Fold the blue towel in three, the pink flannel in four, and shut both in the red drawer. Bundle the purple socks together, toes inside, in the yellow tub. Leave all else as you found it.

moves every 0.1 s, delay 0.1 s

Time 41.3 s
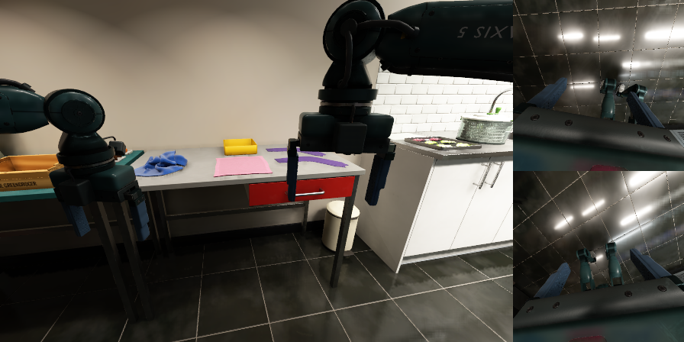C521 R528537321500600500599500490110e587495277 L432559327500600499599500489110e386499268 E506521

hold
R500498500 L500498500
R500494500e500494500 L500494500e500494500
R500488500e500487500 L500488500e500487500
R500483500e500482500 L500483500e500482500
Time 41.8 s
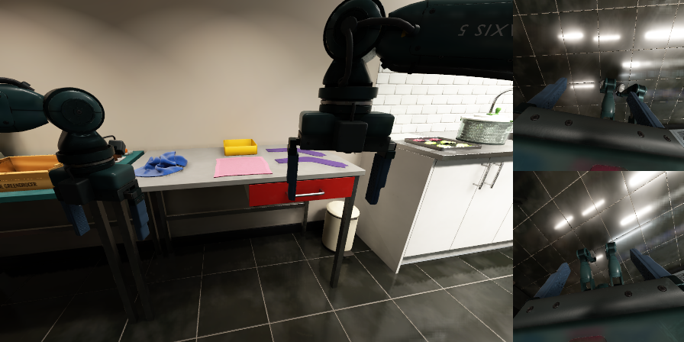C521 R528537321500600500599500490110e587496277 L432559327500600499599500489110e386500268 E506521

R500479500e500480500 L500478500e500480500
R500474500e499478500 L500473500e501478499
R500475500e499478500 L500476500e501478499
R500479500e500479500 L500480500e500479500
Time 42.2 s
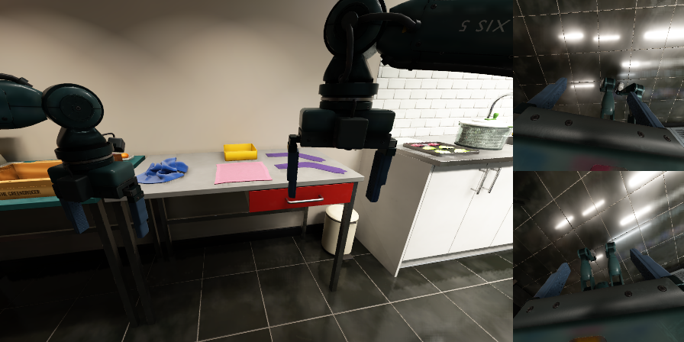C521 R528536321500600500599500490110e587496277 L432557327500600499599500489110e386500268 E506521

R500479500e500479500 L500479500e500479500
R500480500e500480500 L500480500e500480500
R500480500e500481500 L500480500e500481500
R500482500e500481500 L500481500e500481500
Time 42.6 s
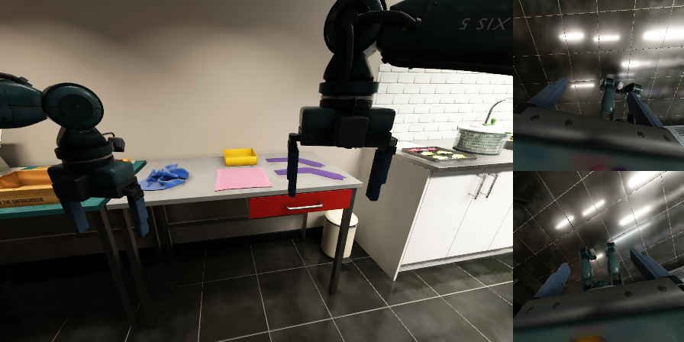C521 R528535321500600500599500490110e587495277 L432558327500600499599500489110e386500268 E506521

R500483500e500481500 L500482500e500481500
R500482500e500481500 L500482500e500481500
R500480500e500481500 L500480500e500481500
R500480500e500481500 L500480500e500481500
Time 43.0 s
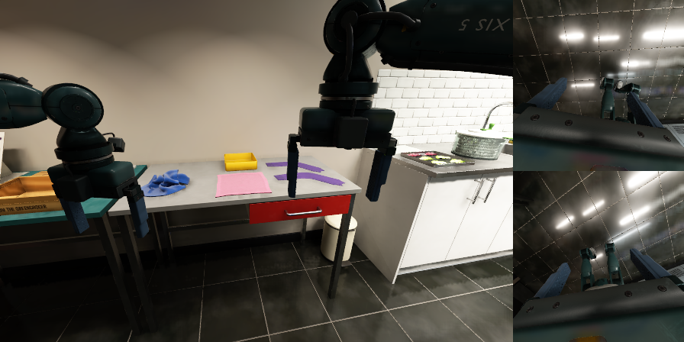C521 R528536321500600500599500490110e587495277 L432558327500600499599500489110e386500268 E506521

R500482500e500481500 L500482500e500481500
R500482500e500481500 L500482500e500481500
R500482500e500481500 L500482500e500481500
R500481500e500481500 L500481500e500481500
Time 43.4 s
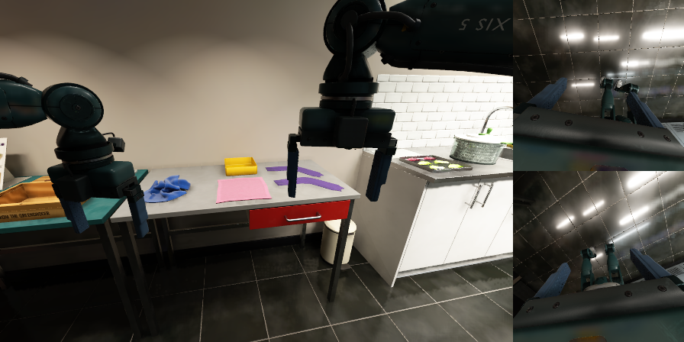C521 R528536321500600500599500490110e587495277 L432558327500600499599500489110e387500268 E506521

R500484500e501482501 L500484500e499482501
R500488500e502484501 L500489500e499484501
Re501491501 L500495500
hold
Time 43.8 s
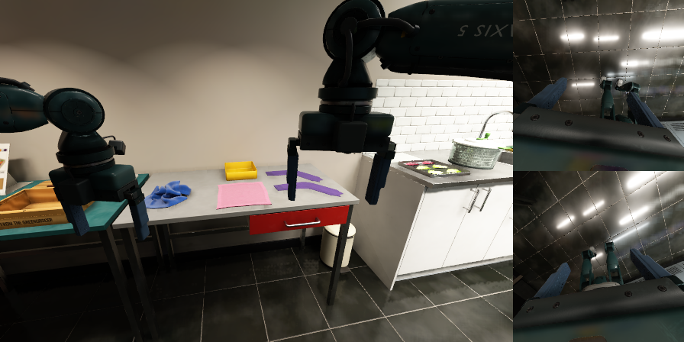C521 R528537321500600500599500490110e587495277 L432559327500600499599500489110e386500268 E506521

hold
hold
hold
hold
B504499500
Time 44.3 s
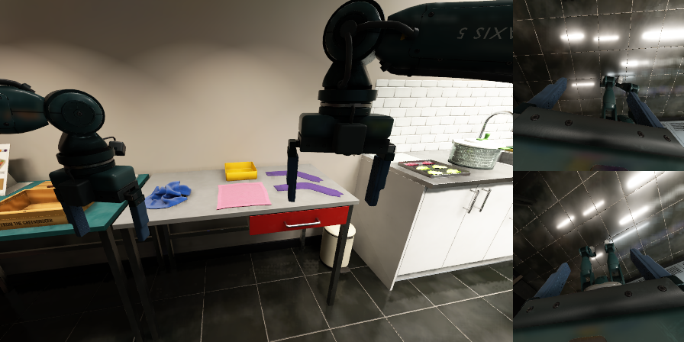C521 R528538321500600500599500490110e587495277 L432559327500600499599500489110e386499268 E506521

B511498501
B520497502
B530496503
L500501502 B538494504
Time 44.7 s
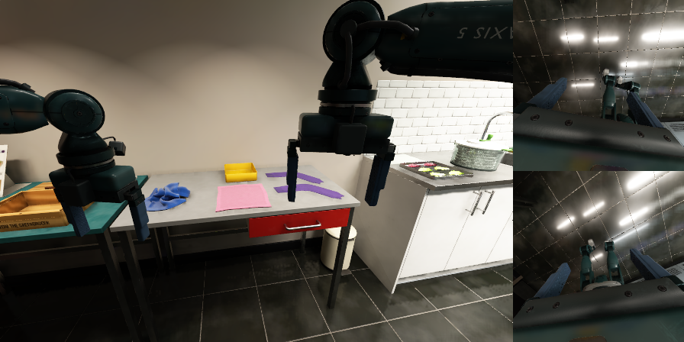C521 R528537321500600500599500490110e587495276 L432559327500600500599500489110e386499267 E506521

B546493505
B552492506
B558491507
B562490507
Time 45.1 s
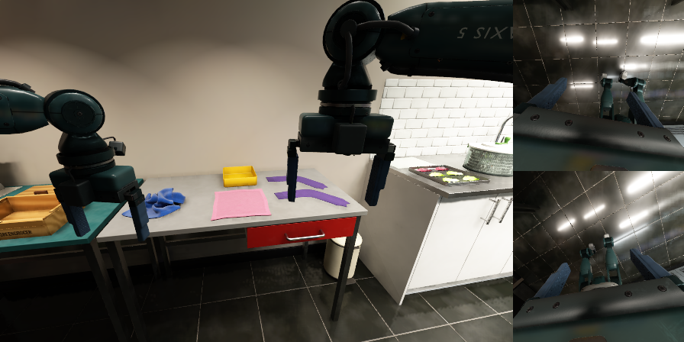C521 R528537321500600500599500490110e587495274 L432559327500600499599500489110e385499266 E506521

B565490507
B567490507
B568490507
B567490507
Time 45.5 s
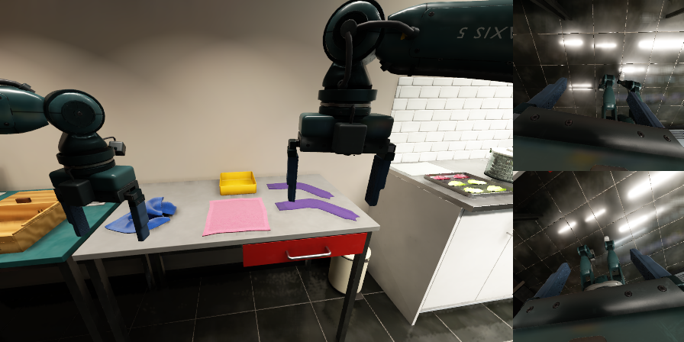C521 R528538321500600500599500490110e586495273 L432559327500600499599500489110e385499265 E506521

B565490507
B561490507
B557491506
B552492506
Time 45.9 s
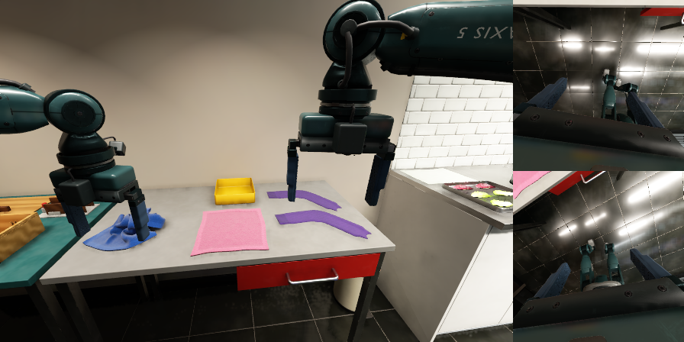C521 R528538321500600500599500490110e586495274 L432559327500600499599500489110e385499265 E506521

B545493505
B537494504
B528496503
B520497502
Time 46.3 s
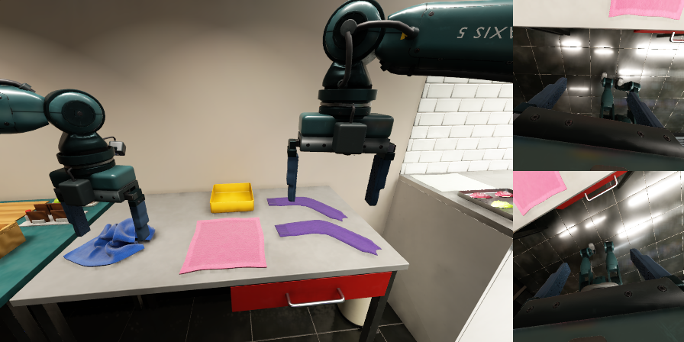C521 R528538321500600500599500490110e587495275 L432560327500600499599500489110e386499266 E506521

B511498501
hold
hold
hold
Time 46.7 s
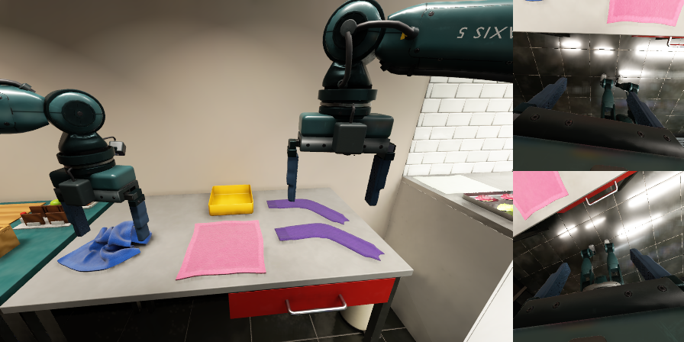C521 R528538321500600500599500490110e587495277 L432559327500600499599500489110e386499268 E506521

hold
hold
hold
hold
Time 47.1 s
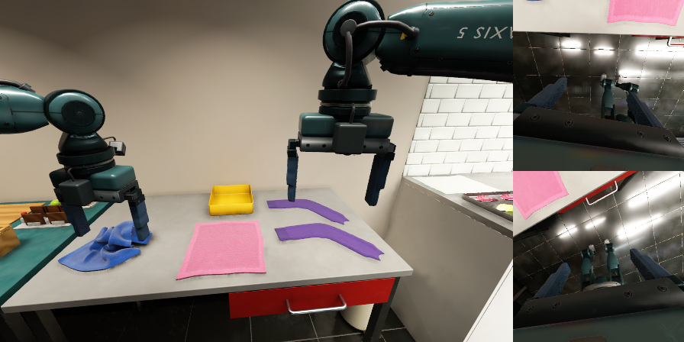C521 R528538321500600500599500490110e587495277 L432559327500600499599500489110e386499268 E506521

E498507
E493529
E486558
E480581
E479583
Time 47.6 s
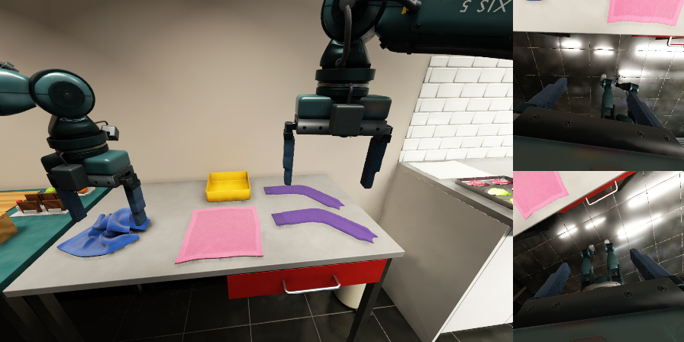C527 R526535322500600500600500492110e586493280 L430557326500600499600500491110e385497266 E505527

E484564
hold
hold
hold
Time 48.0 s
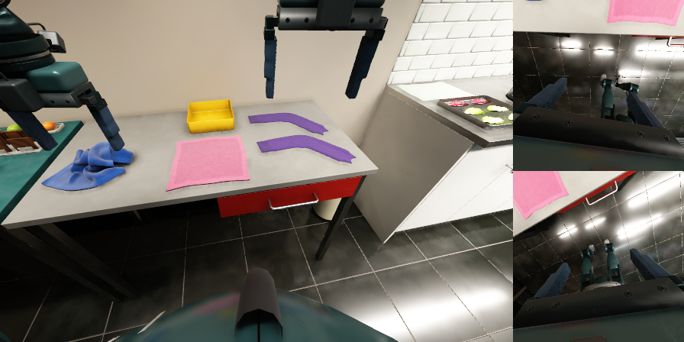C544 R519530327500600500600500499110e582487289 L423551324500600499600500499110e383491261 E500544

hold
hold
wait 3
L497500500500499500500
L493499499501498500500
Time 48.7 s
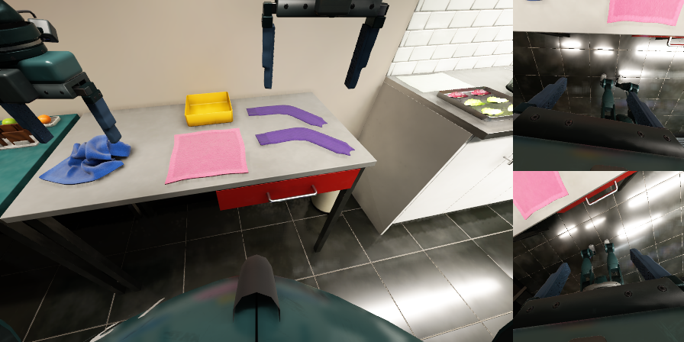C545 R519529327500600500600500500110e582487290 L422551324500600499600500499110e383491261 E500545

L489499498501497500500
L485499497502496501500e496501489
L481499496502494501500e495501485
L478499495502493500500e492504483
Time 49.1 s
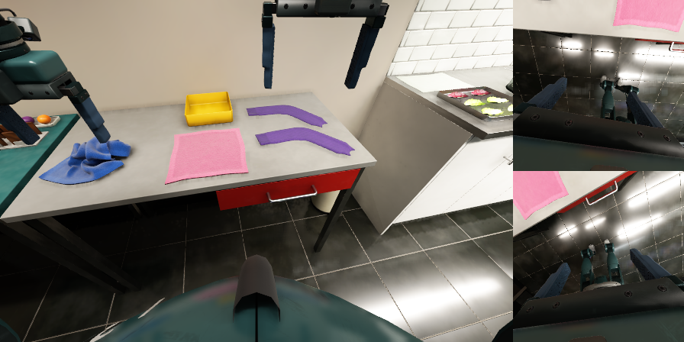C545 R519529327500600500600500500110e582487289 L417551323500600502600500505110e381492257 E500545

L475501494502492500500e490507482
L474502492503492500500e489510480
L473504491503492499500e489512479
L473506490502491499500e489514479
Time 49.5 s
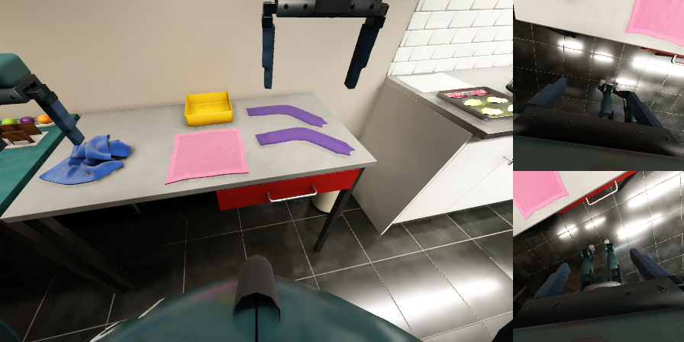C545 R519529327500600500600500500110e582487289 L406551320500600505599499516110e377495249 E500545

L474509489502491498500e489517480
L476512489502492497500e488520480
L480514489501493497500
L483517490501493497500
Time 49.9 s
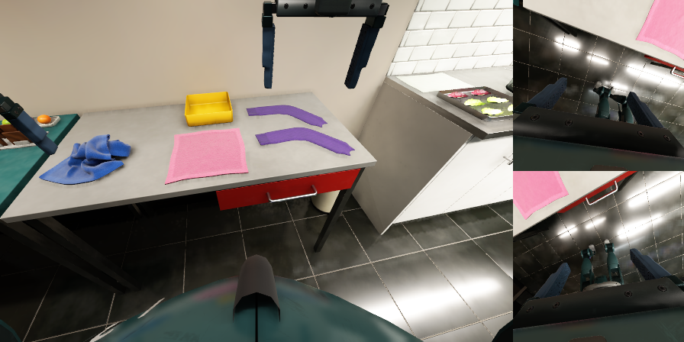C545 R519529327500600500600500500110e582487290 L395556315504600509596494529110e371503240 E500545

L488520492501494496500e490528488
L493522494501496496500e490531492
L498523497501498496500e491531496
L504523500500499496500e492531501
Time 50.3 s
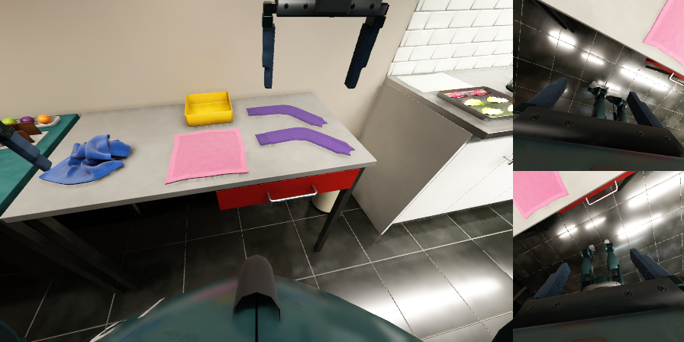C545 R519529327500600500600500500110e582487290 L391565312509599511593488535110e367515234 E500545

L509523503500500496500e494529506
L513522505500502496500e495528508
L517520507500504497500e496527513
L520517509501505499500e497523517
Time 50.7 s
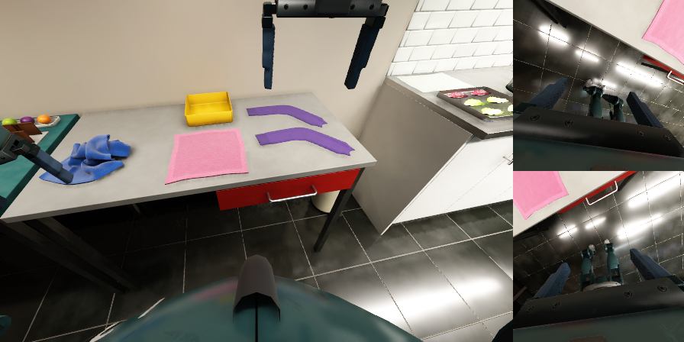C545 R519529327500600500600500500110e582487290 L396575314515598511592482534110e364528236 E500545

L522515511501506500500
L523512512501507501500
Re500500500 L523510512501507502500e502513523
L523507512502507503500e502507523
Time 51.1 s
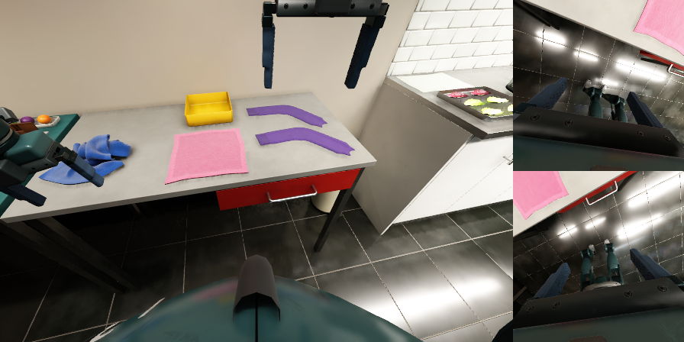C545 R519529327500600500600500500110e582487290 L405581318516598510595482524110e363537245 E500545

L524504513503508504500e503504525
L522503511502508504500e503502523
L518502509502507504500e504499520
L516500509503507505500e504498519
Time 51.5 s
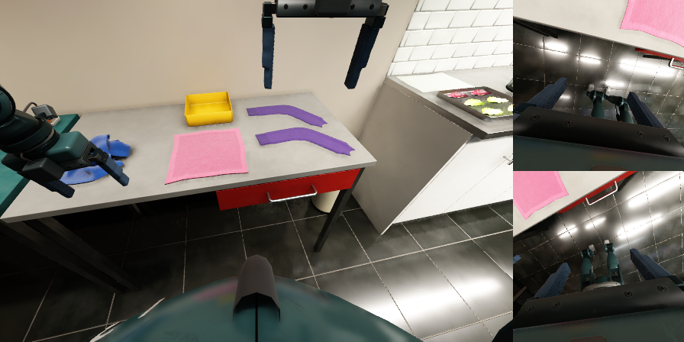C545 R519529327500600500600500500110e582487289 L415582323511599512598487513110e365540255 E500545

L514499508503506505500e504496517
L511498507502505505500e504495516
L509498506502504505500e503495513
L508498505502504504500e503495511
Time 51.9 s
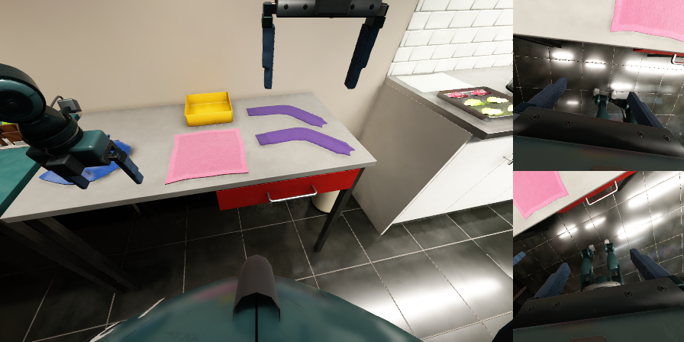C545 R519529327500600500600500500110e582487290 L420582326505599515600495504110e367538262 E500545

Re501500500 L506498503501503503500e503494508
L504498503501502503500e502496506
L503499502501501502500e502497504
hold
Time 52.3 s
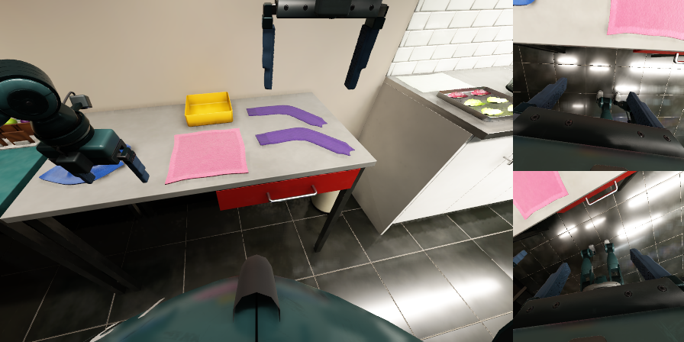C545 R519529327500600500600500500110e582487290 L423581328500599517600500500110e369536266 E500545

hold
hold
hold
R503527506504509503492 L500500501500500500491
R507554512509519507484e526514499 L500500500500500500483
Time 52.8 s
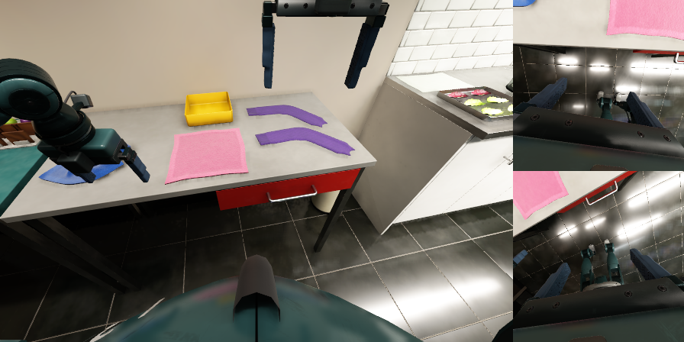C545 R519529327500600500600500500110e582487290 L423581328500599517600500500110e369535267 E500545

R510565515510523509500e528517498
R510563514510523509490 L500500500500500500487
R509562514511522508500
R509562515511522508492 L500499500500500500491
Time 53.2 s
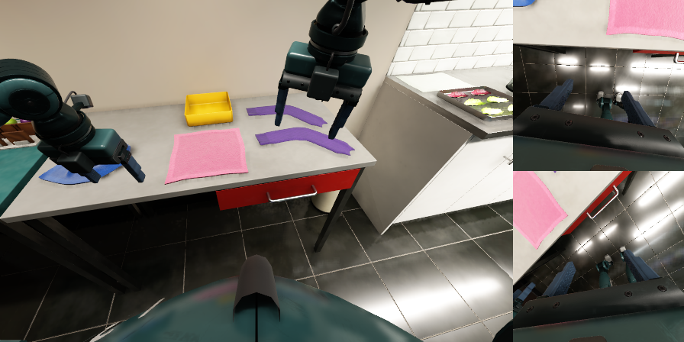C545 R522555333491598515594513470086e592494289 L423581328500599517600500500084e369535267 E500545

R509562515511523508500e506515507 L500499500
R510562515511523508491e502518511 L500500500500501500491
R510561514510522508500e505534517
R510562514510522509492e505548520 L500501500500500500491
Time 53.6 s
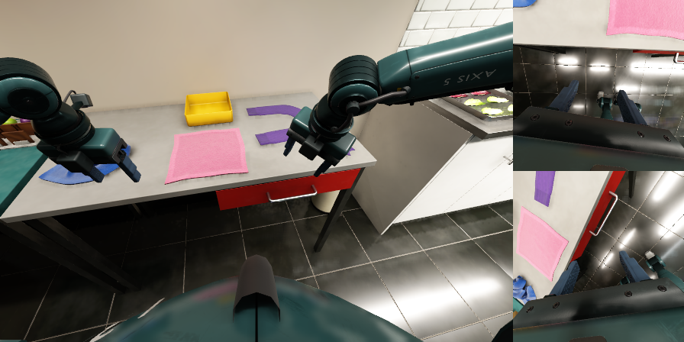C545 R526582339489593535577530444069e596502293 L423581328500599517600500499067e369535267 E500545

R511562515511523509500e506558518
R511561516511523508492e503563515 L500500500500500500491
R510560520511523508500e496559513
R508559524512523508492 L500500500500500500491
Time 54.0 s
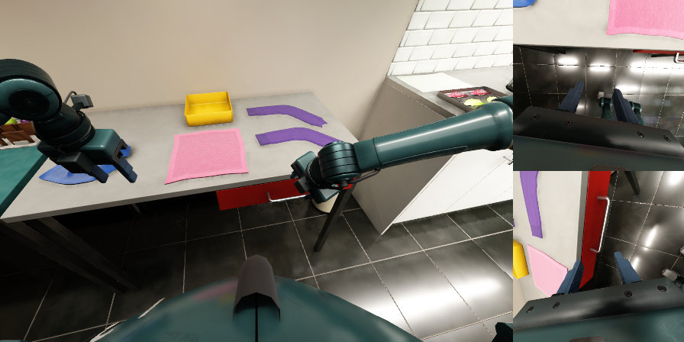C545 R531610345492586551551548428053e598525301 L423581328500599517600500499049e369535267 E500545

R507558528512523508500
R506554528510522507500
R504533519507514504500
hold
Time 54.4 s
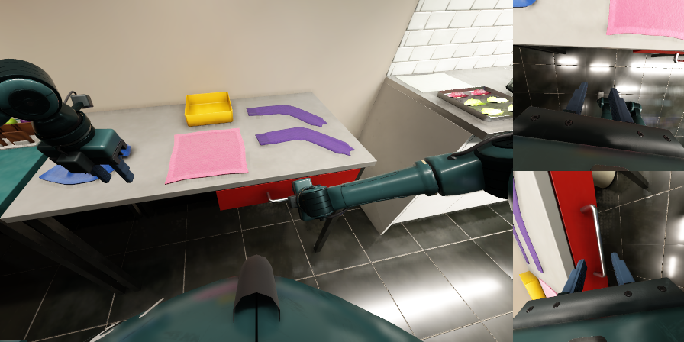C545 R534635355502576565520563425045e592550304 L423581328500599517600500499040e369535267 E500545

L500499500
hold
hold
R500500501
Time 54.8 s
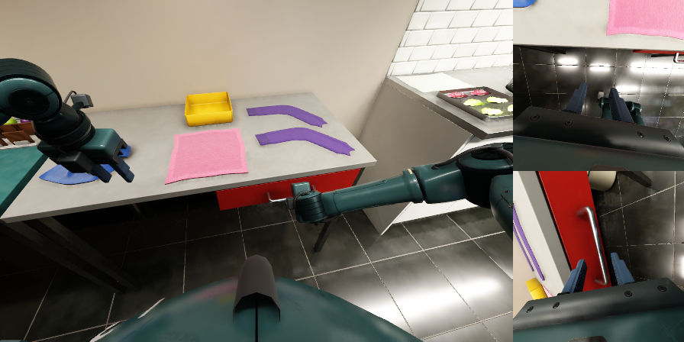C545 R534638357504574567516566426045e591553304 L423581328500599517600500499040e369535267 E500545

R500500501
R500500501
hold
R500500501
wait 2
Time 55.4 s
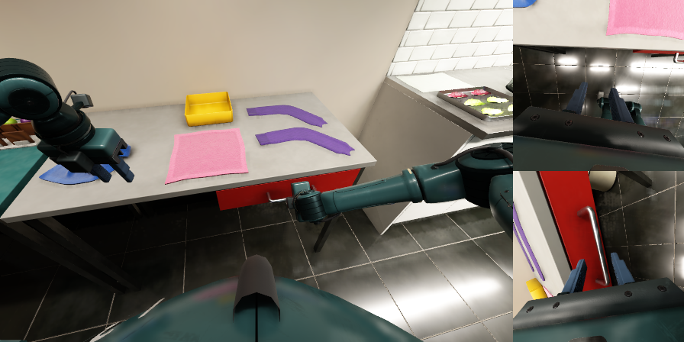C545 R534638357504574567516566426045e591553304 L423581328500599517600500499040e369535267 E500545

R501512509500500501497
R501523518500500501495e488511503
R501528522
R501525520500500500486
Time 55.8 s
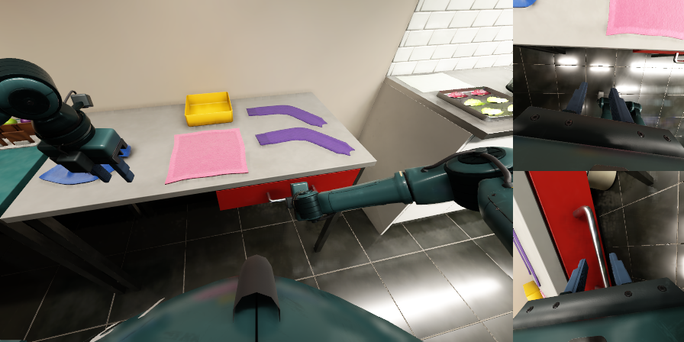C545 R534644362504574567515566426040e588556305 L423581328500599517600500499040e369536267 E500545

R501516512
R500506505500500500482
R500502501
R500501501500500500482
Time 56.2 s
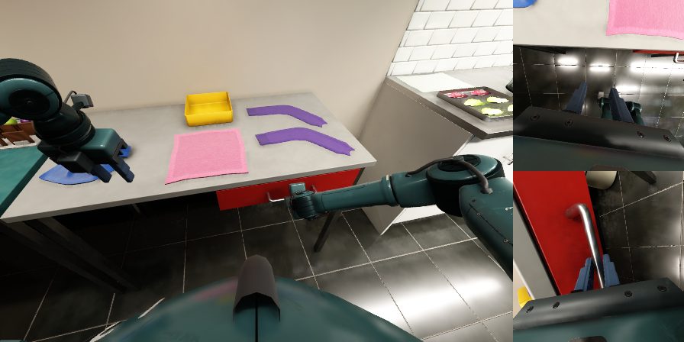C545 R535650367504574567515566426014e584560305 L423581328500599517600500499040e369535267 E500545

R500502501
R500503501
hold
R501503499
R503503490
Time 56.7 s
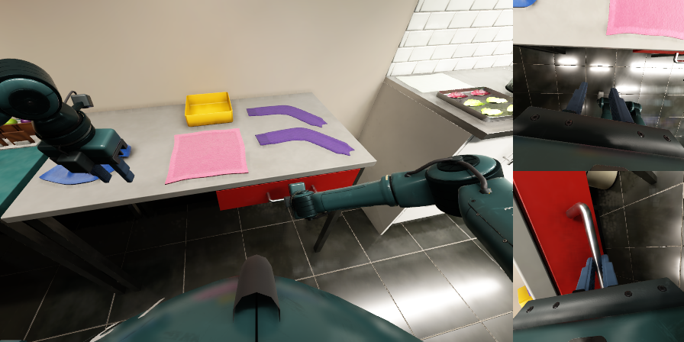C545 R535650367504574567516566426014e584560306 L423581328500598517600500499040e369536267 E500545

R506503477
R510504457496501500500
R513504444493501499500e521496491
R514505439489501498500e520493492
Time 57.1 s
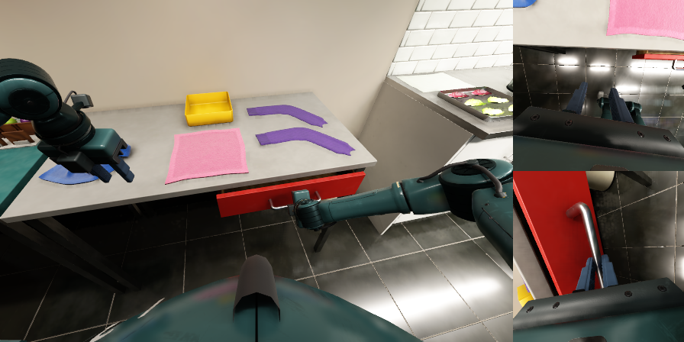C545 R537650356504575566516565426014e589561303 L423581328500599517600500499040e369535267 E500545

R515505439487501497500e520493491
R515506438486501497500e519495490
R516506437486501497500e518496490
R516507437485501497500e515499490
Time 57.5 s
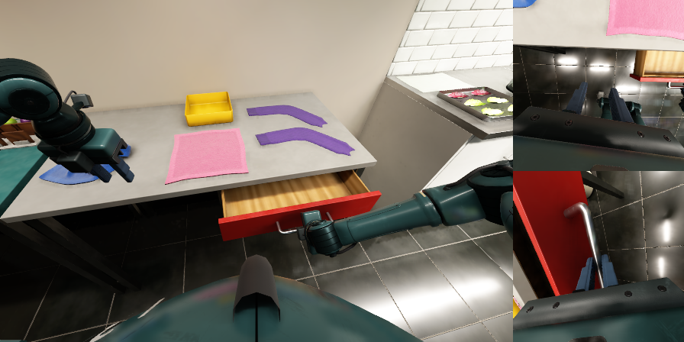C545 R542650332506584554518553417014e596558299 L423581328500599517600500499040e369535267 E500545

R517507437485501497500
R517508436485501497500e519508483
R517508437485501497500e518510482
R516508447487501497500
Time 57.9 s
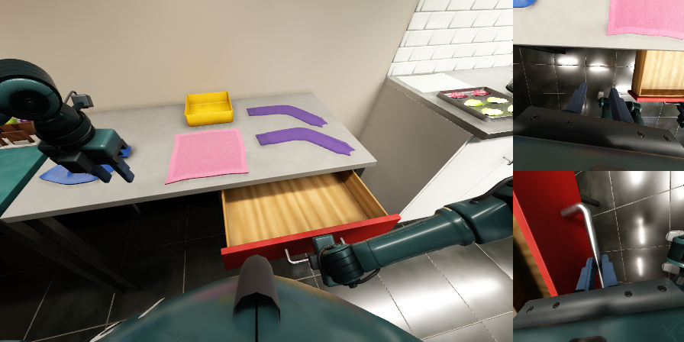C545 R547650309509591539520537409014e603558294 L423581328501599517600500499040e369535267 E500545

R513508460490501497510
R510507476493501498504
R506505488496501499518
R503501493
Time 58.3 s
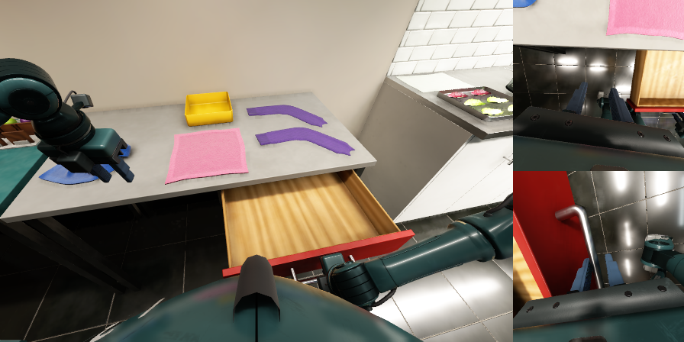C545 R549651296511595531520528406026e607560290 L423581328500599517600500499040e369535267 E500545

R502498492497501500512
R500484489494500502500e512493491
R497468489492499504506e520485486
R496461492491499505500e519476489
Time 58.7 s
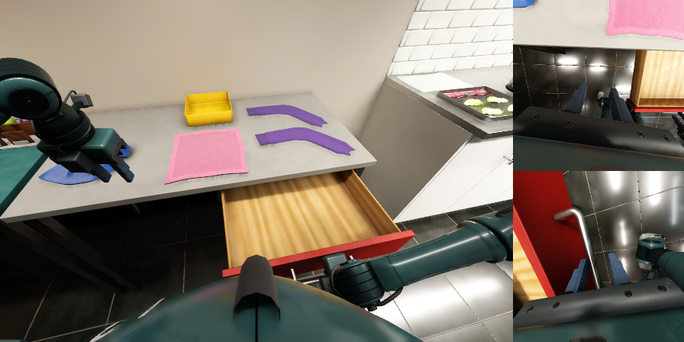C545 R549646293509596525520523405039e609559289 L423581328500599517600500499040e369535267 E500545

R496461497490499506500
R497461501490499506500
R497462505491498505500
R496470519495495502500
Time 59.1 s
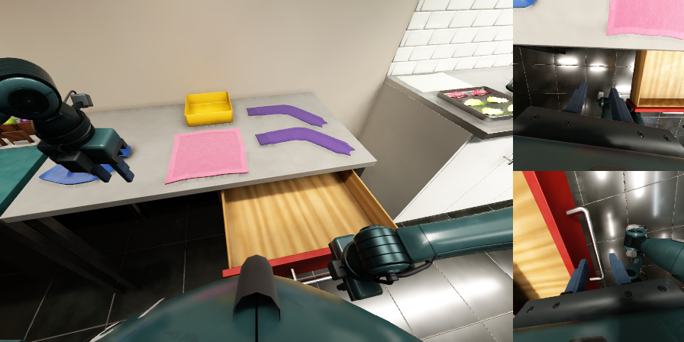C545 R548629293500599512520511403039e616548284 L423581328500599517600500499040e369535267 E500545

R494479534499492500500
R495482540501484498500
R498480540501476496500e490480512 Le500500500
R504476537502472496500e494478506
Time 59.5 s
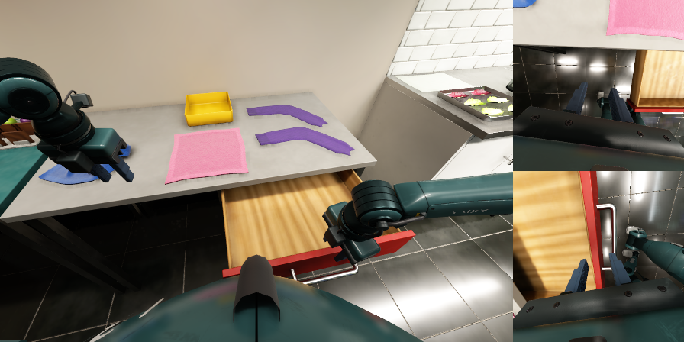C545 R546619307499600510538509408039e616540286 L423581328500599517600500499040e369535267 E500545

R510473532502471496500
R518469525502471496500
R524467519502472495500
R527467514502472495500
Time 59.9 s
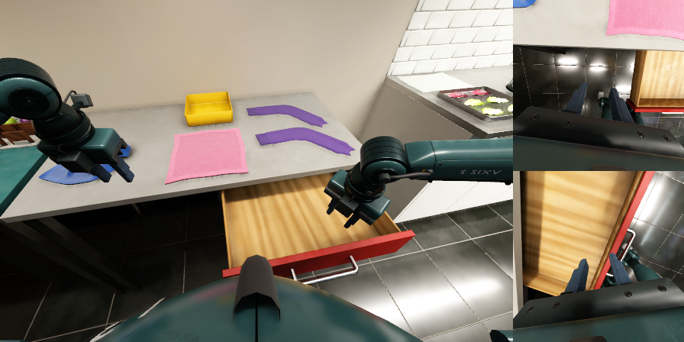C545 R552606320500599512573508432039e616531285 L423581328500599517600500499040e369535267 E500545

R528467511502471496500
R528467509502471496500
R529466509502472495500
R529466510502472495500
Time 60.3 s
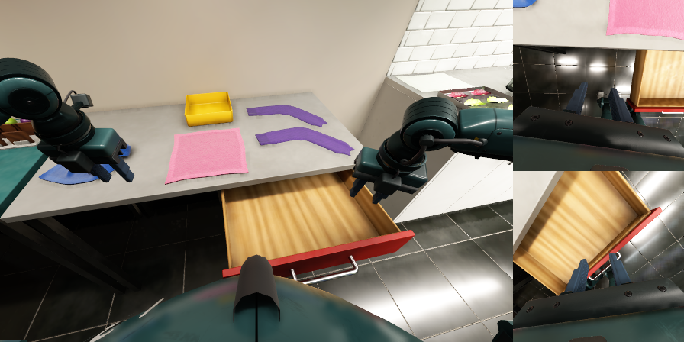C545 R564591324500599516595504469039e623527274 L423581328500599517600500499040e369536267 E500545

R526469509502473496500
R516481505501483497500
hold
R501500501
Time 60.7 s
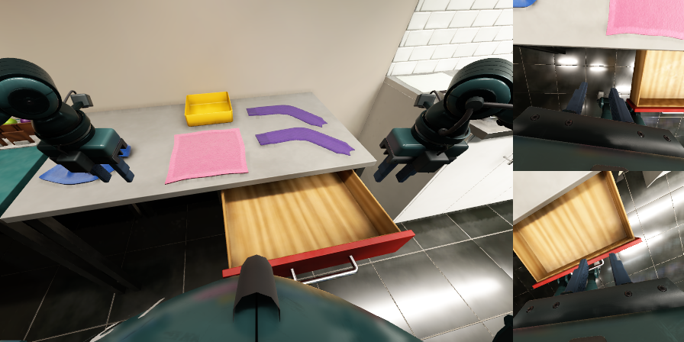C545 R573581327500598518600500499039e626526266 L423581328500599517600500499040e369536267 E500545

R500501501500500500500e499495500
Re500495499
L500500500
hold
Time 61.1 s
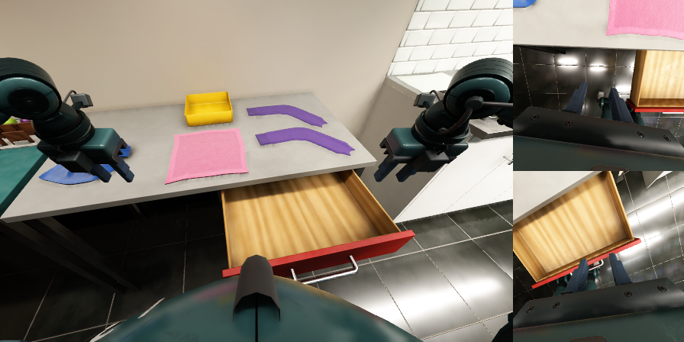C545 R573581327500598518600500499039e626525266 L423581328500599517600500499040e369536267 E500545

hold
R500500499
hold
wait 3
B500503501
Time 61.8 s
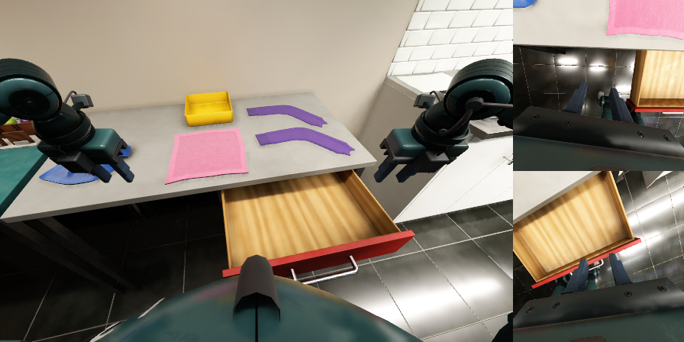C545 R573581327500598518600500499039e626525266 L423581328500599517600500499040e369536267 E500545

B500506501
B501509502
B502511503
B502514504
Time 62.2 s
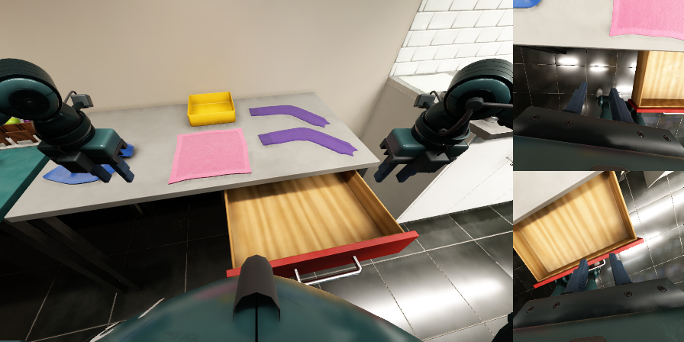C545 R573581327500598518600500499039e627525265 L423581328500599517600500499040e369536267 E500545

B502517504
B502519505
B503521506
B503524506
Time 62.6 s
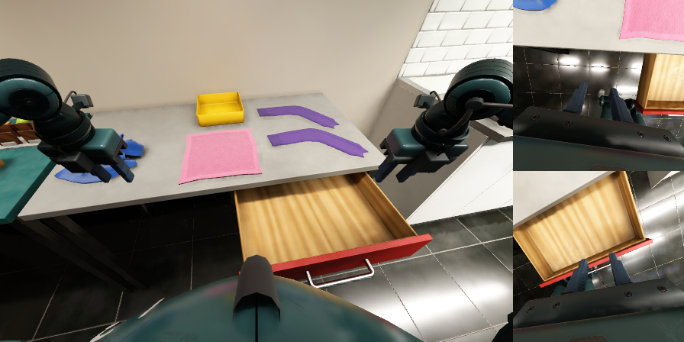C545 R573581327500598518600500499039e628525265 L423581328500599517600500499040e370536267 E500545

B503526506
B504528507
B504530508
B504532508
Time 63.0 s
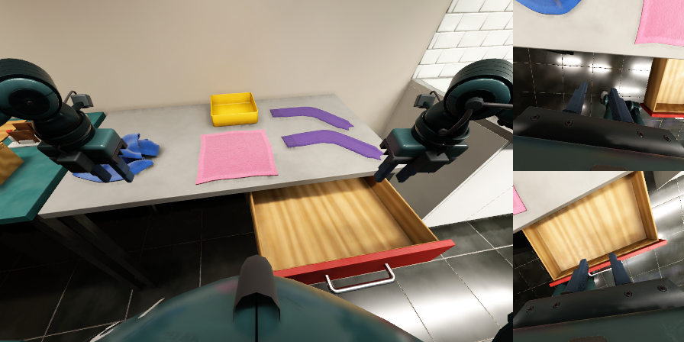C545 R573581327500598518600500499039e628525265 L423581328500599517600500499040e370536267 E500545

B504534509
B504536509
B505537509
B505537510
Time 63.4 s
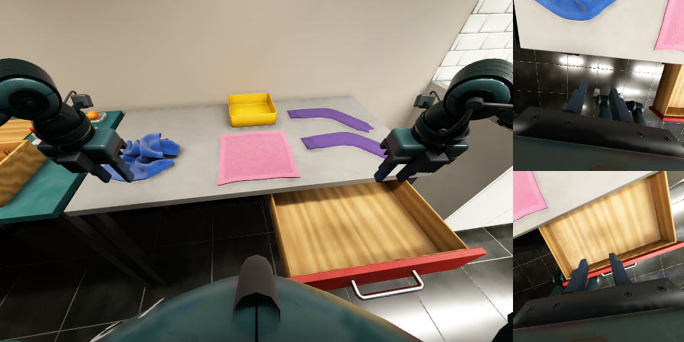C545 R573581327500598518600500499039e629525265 L423581328500599517600500499040e371536267 E500545

B505538510
B505539510
B505539510
B504539510
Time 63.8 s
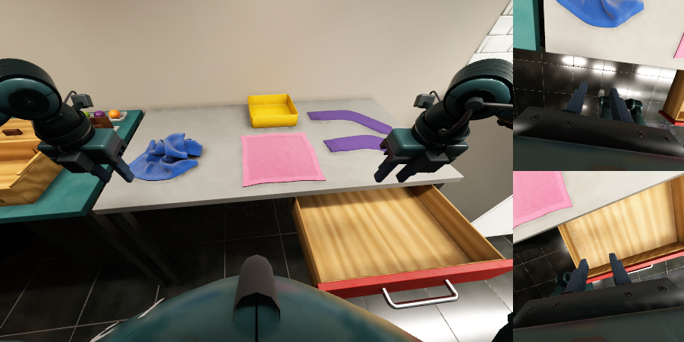C545 R573581327500598518600500499039e629525265 L423581328500599517600500499040e371536267 E500545

B504539510
R500500499 B505539510
B505539510
B505539510
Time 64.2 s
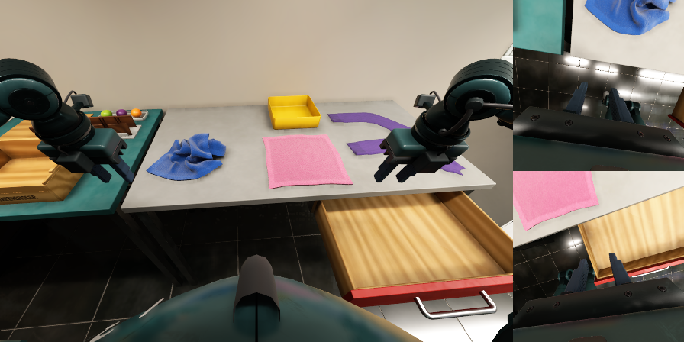C545 R573581327500598518600500499039e629525265 L423581328500599517600500499040e371536267 E500545

B505538510
B505537509
B504535509
B504533509
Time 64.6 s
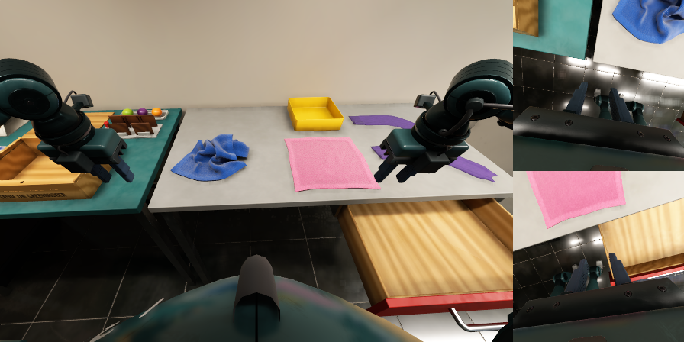C545 R573581327500598518600500499039e629525265 L423581328500599517600500499040e371536267 E500545

B504532508
B504531508
B504529507
B503527507
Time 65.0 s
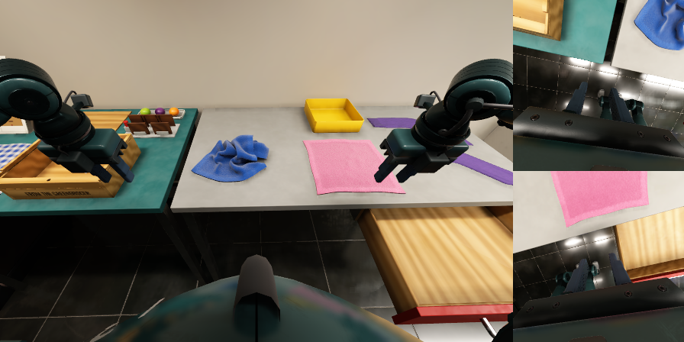C545 R573581327500598518600500499039e628525265 L423581328500599517600500499040e371536267 E500545

B503524506
B503521506
B503519505
B502517504
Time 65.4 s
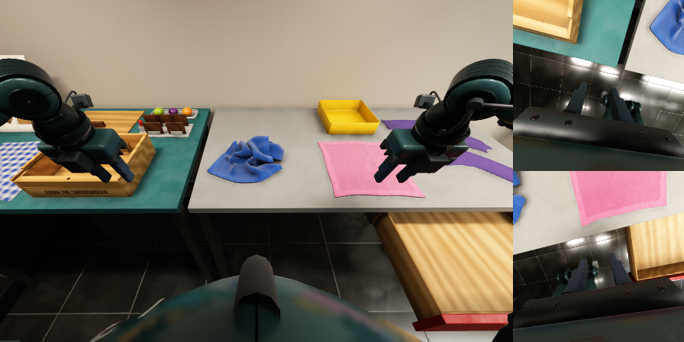C545 R573581327500598518600500499039e628525265 L423581328500599517600500499040e370536267 E500545

B502515503
B501512503
B501509503
B501506502
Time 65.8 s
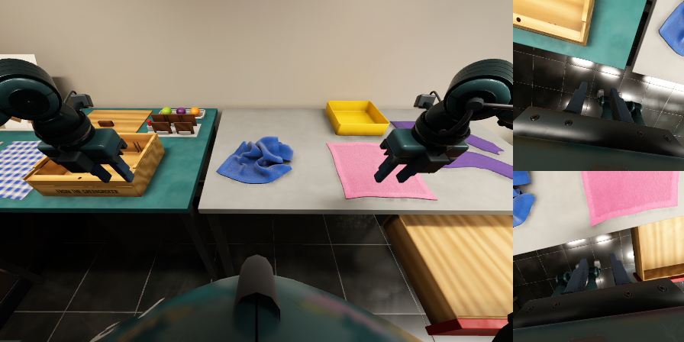C545 R573581327500598518600500499039e627525265 L423581328500599517600500499040e369536267 E500545

hold
hold
hold
hold
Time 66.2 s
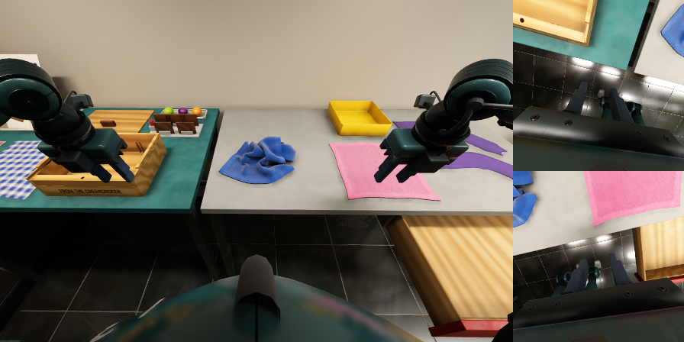C545 R573581327500598518600500499039e626525265 L423581328500599517600500499040e369536267 E500545

hold
R484509516502494501500 L517509516500504500500
R467517532505488502500 L535517532500509500500
R461521539506486502500 L541522539500510500500
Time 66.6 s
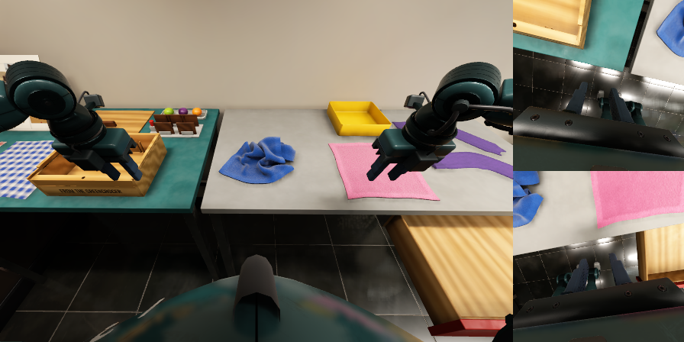C545 R568584332498598520600501505039e625525269 L428583333501598517600500495040e370536271 E500545

R460521539506486502500 L541521537500510500500
R461520537506487502500 L541519535500510500500
R460520538507486502500e472505535 L542520537500510500500
R461520538507486502500e471506532 L541521538501510500500
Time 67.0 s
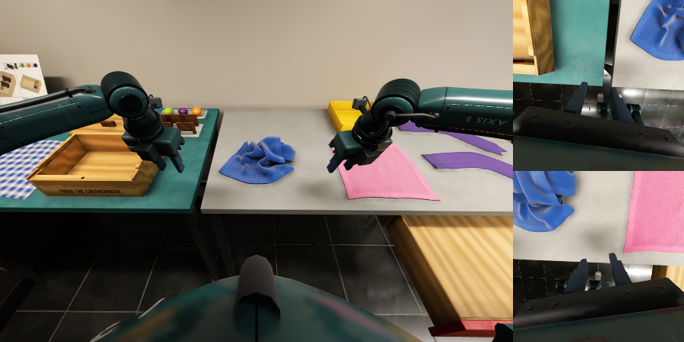C545 R551593348491596527597502525039e615526285 L446593349503599516598500479040e384539291 E500545

R461520537507486502500e471510529 L540521537501510499500
R461521536506486502500e467514529 L540522536501510499500
R462523536506486502500 L539524536500510500500
R462526536507486503500 L538527535500510500500
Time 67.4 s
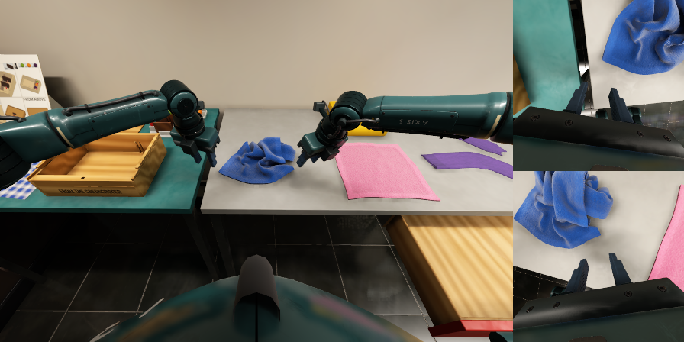C545 R535602364482593532589501545039e602530299 L464602364506599516594500465040e401544305 E500545

R466526532507487503500 L535528531501510500500e548512518
R479517519504492501500 L521518519e529505509
R493506507
L499499501
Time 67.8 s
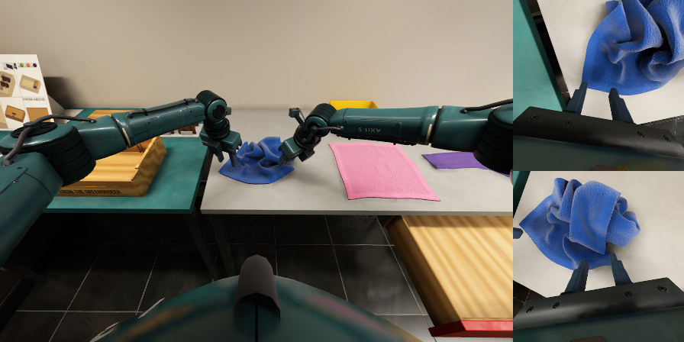C545 R524611375475590535581500558039e589538307 L476612375508599515589500455040e420548312 E500545

hold
R500500500
hold
R500507499 L499507500
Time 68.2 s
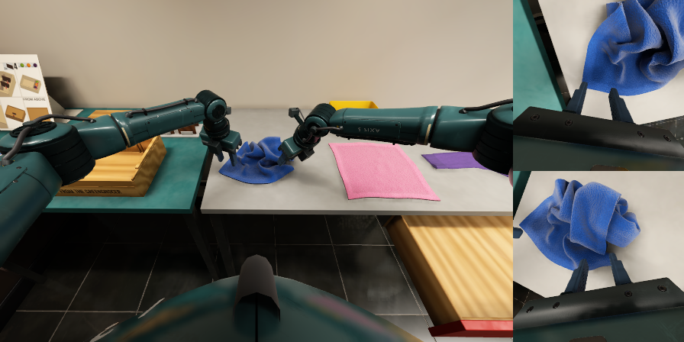C545 R524611375475590535581500558039e589538307 L476611375508598516589500455040e420548312 E500545

R501519499 L499519500
R501529499 L499529500
R501531499 L499531500
R501523495 L499523500500500500493
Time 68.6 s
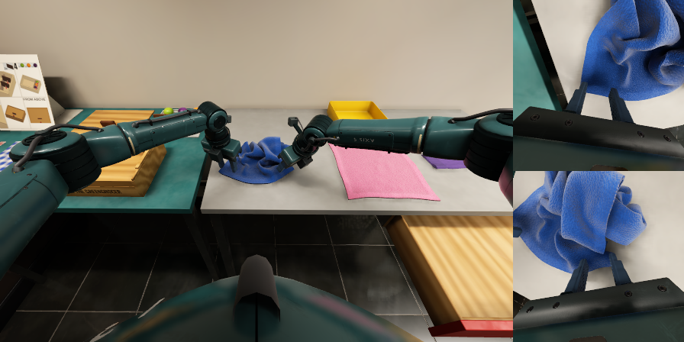C545 R524619375475590535581500558039e588542307 L475620375508599515589500455040e421552311 E500545

R501510490 L501511499
R501504485500500500500 L503505498500500500490
R501504484 L504504498500500500492
R500504486499500500490 L504504498499501500490
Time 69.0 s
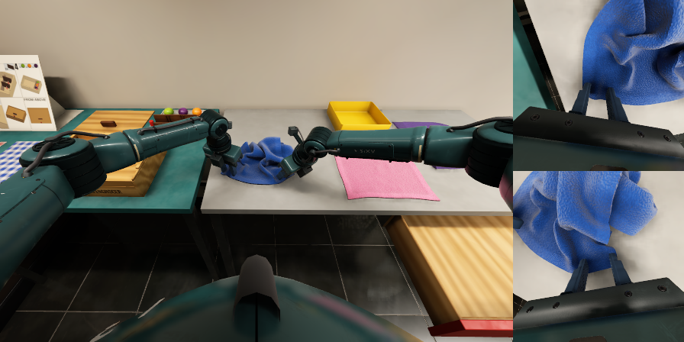C545 R524623371474589537581500558039e590544307 L476624375508598516589500455026e422555312 E500545

R498504490 L503504498
R497504492499500499490 L503505498500500500493
R496504493499500499490 L504505497
R496504492499500500490 L503504497499500500495
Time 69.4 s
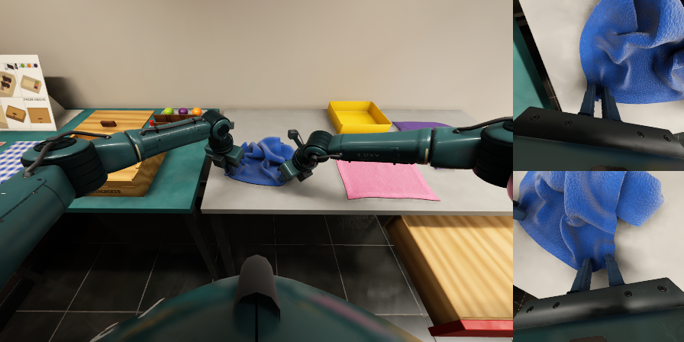C545 R523623367475589537582499558022e591543306 L477623374508598516589500455013e422555312 E500545

R496504492499500500490 L503505497
R497504493499500500492 L504505498
R496504493499500499495 L504504498
R497504494 L503504498
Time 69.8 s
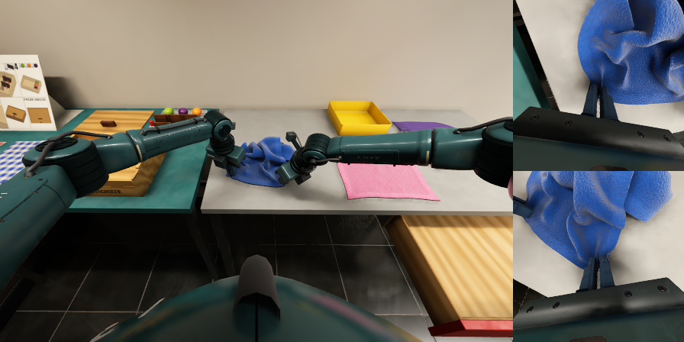C545 R521623365474589537582500558005e592543306 L478623374508598516589500455007e423555312 E500545

L502505498
hold
hold
R499481500499499500500 L500481499
R499459502498500500500e504475499 L500457499e492476503
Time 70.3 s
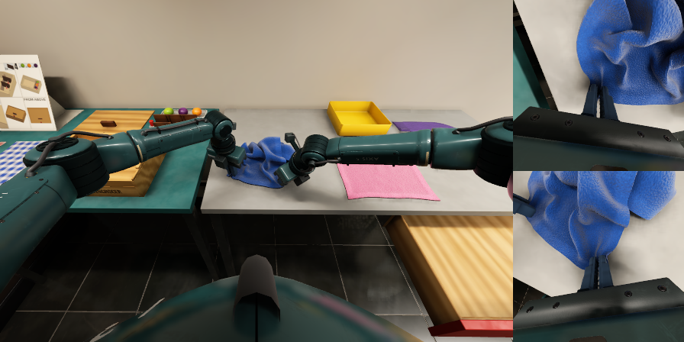C545 R521623364475590537582499558004e591543306 L479623373508598516589500455007e423555312 E500545

R500445504498504500500 L498443501500497500495
R500445501497508499500 L498443498500494500500
R500446500495510498500 L498445497500492500500
R500447497495510498500 L498446495500492500500
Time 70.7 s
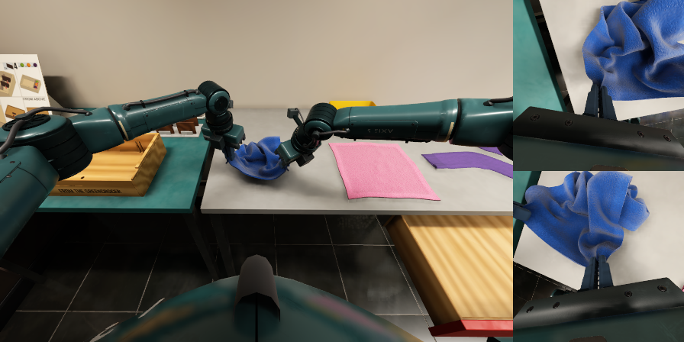C545 R520602364477591535585501553004e593532305 L478602373507598516591500459004e420544312 E500545

R502447494495510498490e498485499 L498445491500492500500e495471499
R502448492495511499500e496470496 L498446489500492500500e496470497
R503448491495511499500 L498446488500492500500
R502447490496511498500 L498447486499492500500
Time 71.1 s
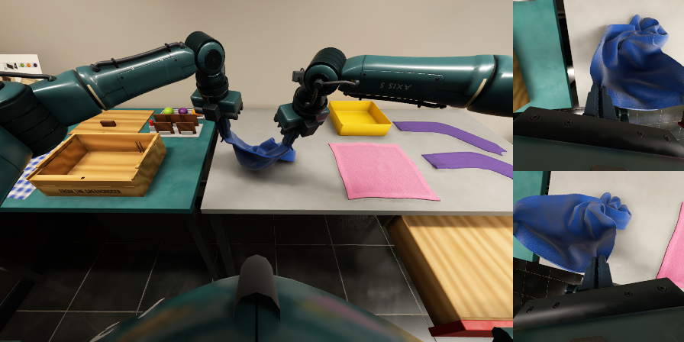C545 R521579362484594531592502539004e591521304 L477578369505598517595500470004e417533312 E500545

R502449488495511498500 L498448485499492500500
R502448487495511498500 L498448485500492500500
R502449486495511498500 L498448482500492500500e501472494
R502449484495511499500 L497449480500492500500e501469492
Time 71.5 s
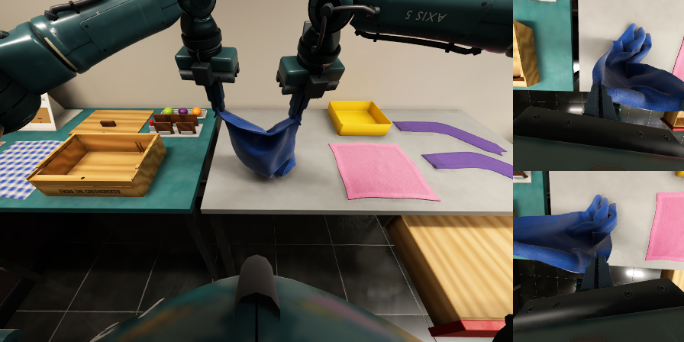C545 R522556357492596527597502523004e588508301 L476555363504598517598500481004e417522310 E500545

R503450482496511499500 L497450478500492501500e500462487
R503450481496510498500 L497451476499492500500e499456482
R503450480495510498500 L497451474499493500500e499456478
R503451479496509499500 L496452474500494500500e501459477
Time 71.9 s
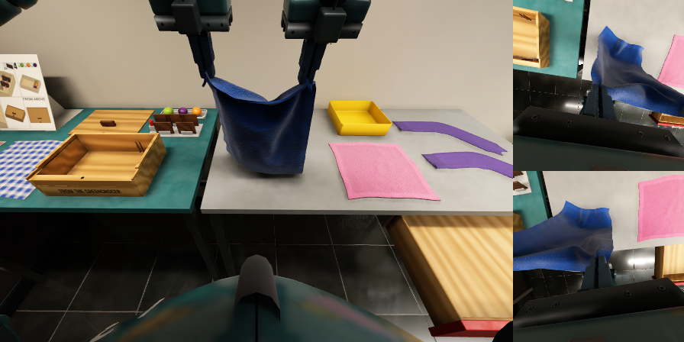C545 R523534350497598521600501507004e584497297 L475533354501598517600500493004e416505304 E500545

R503452479498505499500 L497452474500496500500e503460474
R502451480e490473481 L498451474e505460471
R502451480e488470477 L497451474e508465471
R502454481e487472475 L497455476e509470473
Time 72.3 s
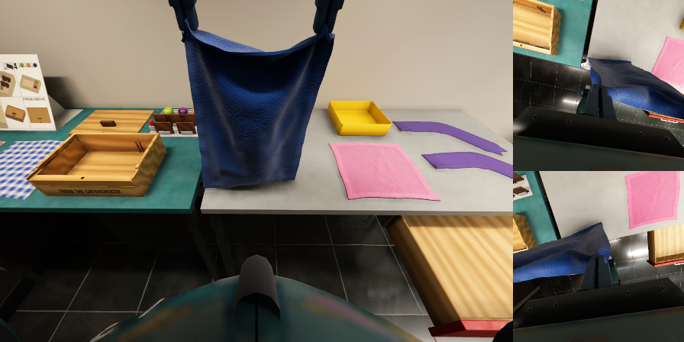C545 R524512341500598517600500499004e580487290 L474512342500599517600500499004e417488293 E500545

R501472488e491483484 L498473485e507482482
R501491497e496494494 L500491496
L500501502
R500501502
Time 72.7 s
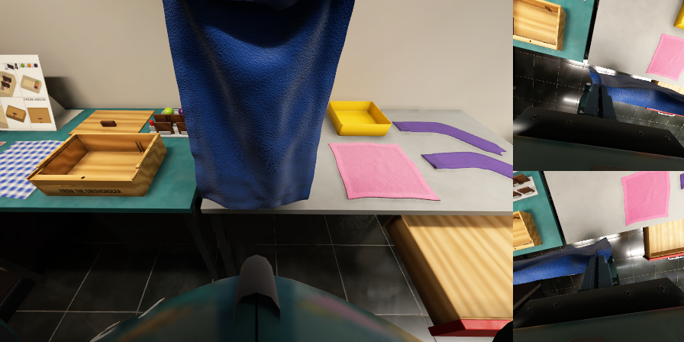C545 R525499335500598518600500500004e576479284 L473499336500598517600500499004e420479286 E500545

hold
hold
hold
B500498500
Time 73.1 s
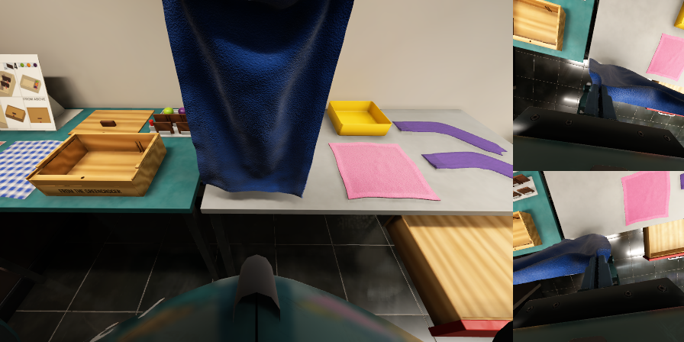C545 R525499335500598517600500500004e576479284 L473499336500598517600500499004e420479286 E500545

B499495500
B499492500
B498489500
B498487500
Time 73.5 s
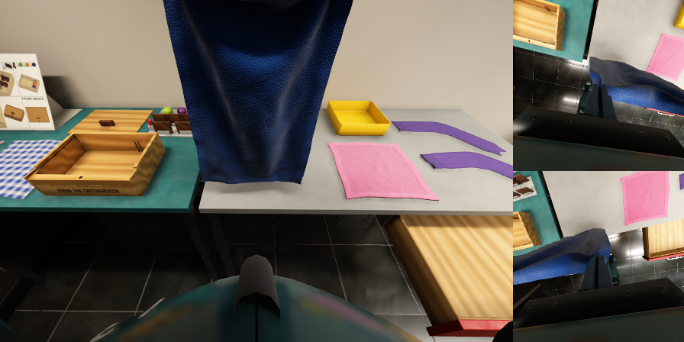C545 R525499335500598517600500500004e576479284 L473499336500599517600500499004e420479285 E500545

B497485500
B497482500
B497480500
B497478500
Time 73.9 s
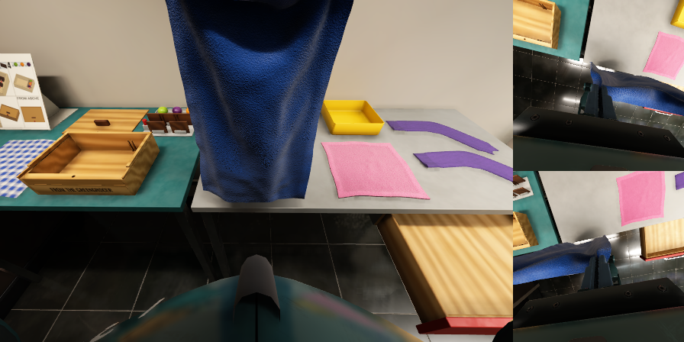C545 R525499335500598517600500500004e576479284 L473499336500599517600500499004e420479285 E500545

B496475499
B496473499
B495471500
B495470500
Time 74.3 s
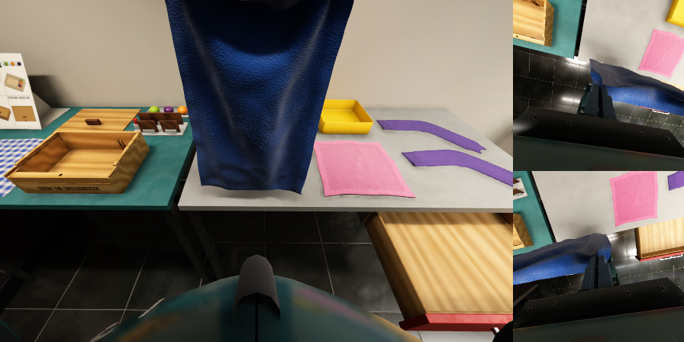C545 R525499335500598517600500499004e576479284 L473499336500599517600500499004e420479285 E500545

B495468500
B495466500
B494465500
B494464500
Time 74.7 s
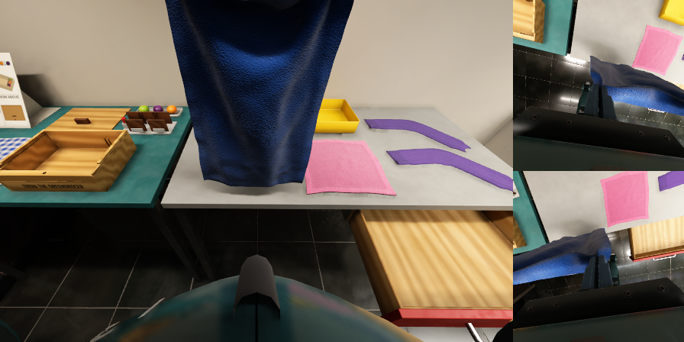C545 R525499335500598517600500499004e576479284 L473499336500599517600500499004e420479285 E500545

B494463500
B494462500
B494461499
B494460499
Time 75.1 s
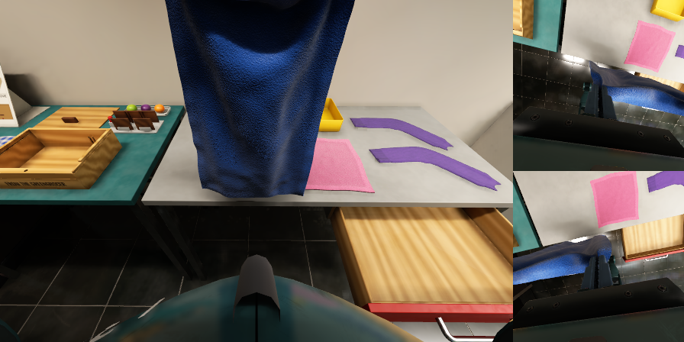C545 R525499335500598517600500500004e576479284 L473499336500599517600500499004e420479285 E500545

B494461500
B494461500
B493461500
B493460500
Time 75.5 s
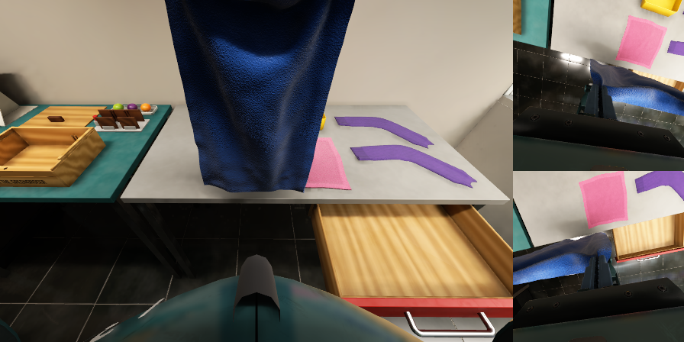C545 R525499335500598517600500500004e576479284 L473499336500599517600500499004e420479285 E500545

B494461500
B494461499
B494462499
B494463500
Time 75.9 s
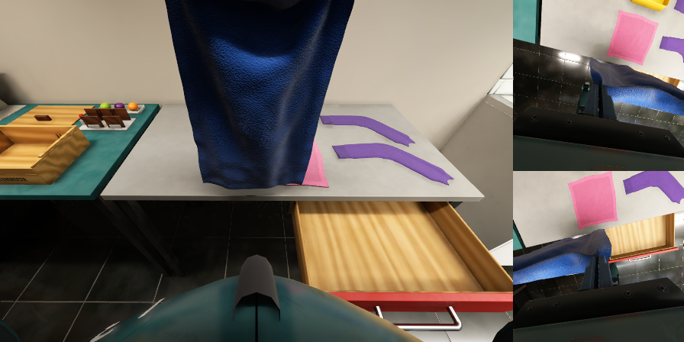C545 R525499335500598517600500500004e576479284 L473499336500598517600500499004e420479285 E500545

B494465500
B495466500
B495467500
B495469500
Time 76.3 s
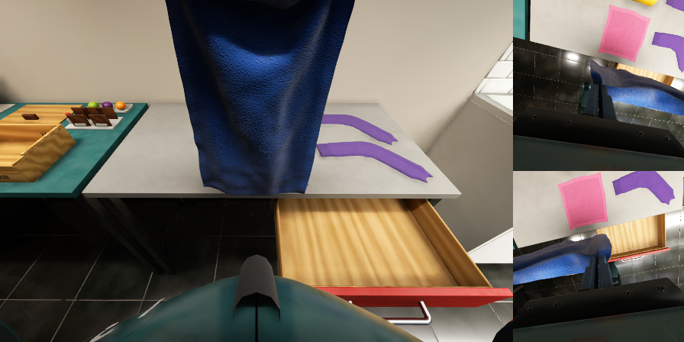C545 R525499335500598517600500500004e576479284 L473499336500598517600500499004e420479285 E500545

B495471500
B496472500
B496474500
B496477500
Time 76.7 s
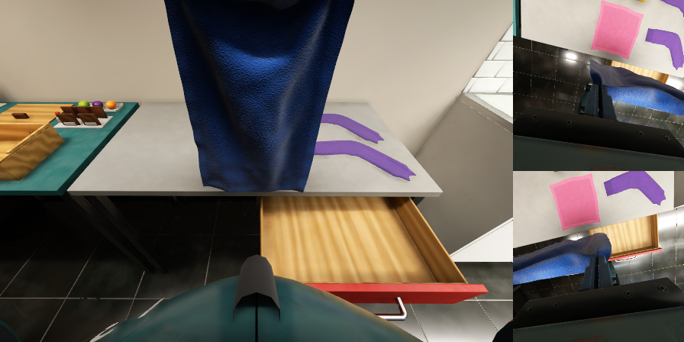C545 R525499335500598517600500500004e576479284 L473499336500598517600500499004e420479286 E500545

B496479500
B497481499
B498483499
B498486500
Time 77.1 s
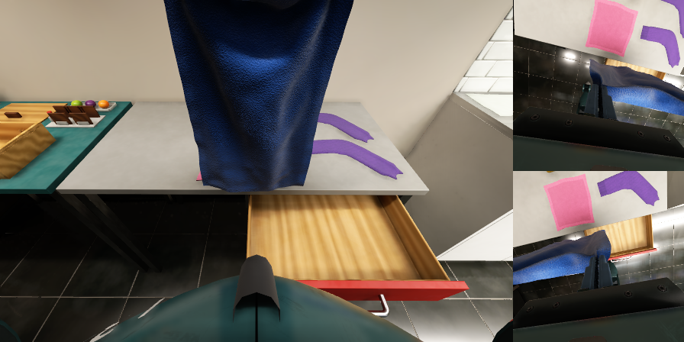C545 R525499335500598517600500500004e576479284 L473499336500598517600500499004e420479286 E500545

B498489500
B498491500
B499494500
B500496500
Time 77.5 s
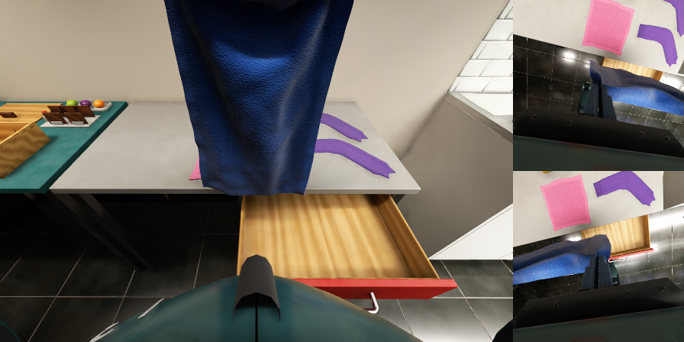C545 R525499335500598517600500500004e576479284 L473499336500599517600500499004e420479285 E500545

hold
hold
hold
hold
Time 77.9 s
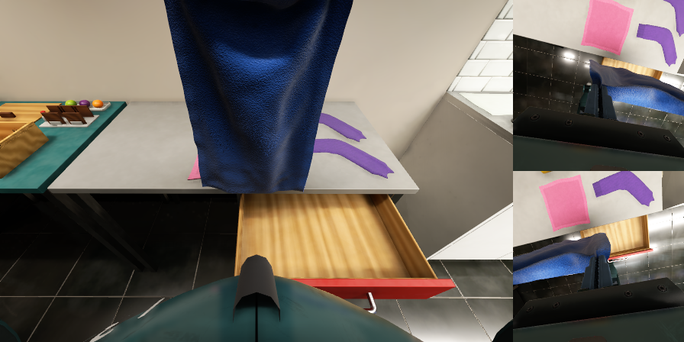C545 R525499335500598517600500500004e576479284 L473499336500599517600500499004e420479285 E500545

hold
hold
hold
hold
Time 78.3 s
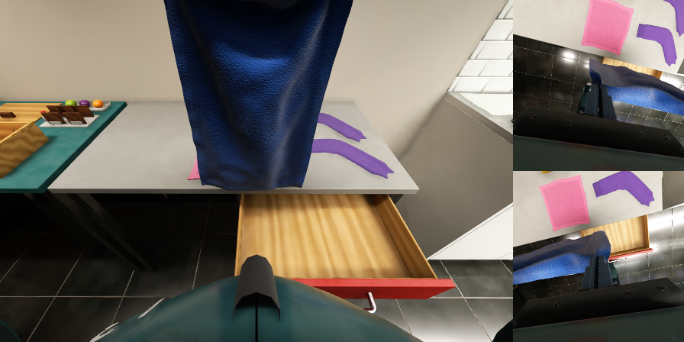C545 R525499335500598517600500500004e576479284 L473499336500599517600500499004e420479285 E500545

hold
hold
hold
hold
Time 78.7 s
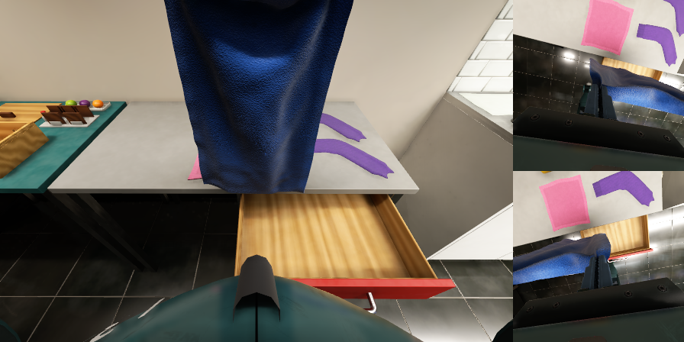C545 R525499335500598517600500500004e576479284 L473499336500599517600500499004e420479285 E500545

hold
hold
hold
hold
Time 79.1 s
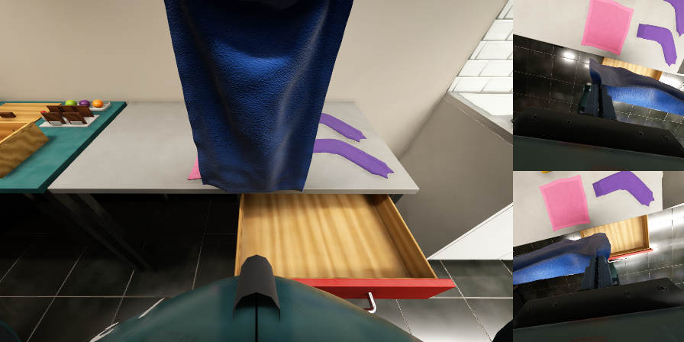C545 R525499335500598517600500500004e576479284 L473499336500599517600500499004e420479285 E500545

hold
hold
hold
hold
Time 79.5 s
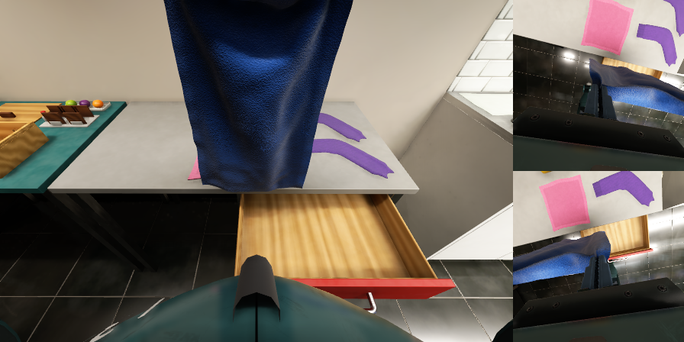C545 R525499335500598517600500500004e576479284 L473499336500599517600500499004e420479285 E500545

hold
hold
hold
hold
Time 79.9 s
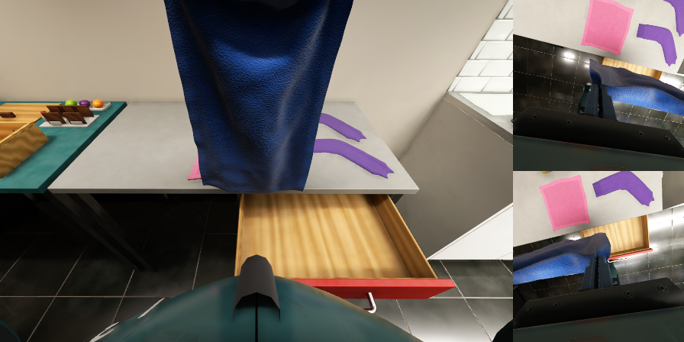C545 R525499335500598517600500500004e576479284 L473499336500599517600500499004e420479285 E500545

hold
hold
hold
R513507503 L513508503
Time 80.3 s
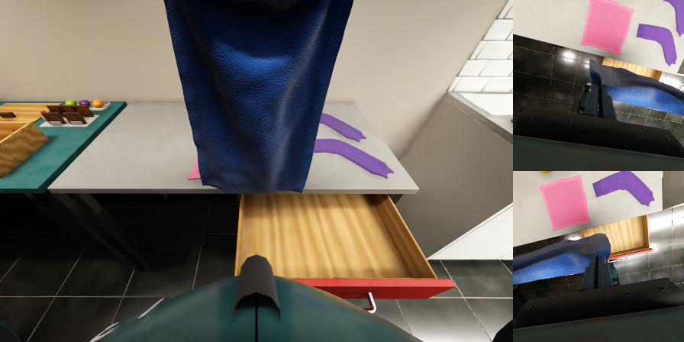C545 R525499335500598517600500500004e576479284 L473499336500599517600500499004e420479285 E500545

R527515506 L526515505
R534519508 L534518507
R533518507 L534518507
R530517507 L531518506
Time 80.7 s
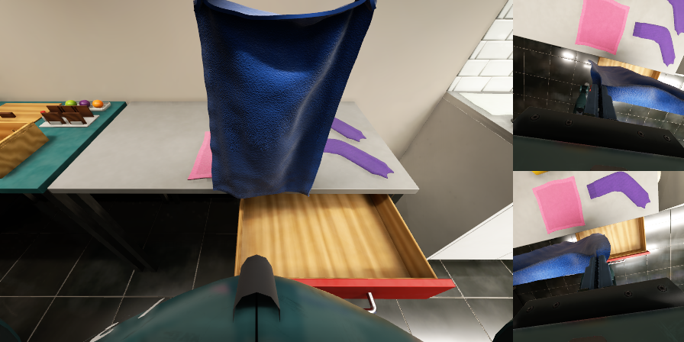C545 R535505338500598517600500500004e584482283 L484505338500599517600500499004e425480289 E500545

R530517507e523511495 L530518506e522502507
R531519507e523511494 L530519507
R530520507e522513495 L529519507
R524524507e519515497 L524524507
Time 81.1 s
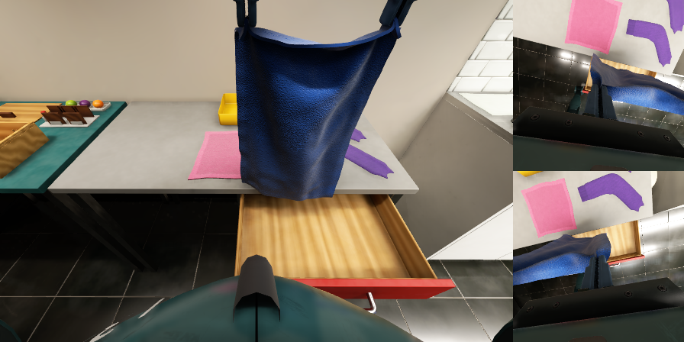C545 R549514341500598517600500500004e595488282 L497514341500599517600500499004e435482292 E500545

R516529507e517515498 L517530506500499500500
R509533506e514514500 L509533506
R503535506e511514502 L503535506
R500535506e508514503 L500536505
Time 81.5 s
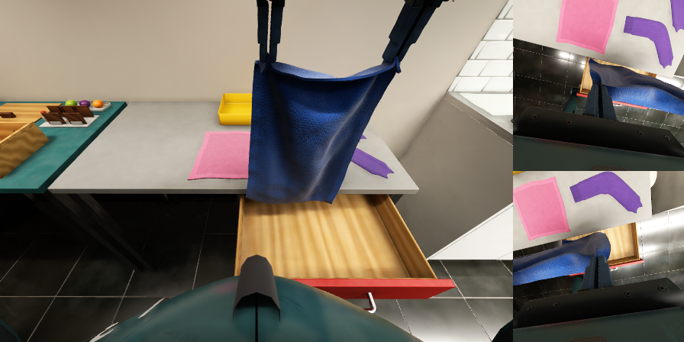C545 R555527343500598517600500500004e603494281 L503527343500598517600500500004e440486296 E500545

R499534505e507512503 L499533505
R500521503 L500520503
R500508498 L500508498
R501510486499500500500 L500511486499499500500
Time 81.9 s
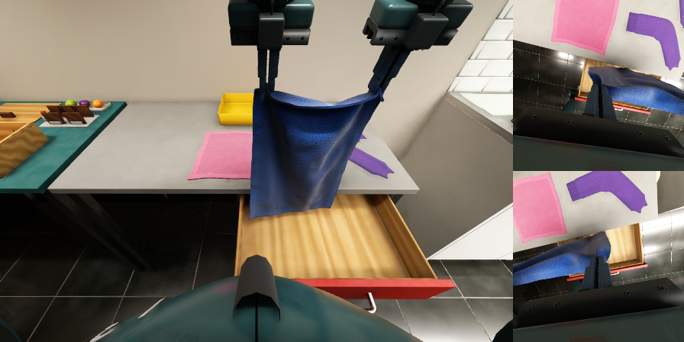C545 R555539345500599517600500500004e605499282 L503538345500599517600500500004e437490300 E500545

R500519475497500500500 L500519476498499500500
R501525471497501500500 L500524471497500500500
R501527471496501500500 L500526470496500500500
R500527471496500500500 L500526470496500500500e493502500
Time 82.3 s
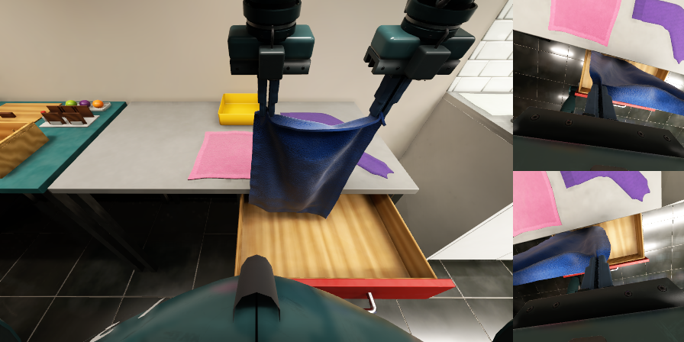C545 R555547334500599514600500499004e610502279 L503547335500599514600500500004e434491300 E500545

R500526471496500500500 L500526471496500500500e495501500
R501527471496500500500 L501527472496500500500e496503501
R500528473496501500500e510509491 L501528473497499500500e498505503
R500529474497501500500e509509492 L500529474497499500500e499505504
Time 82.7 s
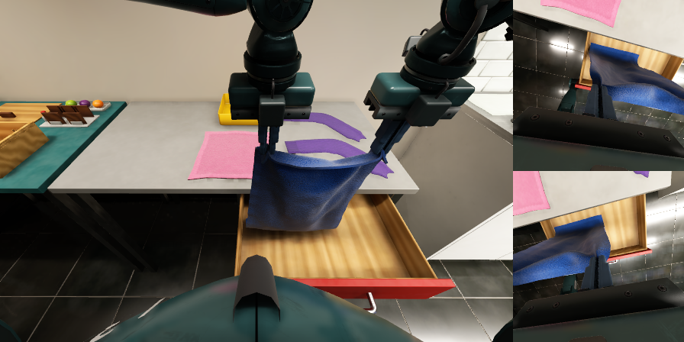C545 R555559322500600508600500500004e616507275 L503559322500600509600500500004e431492300 E500545

R500529474497500500500e509511493 L500529474496500500500e500506505
R501530474496500500500e509512494 L500530474496500500500e502507505
R501530474496500500500e508512495 L501530474497500500500e504507505
R500529475497500500500e507512495 L501530474497500500500e505507506
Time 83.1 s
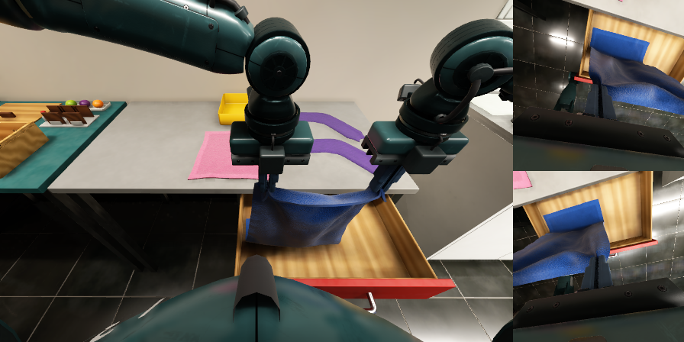C545 R555572310500600504600500500004e620512272 L503572311500600504600500500004e431495302 E500545

R500529479497500500500e505511498 L500529478497500500500e506508506
R500528501499501500500 L500527501499499500500e505511507
R500527524502501500500 L500527524502499500500e505514509
R500529535504500500500 L500529535503500500500e505517510
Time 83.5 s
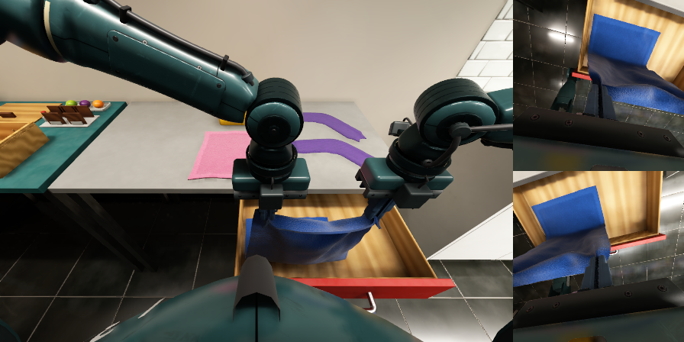C545 R555584307500600501600500499004e621516272 L503584307500600502600500500004e434498305 E500545

R500530534504500500500 L500530534504500499500e506517509
R500531532505500500500 L500531531505500500500
R499532531505500500500 L500532530505500500500
R499533531504500500500 L500533531504499500500
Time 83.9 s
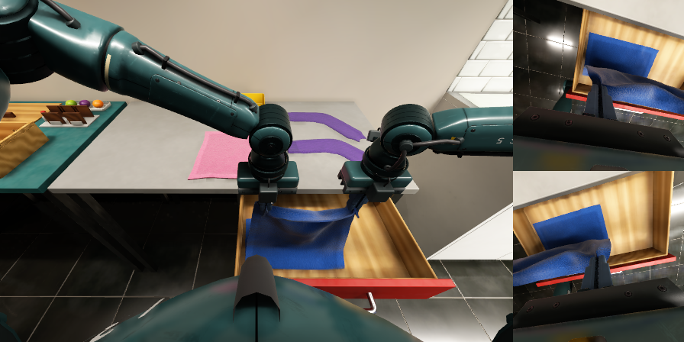C545 R555598321500600507600500500004e617520280 L503598321500600507600500499004e437506309 E500545

R500533531504500500500 L499533531504499500500
R500532531505500500500 L500533530504500500500
R500532531505501501500e487512517 L500532530504500500500e510522506
R499532531504501501500 L500532530504499500500e511522505
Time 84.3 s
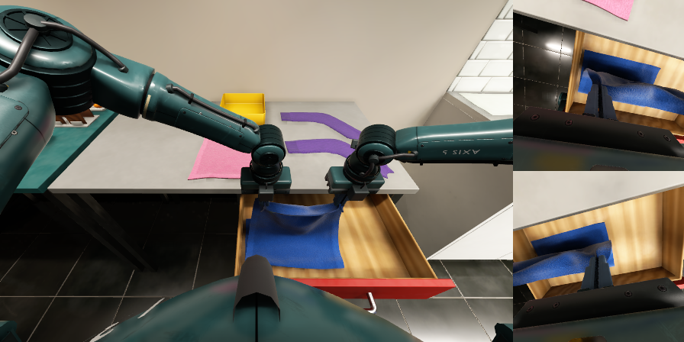C545 R555613334500599513600500500004e612526289 L503613334500599513600500500004e441517313 E500545

R499531526504500500500 L500531526504499500500e511522504
R500524504501500500500 L500525504501500500500
R500517482498500500500e506512496 L500517481498500500500
R500514471497500500500e509516492 L500514471497500500500e496513502
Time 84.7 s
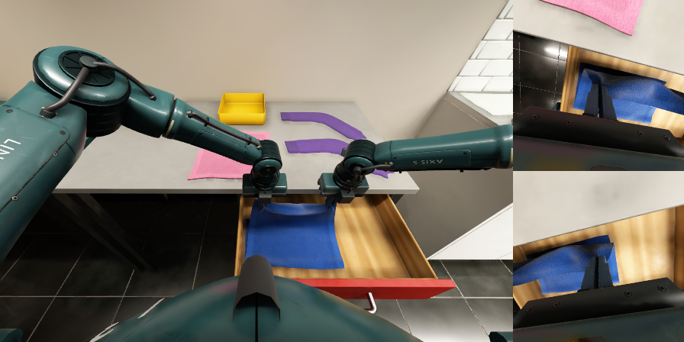C545 R555625340500599515600500500004e607531294 L503625340500599515600500500004e445526314 E500545

R501516471496500500500 L500516471496499500500e493517502
R501520475496501500500 L500520474495499499500e499517502
R500523477496501500500 L500522476496500500500
R499524477496500500500 L500524477496500500500
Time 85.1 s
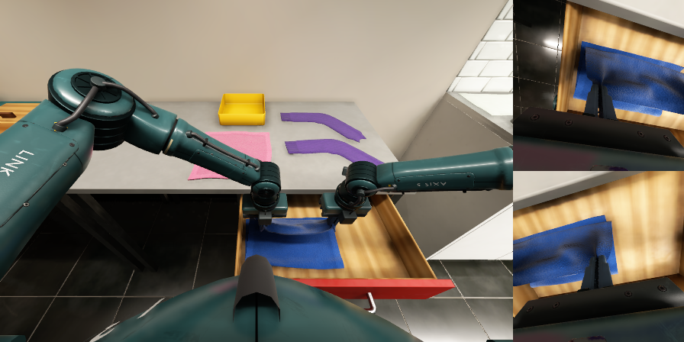C545 R555633328500600510600500499004e610538292 L503633328500600509600500500004e443533315 E500545

R500523479496500500500e502519497 L500524479496500500500
R500514488 L500514488e500516500
R501505496 L500504496
hold
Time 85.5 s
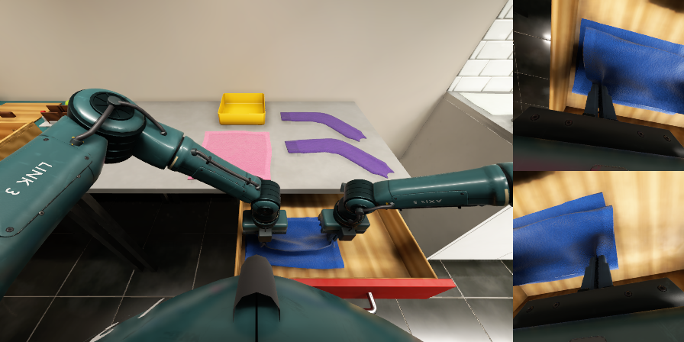C545 R555640321500600506600500500004e610543291 L503640321500600505600500499004e444538315 E500545

hold
R500500500
L500500500500499500500
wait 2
R500510490497500500500 L500510491497500500500
R500519480494500500500 L500520483494500500500
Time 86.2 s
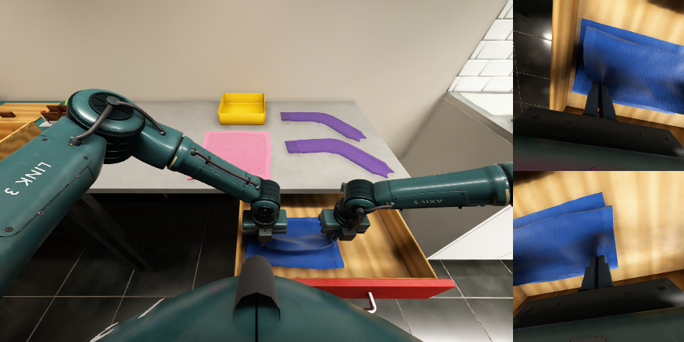C545 R555640321500600506600500500004e611543291 L503640321500600505600500500004e444539316 E500545

R500523476493500500500 L500524479493500500500
R499522478493501500500e498516499 L501522480493500500500
R495519484e498519498 L505518486496499500500e500525496
R492515490e495515501 L508514491
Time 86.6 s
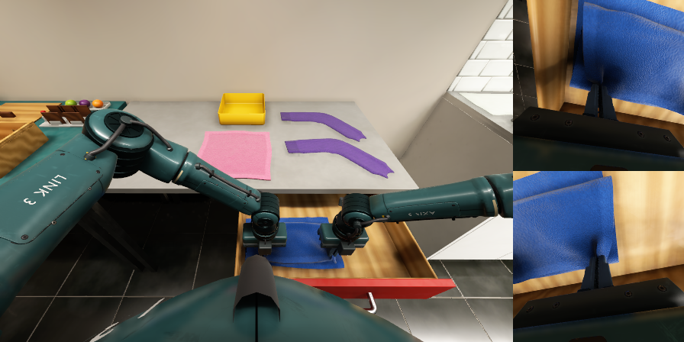C545 R555649312500600496600500500004e610548291 L503649313500600496600500499004e445547315 E500545

R493514493e495512502 L507514493
R496513493500500500510 L504513493500500500510
R503508495 L497509496
R509504498499500500519 L491504498500500500521
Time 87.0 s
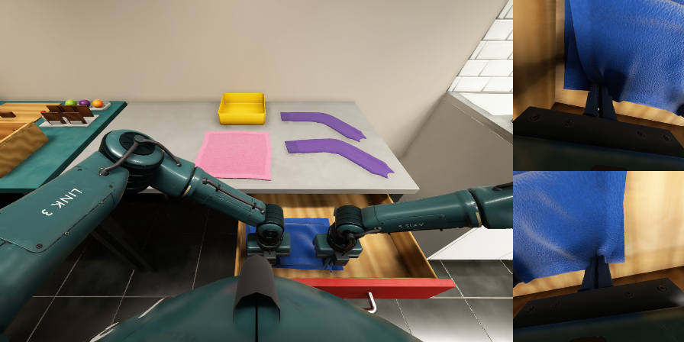C545 R552655308500600495600500499008e608554292 L506655309500600495600500500006e447554314 E500545

R512502499 L489502499
R512502499500500500519 L488501500500500500519e487502500
R513503499 L488501500
R513502500 L488502500
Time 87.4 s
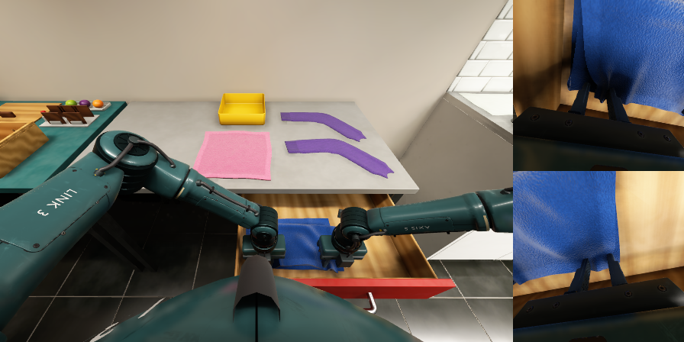C545 R556656308499600495600501499036e610553290 L502656309500600495600500500036e443555314 E500545

R509502500 L492502500500500500497
R505500500 L496499501
R503489500 L497488502500500501500
R503476501 L498476503
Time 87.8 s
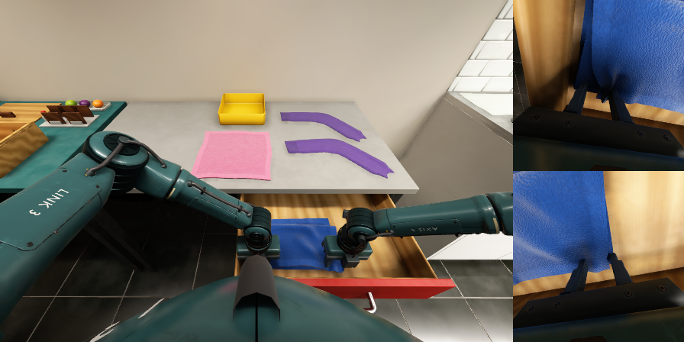C545 R559656308499600495600501500041e612553288 L500656309501600495600499500039e440554314 E500545

R501469503 L500469502
R500470502 L500470501
R500482501 L500481501500500500503
R500494500
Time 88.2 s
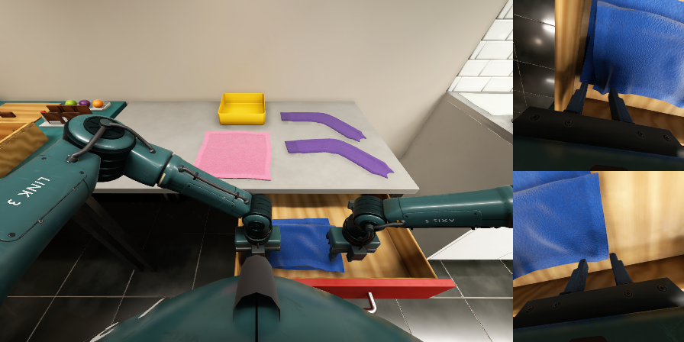C545 R559644308500600495600500499041e616547285 L499644310500600495600500500038e437547315 E500545

hold
hold
hold
hold
R497477504501500500500 L497478504501500500500e495482501
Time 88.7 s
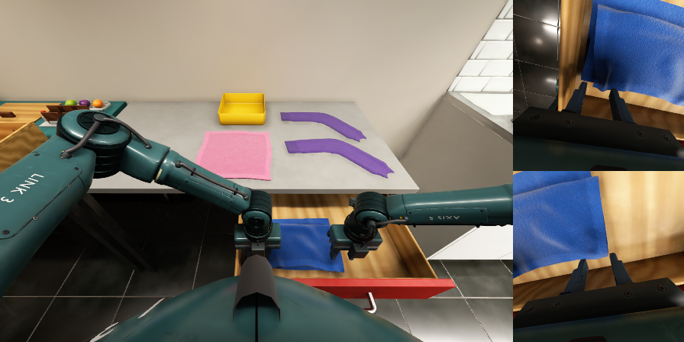C545 R559642308500600495600500499041e616546285 L499642310500600495600500500041e436546315 E500545

R494452507502500500500 L495455507503500500500e488464502
R492442509503500500500 L494445508504501500500
R492444508503500500500 L493447508503501500500
R489445512503500500500e499476500 L491448511503500500500
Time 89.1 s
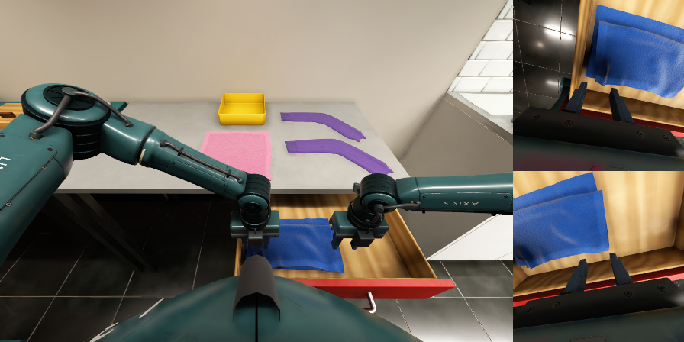C545 R557626311500600498600500499041e618539283 L497627312500600499600500499041e432535315 E500545

R484449516503500500500e494476507 L488451514503500501500
R475461525503500500500e482479520 L481459522503500501500
R467475533503501500500e472486530 L474471531503500500500
R461488539503501499500 L468485539503501500500
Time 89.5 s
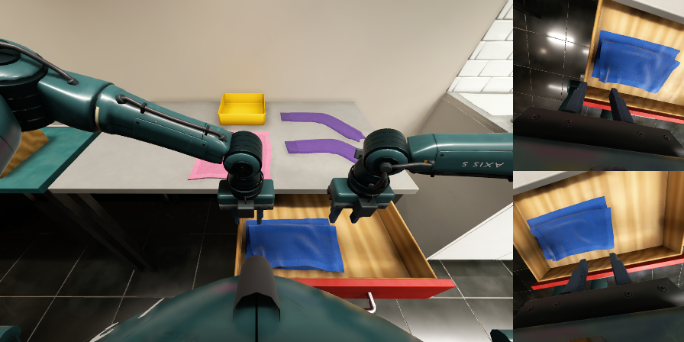C545 R550605319499600503600501499041e615530286 L492606319500600503600500499041e423521312 E500545

R459497541504500500500 L465496542503501500500e475499491
R459502541504500501500 L464502542503500500500e478502492
R459503541504501500500 L465503542504500500500e481504493
R459503542504500500500 L465503542504500501500
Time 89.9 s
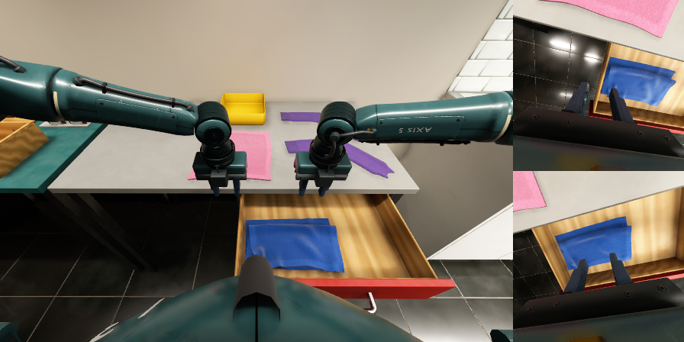C545 R533602336500600508600500499041e598528301 L477602336501600508600499498041e411520308 E500545

R459504541504500500500 L465503542503500501500
R460506541504500501500 L465507541503500500500
R460510541504500501500 L465510541504500500500
R462518539504500500500 L467517539504500500500e498512501
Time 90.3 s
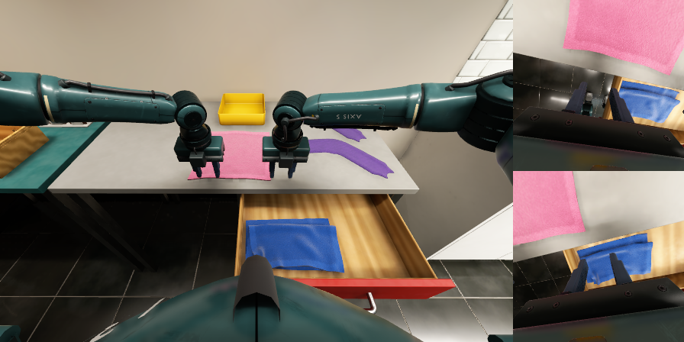C545 R515604354500599513600500498041e578531311 L462604355501599512600500498041e405524306 E500545

R467523535504501500500 L471521535504500500500e501515503
R481517522 L482515521
L494505507
hold
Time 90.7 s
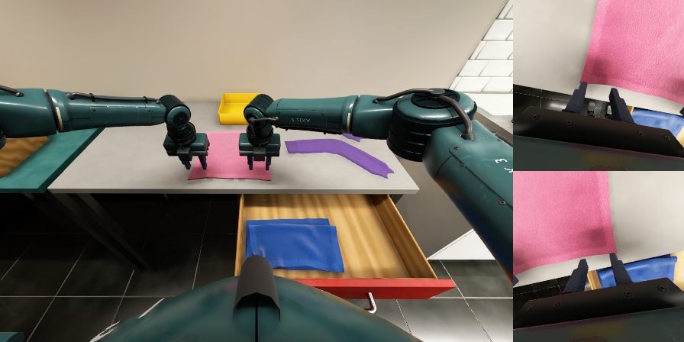C545 R502611368501599516600500497041e559538314 L450612369501599517600500498041e405530306 E500545

hold
hold
hold
hold
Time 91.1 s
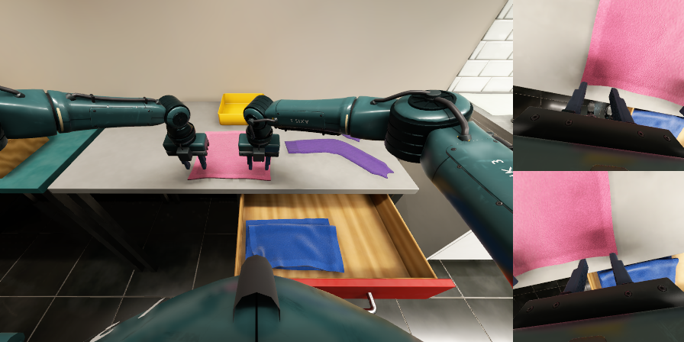C545 R502611368500598517600500497041e559538315 L450612369500598517600500498041e405530306 E500545

R501501501
hold
hold
hold
R501512503 L499512503
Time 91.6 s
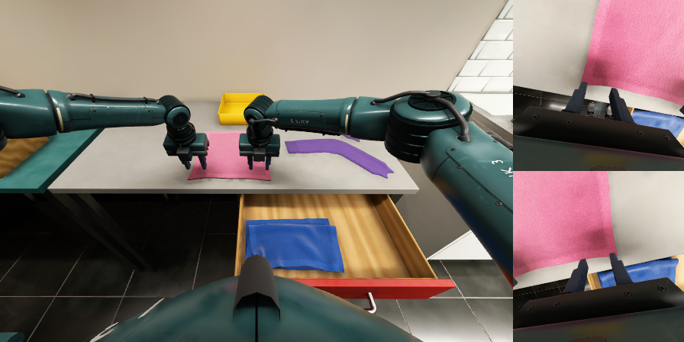C545 R502612369500598517600500497041e559539315 L450612369500598517600500498041e405530306 E500545

R503524506 L498525506
R504530507 L497531507
R504527506500500500489 L498527506500500500488
R501516503 L501516503
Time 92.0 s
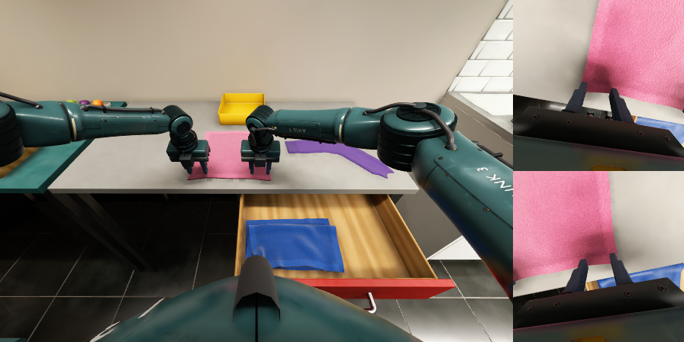C545 R503620370501599517600500497041e557544314 L450620371501599517600500498041e407536308 E500545

R497505501500500500481 L504505501500500500482
R495504500 L505505500
R495504500500500500490 L504504500500500500490
R494504500500500500490 L505504500
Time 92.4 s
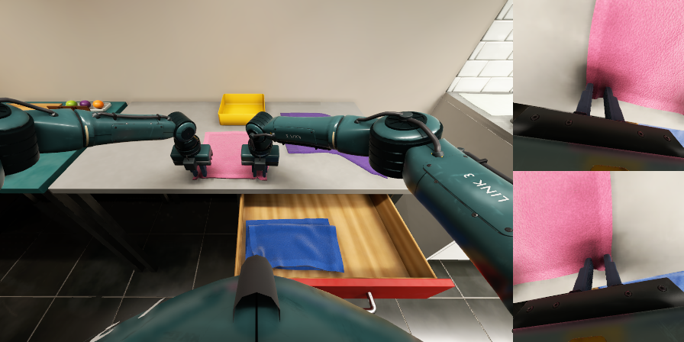C545 R503623372501598517600500497021e555546315 L451623372500598517600500498020e409538309 E500545

R495504500500500500494 L505504499499500500494
R494504500500500500494 L506504499499500500494e505498502
R495504500 L505504500
L504504500
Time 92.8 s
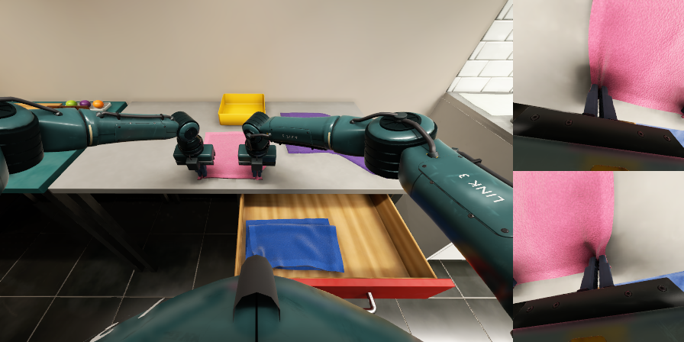C545 R500623372501598518600500497005e553547314 L453623372500598517600500498005e410538310 E500545

hold
R499504499 L501504499500500500490
R499504499499500500490
hold
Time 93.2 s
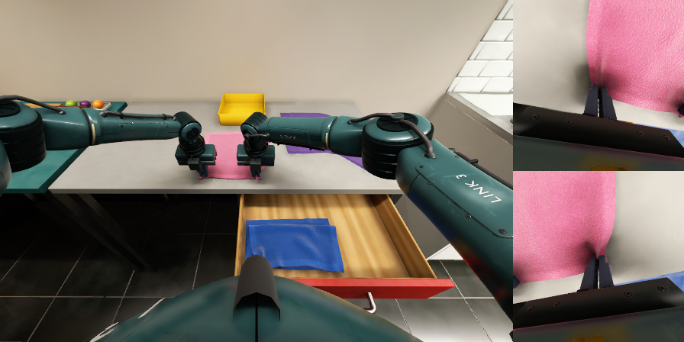C545 R500623372501598518600500497005e552547314 L454623372500598518600500498004e411538310 E500545

hold
R508484500 L508484500
R516463500500499500500 L515463500
R521451501 L519451500
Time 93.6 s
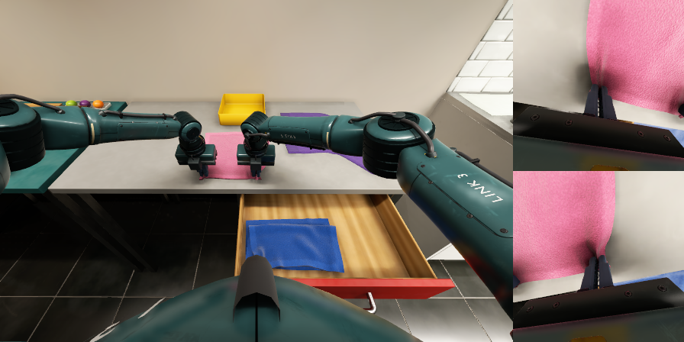C545 R501621371501598517600500497004e554545314 L455621372500598517600500498004e411536310 E500545

R520451500 L519450498e507472500
R519451499499500500500 L518451498
R518452496 L516452495
R515453489 L514453488499499500500
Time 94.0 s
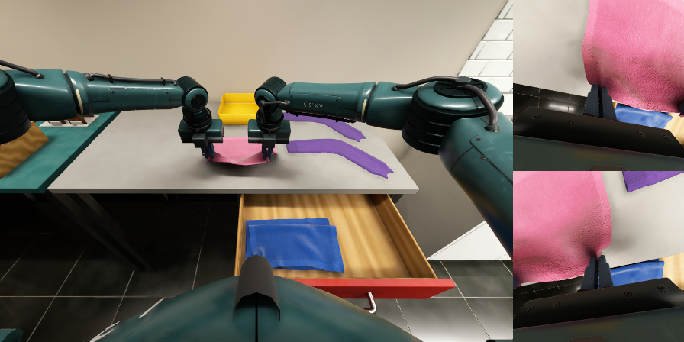C545 R509600372500598518600500498004e565533314 L463600372500598518600500498004e413525309 E500545

R512455481 L511455480500499500500e496474492
R508458473500499500500 L507459472e490473488
R504462466 L503462467e486475485
R502465463e516475488 L501465463e484478484
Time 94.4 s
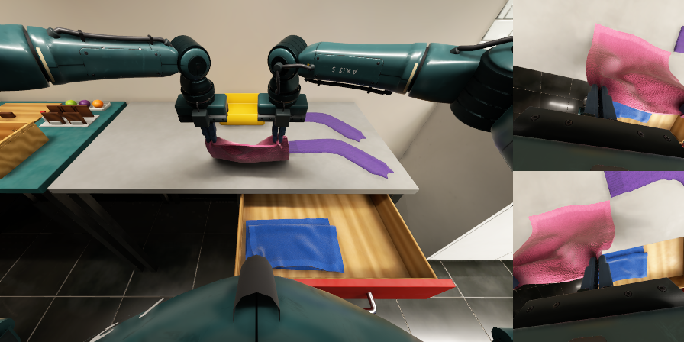C545 R515580364500598518600501499004e575522310 L468580363500598518600500499004e411514306 E500545

R500467461499500499500 L500466461e485480483
R500467460 L500466461e486481482
R500472465 L500472465500499500500e488484484
R500496485500500500500 L500497485e495496495
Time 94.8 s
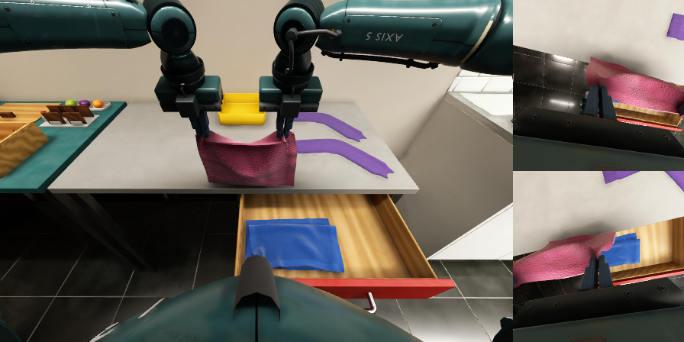C545 R515565347500598518600500499004e582511305 L468564347500598518600500499004e404505298 E500545

R500522507 L500522508e502508506
R500528526500500500500 L500528526500500500500
R499519536502500500500 L500519535501500500500
R499509538 L500509538502500500500
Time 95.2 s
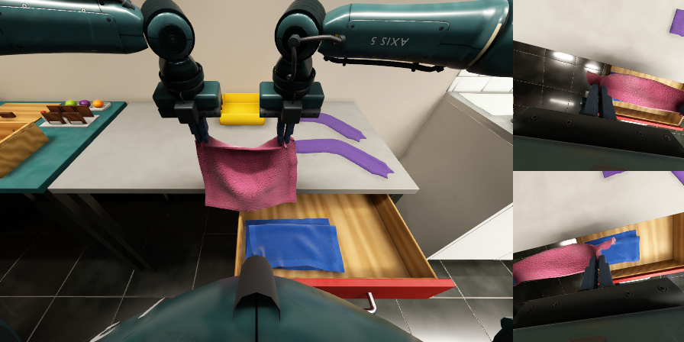C545 R515569347500598518600500499004e582513305 L468569347500598518600500500004e404506299 E500545

R500504540502500500500 L500505540
R500504541 L500504541502500500500
R499507540502500500500 L499507540e521509513
R499513537 L499513537502500500500e520511512
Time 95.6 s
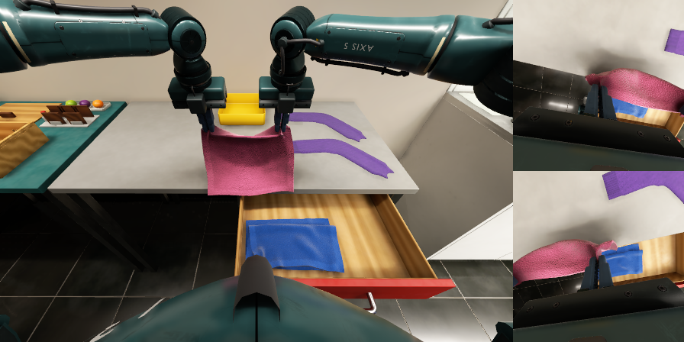C545 R515572365500598519600500499004e575517309 L468572365500598520600500500004e411511305 E500545

R500519534502500500500 L500520534e521516513
R499525532 L500525532502500500500
R499528531502500500500 L500528530
R499528530 L500528529
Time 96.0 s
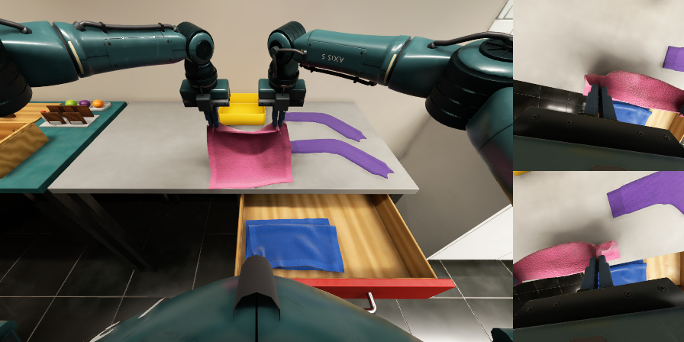C545 R515580380500598521600500499004e565524313 L468580380500598521600500500004e421518310 E500545

R499527528502500500500 L500527528502500500500
R500523524 L500523524
R500518519502500500500 L500518519
R499515517 L500516516
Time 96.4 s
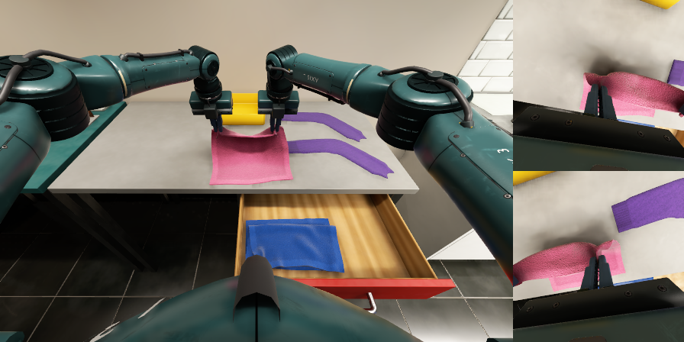C545 R515591392500597523600500499004e552533314 L468591392501597523600500499004e431529314 E500545

R499515508500500500500 L500515507
R499514491497500500500 L500514491497500500500
R501513479495500500500 L500512479494500500500
R502513472493500500500 L501513473493500501500e485496498
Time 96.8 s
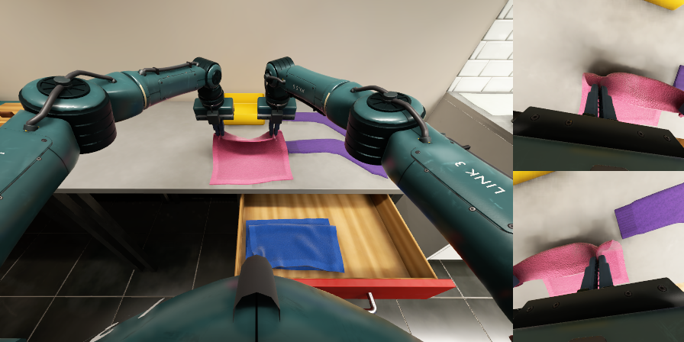C545 R515598394500598522600500500004e545538314 L469598394501598522600499499004e435534315 E500545

R500515470492500500500 L500515471493500501500e484497498
R500517470492500500500 L499517470492500500500e484499497
R500516472492500500500 L500516472492500499500
R500510483495500500500 L500509483495500500500
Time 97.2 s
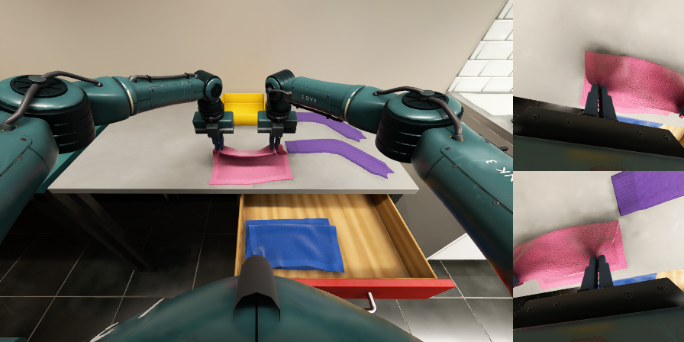C545 R515604382500599512600500500004e557539315 L468605382500599511600500499004e428533314 E500545

R500503494 L500503494
hold
hold
hold
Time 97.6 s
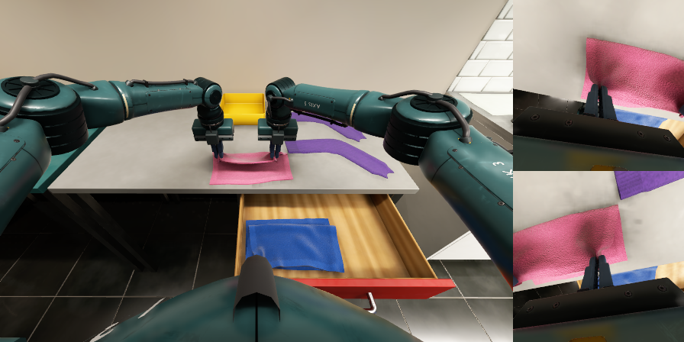C545 R515607377500600507600500500004e559540315 L468607377500600507600500499004e426533314 E500545

hold
hold
R499499500
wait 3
R503506497502500500500 L503506493502500500500
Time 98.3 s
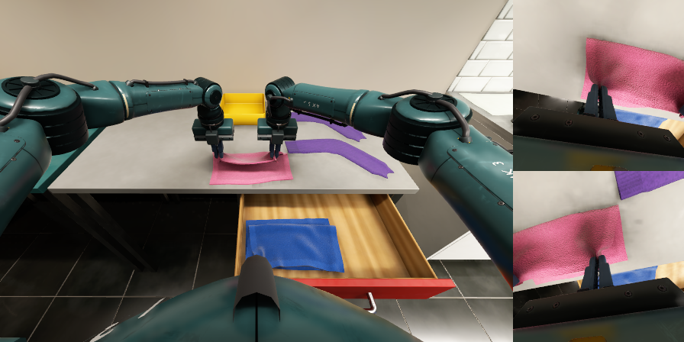C545 R515607378500600507600500500004e559539315 L468607377500600507600500499004e426534314 E500545

R506513494503500500500 L506513487504500500500
R507516493504500500500 L506515484505499500500
R506515493505500500500 L506514484504500500500
R506515493504500500500 L506514484504500500500
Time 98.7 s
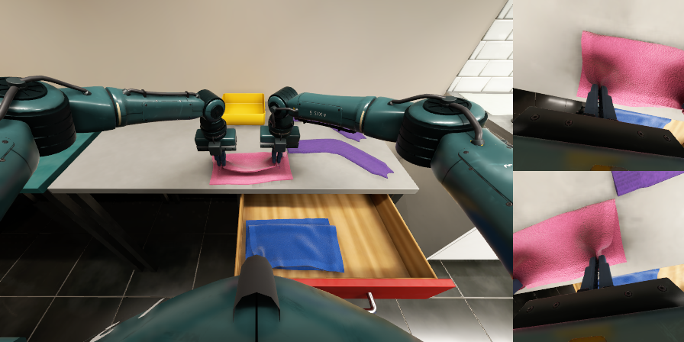C545 R517612375500599513600500500004e564540314 L471612372500599513600500500004e422533313 E500545

R506515493504500500500 L507515485504500500500
R501515494 L507514489
R495514494 L507514493501500500500
R494513493 L506514493e506502502
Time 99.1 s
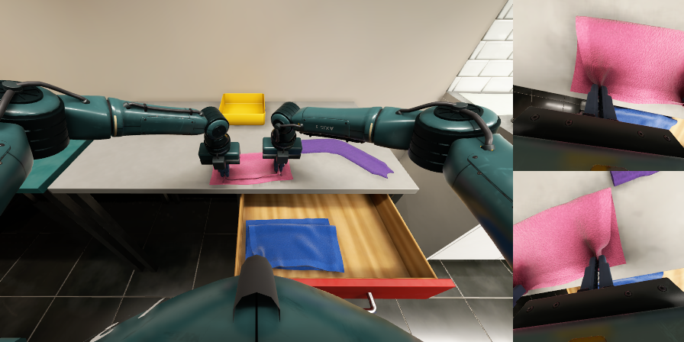C545 R518618372500599517600500500004e570542313 L473618366500599517600500500004e420534313 E500545

R497513493500500500510 L503513493500500500510e503502501
R503509495 L497507496
R508504498500500500517 L492504498500500500518
R510502500 L489502500
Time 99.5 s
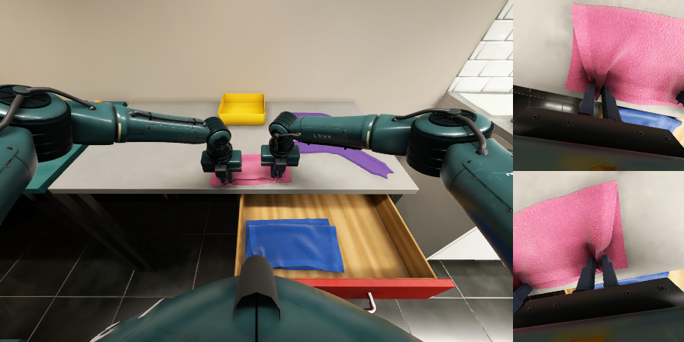C545 R518623370500598517600500499018e570545313 L474623364500598517600500500018e421536313 E500545

R510502500500500500518 L489502500500500500519
R511502500 L489502500
R511501501 L490501501
L493501501500500501497
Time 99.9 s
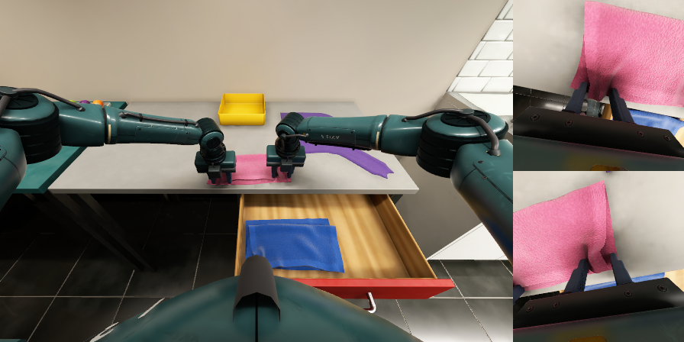C545 R522623370499598518600501499041e574544312 L469623364501598518600499500041e417536312 E500545

R504501500
L499501500
hold
hold
hold
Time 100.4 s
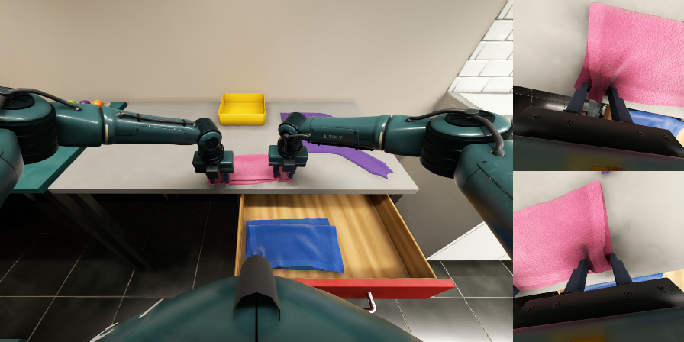C545 R523623370499598518600501499041e575544312 L468623364500598518600500500039e416536312 E500545

L499501500499500500503
hold
hold
L500501500500500500497
L500499500
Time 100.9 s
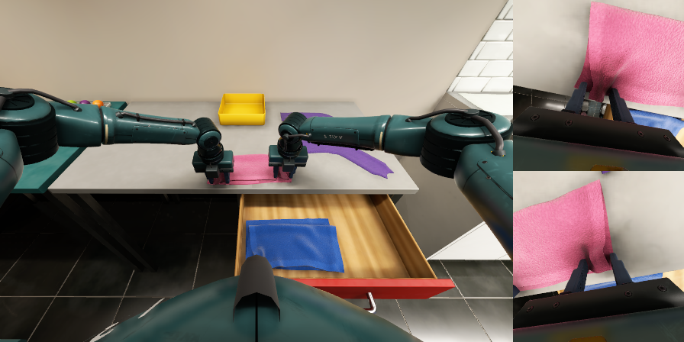C545 R523623370499598518600501499041e575544312 L468623364501599517600499499042e416536312 E500545

R500490502501500499500 L496483497
R497477502502500499507 L490462493e484474492
R488473504502500500500 L481455484
R479477505502500500518 L472462475
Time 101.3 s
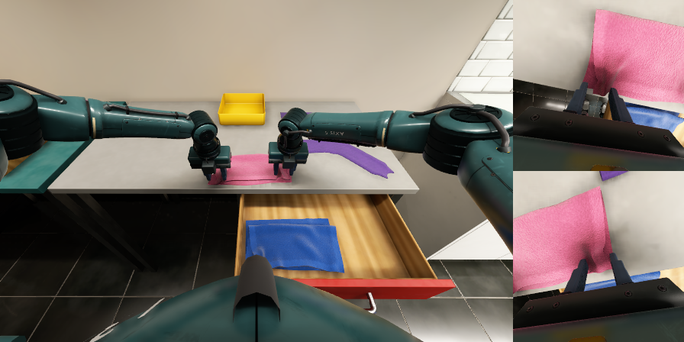C545 R522618370500598519600500499044e575542312 L466615362501599517600499500039e412530310 E500545

R472487507503500500500 L465470471500500501500
R469494508503500500519 L462473470
R469498508503500500500 L462473468e460486465
R468499508503500500519 L462474467e462487461
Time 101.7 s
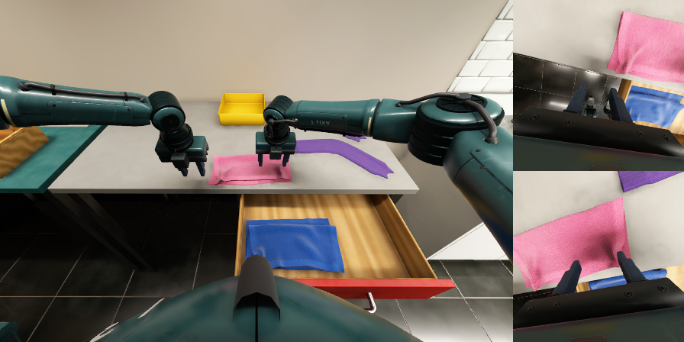C545 R511612373500597523600500499071e567539314 L452601351500598518600500500039e395521299 E500545

R468499508503500500500 L462474468
R469499508503500500500 L461474468
R479500505 L461474468
L463475469500501500500
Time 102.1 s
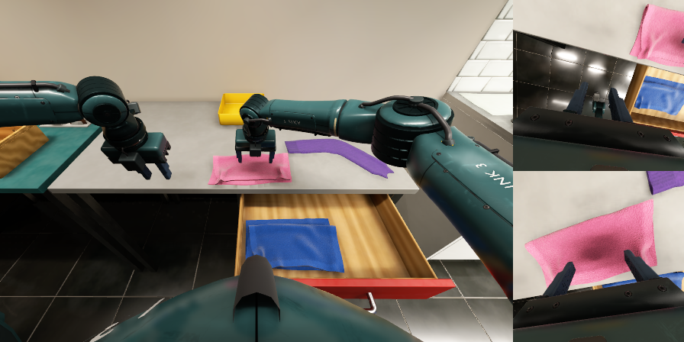C545 R498611377500596527600500499090e553541315 L435589337500598518600500500039e379518280 E500545

L475483479
L490493492
hold
R500500501
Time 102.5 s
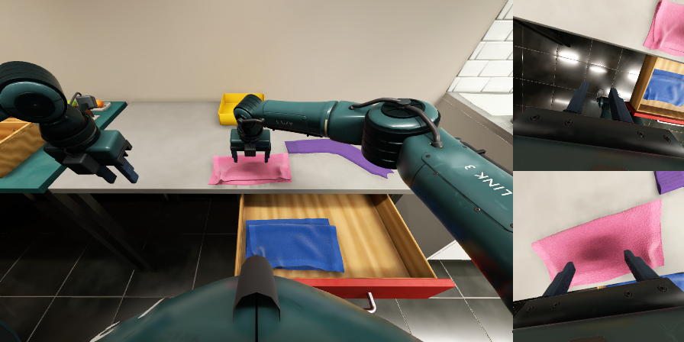C545 R496611377500596527600500499090e551541315 L425582328501598518600499499039e370522266 E500545

hold
hold
R500510502498498500500 L500501500
R500522505495496500500
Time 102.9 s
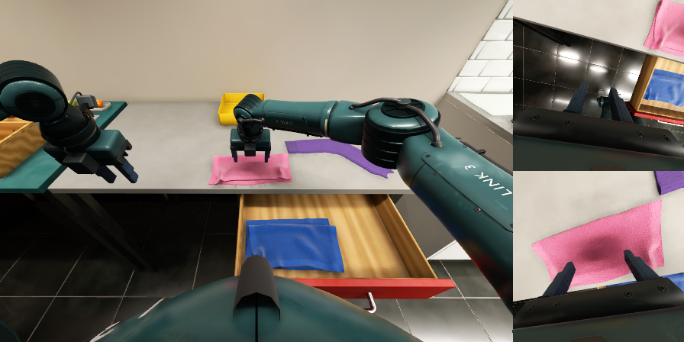C545 R496611377500596527600500499090e550541314 L425582328501598518600500499039e370522267 E500545

R499529506493494500500
R499529506493494500500 L500500500
R500520503
R500507501499499500500
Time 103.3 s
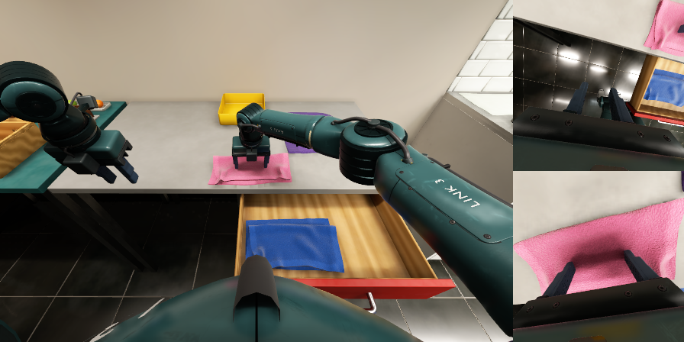C545 R495622380498598518600500507090e541550312 L425582328501598517600500499039e370522266 E500545

R500506500500500500490
R500505500500500500490
R500505500500500500490
hold
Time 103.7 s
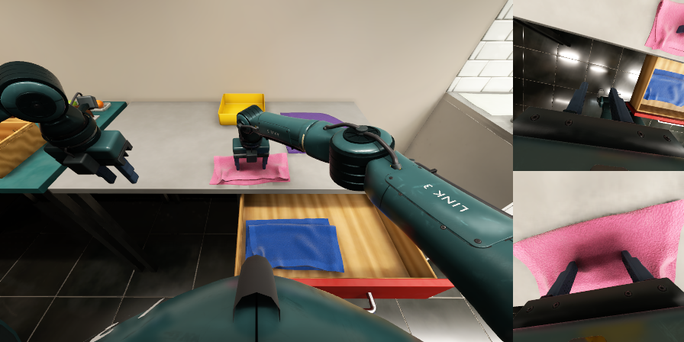C545 R495623380499598518600500508080e539551312 L425582328501598518600500499039e370522267 E500545

hold
hold
R501505499499500500490
R501505500499500500490
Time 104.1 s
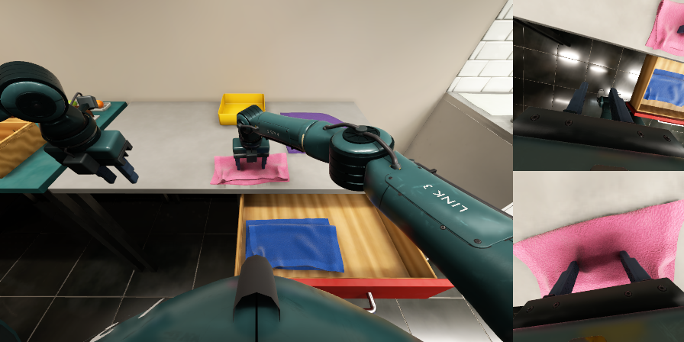C545 R495623380499598518600500508071e539551312 L425582328501598518600500499039e370522267 E500545

R500505500500500500491
hold
hold
hold
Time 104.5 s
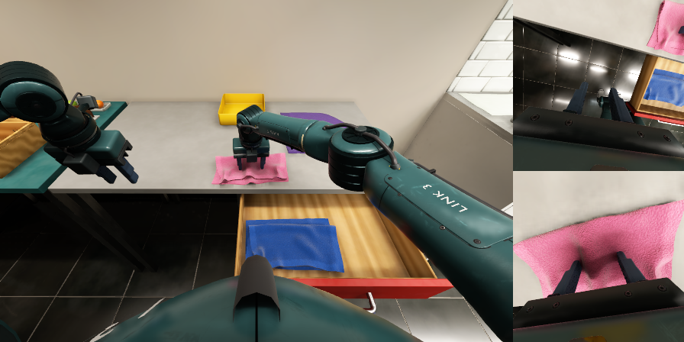C545 R495623381499598518600500508065e539551312 L425582328501598518600500499039e370522267 E500545

R500505499499500501490
hold
R501505499500500500510
hold
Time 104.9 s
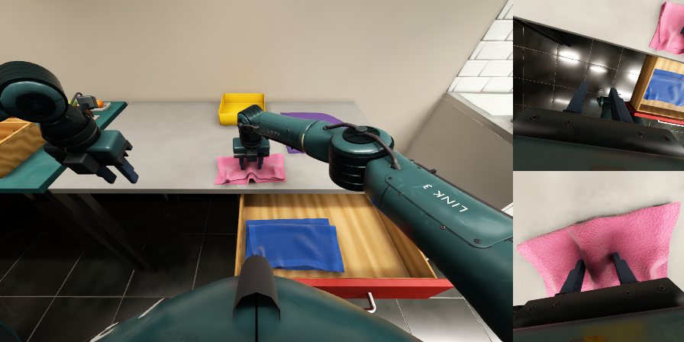C545 R495623380498598517600500508050e539551312 L425582328501598518600500499039e370522267 E500545

hold
R501505500
R501505500500501500490
R501505500500501500490
R501505500499500500490
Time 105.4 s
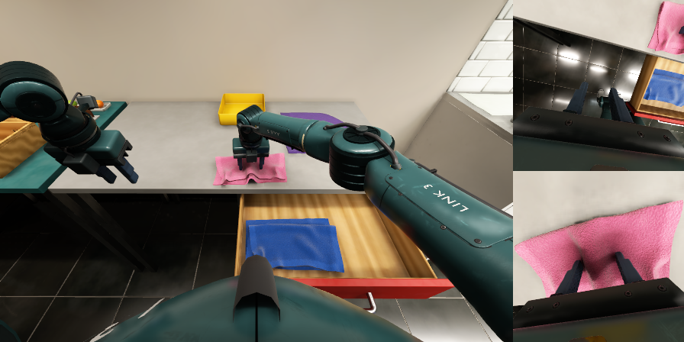C545 R495623380498598518600500508060e539551312 L425582328501598518600500499039e370522267 E500545

R501505499499500500493
hold
hold
R500505500500500500490
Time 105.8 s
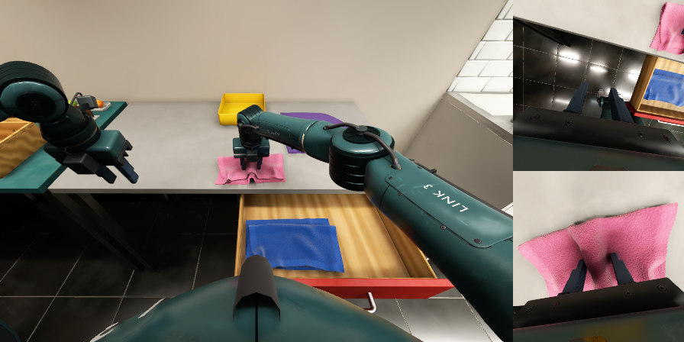C545 R495623380499598517600500508044e539551312 L425582328501598518600500499039e370522267 E500545

R500505500500500500490
R500505499500500500493
hold
hold
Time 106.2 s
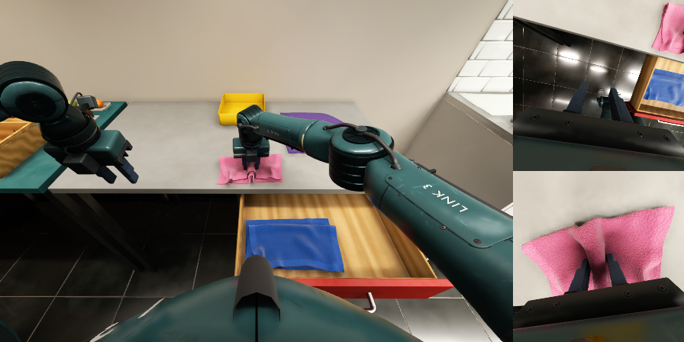C545 R495623380498598518600500508030e539551312 L425582328501598518600500499039e370522267 E500545

hold
R501505499499500500490
R501505499499500500490
R500505499500501500492
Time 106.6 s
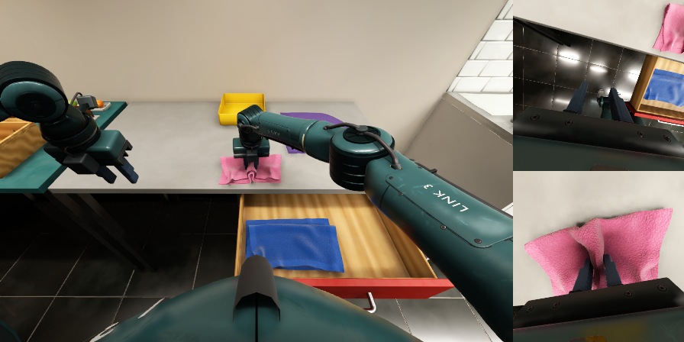C545 R495623380498598517600500508021e539551312 L425582328501598518600500499039e370522267 E500545

hold
R501505500
R501505500
R501505500499500500492
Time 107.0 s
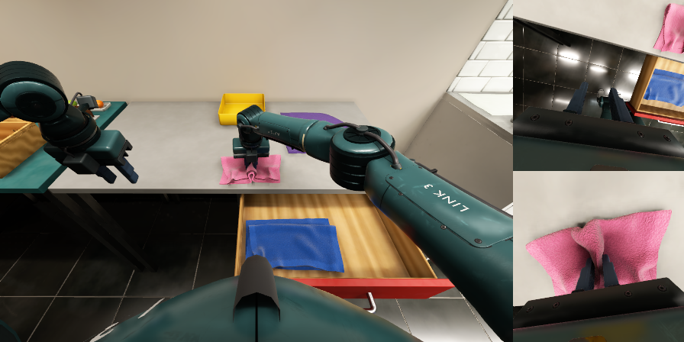C545 R495623380498598518600500508016e539551312 L425582328501598518600500499039e370522267 E500545

R501505500499500500492
R500505499500500500494
R501505499500500500494
R501505500500500500494
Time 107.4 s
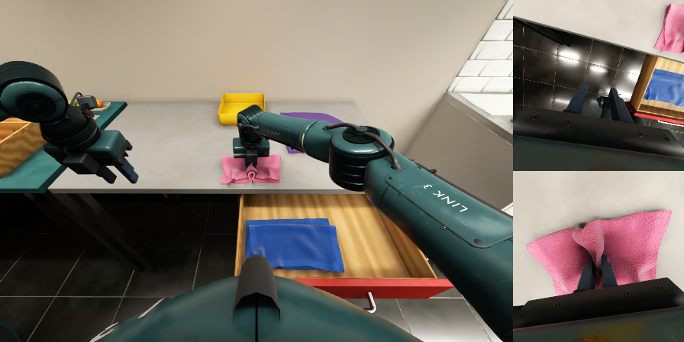C545 R495623380498598518600500508011e539551312 L425582328501598518600500499039e370522267 E500545

hold
R501497499
R501478499500501500500
R502460499499502500500
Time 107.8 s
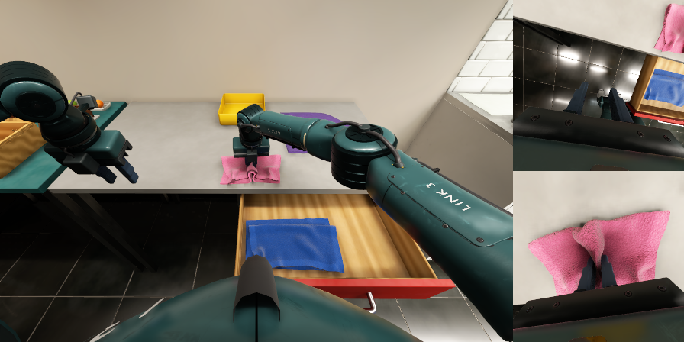C545 R495621380498598517600500508011e540550312 L425582328501598518600500499039e370522266 E500545

R504450497499503500500
R507451493
R511455487499502500500
R516458482499503500500e533469501
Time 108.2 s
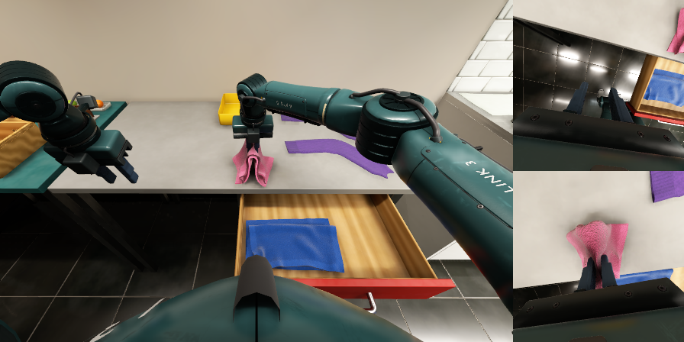C545 R498601378499599517600500505011e548539314 L425582328501598518600500499039e370522267 E500545

R521462477499503500500
R523466473499503500500
R524468472499503500500
R521473476
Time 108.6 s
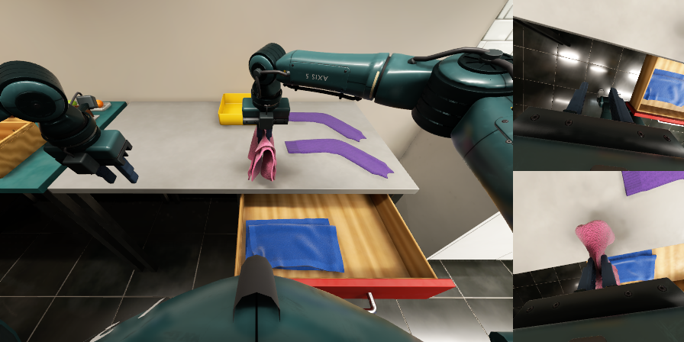C545 R506584367500599516600500501011e564526313 L425582328501598517600500499039e370522266 E500545

R512486487
hold
hold
R500500500500501500500
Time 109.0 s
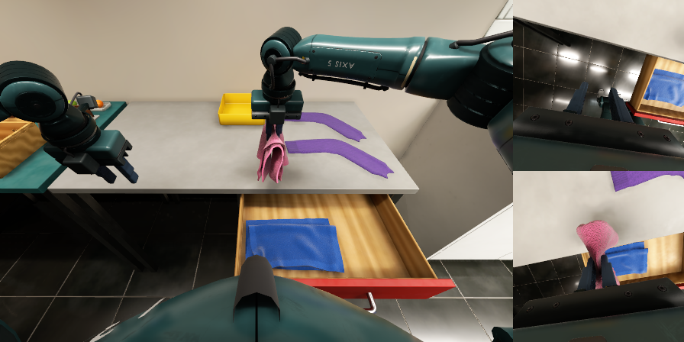C545 R511579362500599516600500500011e572522311 L425582328501598517600500499039e370522266 E500545

R500500500
R500500500500501500500
hold
hold
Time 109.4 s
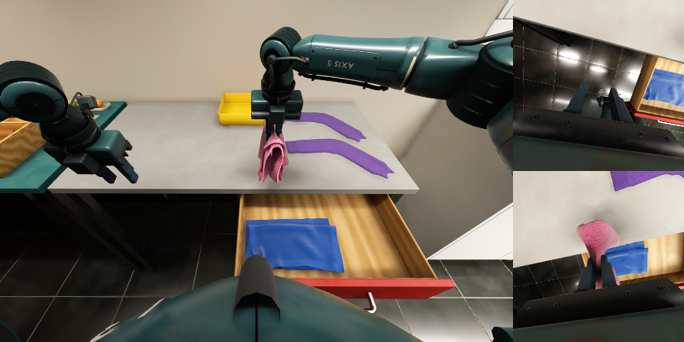C545 R511579362500599516600500500011e572522311 L425582328501598518600500499039e370522266 E500545

hold
hold
hold
R522503488500501499500
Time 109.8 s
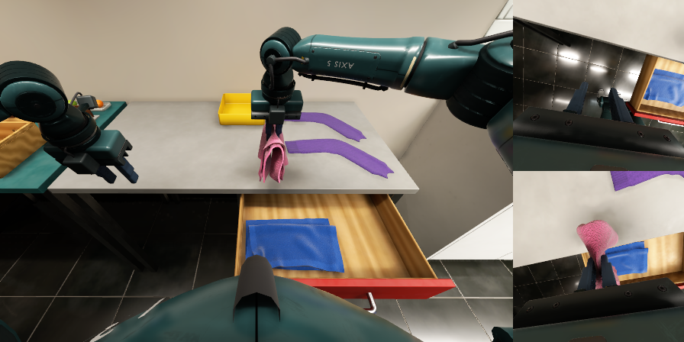C545 R511579362500599516600500500011e572522311 L425582328501598518600500499039e370522267 E500545

R544506475500501498500
R553507470500501497500
R553508469499501497500
R552508470499501496500e546500474
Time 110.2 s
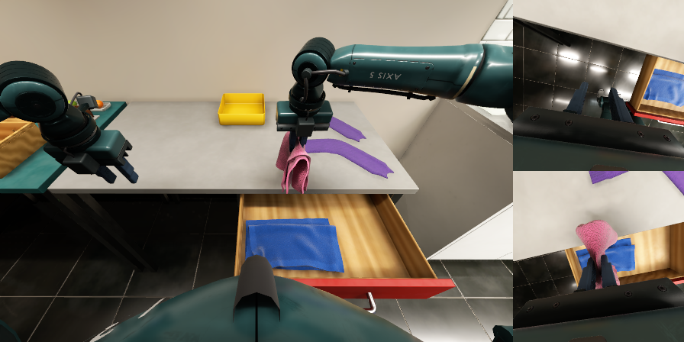C545 R528581352503599516600497499011e587522306 L425582328501598518600500499039e370522267 E500545

R551507470499501496500e543499471
R552507469499501497500e542502467
R552508470499501497500
R553509471499501496500
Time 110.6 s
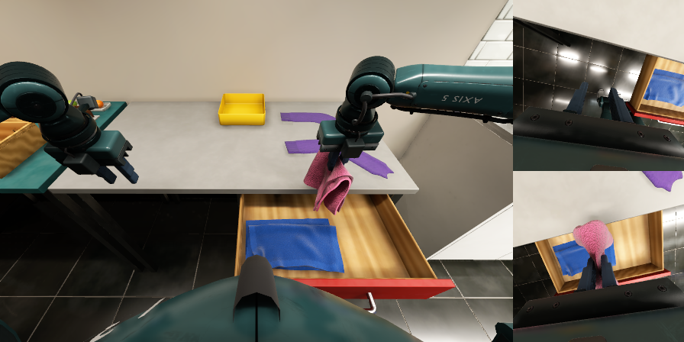C545 R550585338507599515600493499011e607522293 L425582328501598518600500499039e370522267 E500545

R553511473499501496500
R553517478499501496500
R553523485500501496500
R552528492500501496500
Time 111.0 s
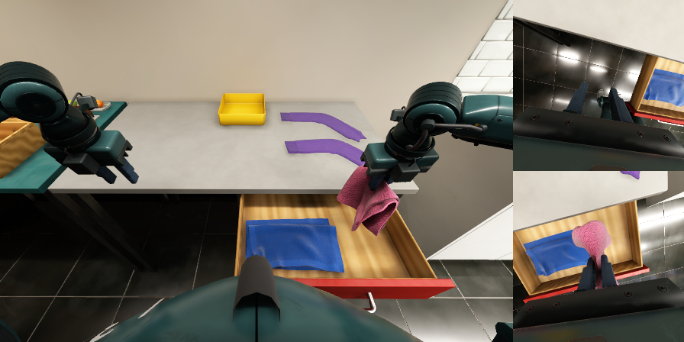C545 R573591328511598514599489498011e623528275 L425582328501598518600500499039e370522267 E500545

R550530497500501496500
R550532500499501496500
R546531501500501497500
R528519500500501498500
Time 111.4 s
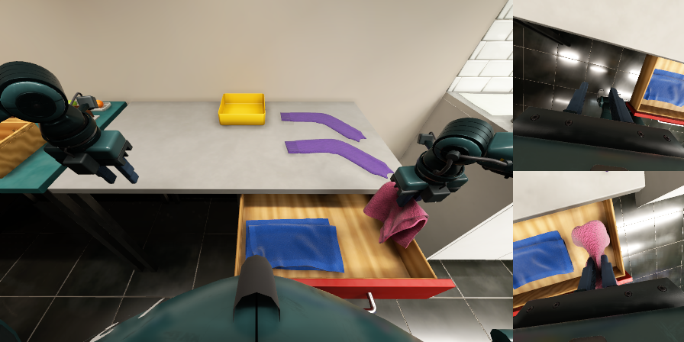C545 R595605326516598513599484497011e629535261 L425582328501598518600500499039e370522267 E500545

R510508500500501497500
R504513501500502489500e495498515
R505526501500503481500e490499530
R507531501501503477500e485503538
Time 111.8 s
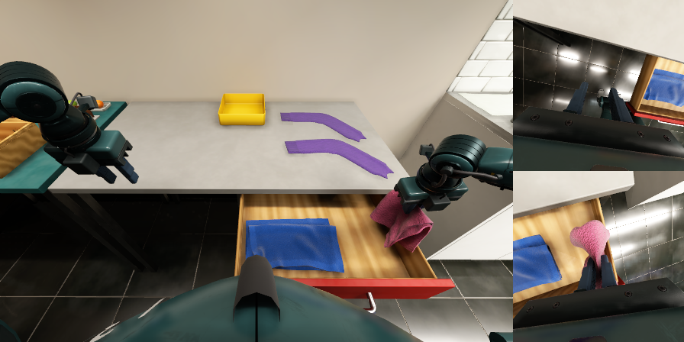C545 R601612326527596513596474495011e629536260 L425582328501598518600500499039e370522267 E500545

R507532501501503476500
R507531500500503477500
R504529500500503479500
R492525500500503484500
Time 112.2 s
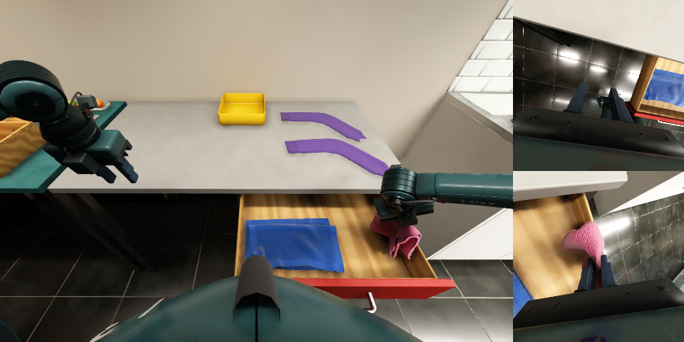C545 R604625326558581511582443492011e622539278 L425581328501598518600500499039e370522266 E500545

R479520499500502491500
R474517499500501495500
R473517500500500496500
R474519500500500495500
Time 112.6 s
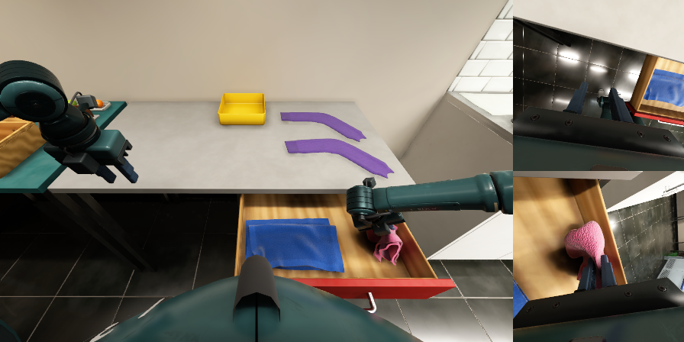C545 R596634326568572510573433490011e610547291 L425581328501598518600500499039e370522267 E500545

R475520500500501495500
R477521499500501495500
R478522499500500495500
R479524499500500496500
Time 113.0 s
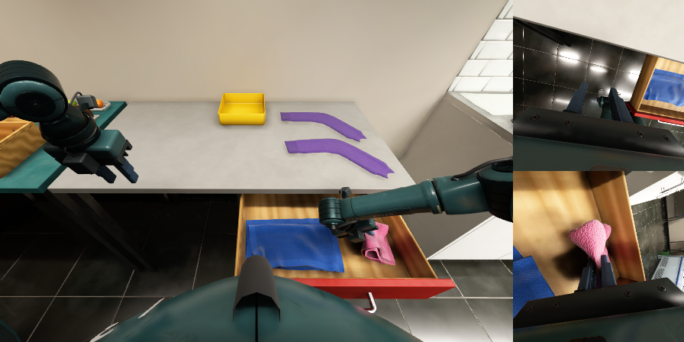C545 R585643326573567509568427489011e598555299 L425582328501598518600500499039e370522267 E500545

R481523500500501496500
R489514500
R496504500
hold
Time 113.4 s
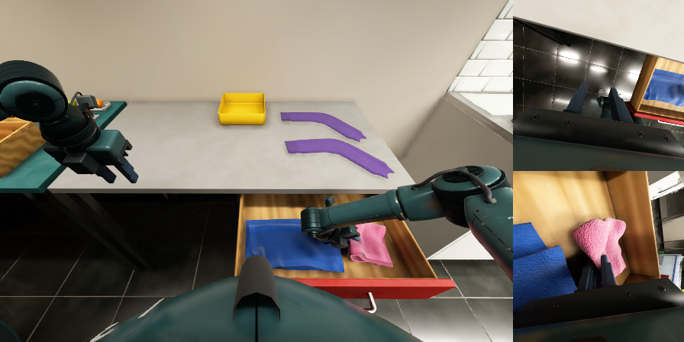C545 R579651326576564509564424488011e587564302 L425582328501598517600500499039e370522266 E500545

hold
R500500500
hold
R500500500500500499510
R500499500500500499507
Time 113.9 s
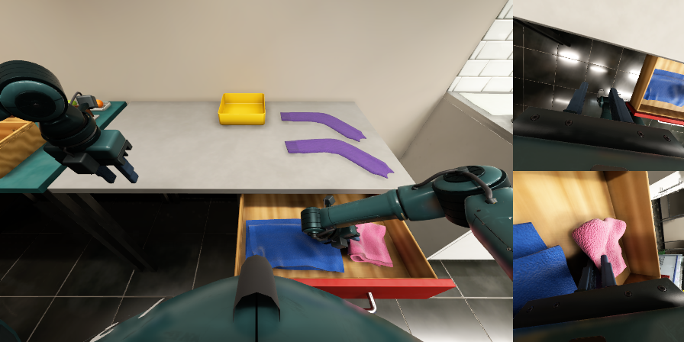C545 R579651326576564509565425488012e587564303 L425582328501598518600500499039e370522267 E500545

R500499500499500500517
R500499500
R495494500500499502500
R482483500500498508500
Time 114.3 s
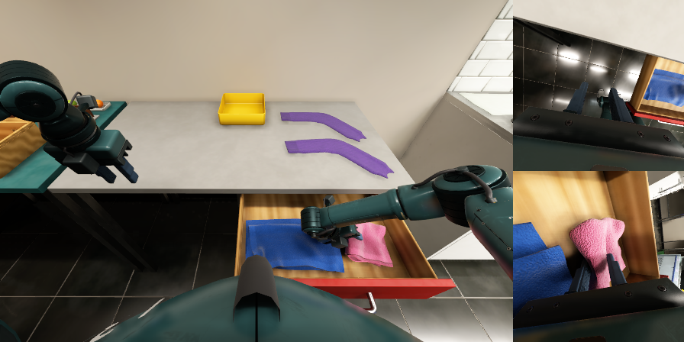C545 R578650326576564508565425489034e587564303 L425582328501598518600500499039e370522267 E500545

R474473500500498513500
R474468499500499514500
R479466499500498514500
R485464500500498514500
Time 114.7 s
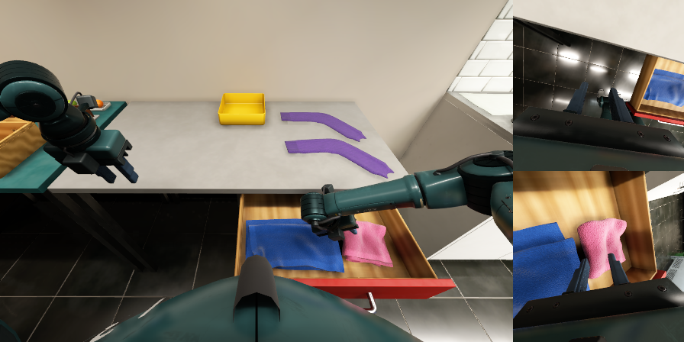C545 R568638326563577511578438491035e592556303 L425582328501598518600500499039e370522267 E500545

R488462500500498514500
R490461500500498514500
R492468500500499511500
R496484500499499505500
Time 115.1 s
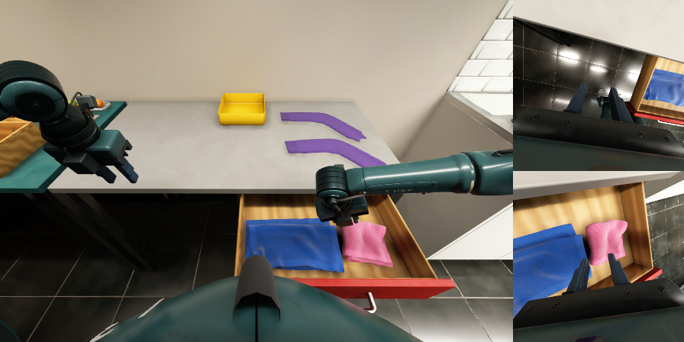C545 R563622326545588513589456493035e603545298 L425582328501598518600500499039e370522267 E500545

hold
R500501501500500500500
hold
R506501493500500502495
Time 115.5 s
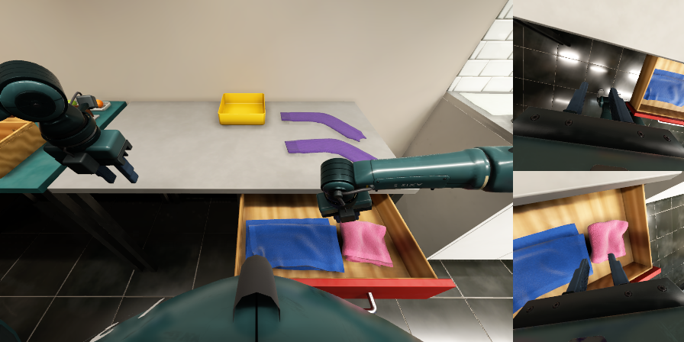C545 R562620326542590513591458494035e605543297 L425582328501598517600500499039e370522266 E500545

R519501479498500505500
R529501468497500507492
R531501464498500508500
R530501464498499508495
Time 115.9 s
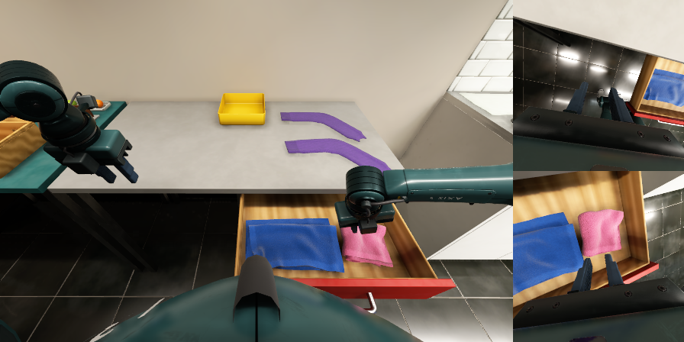C545 R571620316535593510594465495025e614542287 L425581328501598518600500499039e370522267 E500545

R530500465497499508500
R530501464497500508495
R530502463497500508500
R525504461497499508495
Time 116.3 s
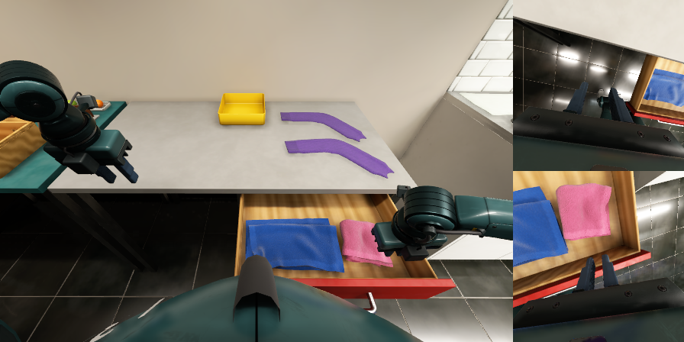C545 R583620300522597507597478497015e629541262 L425582328501598517600500499039e370522266 E500545

R515509458497499508500
R507517461497500507500
R502529469497500507500
R499538481497499508491
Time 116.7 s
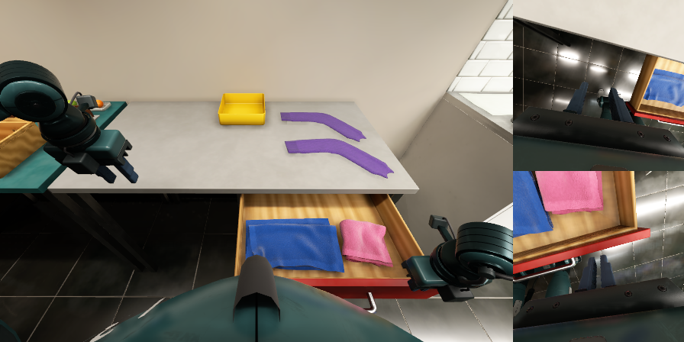C545 R589626283511599504599489499009e633540237 L425581328501598518600500499039e370522267 E500545

R498544493497499508500
R498537504498500507500
R499519513
R499504518
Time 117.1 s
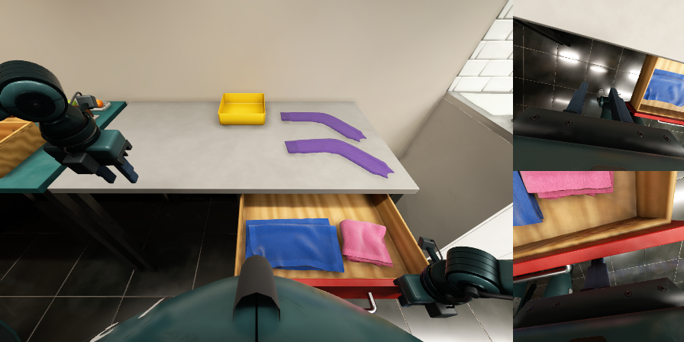C545 R588642281500600500600500500000e633541241 L425582328501598517600500499039e370522266 E500545

R499499519
R500499529504500500500
R500500546509500500500
R499501558514500500500
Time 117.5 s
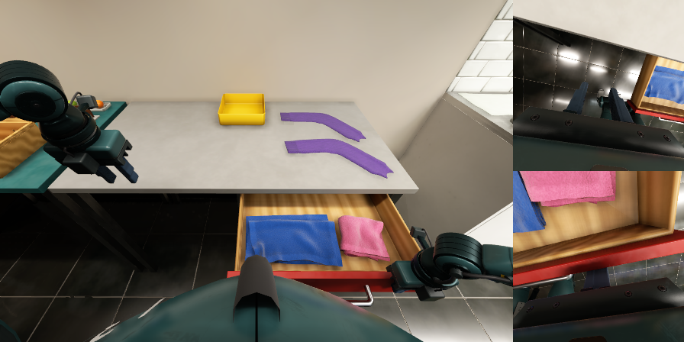C545 R588643290500600503600500500000e632543247 L425581328501598518600500499039e370522267 E500545

R499501562516500500500
R499500561516500500500
R499500561517500500500e493503525
R499499561517500501500e492504524
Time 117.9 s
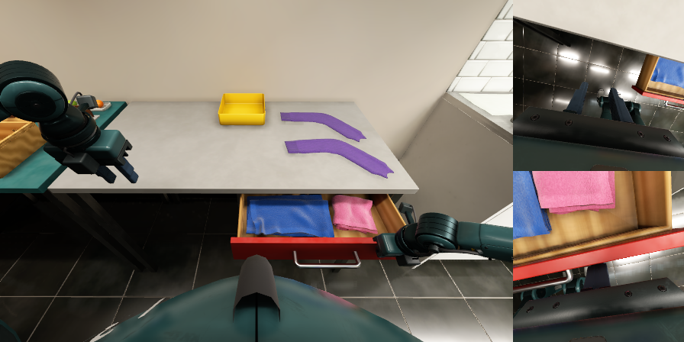C545 R588644314501597523600500500000e630545257 L425581328501598518600500499039e370522267 E500545

R499499561517500501500
R498498561517500500500
R498497560517500500500
R498497554514500501500
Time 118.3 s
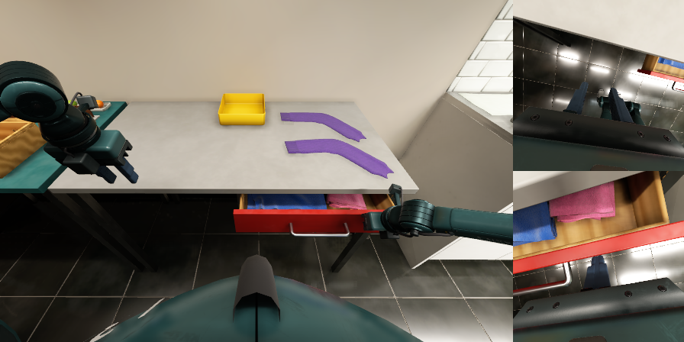C545 R589645337501590544600500499000e626549267 L425582328501598518600500499039e370522267 E500545

R498496541
R498496529
R498496526
R498496523
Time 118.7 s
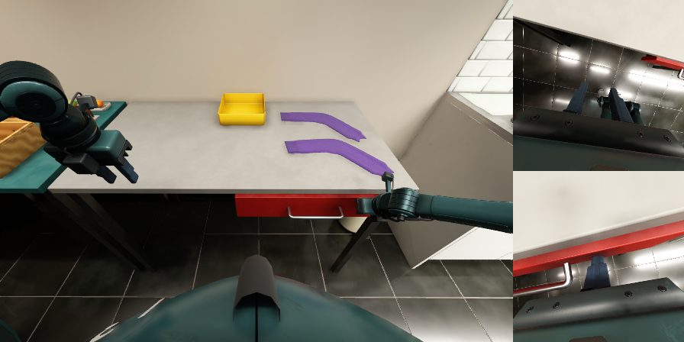C545 R589645352500586551600500499000e622552274 L425582328501598518600500499039e370522267 E500545

R498496515
R498495510503499500500
hold
hold
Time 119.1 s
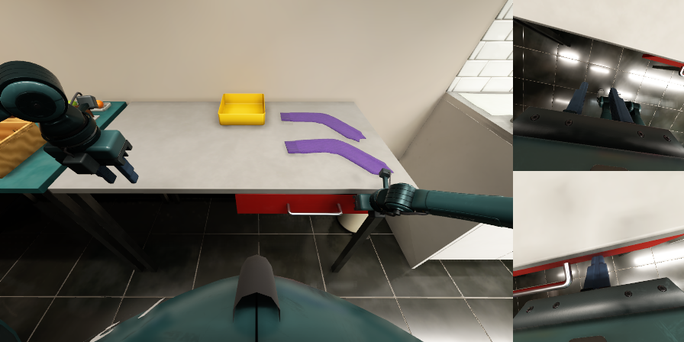C545 R589645354500586551600500499000e621552277 L425582328501598518600500499039e370522267 E500545

R499486488499500500510
R499474467496500500513
R501466457492500500500
R501456465492500500513
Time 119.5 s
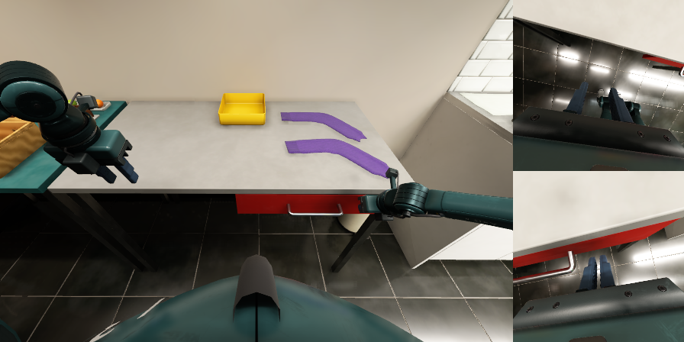C545 R588638345500588547600500499012e624548271 L425582328501598517600500499039e370522266 E500545

R499449475491500500500e512478475
R495446482491500500506e508479483
R491445485491500500500e505484490
R487445485491500500507
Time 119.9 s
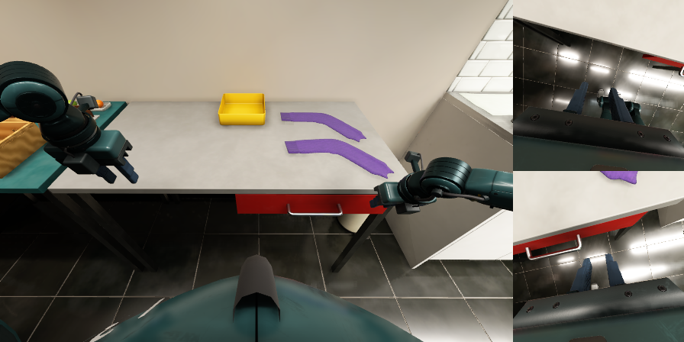C545 R587615335500593536600501499027e629539260 L425582328501598518600500499039e370522267 E500545

R483446484490500500500
R481447484490500499506
R479447485491500499500
R480451486492500500500
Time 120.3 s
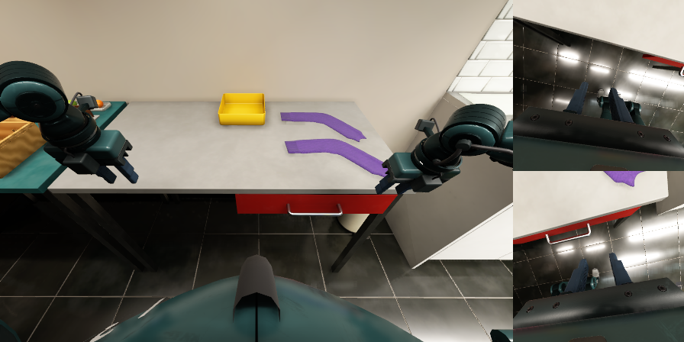C545 R579592329500597524600500499040e629534260 L425582328501598517600500499039e370522267 E500545

R488469491494500500500
R496489496
hold
hold
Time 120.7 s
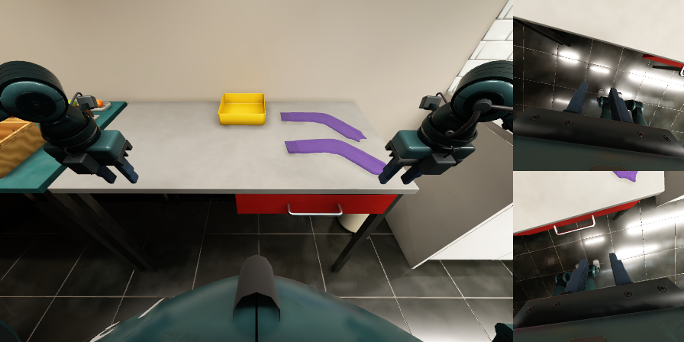C545 R575581326500598517600500499040e628530264 L425582328501598518600500499039e370522267 E500545

hold
B505497499
B514492498
B524487496
B532481494
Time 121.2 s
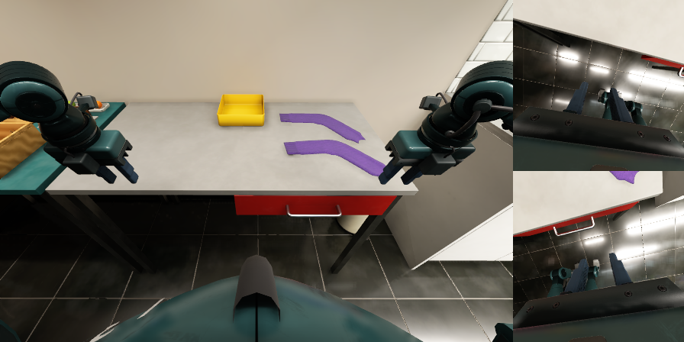C545 R575581326500598518600500499040e628530265 L425582328501598518600499499039e371522267 E500545

B540476492
B546473491
B551470490
B554468490
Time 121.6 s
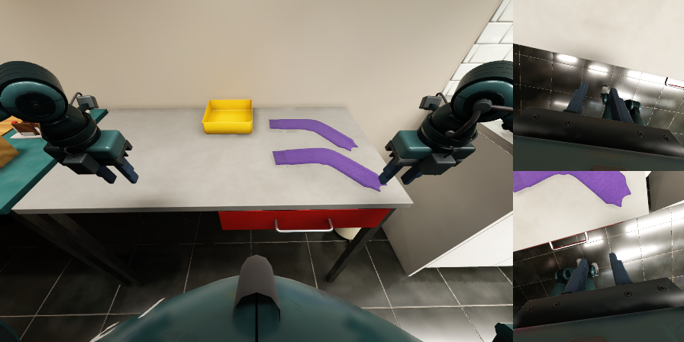C545 R575581326500598517600500499040e628530264 L425582328501598518600500499039e370522267 E500545

B556467490
B557467490
B555468490
B552470490
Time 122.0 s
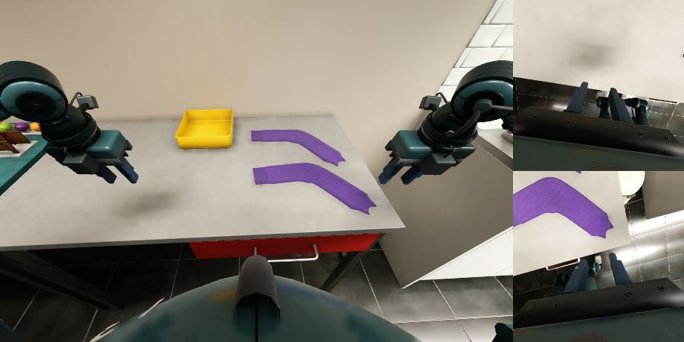C545 R575581326500599517600500499040e628530264 L425582328501598518600500499039e370522267 E500545

B546472491
B540476492
B533481494
B525486495
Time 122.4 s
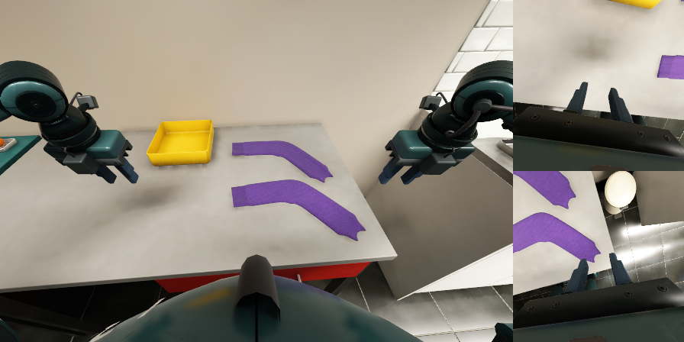C545 R575582326500599517600500499040e628530264 L425582328500598517600500499039e370522266 E500545

B516491497
hold
hold
hold
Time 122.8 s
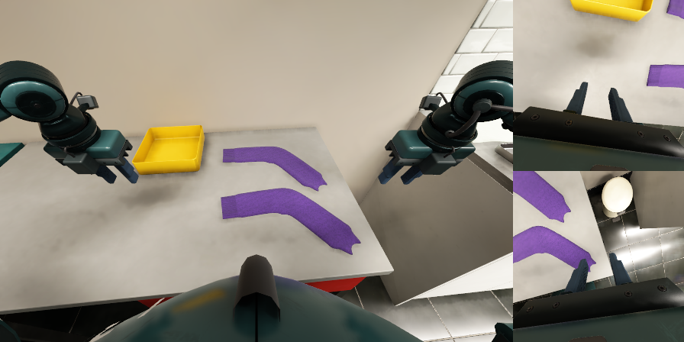C545 R575582326500599517600500499040e627530263 L425582328500599517600500499039e370522266 E500545

hold
hold
hold
hold
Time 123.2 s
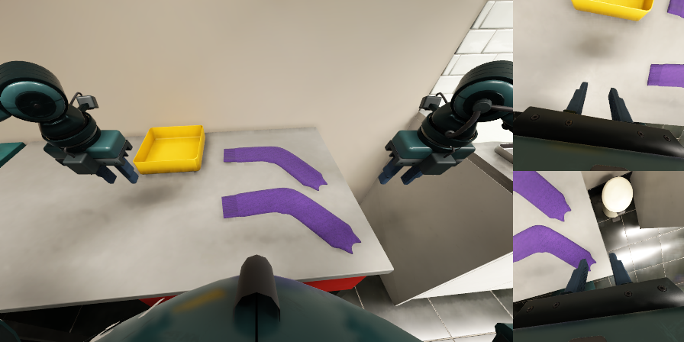C545 R575581326500599517600500499040e628530264 L425582328501598517600500499039e370522266 E500545

R495505507500512501500 L509504513501500500500
R489510515499525502500 L519509526503499500500
R487513519499529503500 L523511531503499500500
R487512518499529503500 L523511531503499500503
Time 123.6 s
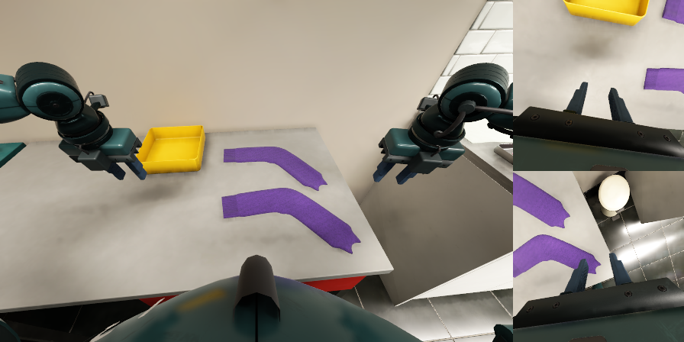C545 R573583329502599517598501481040e626530269 L429584333500598519600500499039e373520273 E500545

R488511517499530503500 L523510530504499500500
R488512518499530503503 L523510530504499500500e522495528
R487512518499530503500 L522510531504499500500
R487511517499530502500e484499522 L522510530504499500500
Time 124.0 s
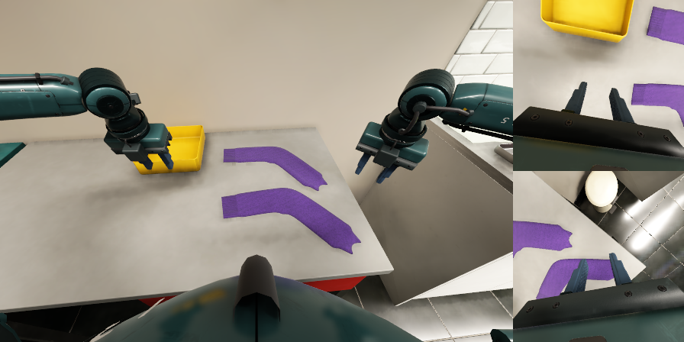C545 R568589337505599513580504440042e620530279 L439588347500597524600500501042e383518286 E500545

R487511517500529502500e484498520 L522510529504498500500
R487511517500529503500 L522510530504498500500
R487512517499529503500 L522510530503499500500
R487512518499529503500 L522510530503499500500
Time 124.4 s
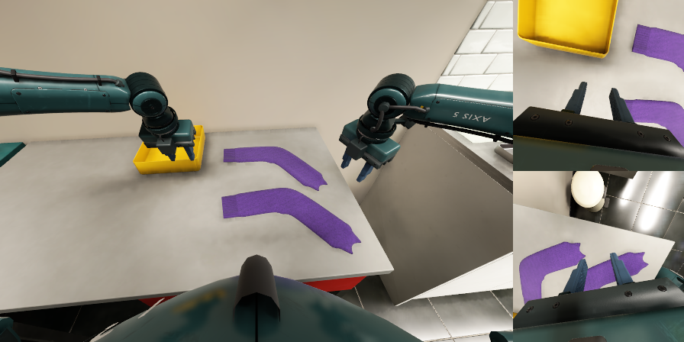C545 R562594345506599510546506411043e613530289 L448593360498596529600501503042e394519297 E500545

R486512517500530503500 L522510530504499499500
R486512517500530503500 L522510530504499499500e528508518
R487512517499529503500 L521510530504499500500e530507517
R487512517499529503500 L522510530504499501503
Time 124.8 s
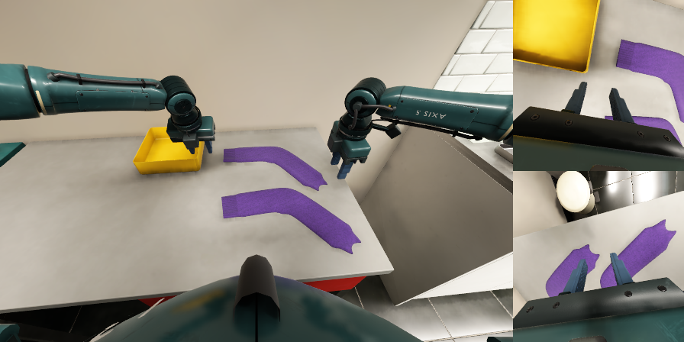C545 R556599352506600506503506400043e605533297 L458597373498594534600500505042e406523306 E500545

R487513517499529502500 L522511530503499500500
R487513516499529502500 L521512529503499500500
R487514516500529503500 L520515529504499500500
R487514516500530503503 L520517528504499500500
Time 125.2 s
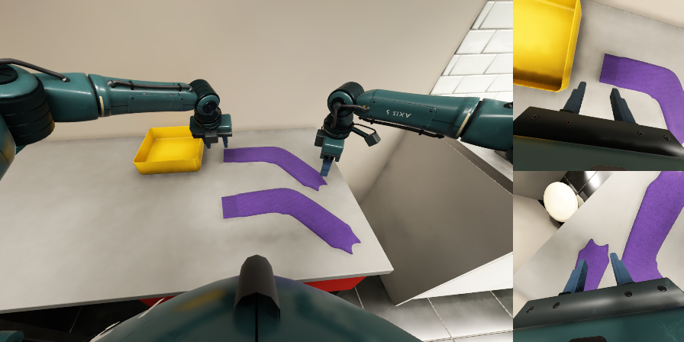C545 R551605360504600502459503409043e596537303 L468602386497592538600500507045e421529312 E500545

R488515516499530503500 L520518527504499500500
R488514515499527502500 L517518525504499500500
R493509509500516501500 L510512515
L503504505
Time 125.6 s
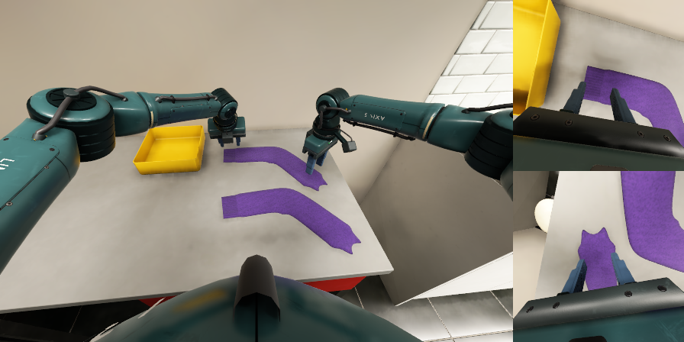C545 R545611367500600499424500435046e588542307 L476610398497590543600500508045e436539315 E500545

R500499500501501500500
R500500499500500500500
R500502500 L500503500
R502512501 L499513501
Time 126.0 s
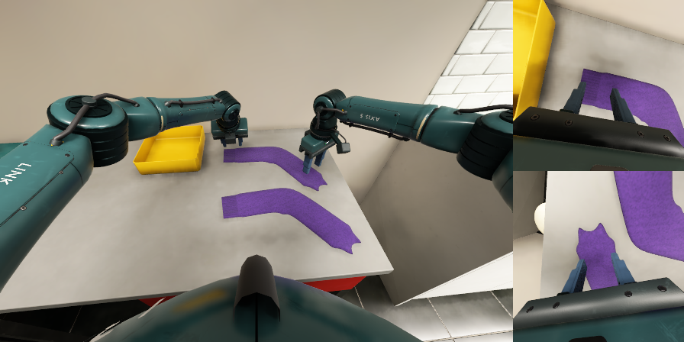C545 R545612368500600500421500439046e587542308 L477611399497590544600500508045e438540316 E500545

R503523502 L497523502
R503529502 L497529504
R503527502500500500488 L497527504500499500489
R502516501 L500516502
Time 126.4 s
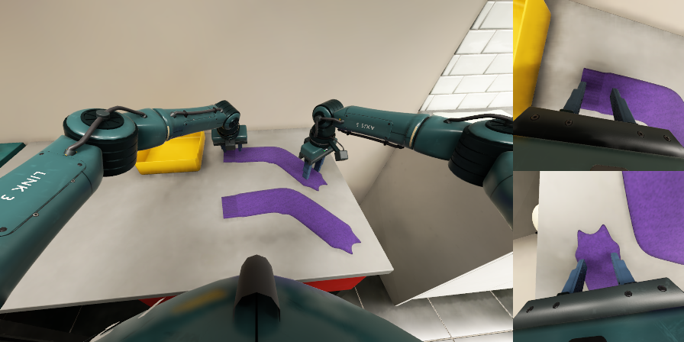C545 R546620368500600499421500439046e586546308 L476619400497590544600500508045e441547315 E500545

R500505500501500500478 L504505500500500500481
L506504500
R501502501500500500490 L505504500499500500490
R501502501499500500490 L506504500499500500490
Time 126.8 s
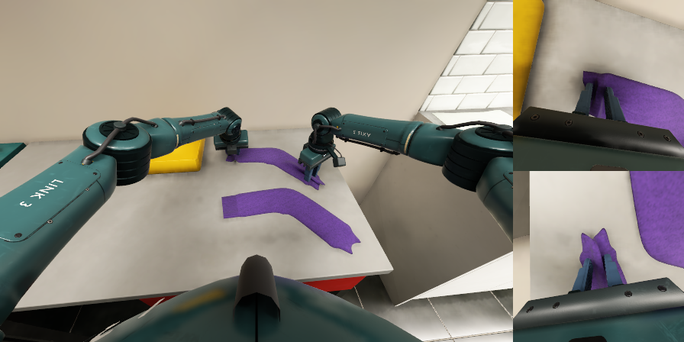C545 R546624369500600501421500438022e585548308 L478623401496590544600500509023e445550315 E500545

R501502500499500500492 L505504500500500500492
R500502500500500500494 L506504500500500500493
L505504500
hold
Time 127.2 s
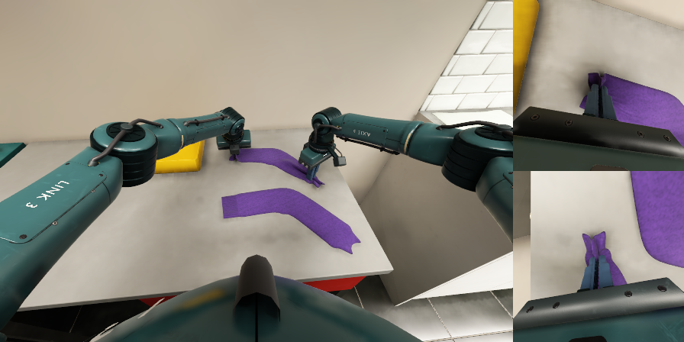C545 R546624369500600500421500438004e585548308 L480623401496589544600500509004e447551315 E500545

hold
L501504499
hold
hold
R501485497 L502484496e489481503
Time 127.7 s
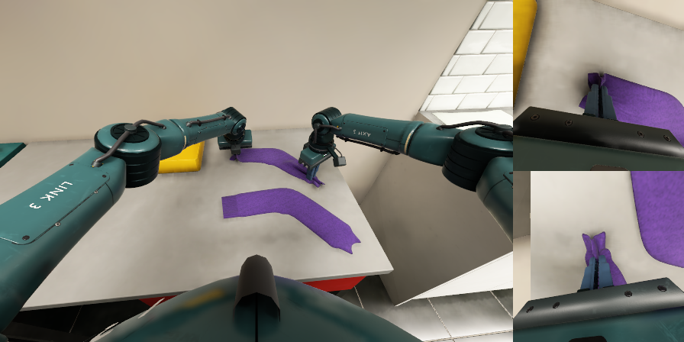C545 R546624369500600500421500438004e585548308 L480623401496589544600500509004e448551314 E500545

R502468493500498500500 L503464493499499500500e482467505
R502457490500497500495 L501451490500497500500e478460503
R502459487 L503454484
R505466481500498500500e521479490 L506467474500498500500
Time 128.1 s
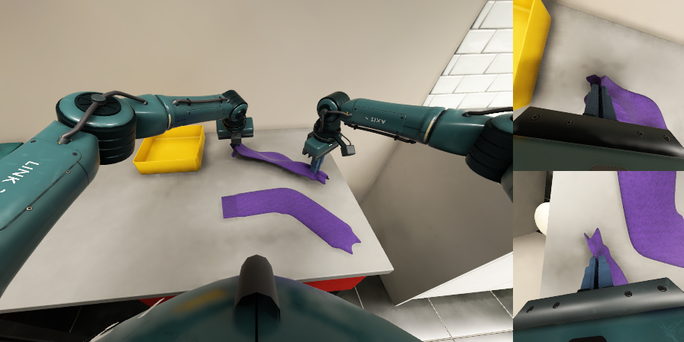C545 R547610365500600500423500436003e590542307 L481607397495590544599500511004e442539316 E500545

R509475473500497500500 L510480463500498500500
R512487466 L512492457500498500500
R514497462499498500500 L513499455499498500500e489482496
R515502461499497500500 L513502454499497500500e495485497
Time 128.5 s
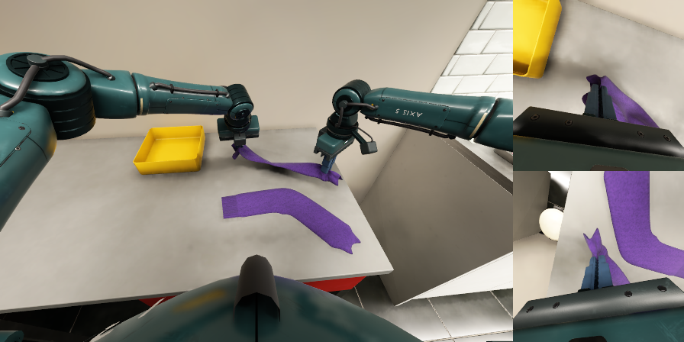C545 R551602352500600501425500434003e600536300 L486601381494590544599500514004e433527315 E500545

R515503461 L513502455e497487497
R514503461500498500500 L514503454500498500500e500490498
R513504463500497500500 L511504456500498500500e501491498
R506511471 L502511466e498497499
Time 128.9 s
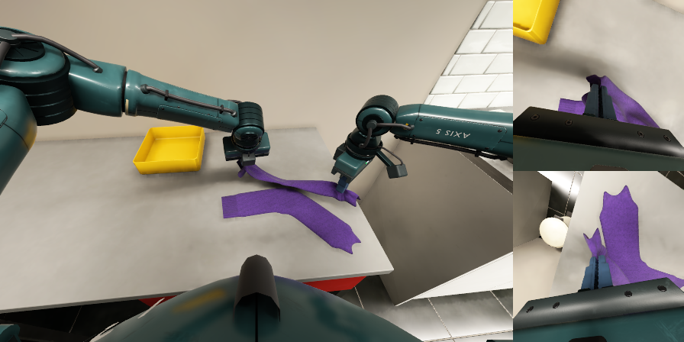C545 R557602335500600501427500431003e613535289 L491601361492590544598500517004e431521313 E500545

R499519479 L492519476e493504500
R494523484 L488523481e490506500
R494524485 L487523482
R495523484 L488522481
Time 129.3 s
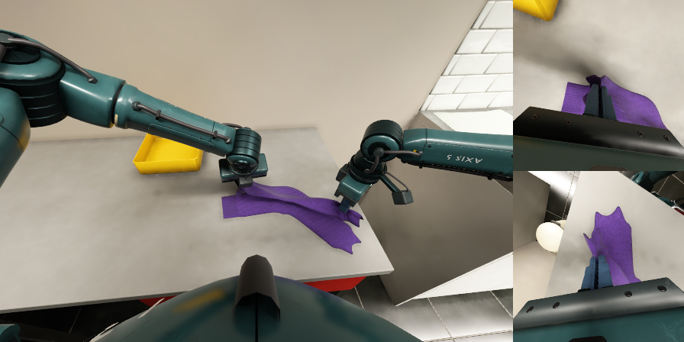C545 R556610326500600500428500431003e617538285 L488609350492590544598500518004e429521313 E500545

R495523484 L491524482
R494523484 L500525486
R495522485500500500512 L508525491500500500511
R497513491 L504516496
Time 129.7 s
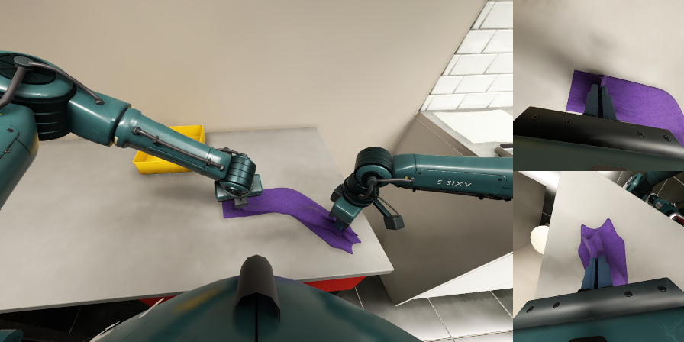C545 R554620319500600500428500431003e617542285 L486620343492590543598500518004e427527314 E500545

R499505497500500500525 L496506498500500500524e499500500
L491501498
R500501501500500500523 L491501498499500500522
L491501499
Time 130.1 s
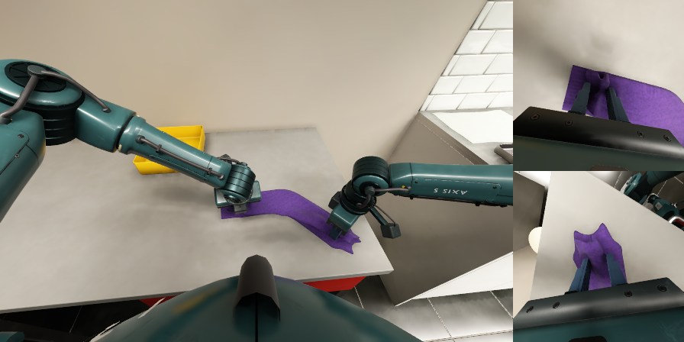C545 R553623317500600500428500431034e616544285 L484622342492590544598500518034e428529314 E500545

R500500501 L491501500
L495501500
hold
hold
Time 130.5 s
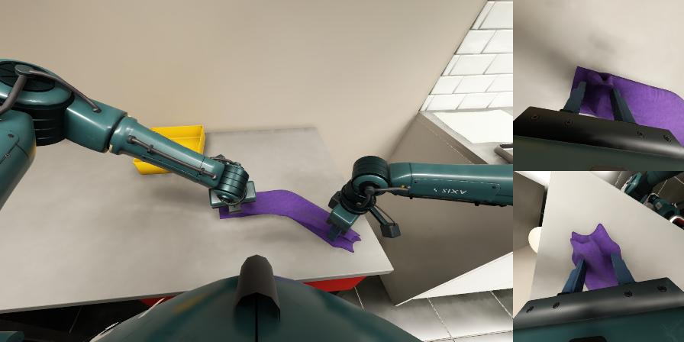C545 R553623317500600500428500431046e616544285 L481623342492590543598500518045e425529314 E500545

R500497500 L495478499
R500493500502500502508 L488456498499500500497e479467489
R499491501507500507500e512495485 L477452497497502500500e468463483
R499492502512500512507 L467459494494504500500e459470477
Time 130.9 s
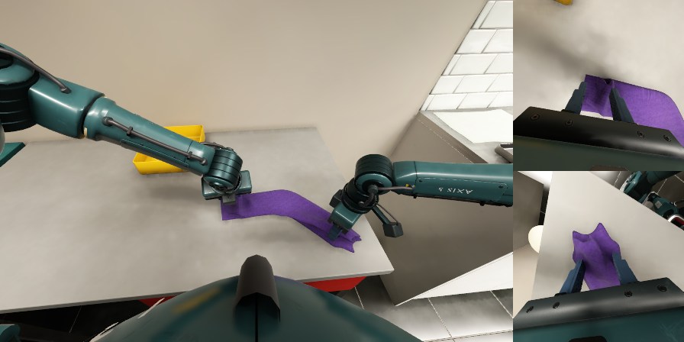C545 R553621317497600503428500431054e617543284 L478610341493590542598500517042e421522311 E500545

R499492501514500514500 L459468493493505499500e452478471
R499493500514500514504 L454474492493505499500
R500493499515500514500 L452476491493505500500e448498464
R502495498515500514504 L451476491493505500500e451505461
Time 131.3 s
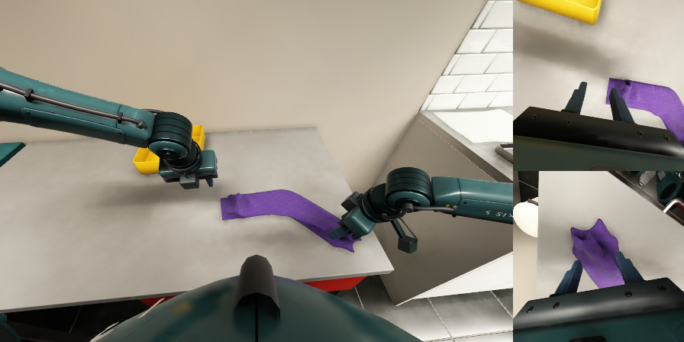C545 R553617318477594524428500431062e625543270 L459597338497594533599500510042e400512299 E500545

R503496498514500514500 L450477492492505500500e456507459
R503497498514500514504 L450477492492505500497e464506459
R503497498515500514500 L451477492493504500500
R502497497514500513500 L454478492493504501500
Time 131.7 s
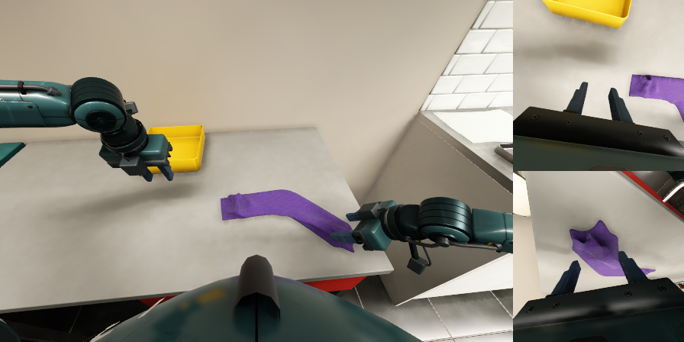C545 R554616317459580543428500431070e631543254 L438586334500597523600499503039e381514281 E500545

R501498498508500509500 L471487495495503501500
R500500499 L490496499
L499500501
hold
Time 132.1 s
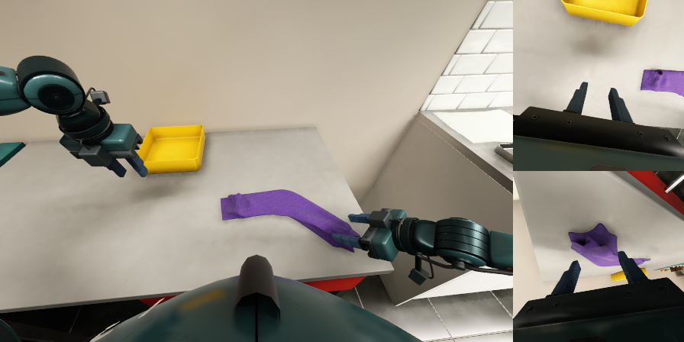C545 R554615316451571551428500431070e632542246 L428581333501599517600499499039e374517272 E500545

hold
hold
R501507501
R502514501
R503517501
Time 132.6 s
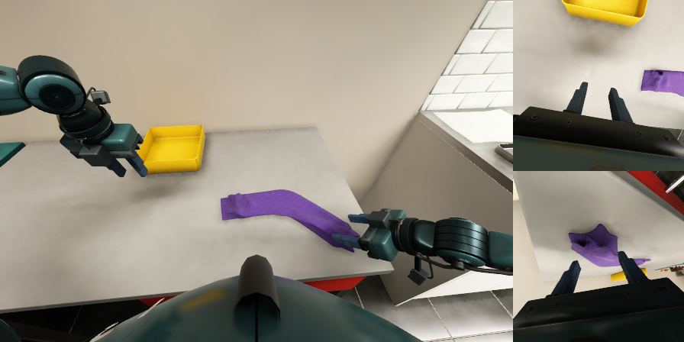C545 R554616316451571551428500431070e632542246 L428581333500599517600500499039e374517272 E500545

R502516501
R501510501
hold
hold
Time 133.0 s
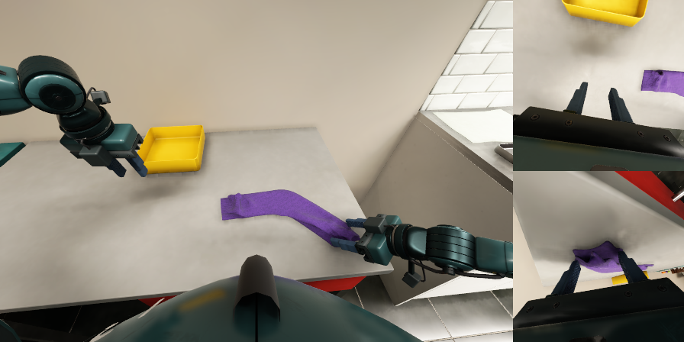C545 R555622317451570551428500431070e632544249 L428581333500598517600500499039e374517272 E500545

R501502500499500500490
R501502500499500500490
R501502500500500499490
hold
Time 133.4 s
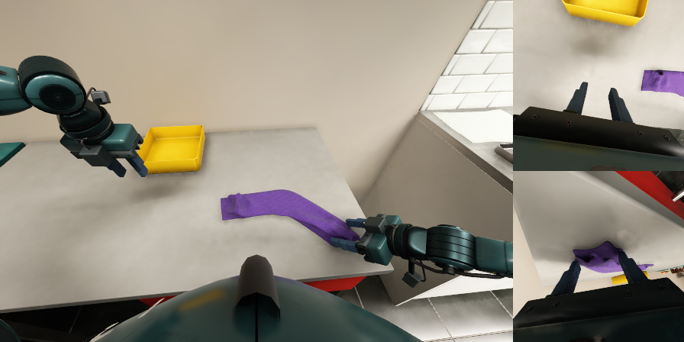C545 R555622317451570551428500431070e632544249 L428582333500598517600500499039e374517272 E500545

hold
R501502500499500500500
R501502500499500500490
hold
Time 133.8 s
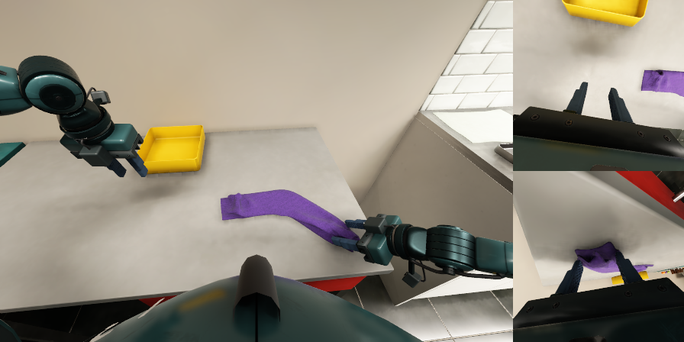C545 R555622317451570551428500430060e632544249 L428582333500598517600500499039e374517272 E500545

hold
hold
R501502499499500500490
R501502499499500500490
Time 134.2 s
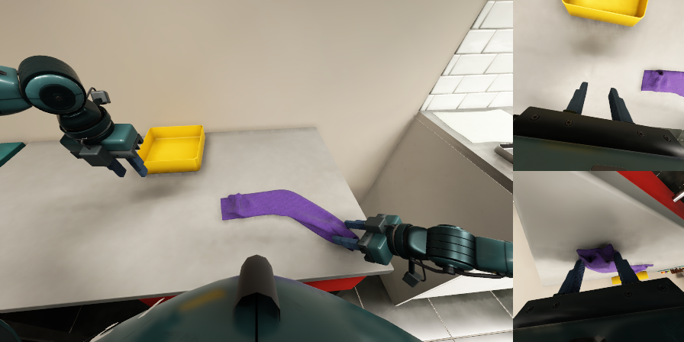C545 R555622317451570551428500430054e632544249 L428581333500598517600500499039e374517272 E500545

R500502500500501499496
hold
R500502499499500500500
hold
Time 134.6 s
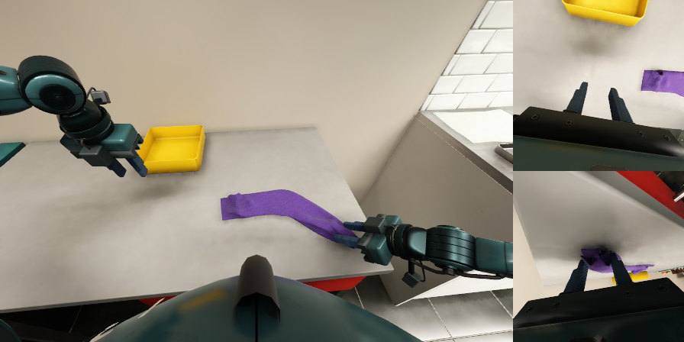C545 R555622317451570552428501431041e632544249 L428581333500598517600500499039e374517272 E500545

R501502500499500500490
R501502500499500500490
R501502499500500499495
hold
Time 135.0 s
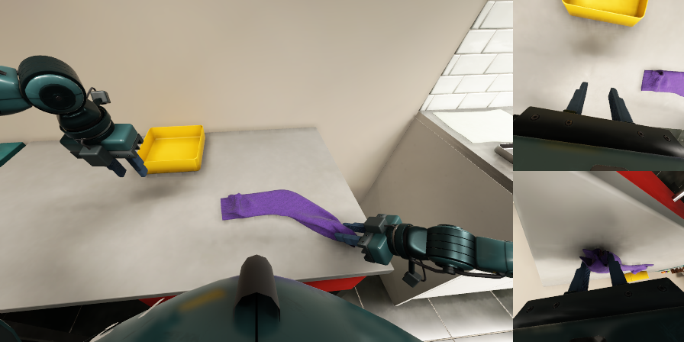C545 R555622317450570551428500431031e632544249 L428581333500598517600500499039e374517272 E500545

hold
R500502500499500500500
R500502500499500500490
R501502500499500500490
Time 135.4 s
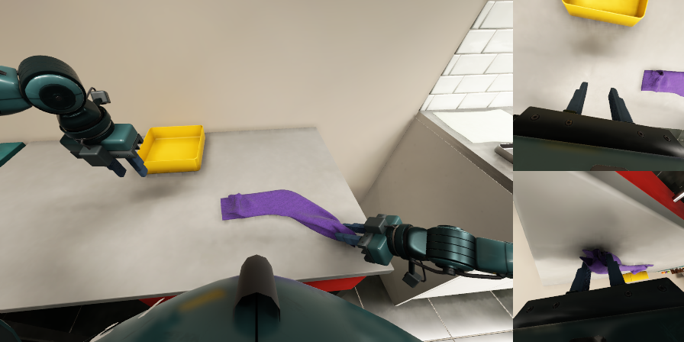C545 R555622317451570551428500430028e632544249 L428581333500598517600500499039e374517272 E500545

R501502499499500500494
hold
hold
hold
R501502500500501499493
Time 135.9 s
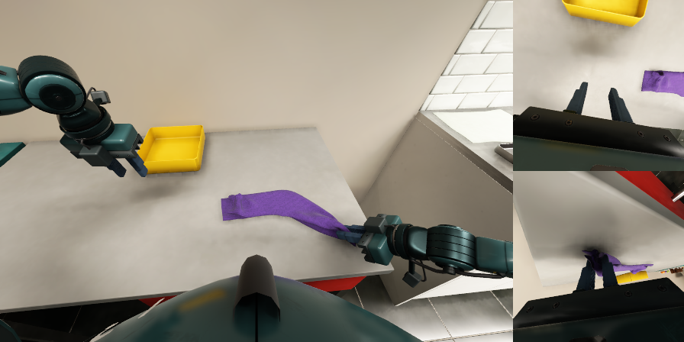C545 R555622317450570551428500430013e632544249 L428581333500598517600500499039e374517272 E500545

R501502500500501499493
hold
hold
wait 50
R496489503496496489500
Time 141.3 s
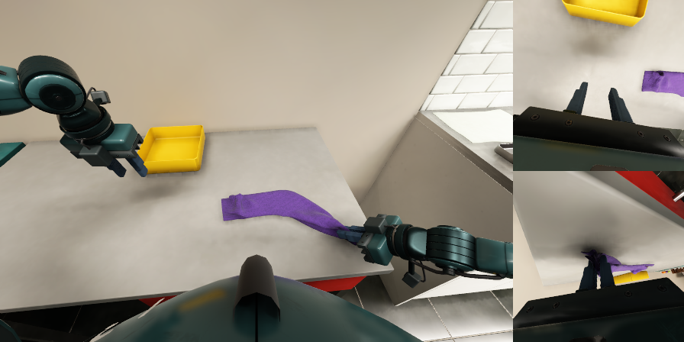C545 R555622317451570552428500431008e632544249 L428581333500598517600500499039e374517272 E500545

R491475505493492479500
R485467505491488474500e491490541
R484465505491488472500
R483465507491488471500
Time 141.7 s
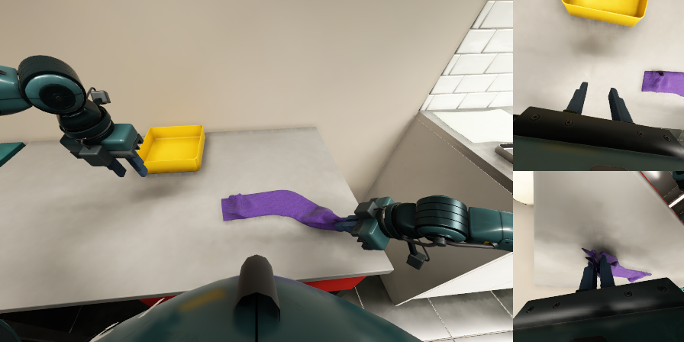C545 R551613319466585541437511423007e630542258 L428581333500598517600500499039e374517272 E500545

R481467509491488472500
R478469513491488471500
R474473515491488471500
R471481516491488471500e428474558
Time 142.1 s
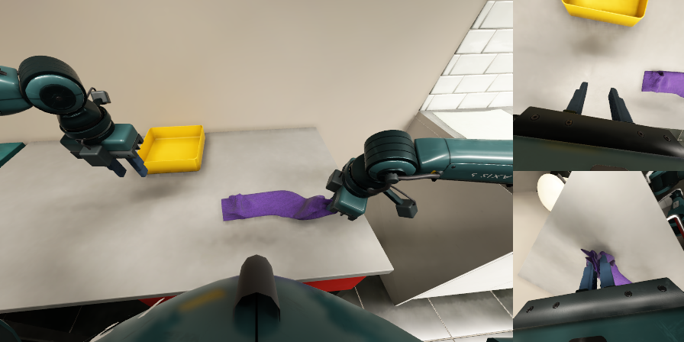C545 R543599323499597525460522411007e614533288 L428582333500598517600500499039e374517272 E500545

R468490517491488471500e420481549
R468502517492488471500e418491538
R468514516492488472500e415501528
R471522515491488472500e413502517
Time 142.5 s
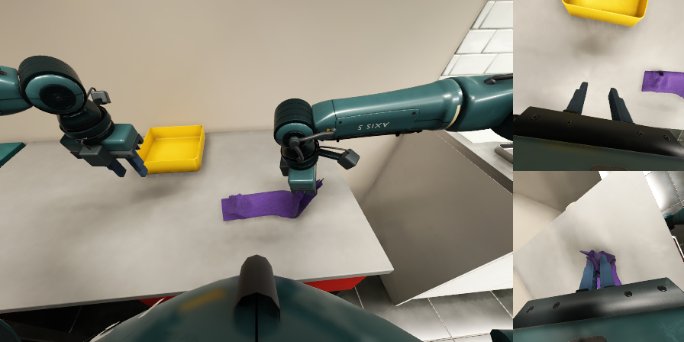C545 R531594331538592514486521403007e581525309 L428581333500598517600500499039e374517272 E500545

R472525515491488472500e412509507
R473525515492488472500e416524498
R473525515492488473518
R477518510494491483500
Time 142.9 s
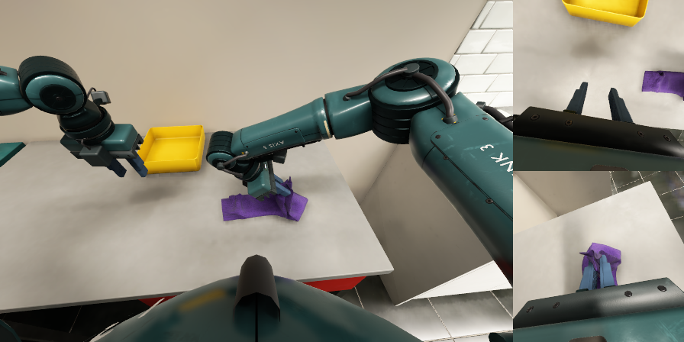C545 R519604338571570512509507401007e544531314 L428582333500599517600500499039e374517272 E500545

R482507502497495497540
R486500499499498506500
R487499498499499508527
R485493497499500509500
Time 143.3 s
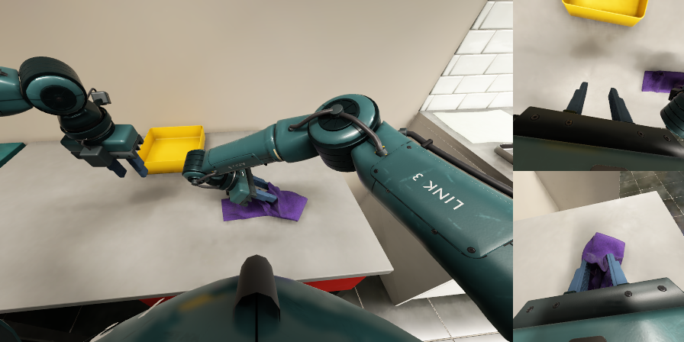C545 R510608340577562514518499402037e529538310 L428582333500598517600500499039e374517272 E500545

R483484496498500512514
R482478496498500514500
R482477497498500514500
R487484498498500509500
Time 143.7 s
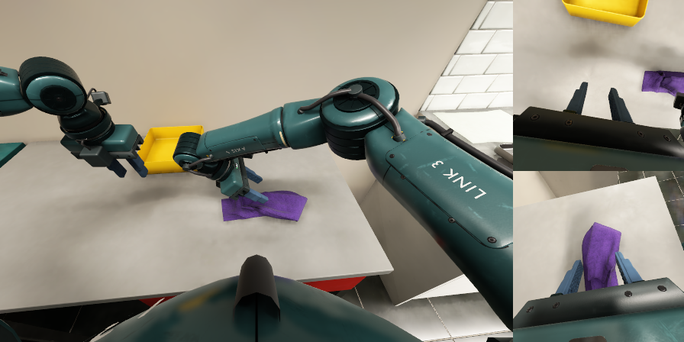C545 R503602338566574513519500402060e533532311 L428582333500599517600500499039e374517272 E500545

R495493499
hold
R500501500
R500501500500500501506
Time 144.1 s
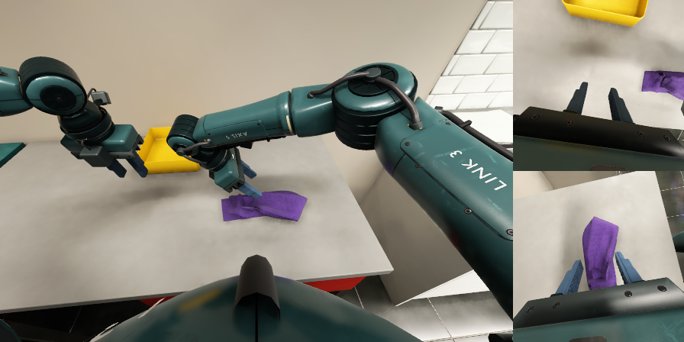C545 R500598338559580511519500402060e535529311 L428582333500599517600500499039e374517272 E500545

R506502500498500509500
R514502501495500521510
R518502501494500528500
R518503501494500530505
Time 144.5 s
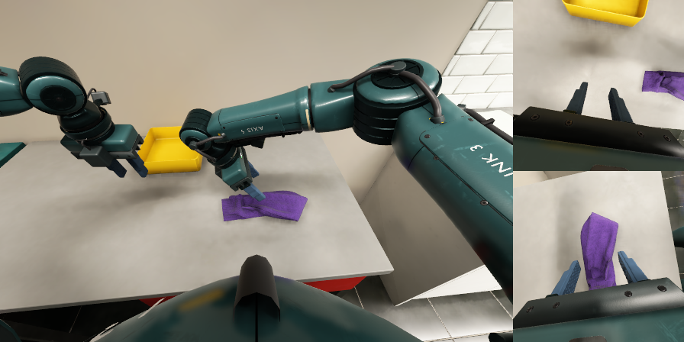C545 R502599338547588509519500402070e546528314 L428582333500598517600500499039e374517272 E500545

R517505501494500530500
R517507501494501530505
R516509501494501529500
R515510501494500529505
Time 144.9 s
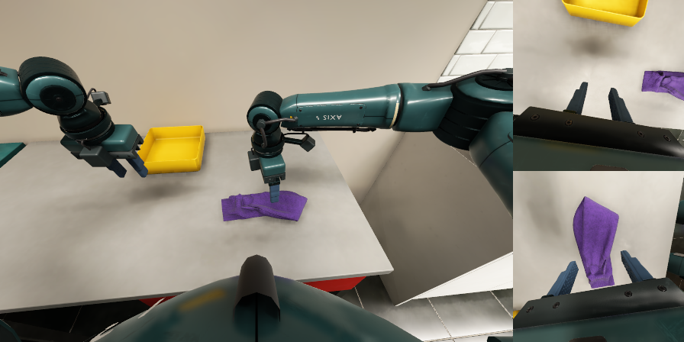C545 R510601338503600501518500402080e577532311 L428582333500598517600500499039e374517272 E500545

R514512500494500530500
R513513500494500530505
R512514500494500530500
R511514501494500529505
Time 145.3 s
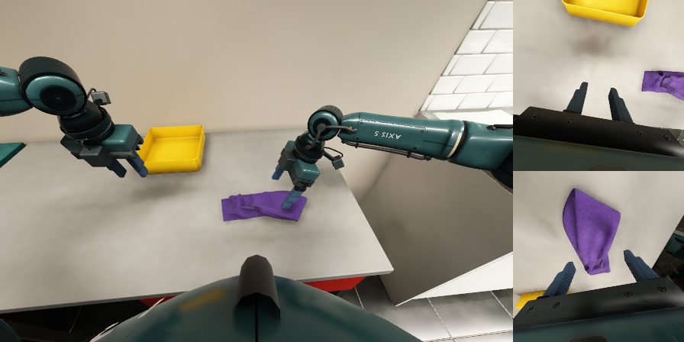C545 R516606338459591492518500402090e599546300 L428582333500598517600500499039e374517272 E500545

R512514501494500530500
R511513501495500529500
R509509501497500521500
hold
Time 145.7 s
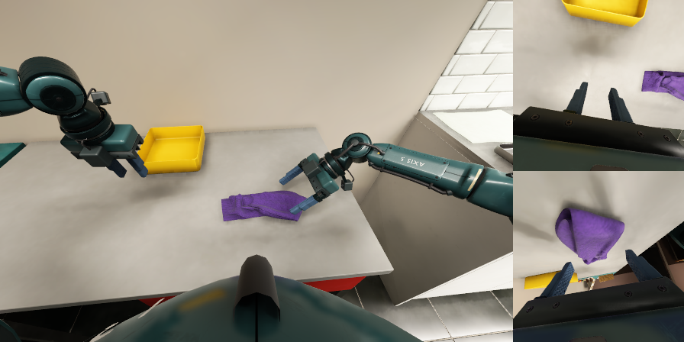C545 R521612338424564486518500402095e608561289 L428582333500598517600500499039e374517272 E500545

hold
hold
hold
R500501499
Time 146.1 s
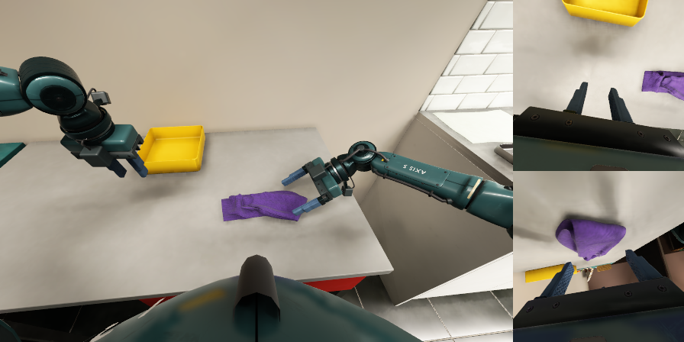C545 R522612338419557485518500402095e608564287 L428582333500598517600500499039e374517272 E500545

R499501498
hold
hold
R500509500
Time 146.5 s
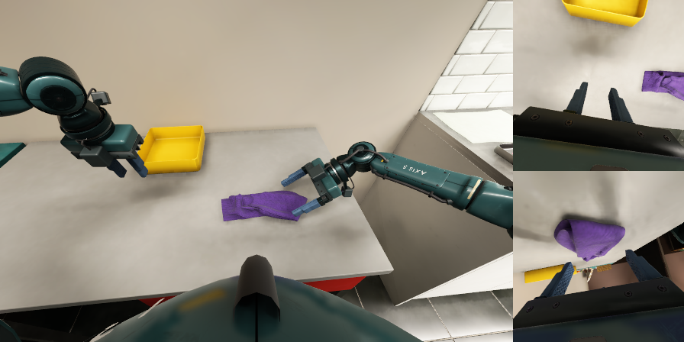C545 R522613338420558485518500402095e609564287 L428582333500599517600500499039e374517272 E500545

R500518500e496505502
R500522500
R500519501
R500512500
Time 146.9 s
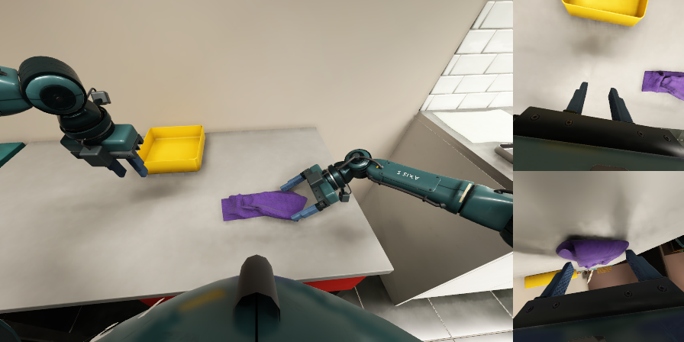C545 R522620338420558485518500402095e607566287 L428582333500599517600500499039e374517272 E500545

hold
hold
R500501500499500500484
hold
hold
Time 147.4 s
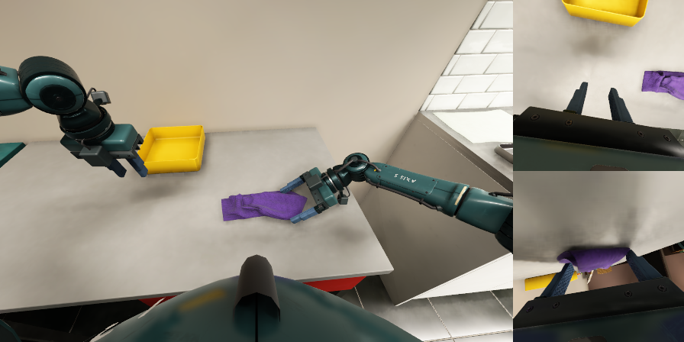C545 R522621338419557485518500402095e606567287 L428582333500598517600500499039e374517272 E500545

hold
hold
hold
R500501499500500500490
R500501499500500500490
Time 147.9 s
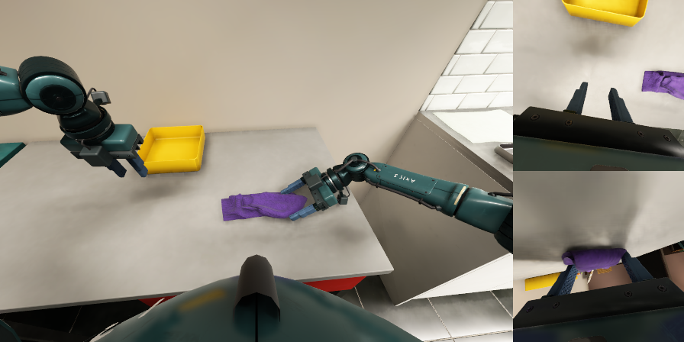C545 R521621338419557485518500402079e606567287 L428582333500599517600500499039e374517272 E500545

R500501500500500499490
R501501500500500499493
hold
hold
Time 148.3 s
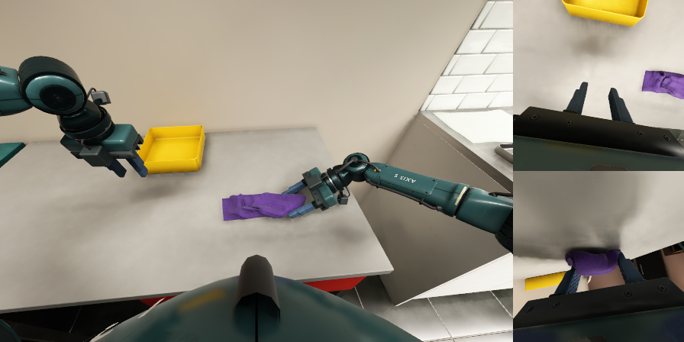C545 R522622338420558486518501402063e606567287 L428582333500599517600500499039e374517272 E500545

R500501500499500500490
R500501500499500500490
R500501500500500500492
hold
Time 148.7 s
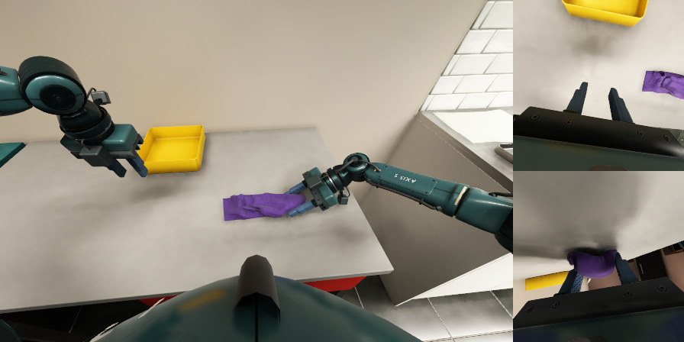C545 R522622338419557485518500402053e606567287 L428582333500598517600500499039e374517272 E500545

hold
hold
R500501499499500500490
R500501499499500500490
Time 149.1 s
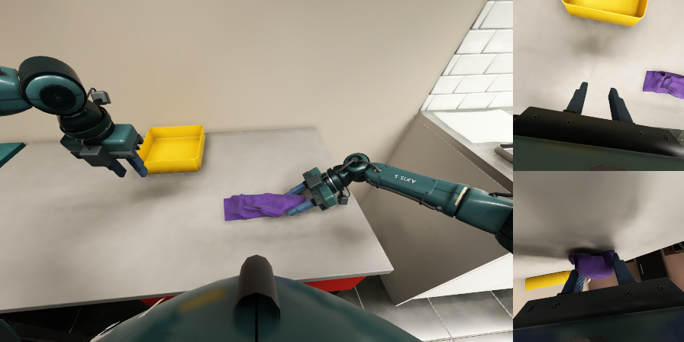C545 R522622338419557486518501402042e606567287 L428582333500598517600500499039e374517272 E500545

R500501500500500499493
hold
hold
hold
R500501500499499500490
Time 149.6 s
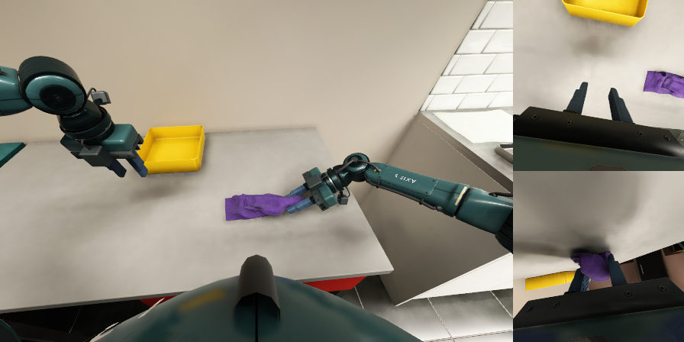C545 R522622338419558486518501402031e606567287 L428582333500598517600500499039e374517272 E500545

R500501500499499500490
R500501500500500500492
hold
hold
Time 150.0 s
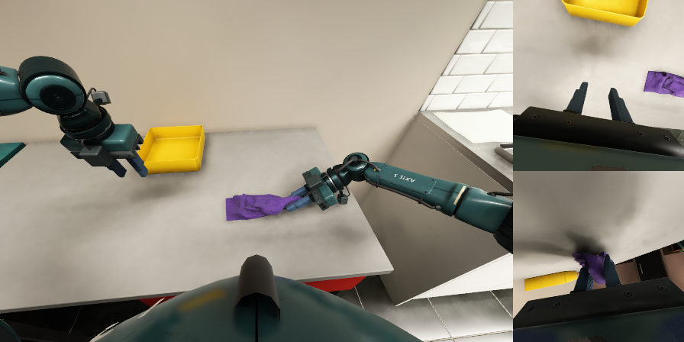C545 R522621338419557485518500402017e606567287 L428582333500598517600500499039e374517272 E500545

R500501499500500500491
R500501499500500500491
R500502500500500499493
R500502500500500499493
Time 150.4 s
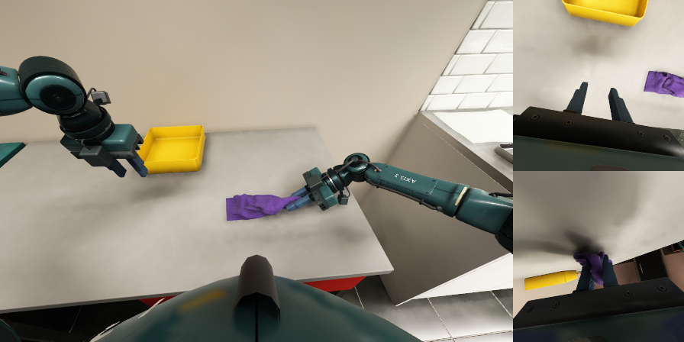C545 R522621338419557485518500402014e606567287 L428582333500598517600500499039e374517272 E500545

R500501500500500500494
hold
hold
hold
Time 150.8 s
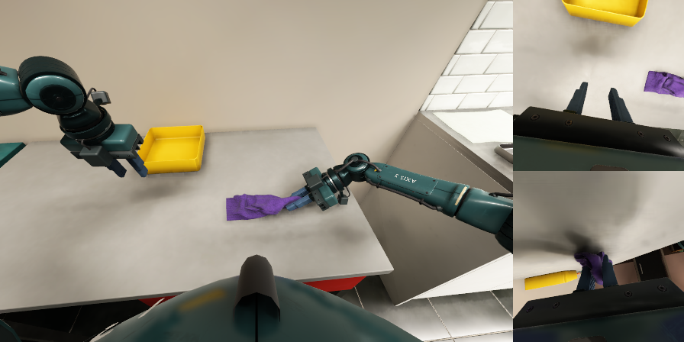C545 R522621338419557485518501402013e606567287 L428582333500598517600500499039e374517272 E500545

hold
R496492500502500487500
R491483499504500474500
R489477498505500470500
R488477498506500470500
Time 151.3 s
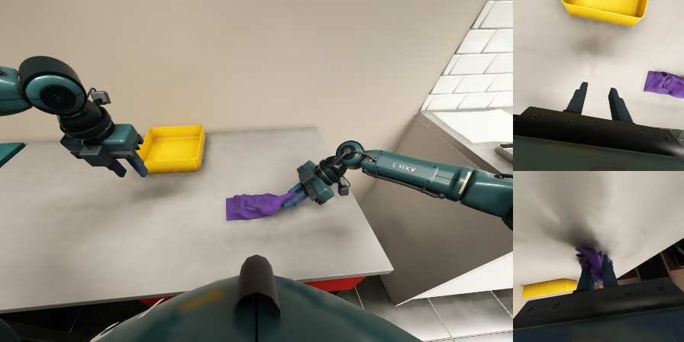C545 R519617337435575488519500402013e606560291 L428582333500599517600500499039e374517272 E500545

R488478499506500471500
R487479499506500471500
R484481498506501470500
R481485498506501470500
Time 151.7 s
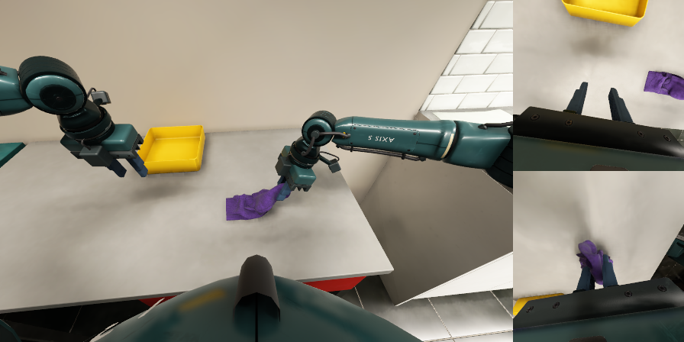C545 R514607337474596495519500402013e595543303 L428582333500599517600500499039e374517272 E500545

R478491498505500470500e434472523
R477497497505500471500
R477503497506500471500
R477507497506500471500
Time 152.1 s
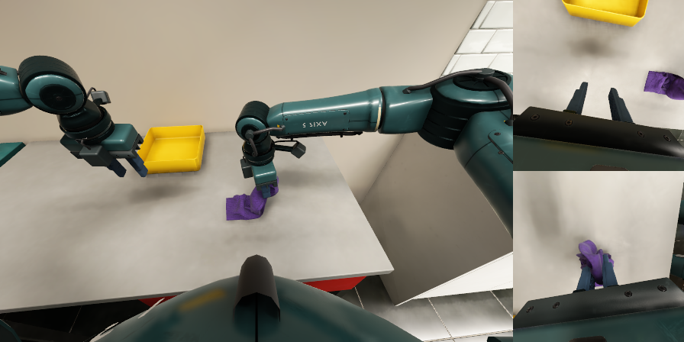C545 R505604336519598503518500402013e568531313 L428582333500599517600500499039e374517272 E500545

R477510497506500471500
R478510497505500473512
R480506496
R484501496501499500528
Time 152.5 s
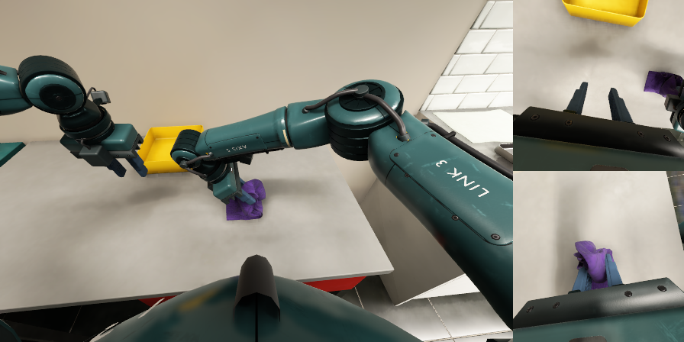C545 R495608335556582510518499402025e534534312 L428582333500599517600500499039e374517272 E500545

R487499497500500507500
R486497498499500508521
R483490497498500510500
R482482496497500513508
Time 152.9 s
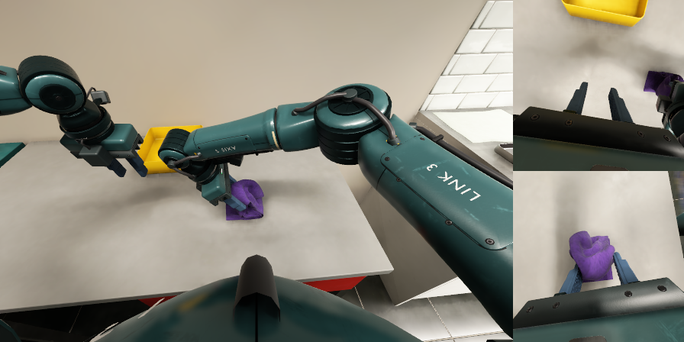C545 R489607334549587509518500402055e530535310 L428582333500598517600500499039e374517272 E500545

R481477496497500514500
R483478497497500513500
R489487498498500508500
R496496499
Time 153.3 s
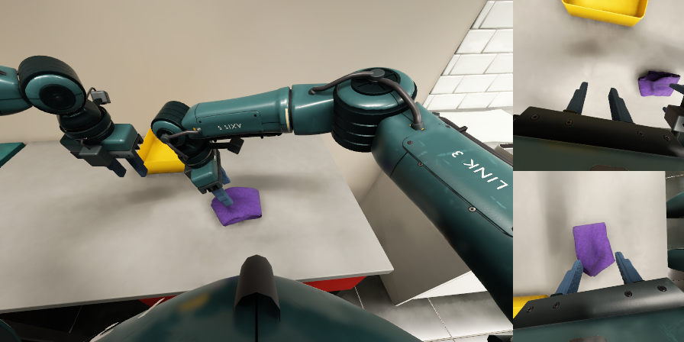C545 R481597333531595506518500402060e534530312 L428582333500598517600500499039e374517272 E500545

hold
R500500500
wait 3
R501500500
hold
hold
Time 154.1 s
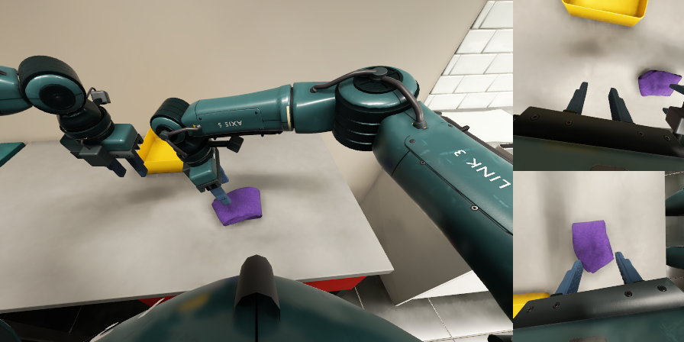C545 R481597333531595505518500402060e535530312 L428582333500599517600500499039e374517272 E500545

hold
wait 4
R511479499500498502497
R525460498499496504500
R543466496498496505500
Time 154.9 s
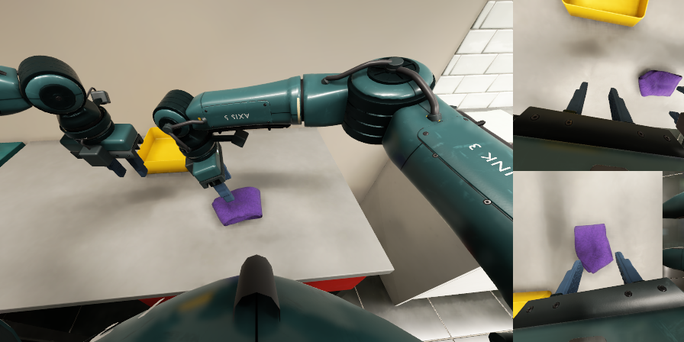C545 R484591332528596506520500402060e538528312 L428582333500599517600500499039e374517272 E500545

R556483494498496505500
R561494494498496505500
R562497493498496504491
R562498493497496504500
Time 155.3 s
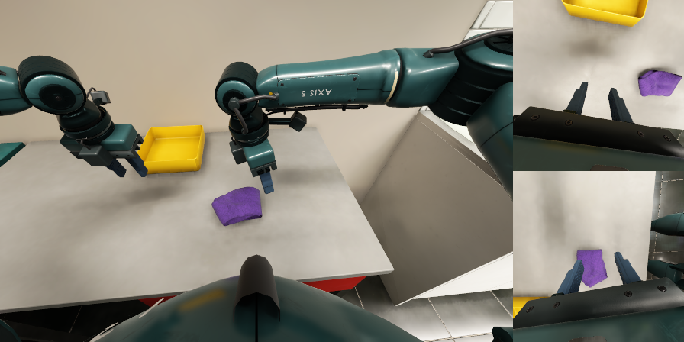C545 R508584330520598506526500404053e565521312 L428582333500599517600500499039e374517272 E500545

R563499493497496504497
R563499494498496505500e565501469
R563499494498496505500e561502463
R562498493498496504500e557508458
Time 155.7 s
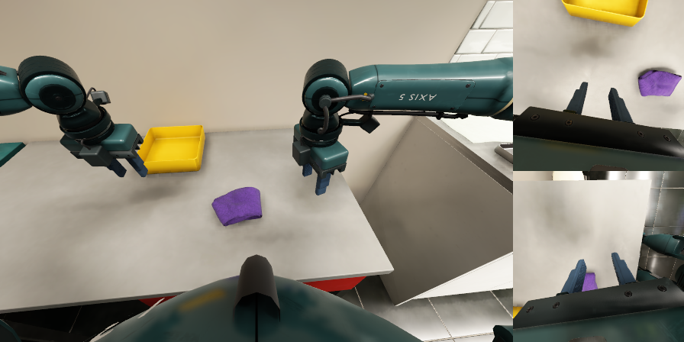C545 R535583326512599504532500405047e595522302 L428582333500599517600500499039e374517272 E500545

R562498493498496504495e551510454
R562498493498496504500
R562498493498496504500
R563498493498495504500
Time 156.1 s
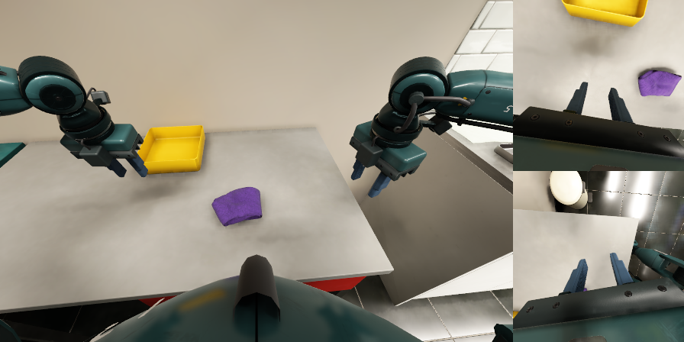C545 R562582323505600502538500408042e618526282 L428582333500598517600500499039e374517272 E500545

R558498493498496504500
R535499496499498503500
R512500499500499501497 L503501501500500500515
L522509502500498500500
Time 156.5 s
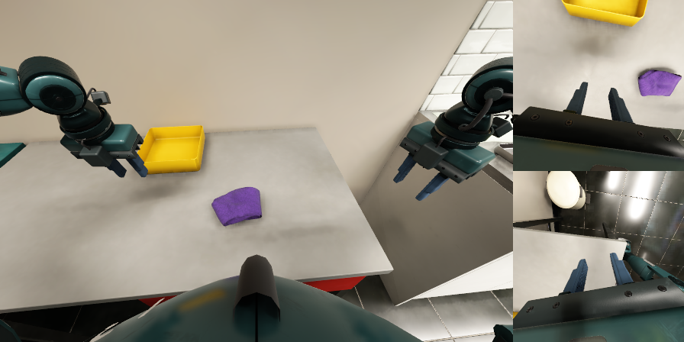C545 R581582320499600500543501410042e628531263 L428582333500598517600500499039e374517272 E500545

L542516503500496500528
L553519503500495500500e533488541
L555519502500495500524e537489541
L553519502500495499500e541495540
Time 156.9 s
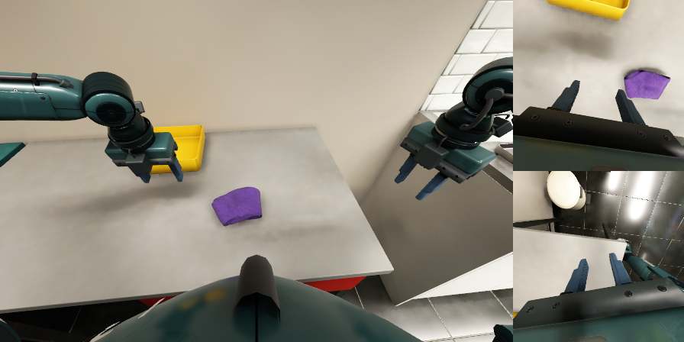C545 R581582320499600500543501410039e628531262 L446588333499599517600501505071e383513284 E500545

L553519503500495499520e544499538
L553520502500495499500e546503535
L553519502500495499520e548506531
L552519503500495499500e549509527
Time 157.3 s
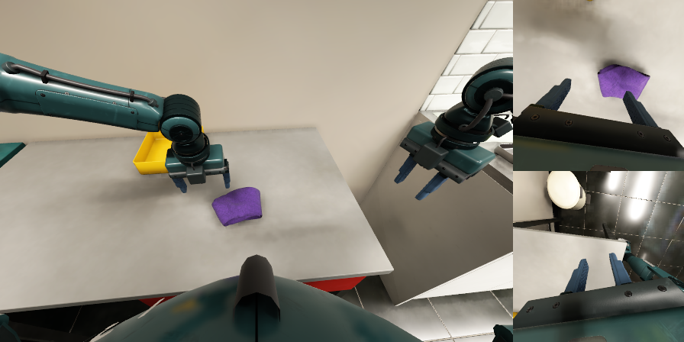C545 R581582320500600500543501410039e628531262 L469597334498599517599500513100e403513301 E500545

L549518502500496499500
L531510501501498500500
L510503500501499500500
hold
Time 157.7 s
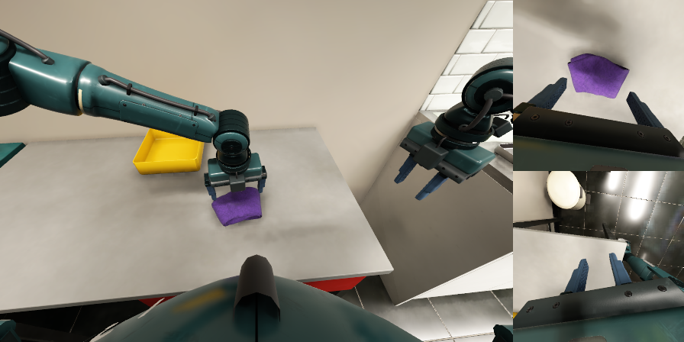C545 R581582320500600500543501410039e628531262 L486603335496598517598501518110e421516310 E500545

hold
hold
hold
L498510503
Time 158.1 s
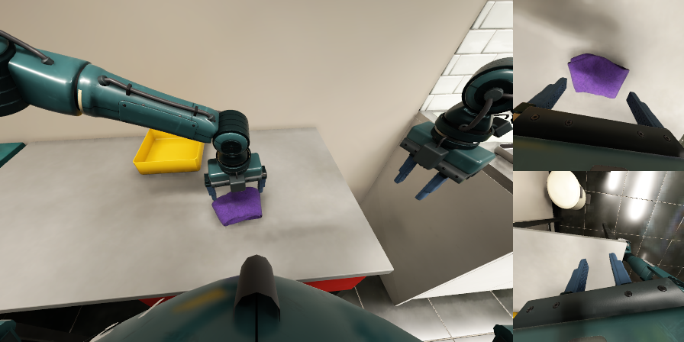C545 R581582320500600500543501410039e628531262 L486603335497598517598500518110e421516310 E500545

L497520506
L496524507
L496524506
L496524506
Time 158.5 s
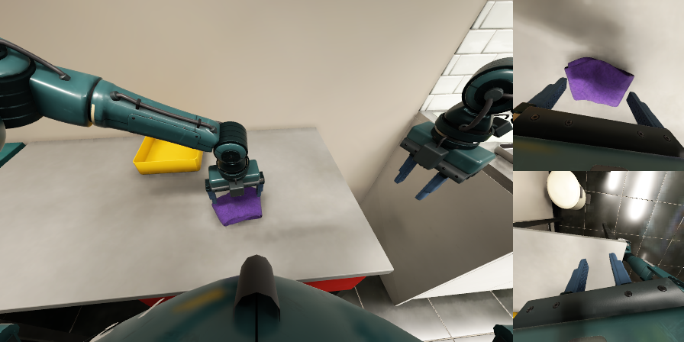C545 R581582320500600500543501410039e628531262 L485611337497598517598500518110e422521311 E500545

L496524506e504512503
L497523506
L497522505
L497513503
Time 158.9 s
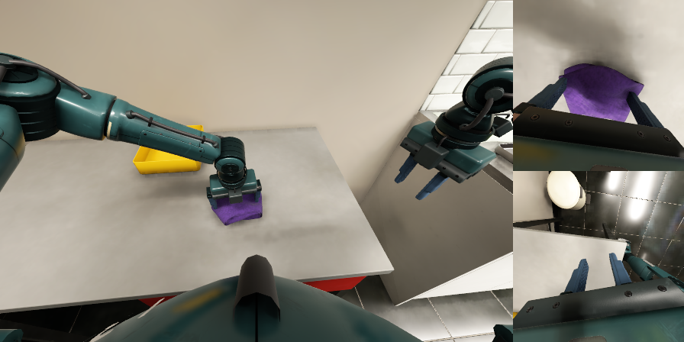C545 R581581320500600500543501410039e628531262 L483621340497598517598500518110e423526313 E500545

L497507501
L497507500499500502490
L497506500499500502490
L497506500499499502490
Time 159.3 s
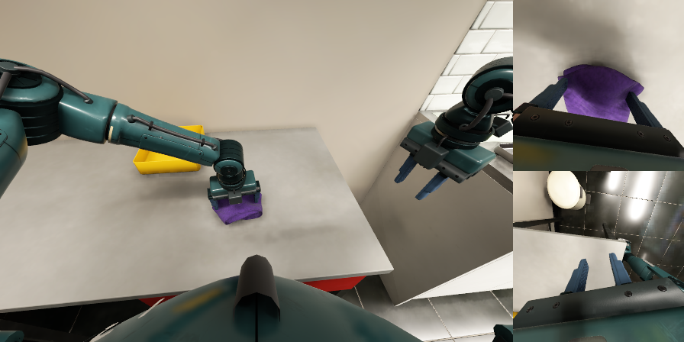C545 R581581320500600501543501410039e628531263 L483622341499598518598498517103e423528313 E500545

L497506499499499502490
hold
hold
L496506499499500503490
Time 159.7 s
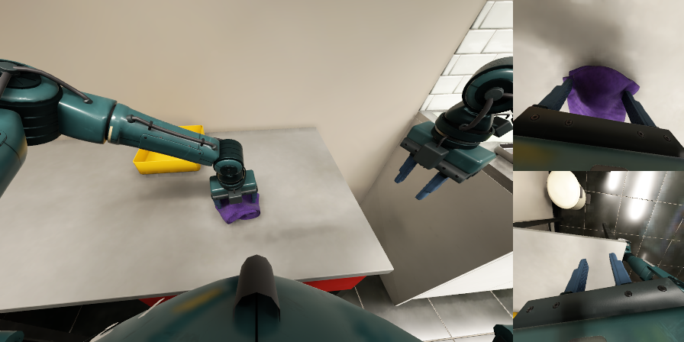C545 R581581320500600500543501410039e628531263 L483622341499598518598498518091e422528313 E500545

L496506499499500503490
L497507499499500502490
hold
hold
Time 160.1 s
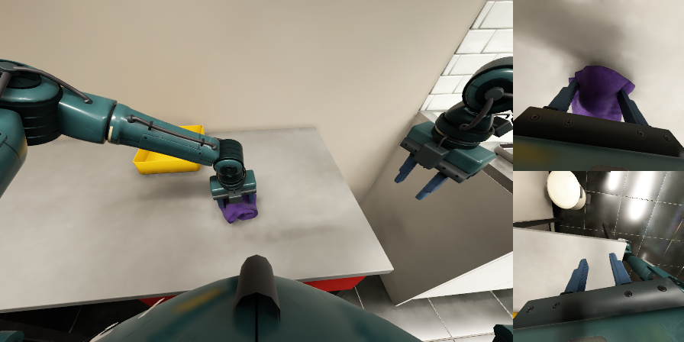C545 R581581320500600501543501410039e628531263 L483622341499598518598497518073e422528313 E500545

hold
L496506499499500503490
L496506499499500503490
L496507499499499503490
hold
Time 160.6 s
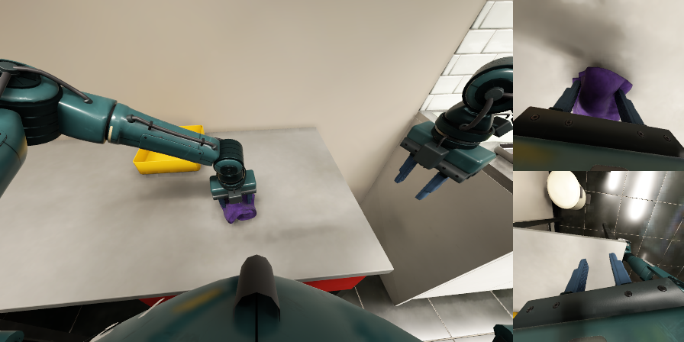C545 R581581320500600501543501410039e628531263 L483622341499598518598498518064e422528313 E500545

L497507498499500502500
hold
L496507499499500502490
L496507499499500502490
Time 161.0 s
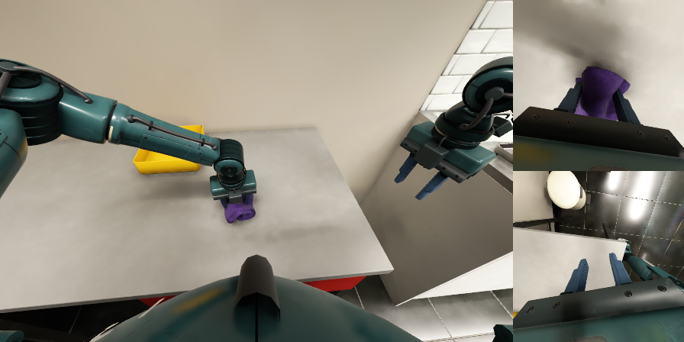C545 R581581320500600501543501410039e628531263 L483622341499598518598498518051e423528313 E500545

L496507499499500502490
hold
hold
hold
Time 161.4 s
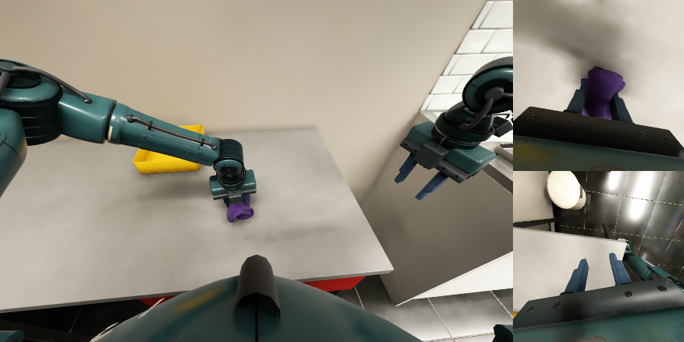C545 R581581320500600501543501410039e628531263 L483622341499598518598498518038e422528313 E500545

L497507498499500502490
L497507498499500502490
L497507499499499502490
L497507499499499502490
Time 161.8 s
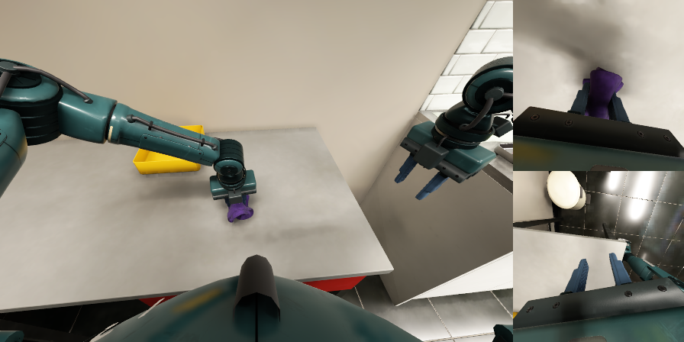C545 R581581320500600500543501410039e628531263 L483622341499598518598498518031e422528313 E500545

L497507498499500502490
hold
hold
hold
L497507499499500501490
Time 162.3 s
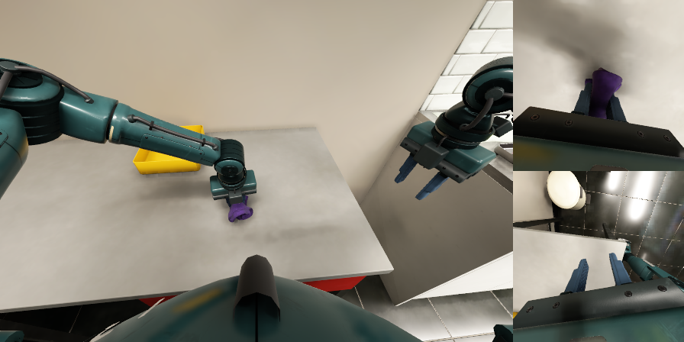C545 R581581320500600501543501410039e628531263 L483622341498598518598499518025e423528313 E500545

L497507499498500501490
L497507499499500501490
L497507499499500501490
L497497499499500501490
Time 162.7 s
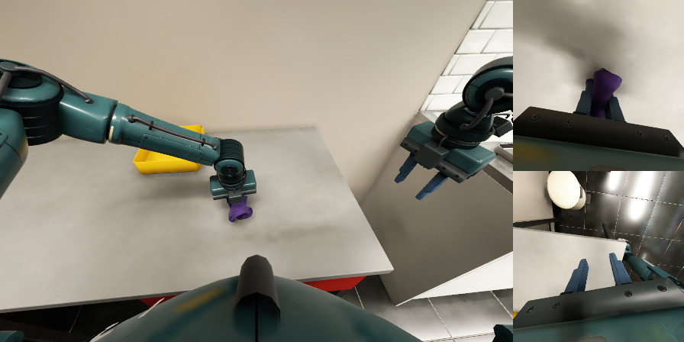C545 R581581320500600501543501410039e628531263 L483622341498598518598499518021e423528313 E500545

L497479499e497484497
L497464501
L496457503
L492459508
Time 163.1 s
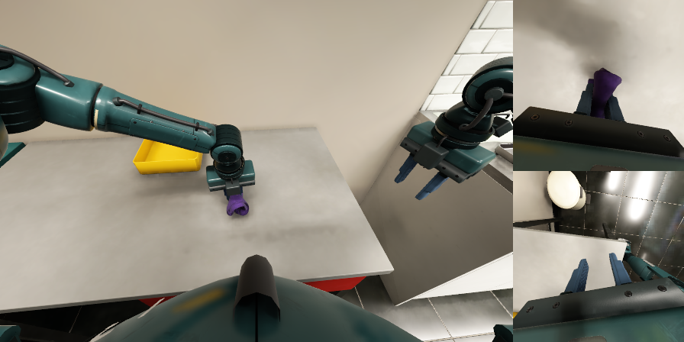C545 R581582320500600500543501410039e628531262 L482611341497598517598500518020e421523312 E500545

L485463514
L479470520
L474478525e486492492
L472484528
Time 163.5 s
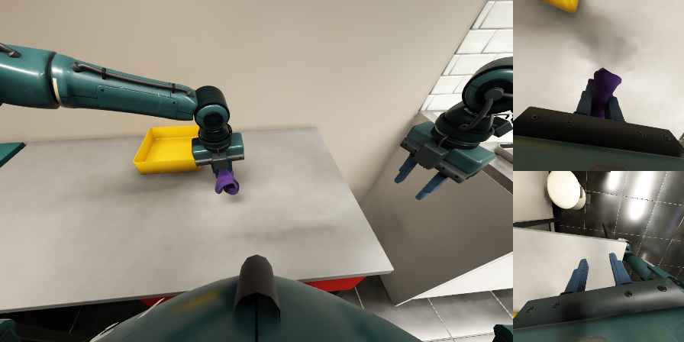C545 R581582320500600500543501410039e628531262 L475596348497599517598499518020e414516308 E500545

L471487530
L477491523
L489496510
hold
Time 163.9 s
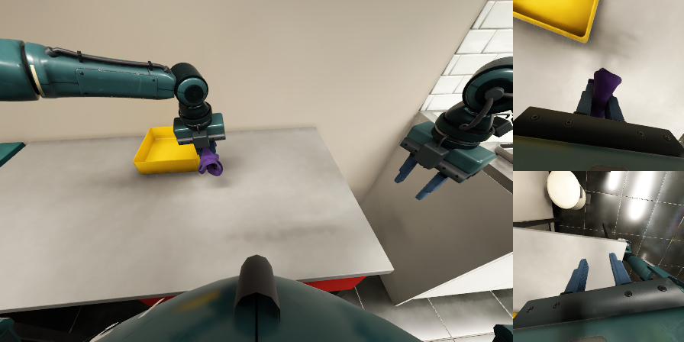C545 R581581320500600500543501410039e629531262 L464591358498599517598499518020e409516305 E500545

hold
hold
L481501516503501501500
L462501531505501501500
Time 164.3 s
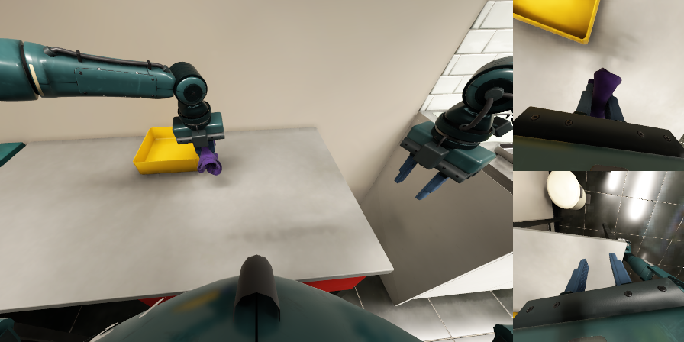C545 R581581320500600500543501410039e628531262 L464591359497598518598500518020e408516305 E500545

L455502536506502501500e485507494
L455501537507502501500e488506495
L456500537507502501500e490507496
L455501536507502501500
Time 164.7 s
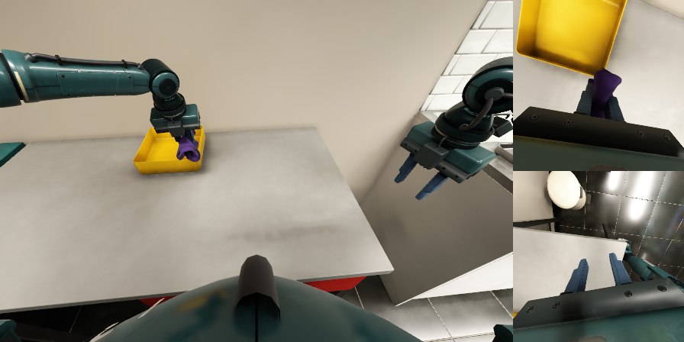C545 R581582320500600500543501410039e628531262 L444592375497596527599499515020e403519303 E500545

L455502536507502501500
L457504536507502501500
L461514535507502501500
L467527531507502501500
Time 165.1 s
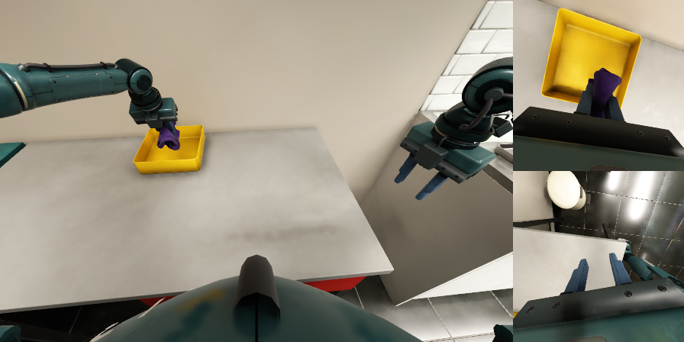C545 R581582320500600500543501410039e628531262 L425593391497593536599499512020e400525303 E500545

L479540523507502502500
L490547516507502502500e509527507
L498541508e509521505
L501530503e508517504
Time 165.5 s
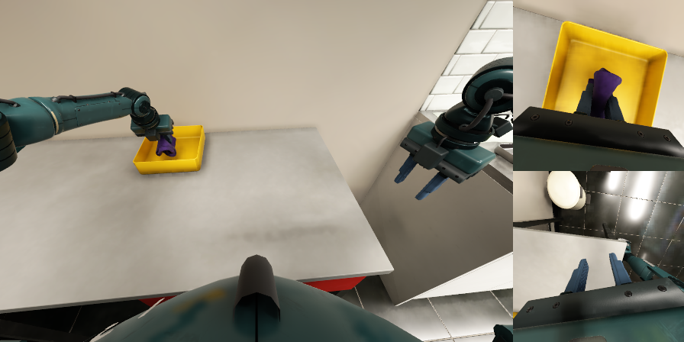C545 R581582320500600500543501410039e628531262 L417611400495589545600500509020e403537306 E500545

L501524500e507514504
L501522499
L501514499
L501508499500500500520
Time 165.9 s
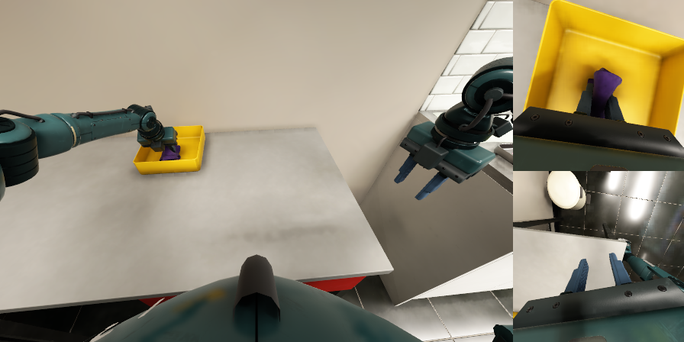C545 R581582320500600500543501410039e628531263 L417620401496589546600500509020e406543307 E500545

hold
hold
hold
L501503499499500500520
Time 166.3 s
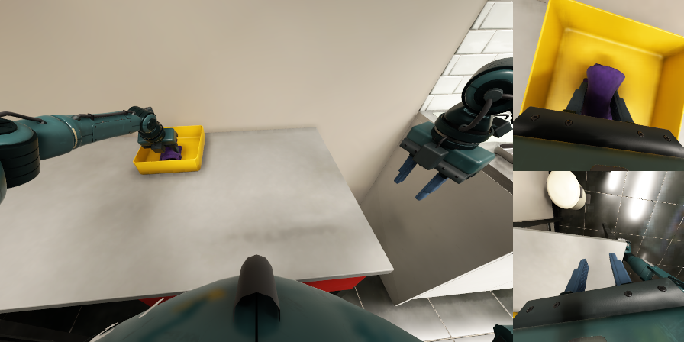C545 R581582320500600500543501410039e628531263 L417620401496589546600500509040e406543307 E500545

hold
hold
hold
L501503499499501500520
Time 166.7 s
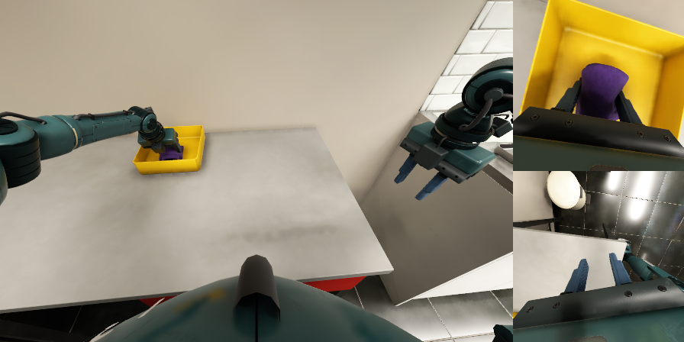C545 R581582320500600500543501410039e628531263 L417621401496589546600500510060e406544307 E500545

hold
L501502499
hold
L501502499500500500520
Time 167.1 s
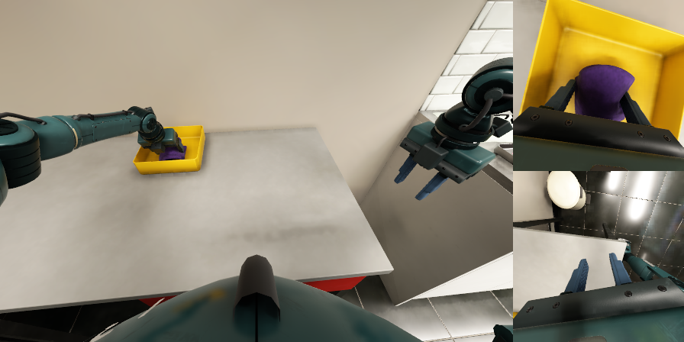C545 R581582320500600500543501410039e628531263 L417621401496589546600500509080e406544307 E500545

hold
hold
hold
hold
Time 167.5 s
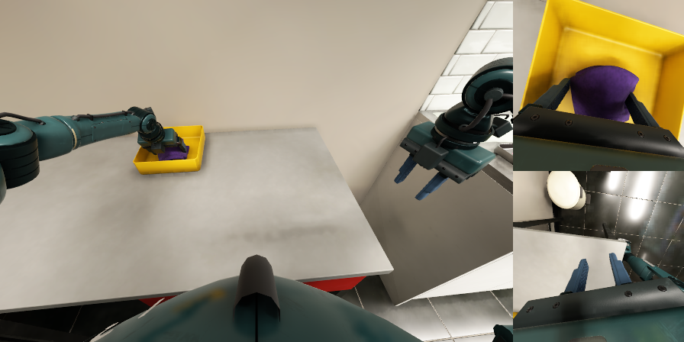C545 R581582320500600500543501410039e628531263 L417621401497589546600499509100e406544307 E500545

hold
L501498499
L501477495
L501455489
L502445481e475460484
L503449472499500500500
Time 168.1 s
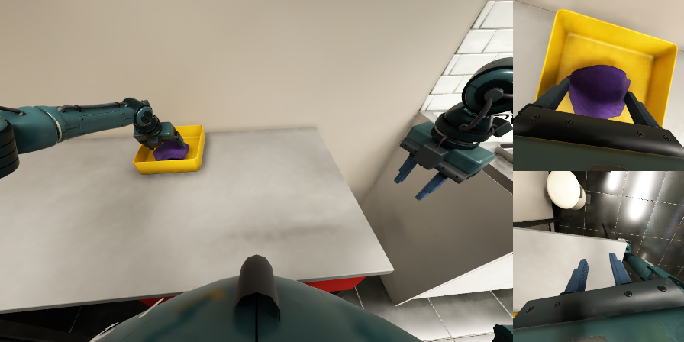C545 R581582320500600500543500410039e628531262 L418611398496589546600500509100e401537305 E500545

L504461460496501500500
L504472449494502500500
L505481444492502500500e473482469
L505486442492502499500e476485469
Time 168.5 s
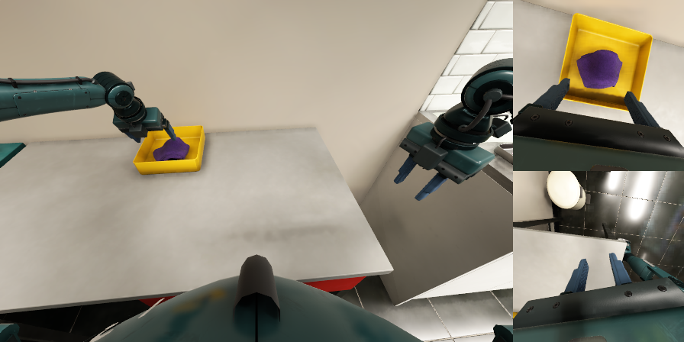C545 R581582320500600500543500410039e628531262 L419594382497591542600500507100e388524294 E500545

L505488440491503499500
L505488439491503500500
L505488439491503500500
L505488440491503500500e482500469
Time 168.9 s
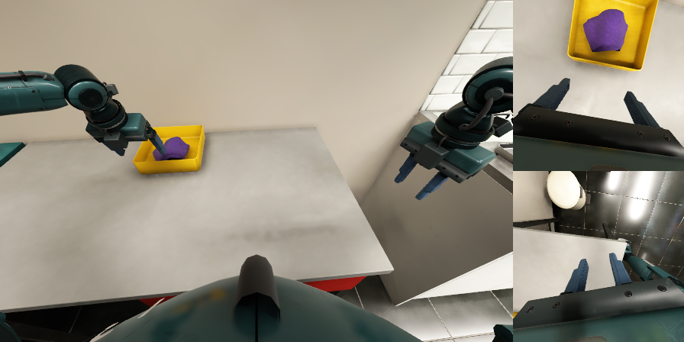C545 R581581320500600500543501410039e628531262 L421587356498595531600500504100e378519280 E500545

L505489440491502499500e484501469
L505490444491502499500
L503493464
L501498487497501500500
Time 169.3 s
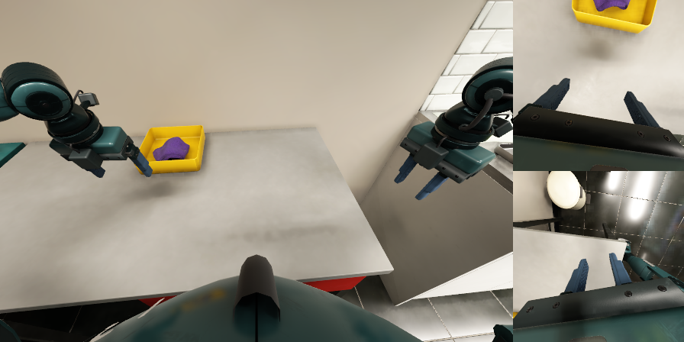C545 R581582320500600500543501410039e628531263 L423582331500598520600500500100e371521267 E500545

hold
hold
L500500500
hold
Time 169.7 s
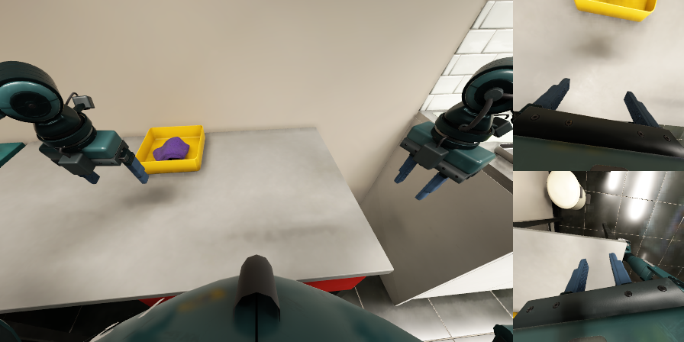C545 R581582320500600500543501410039e628531262 L423582328500598517600500499100e370521265 E500545

hold
hold
hold
hold
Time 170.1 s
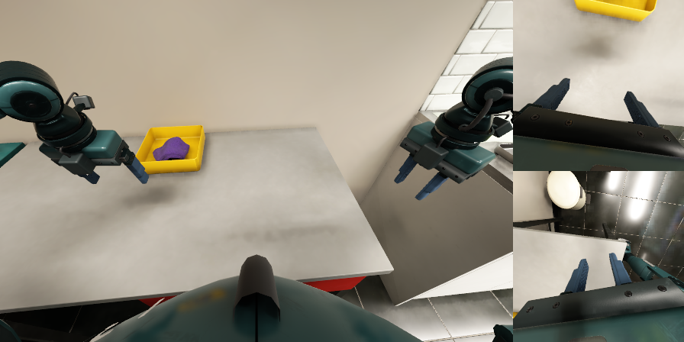C545 R581582320500600500543501410039e628531262 L423582328500598517600500499100e370521265 E500545

hold
hold
hold
hold
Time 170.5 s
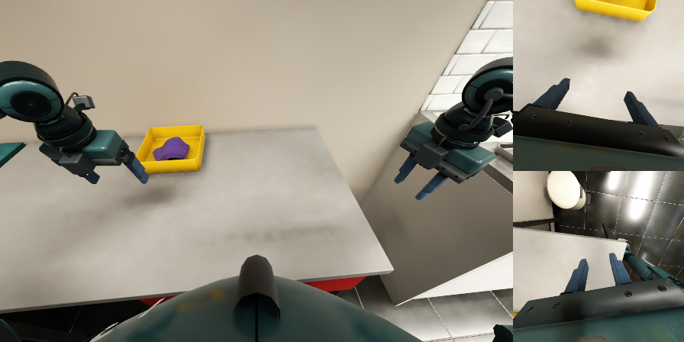C545 R581582320500600500543501410039e628531262 L423582328500598517600500499100e370521265 E500545

done
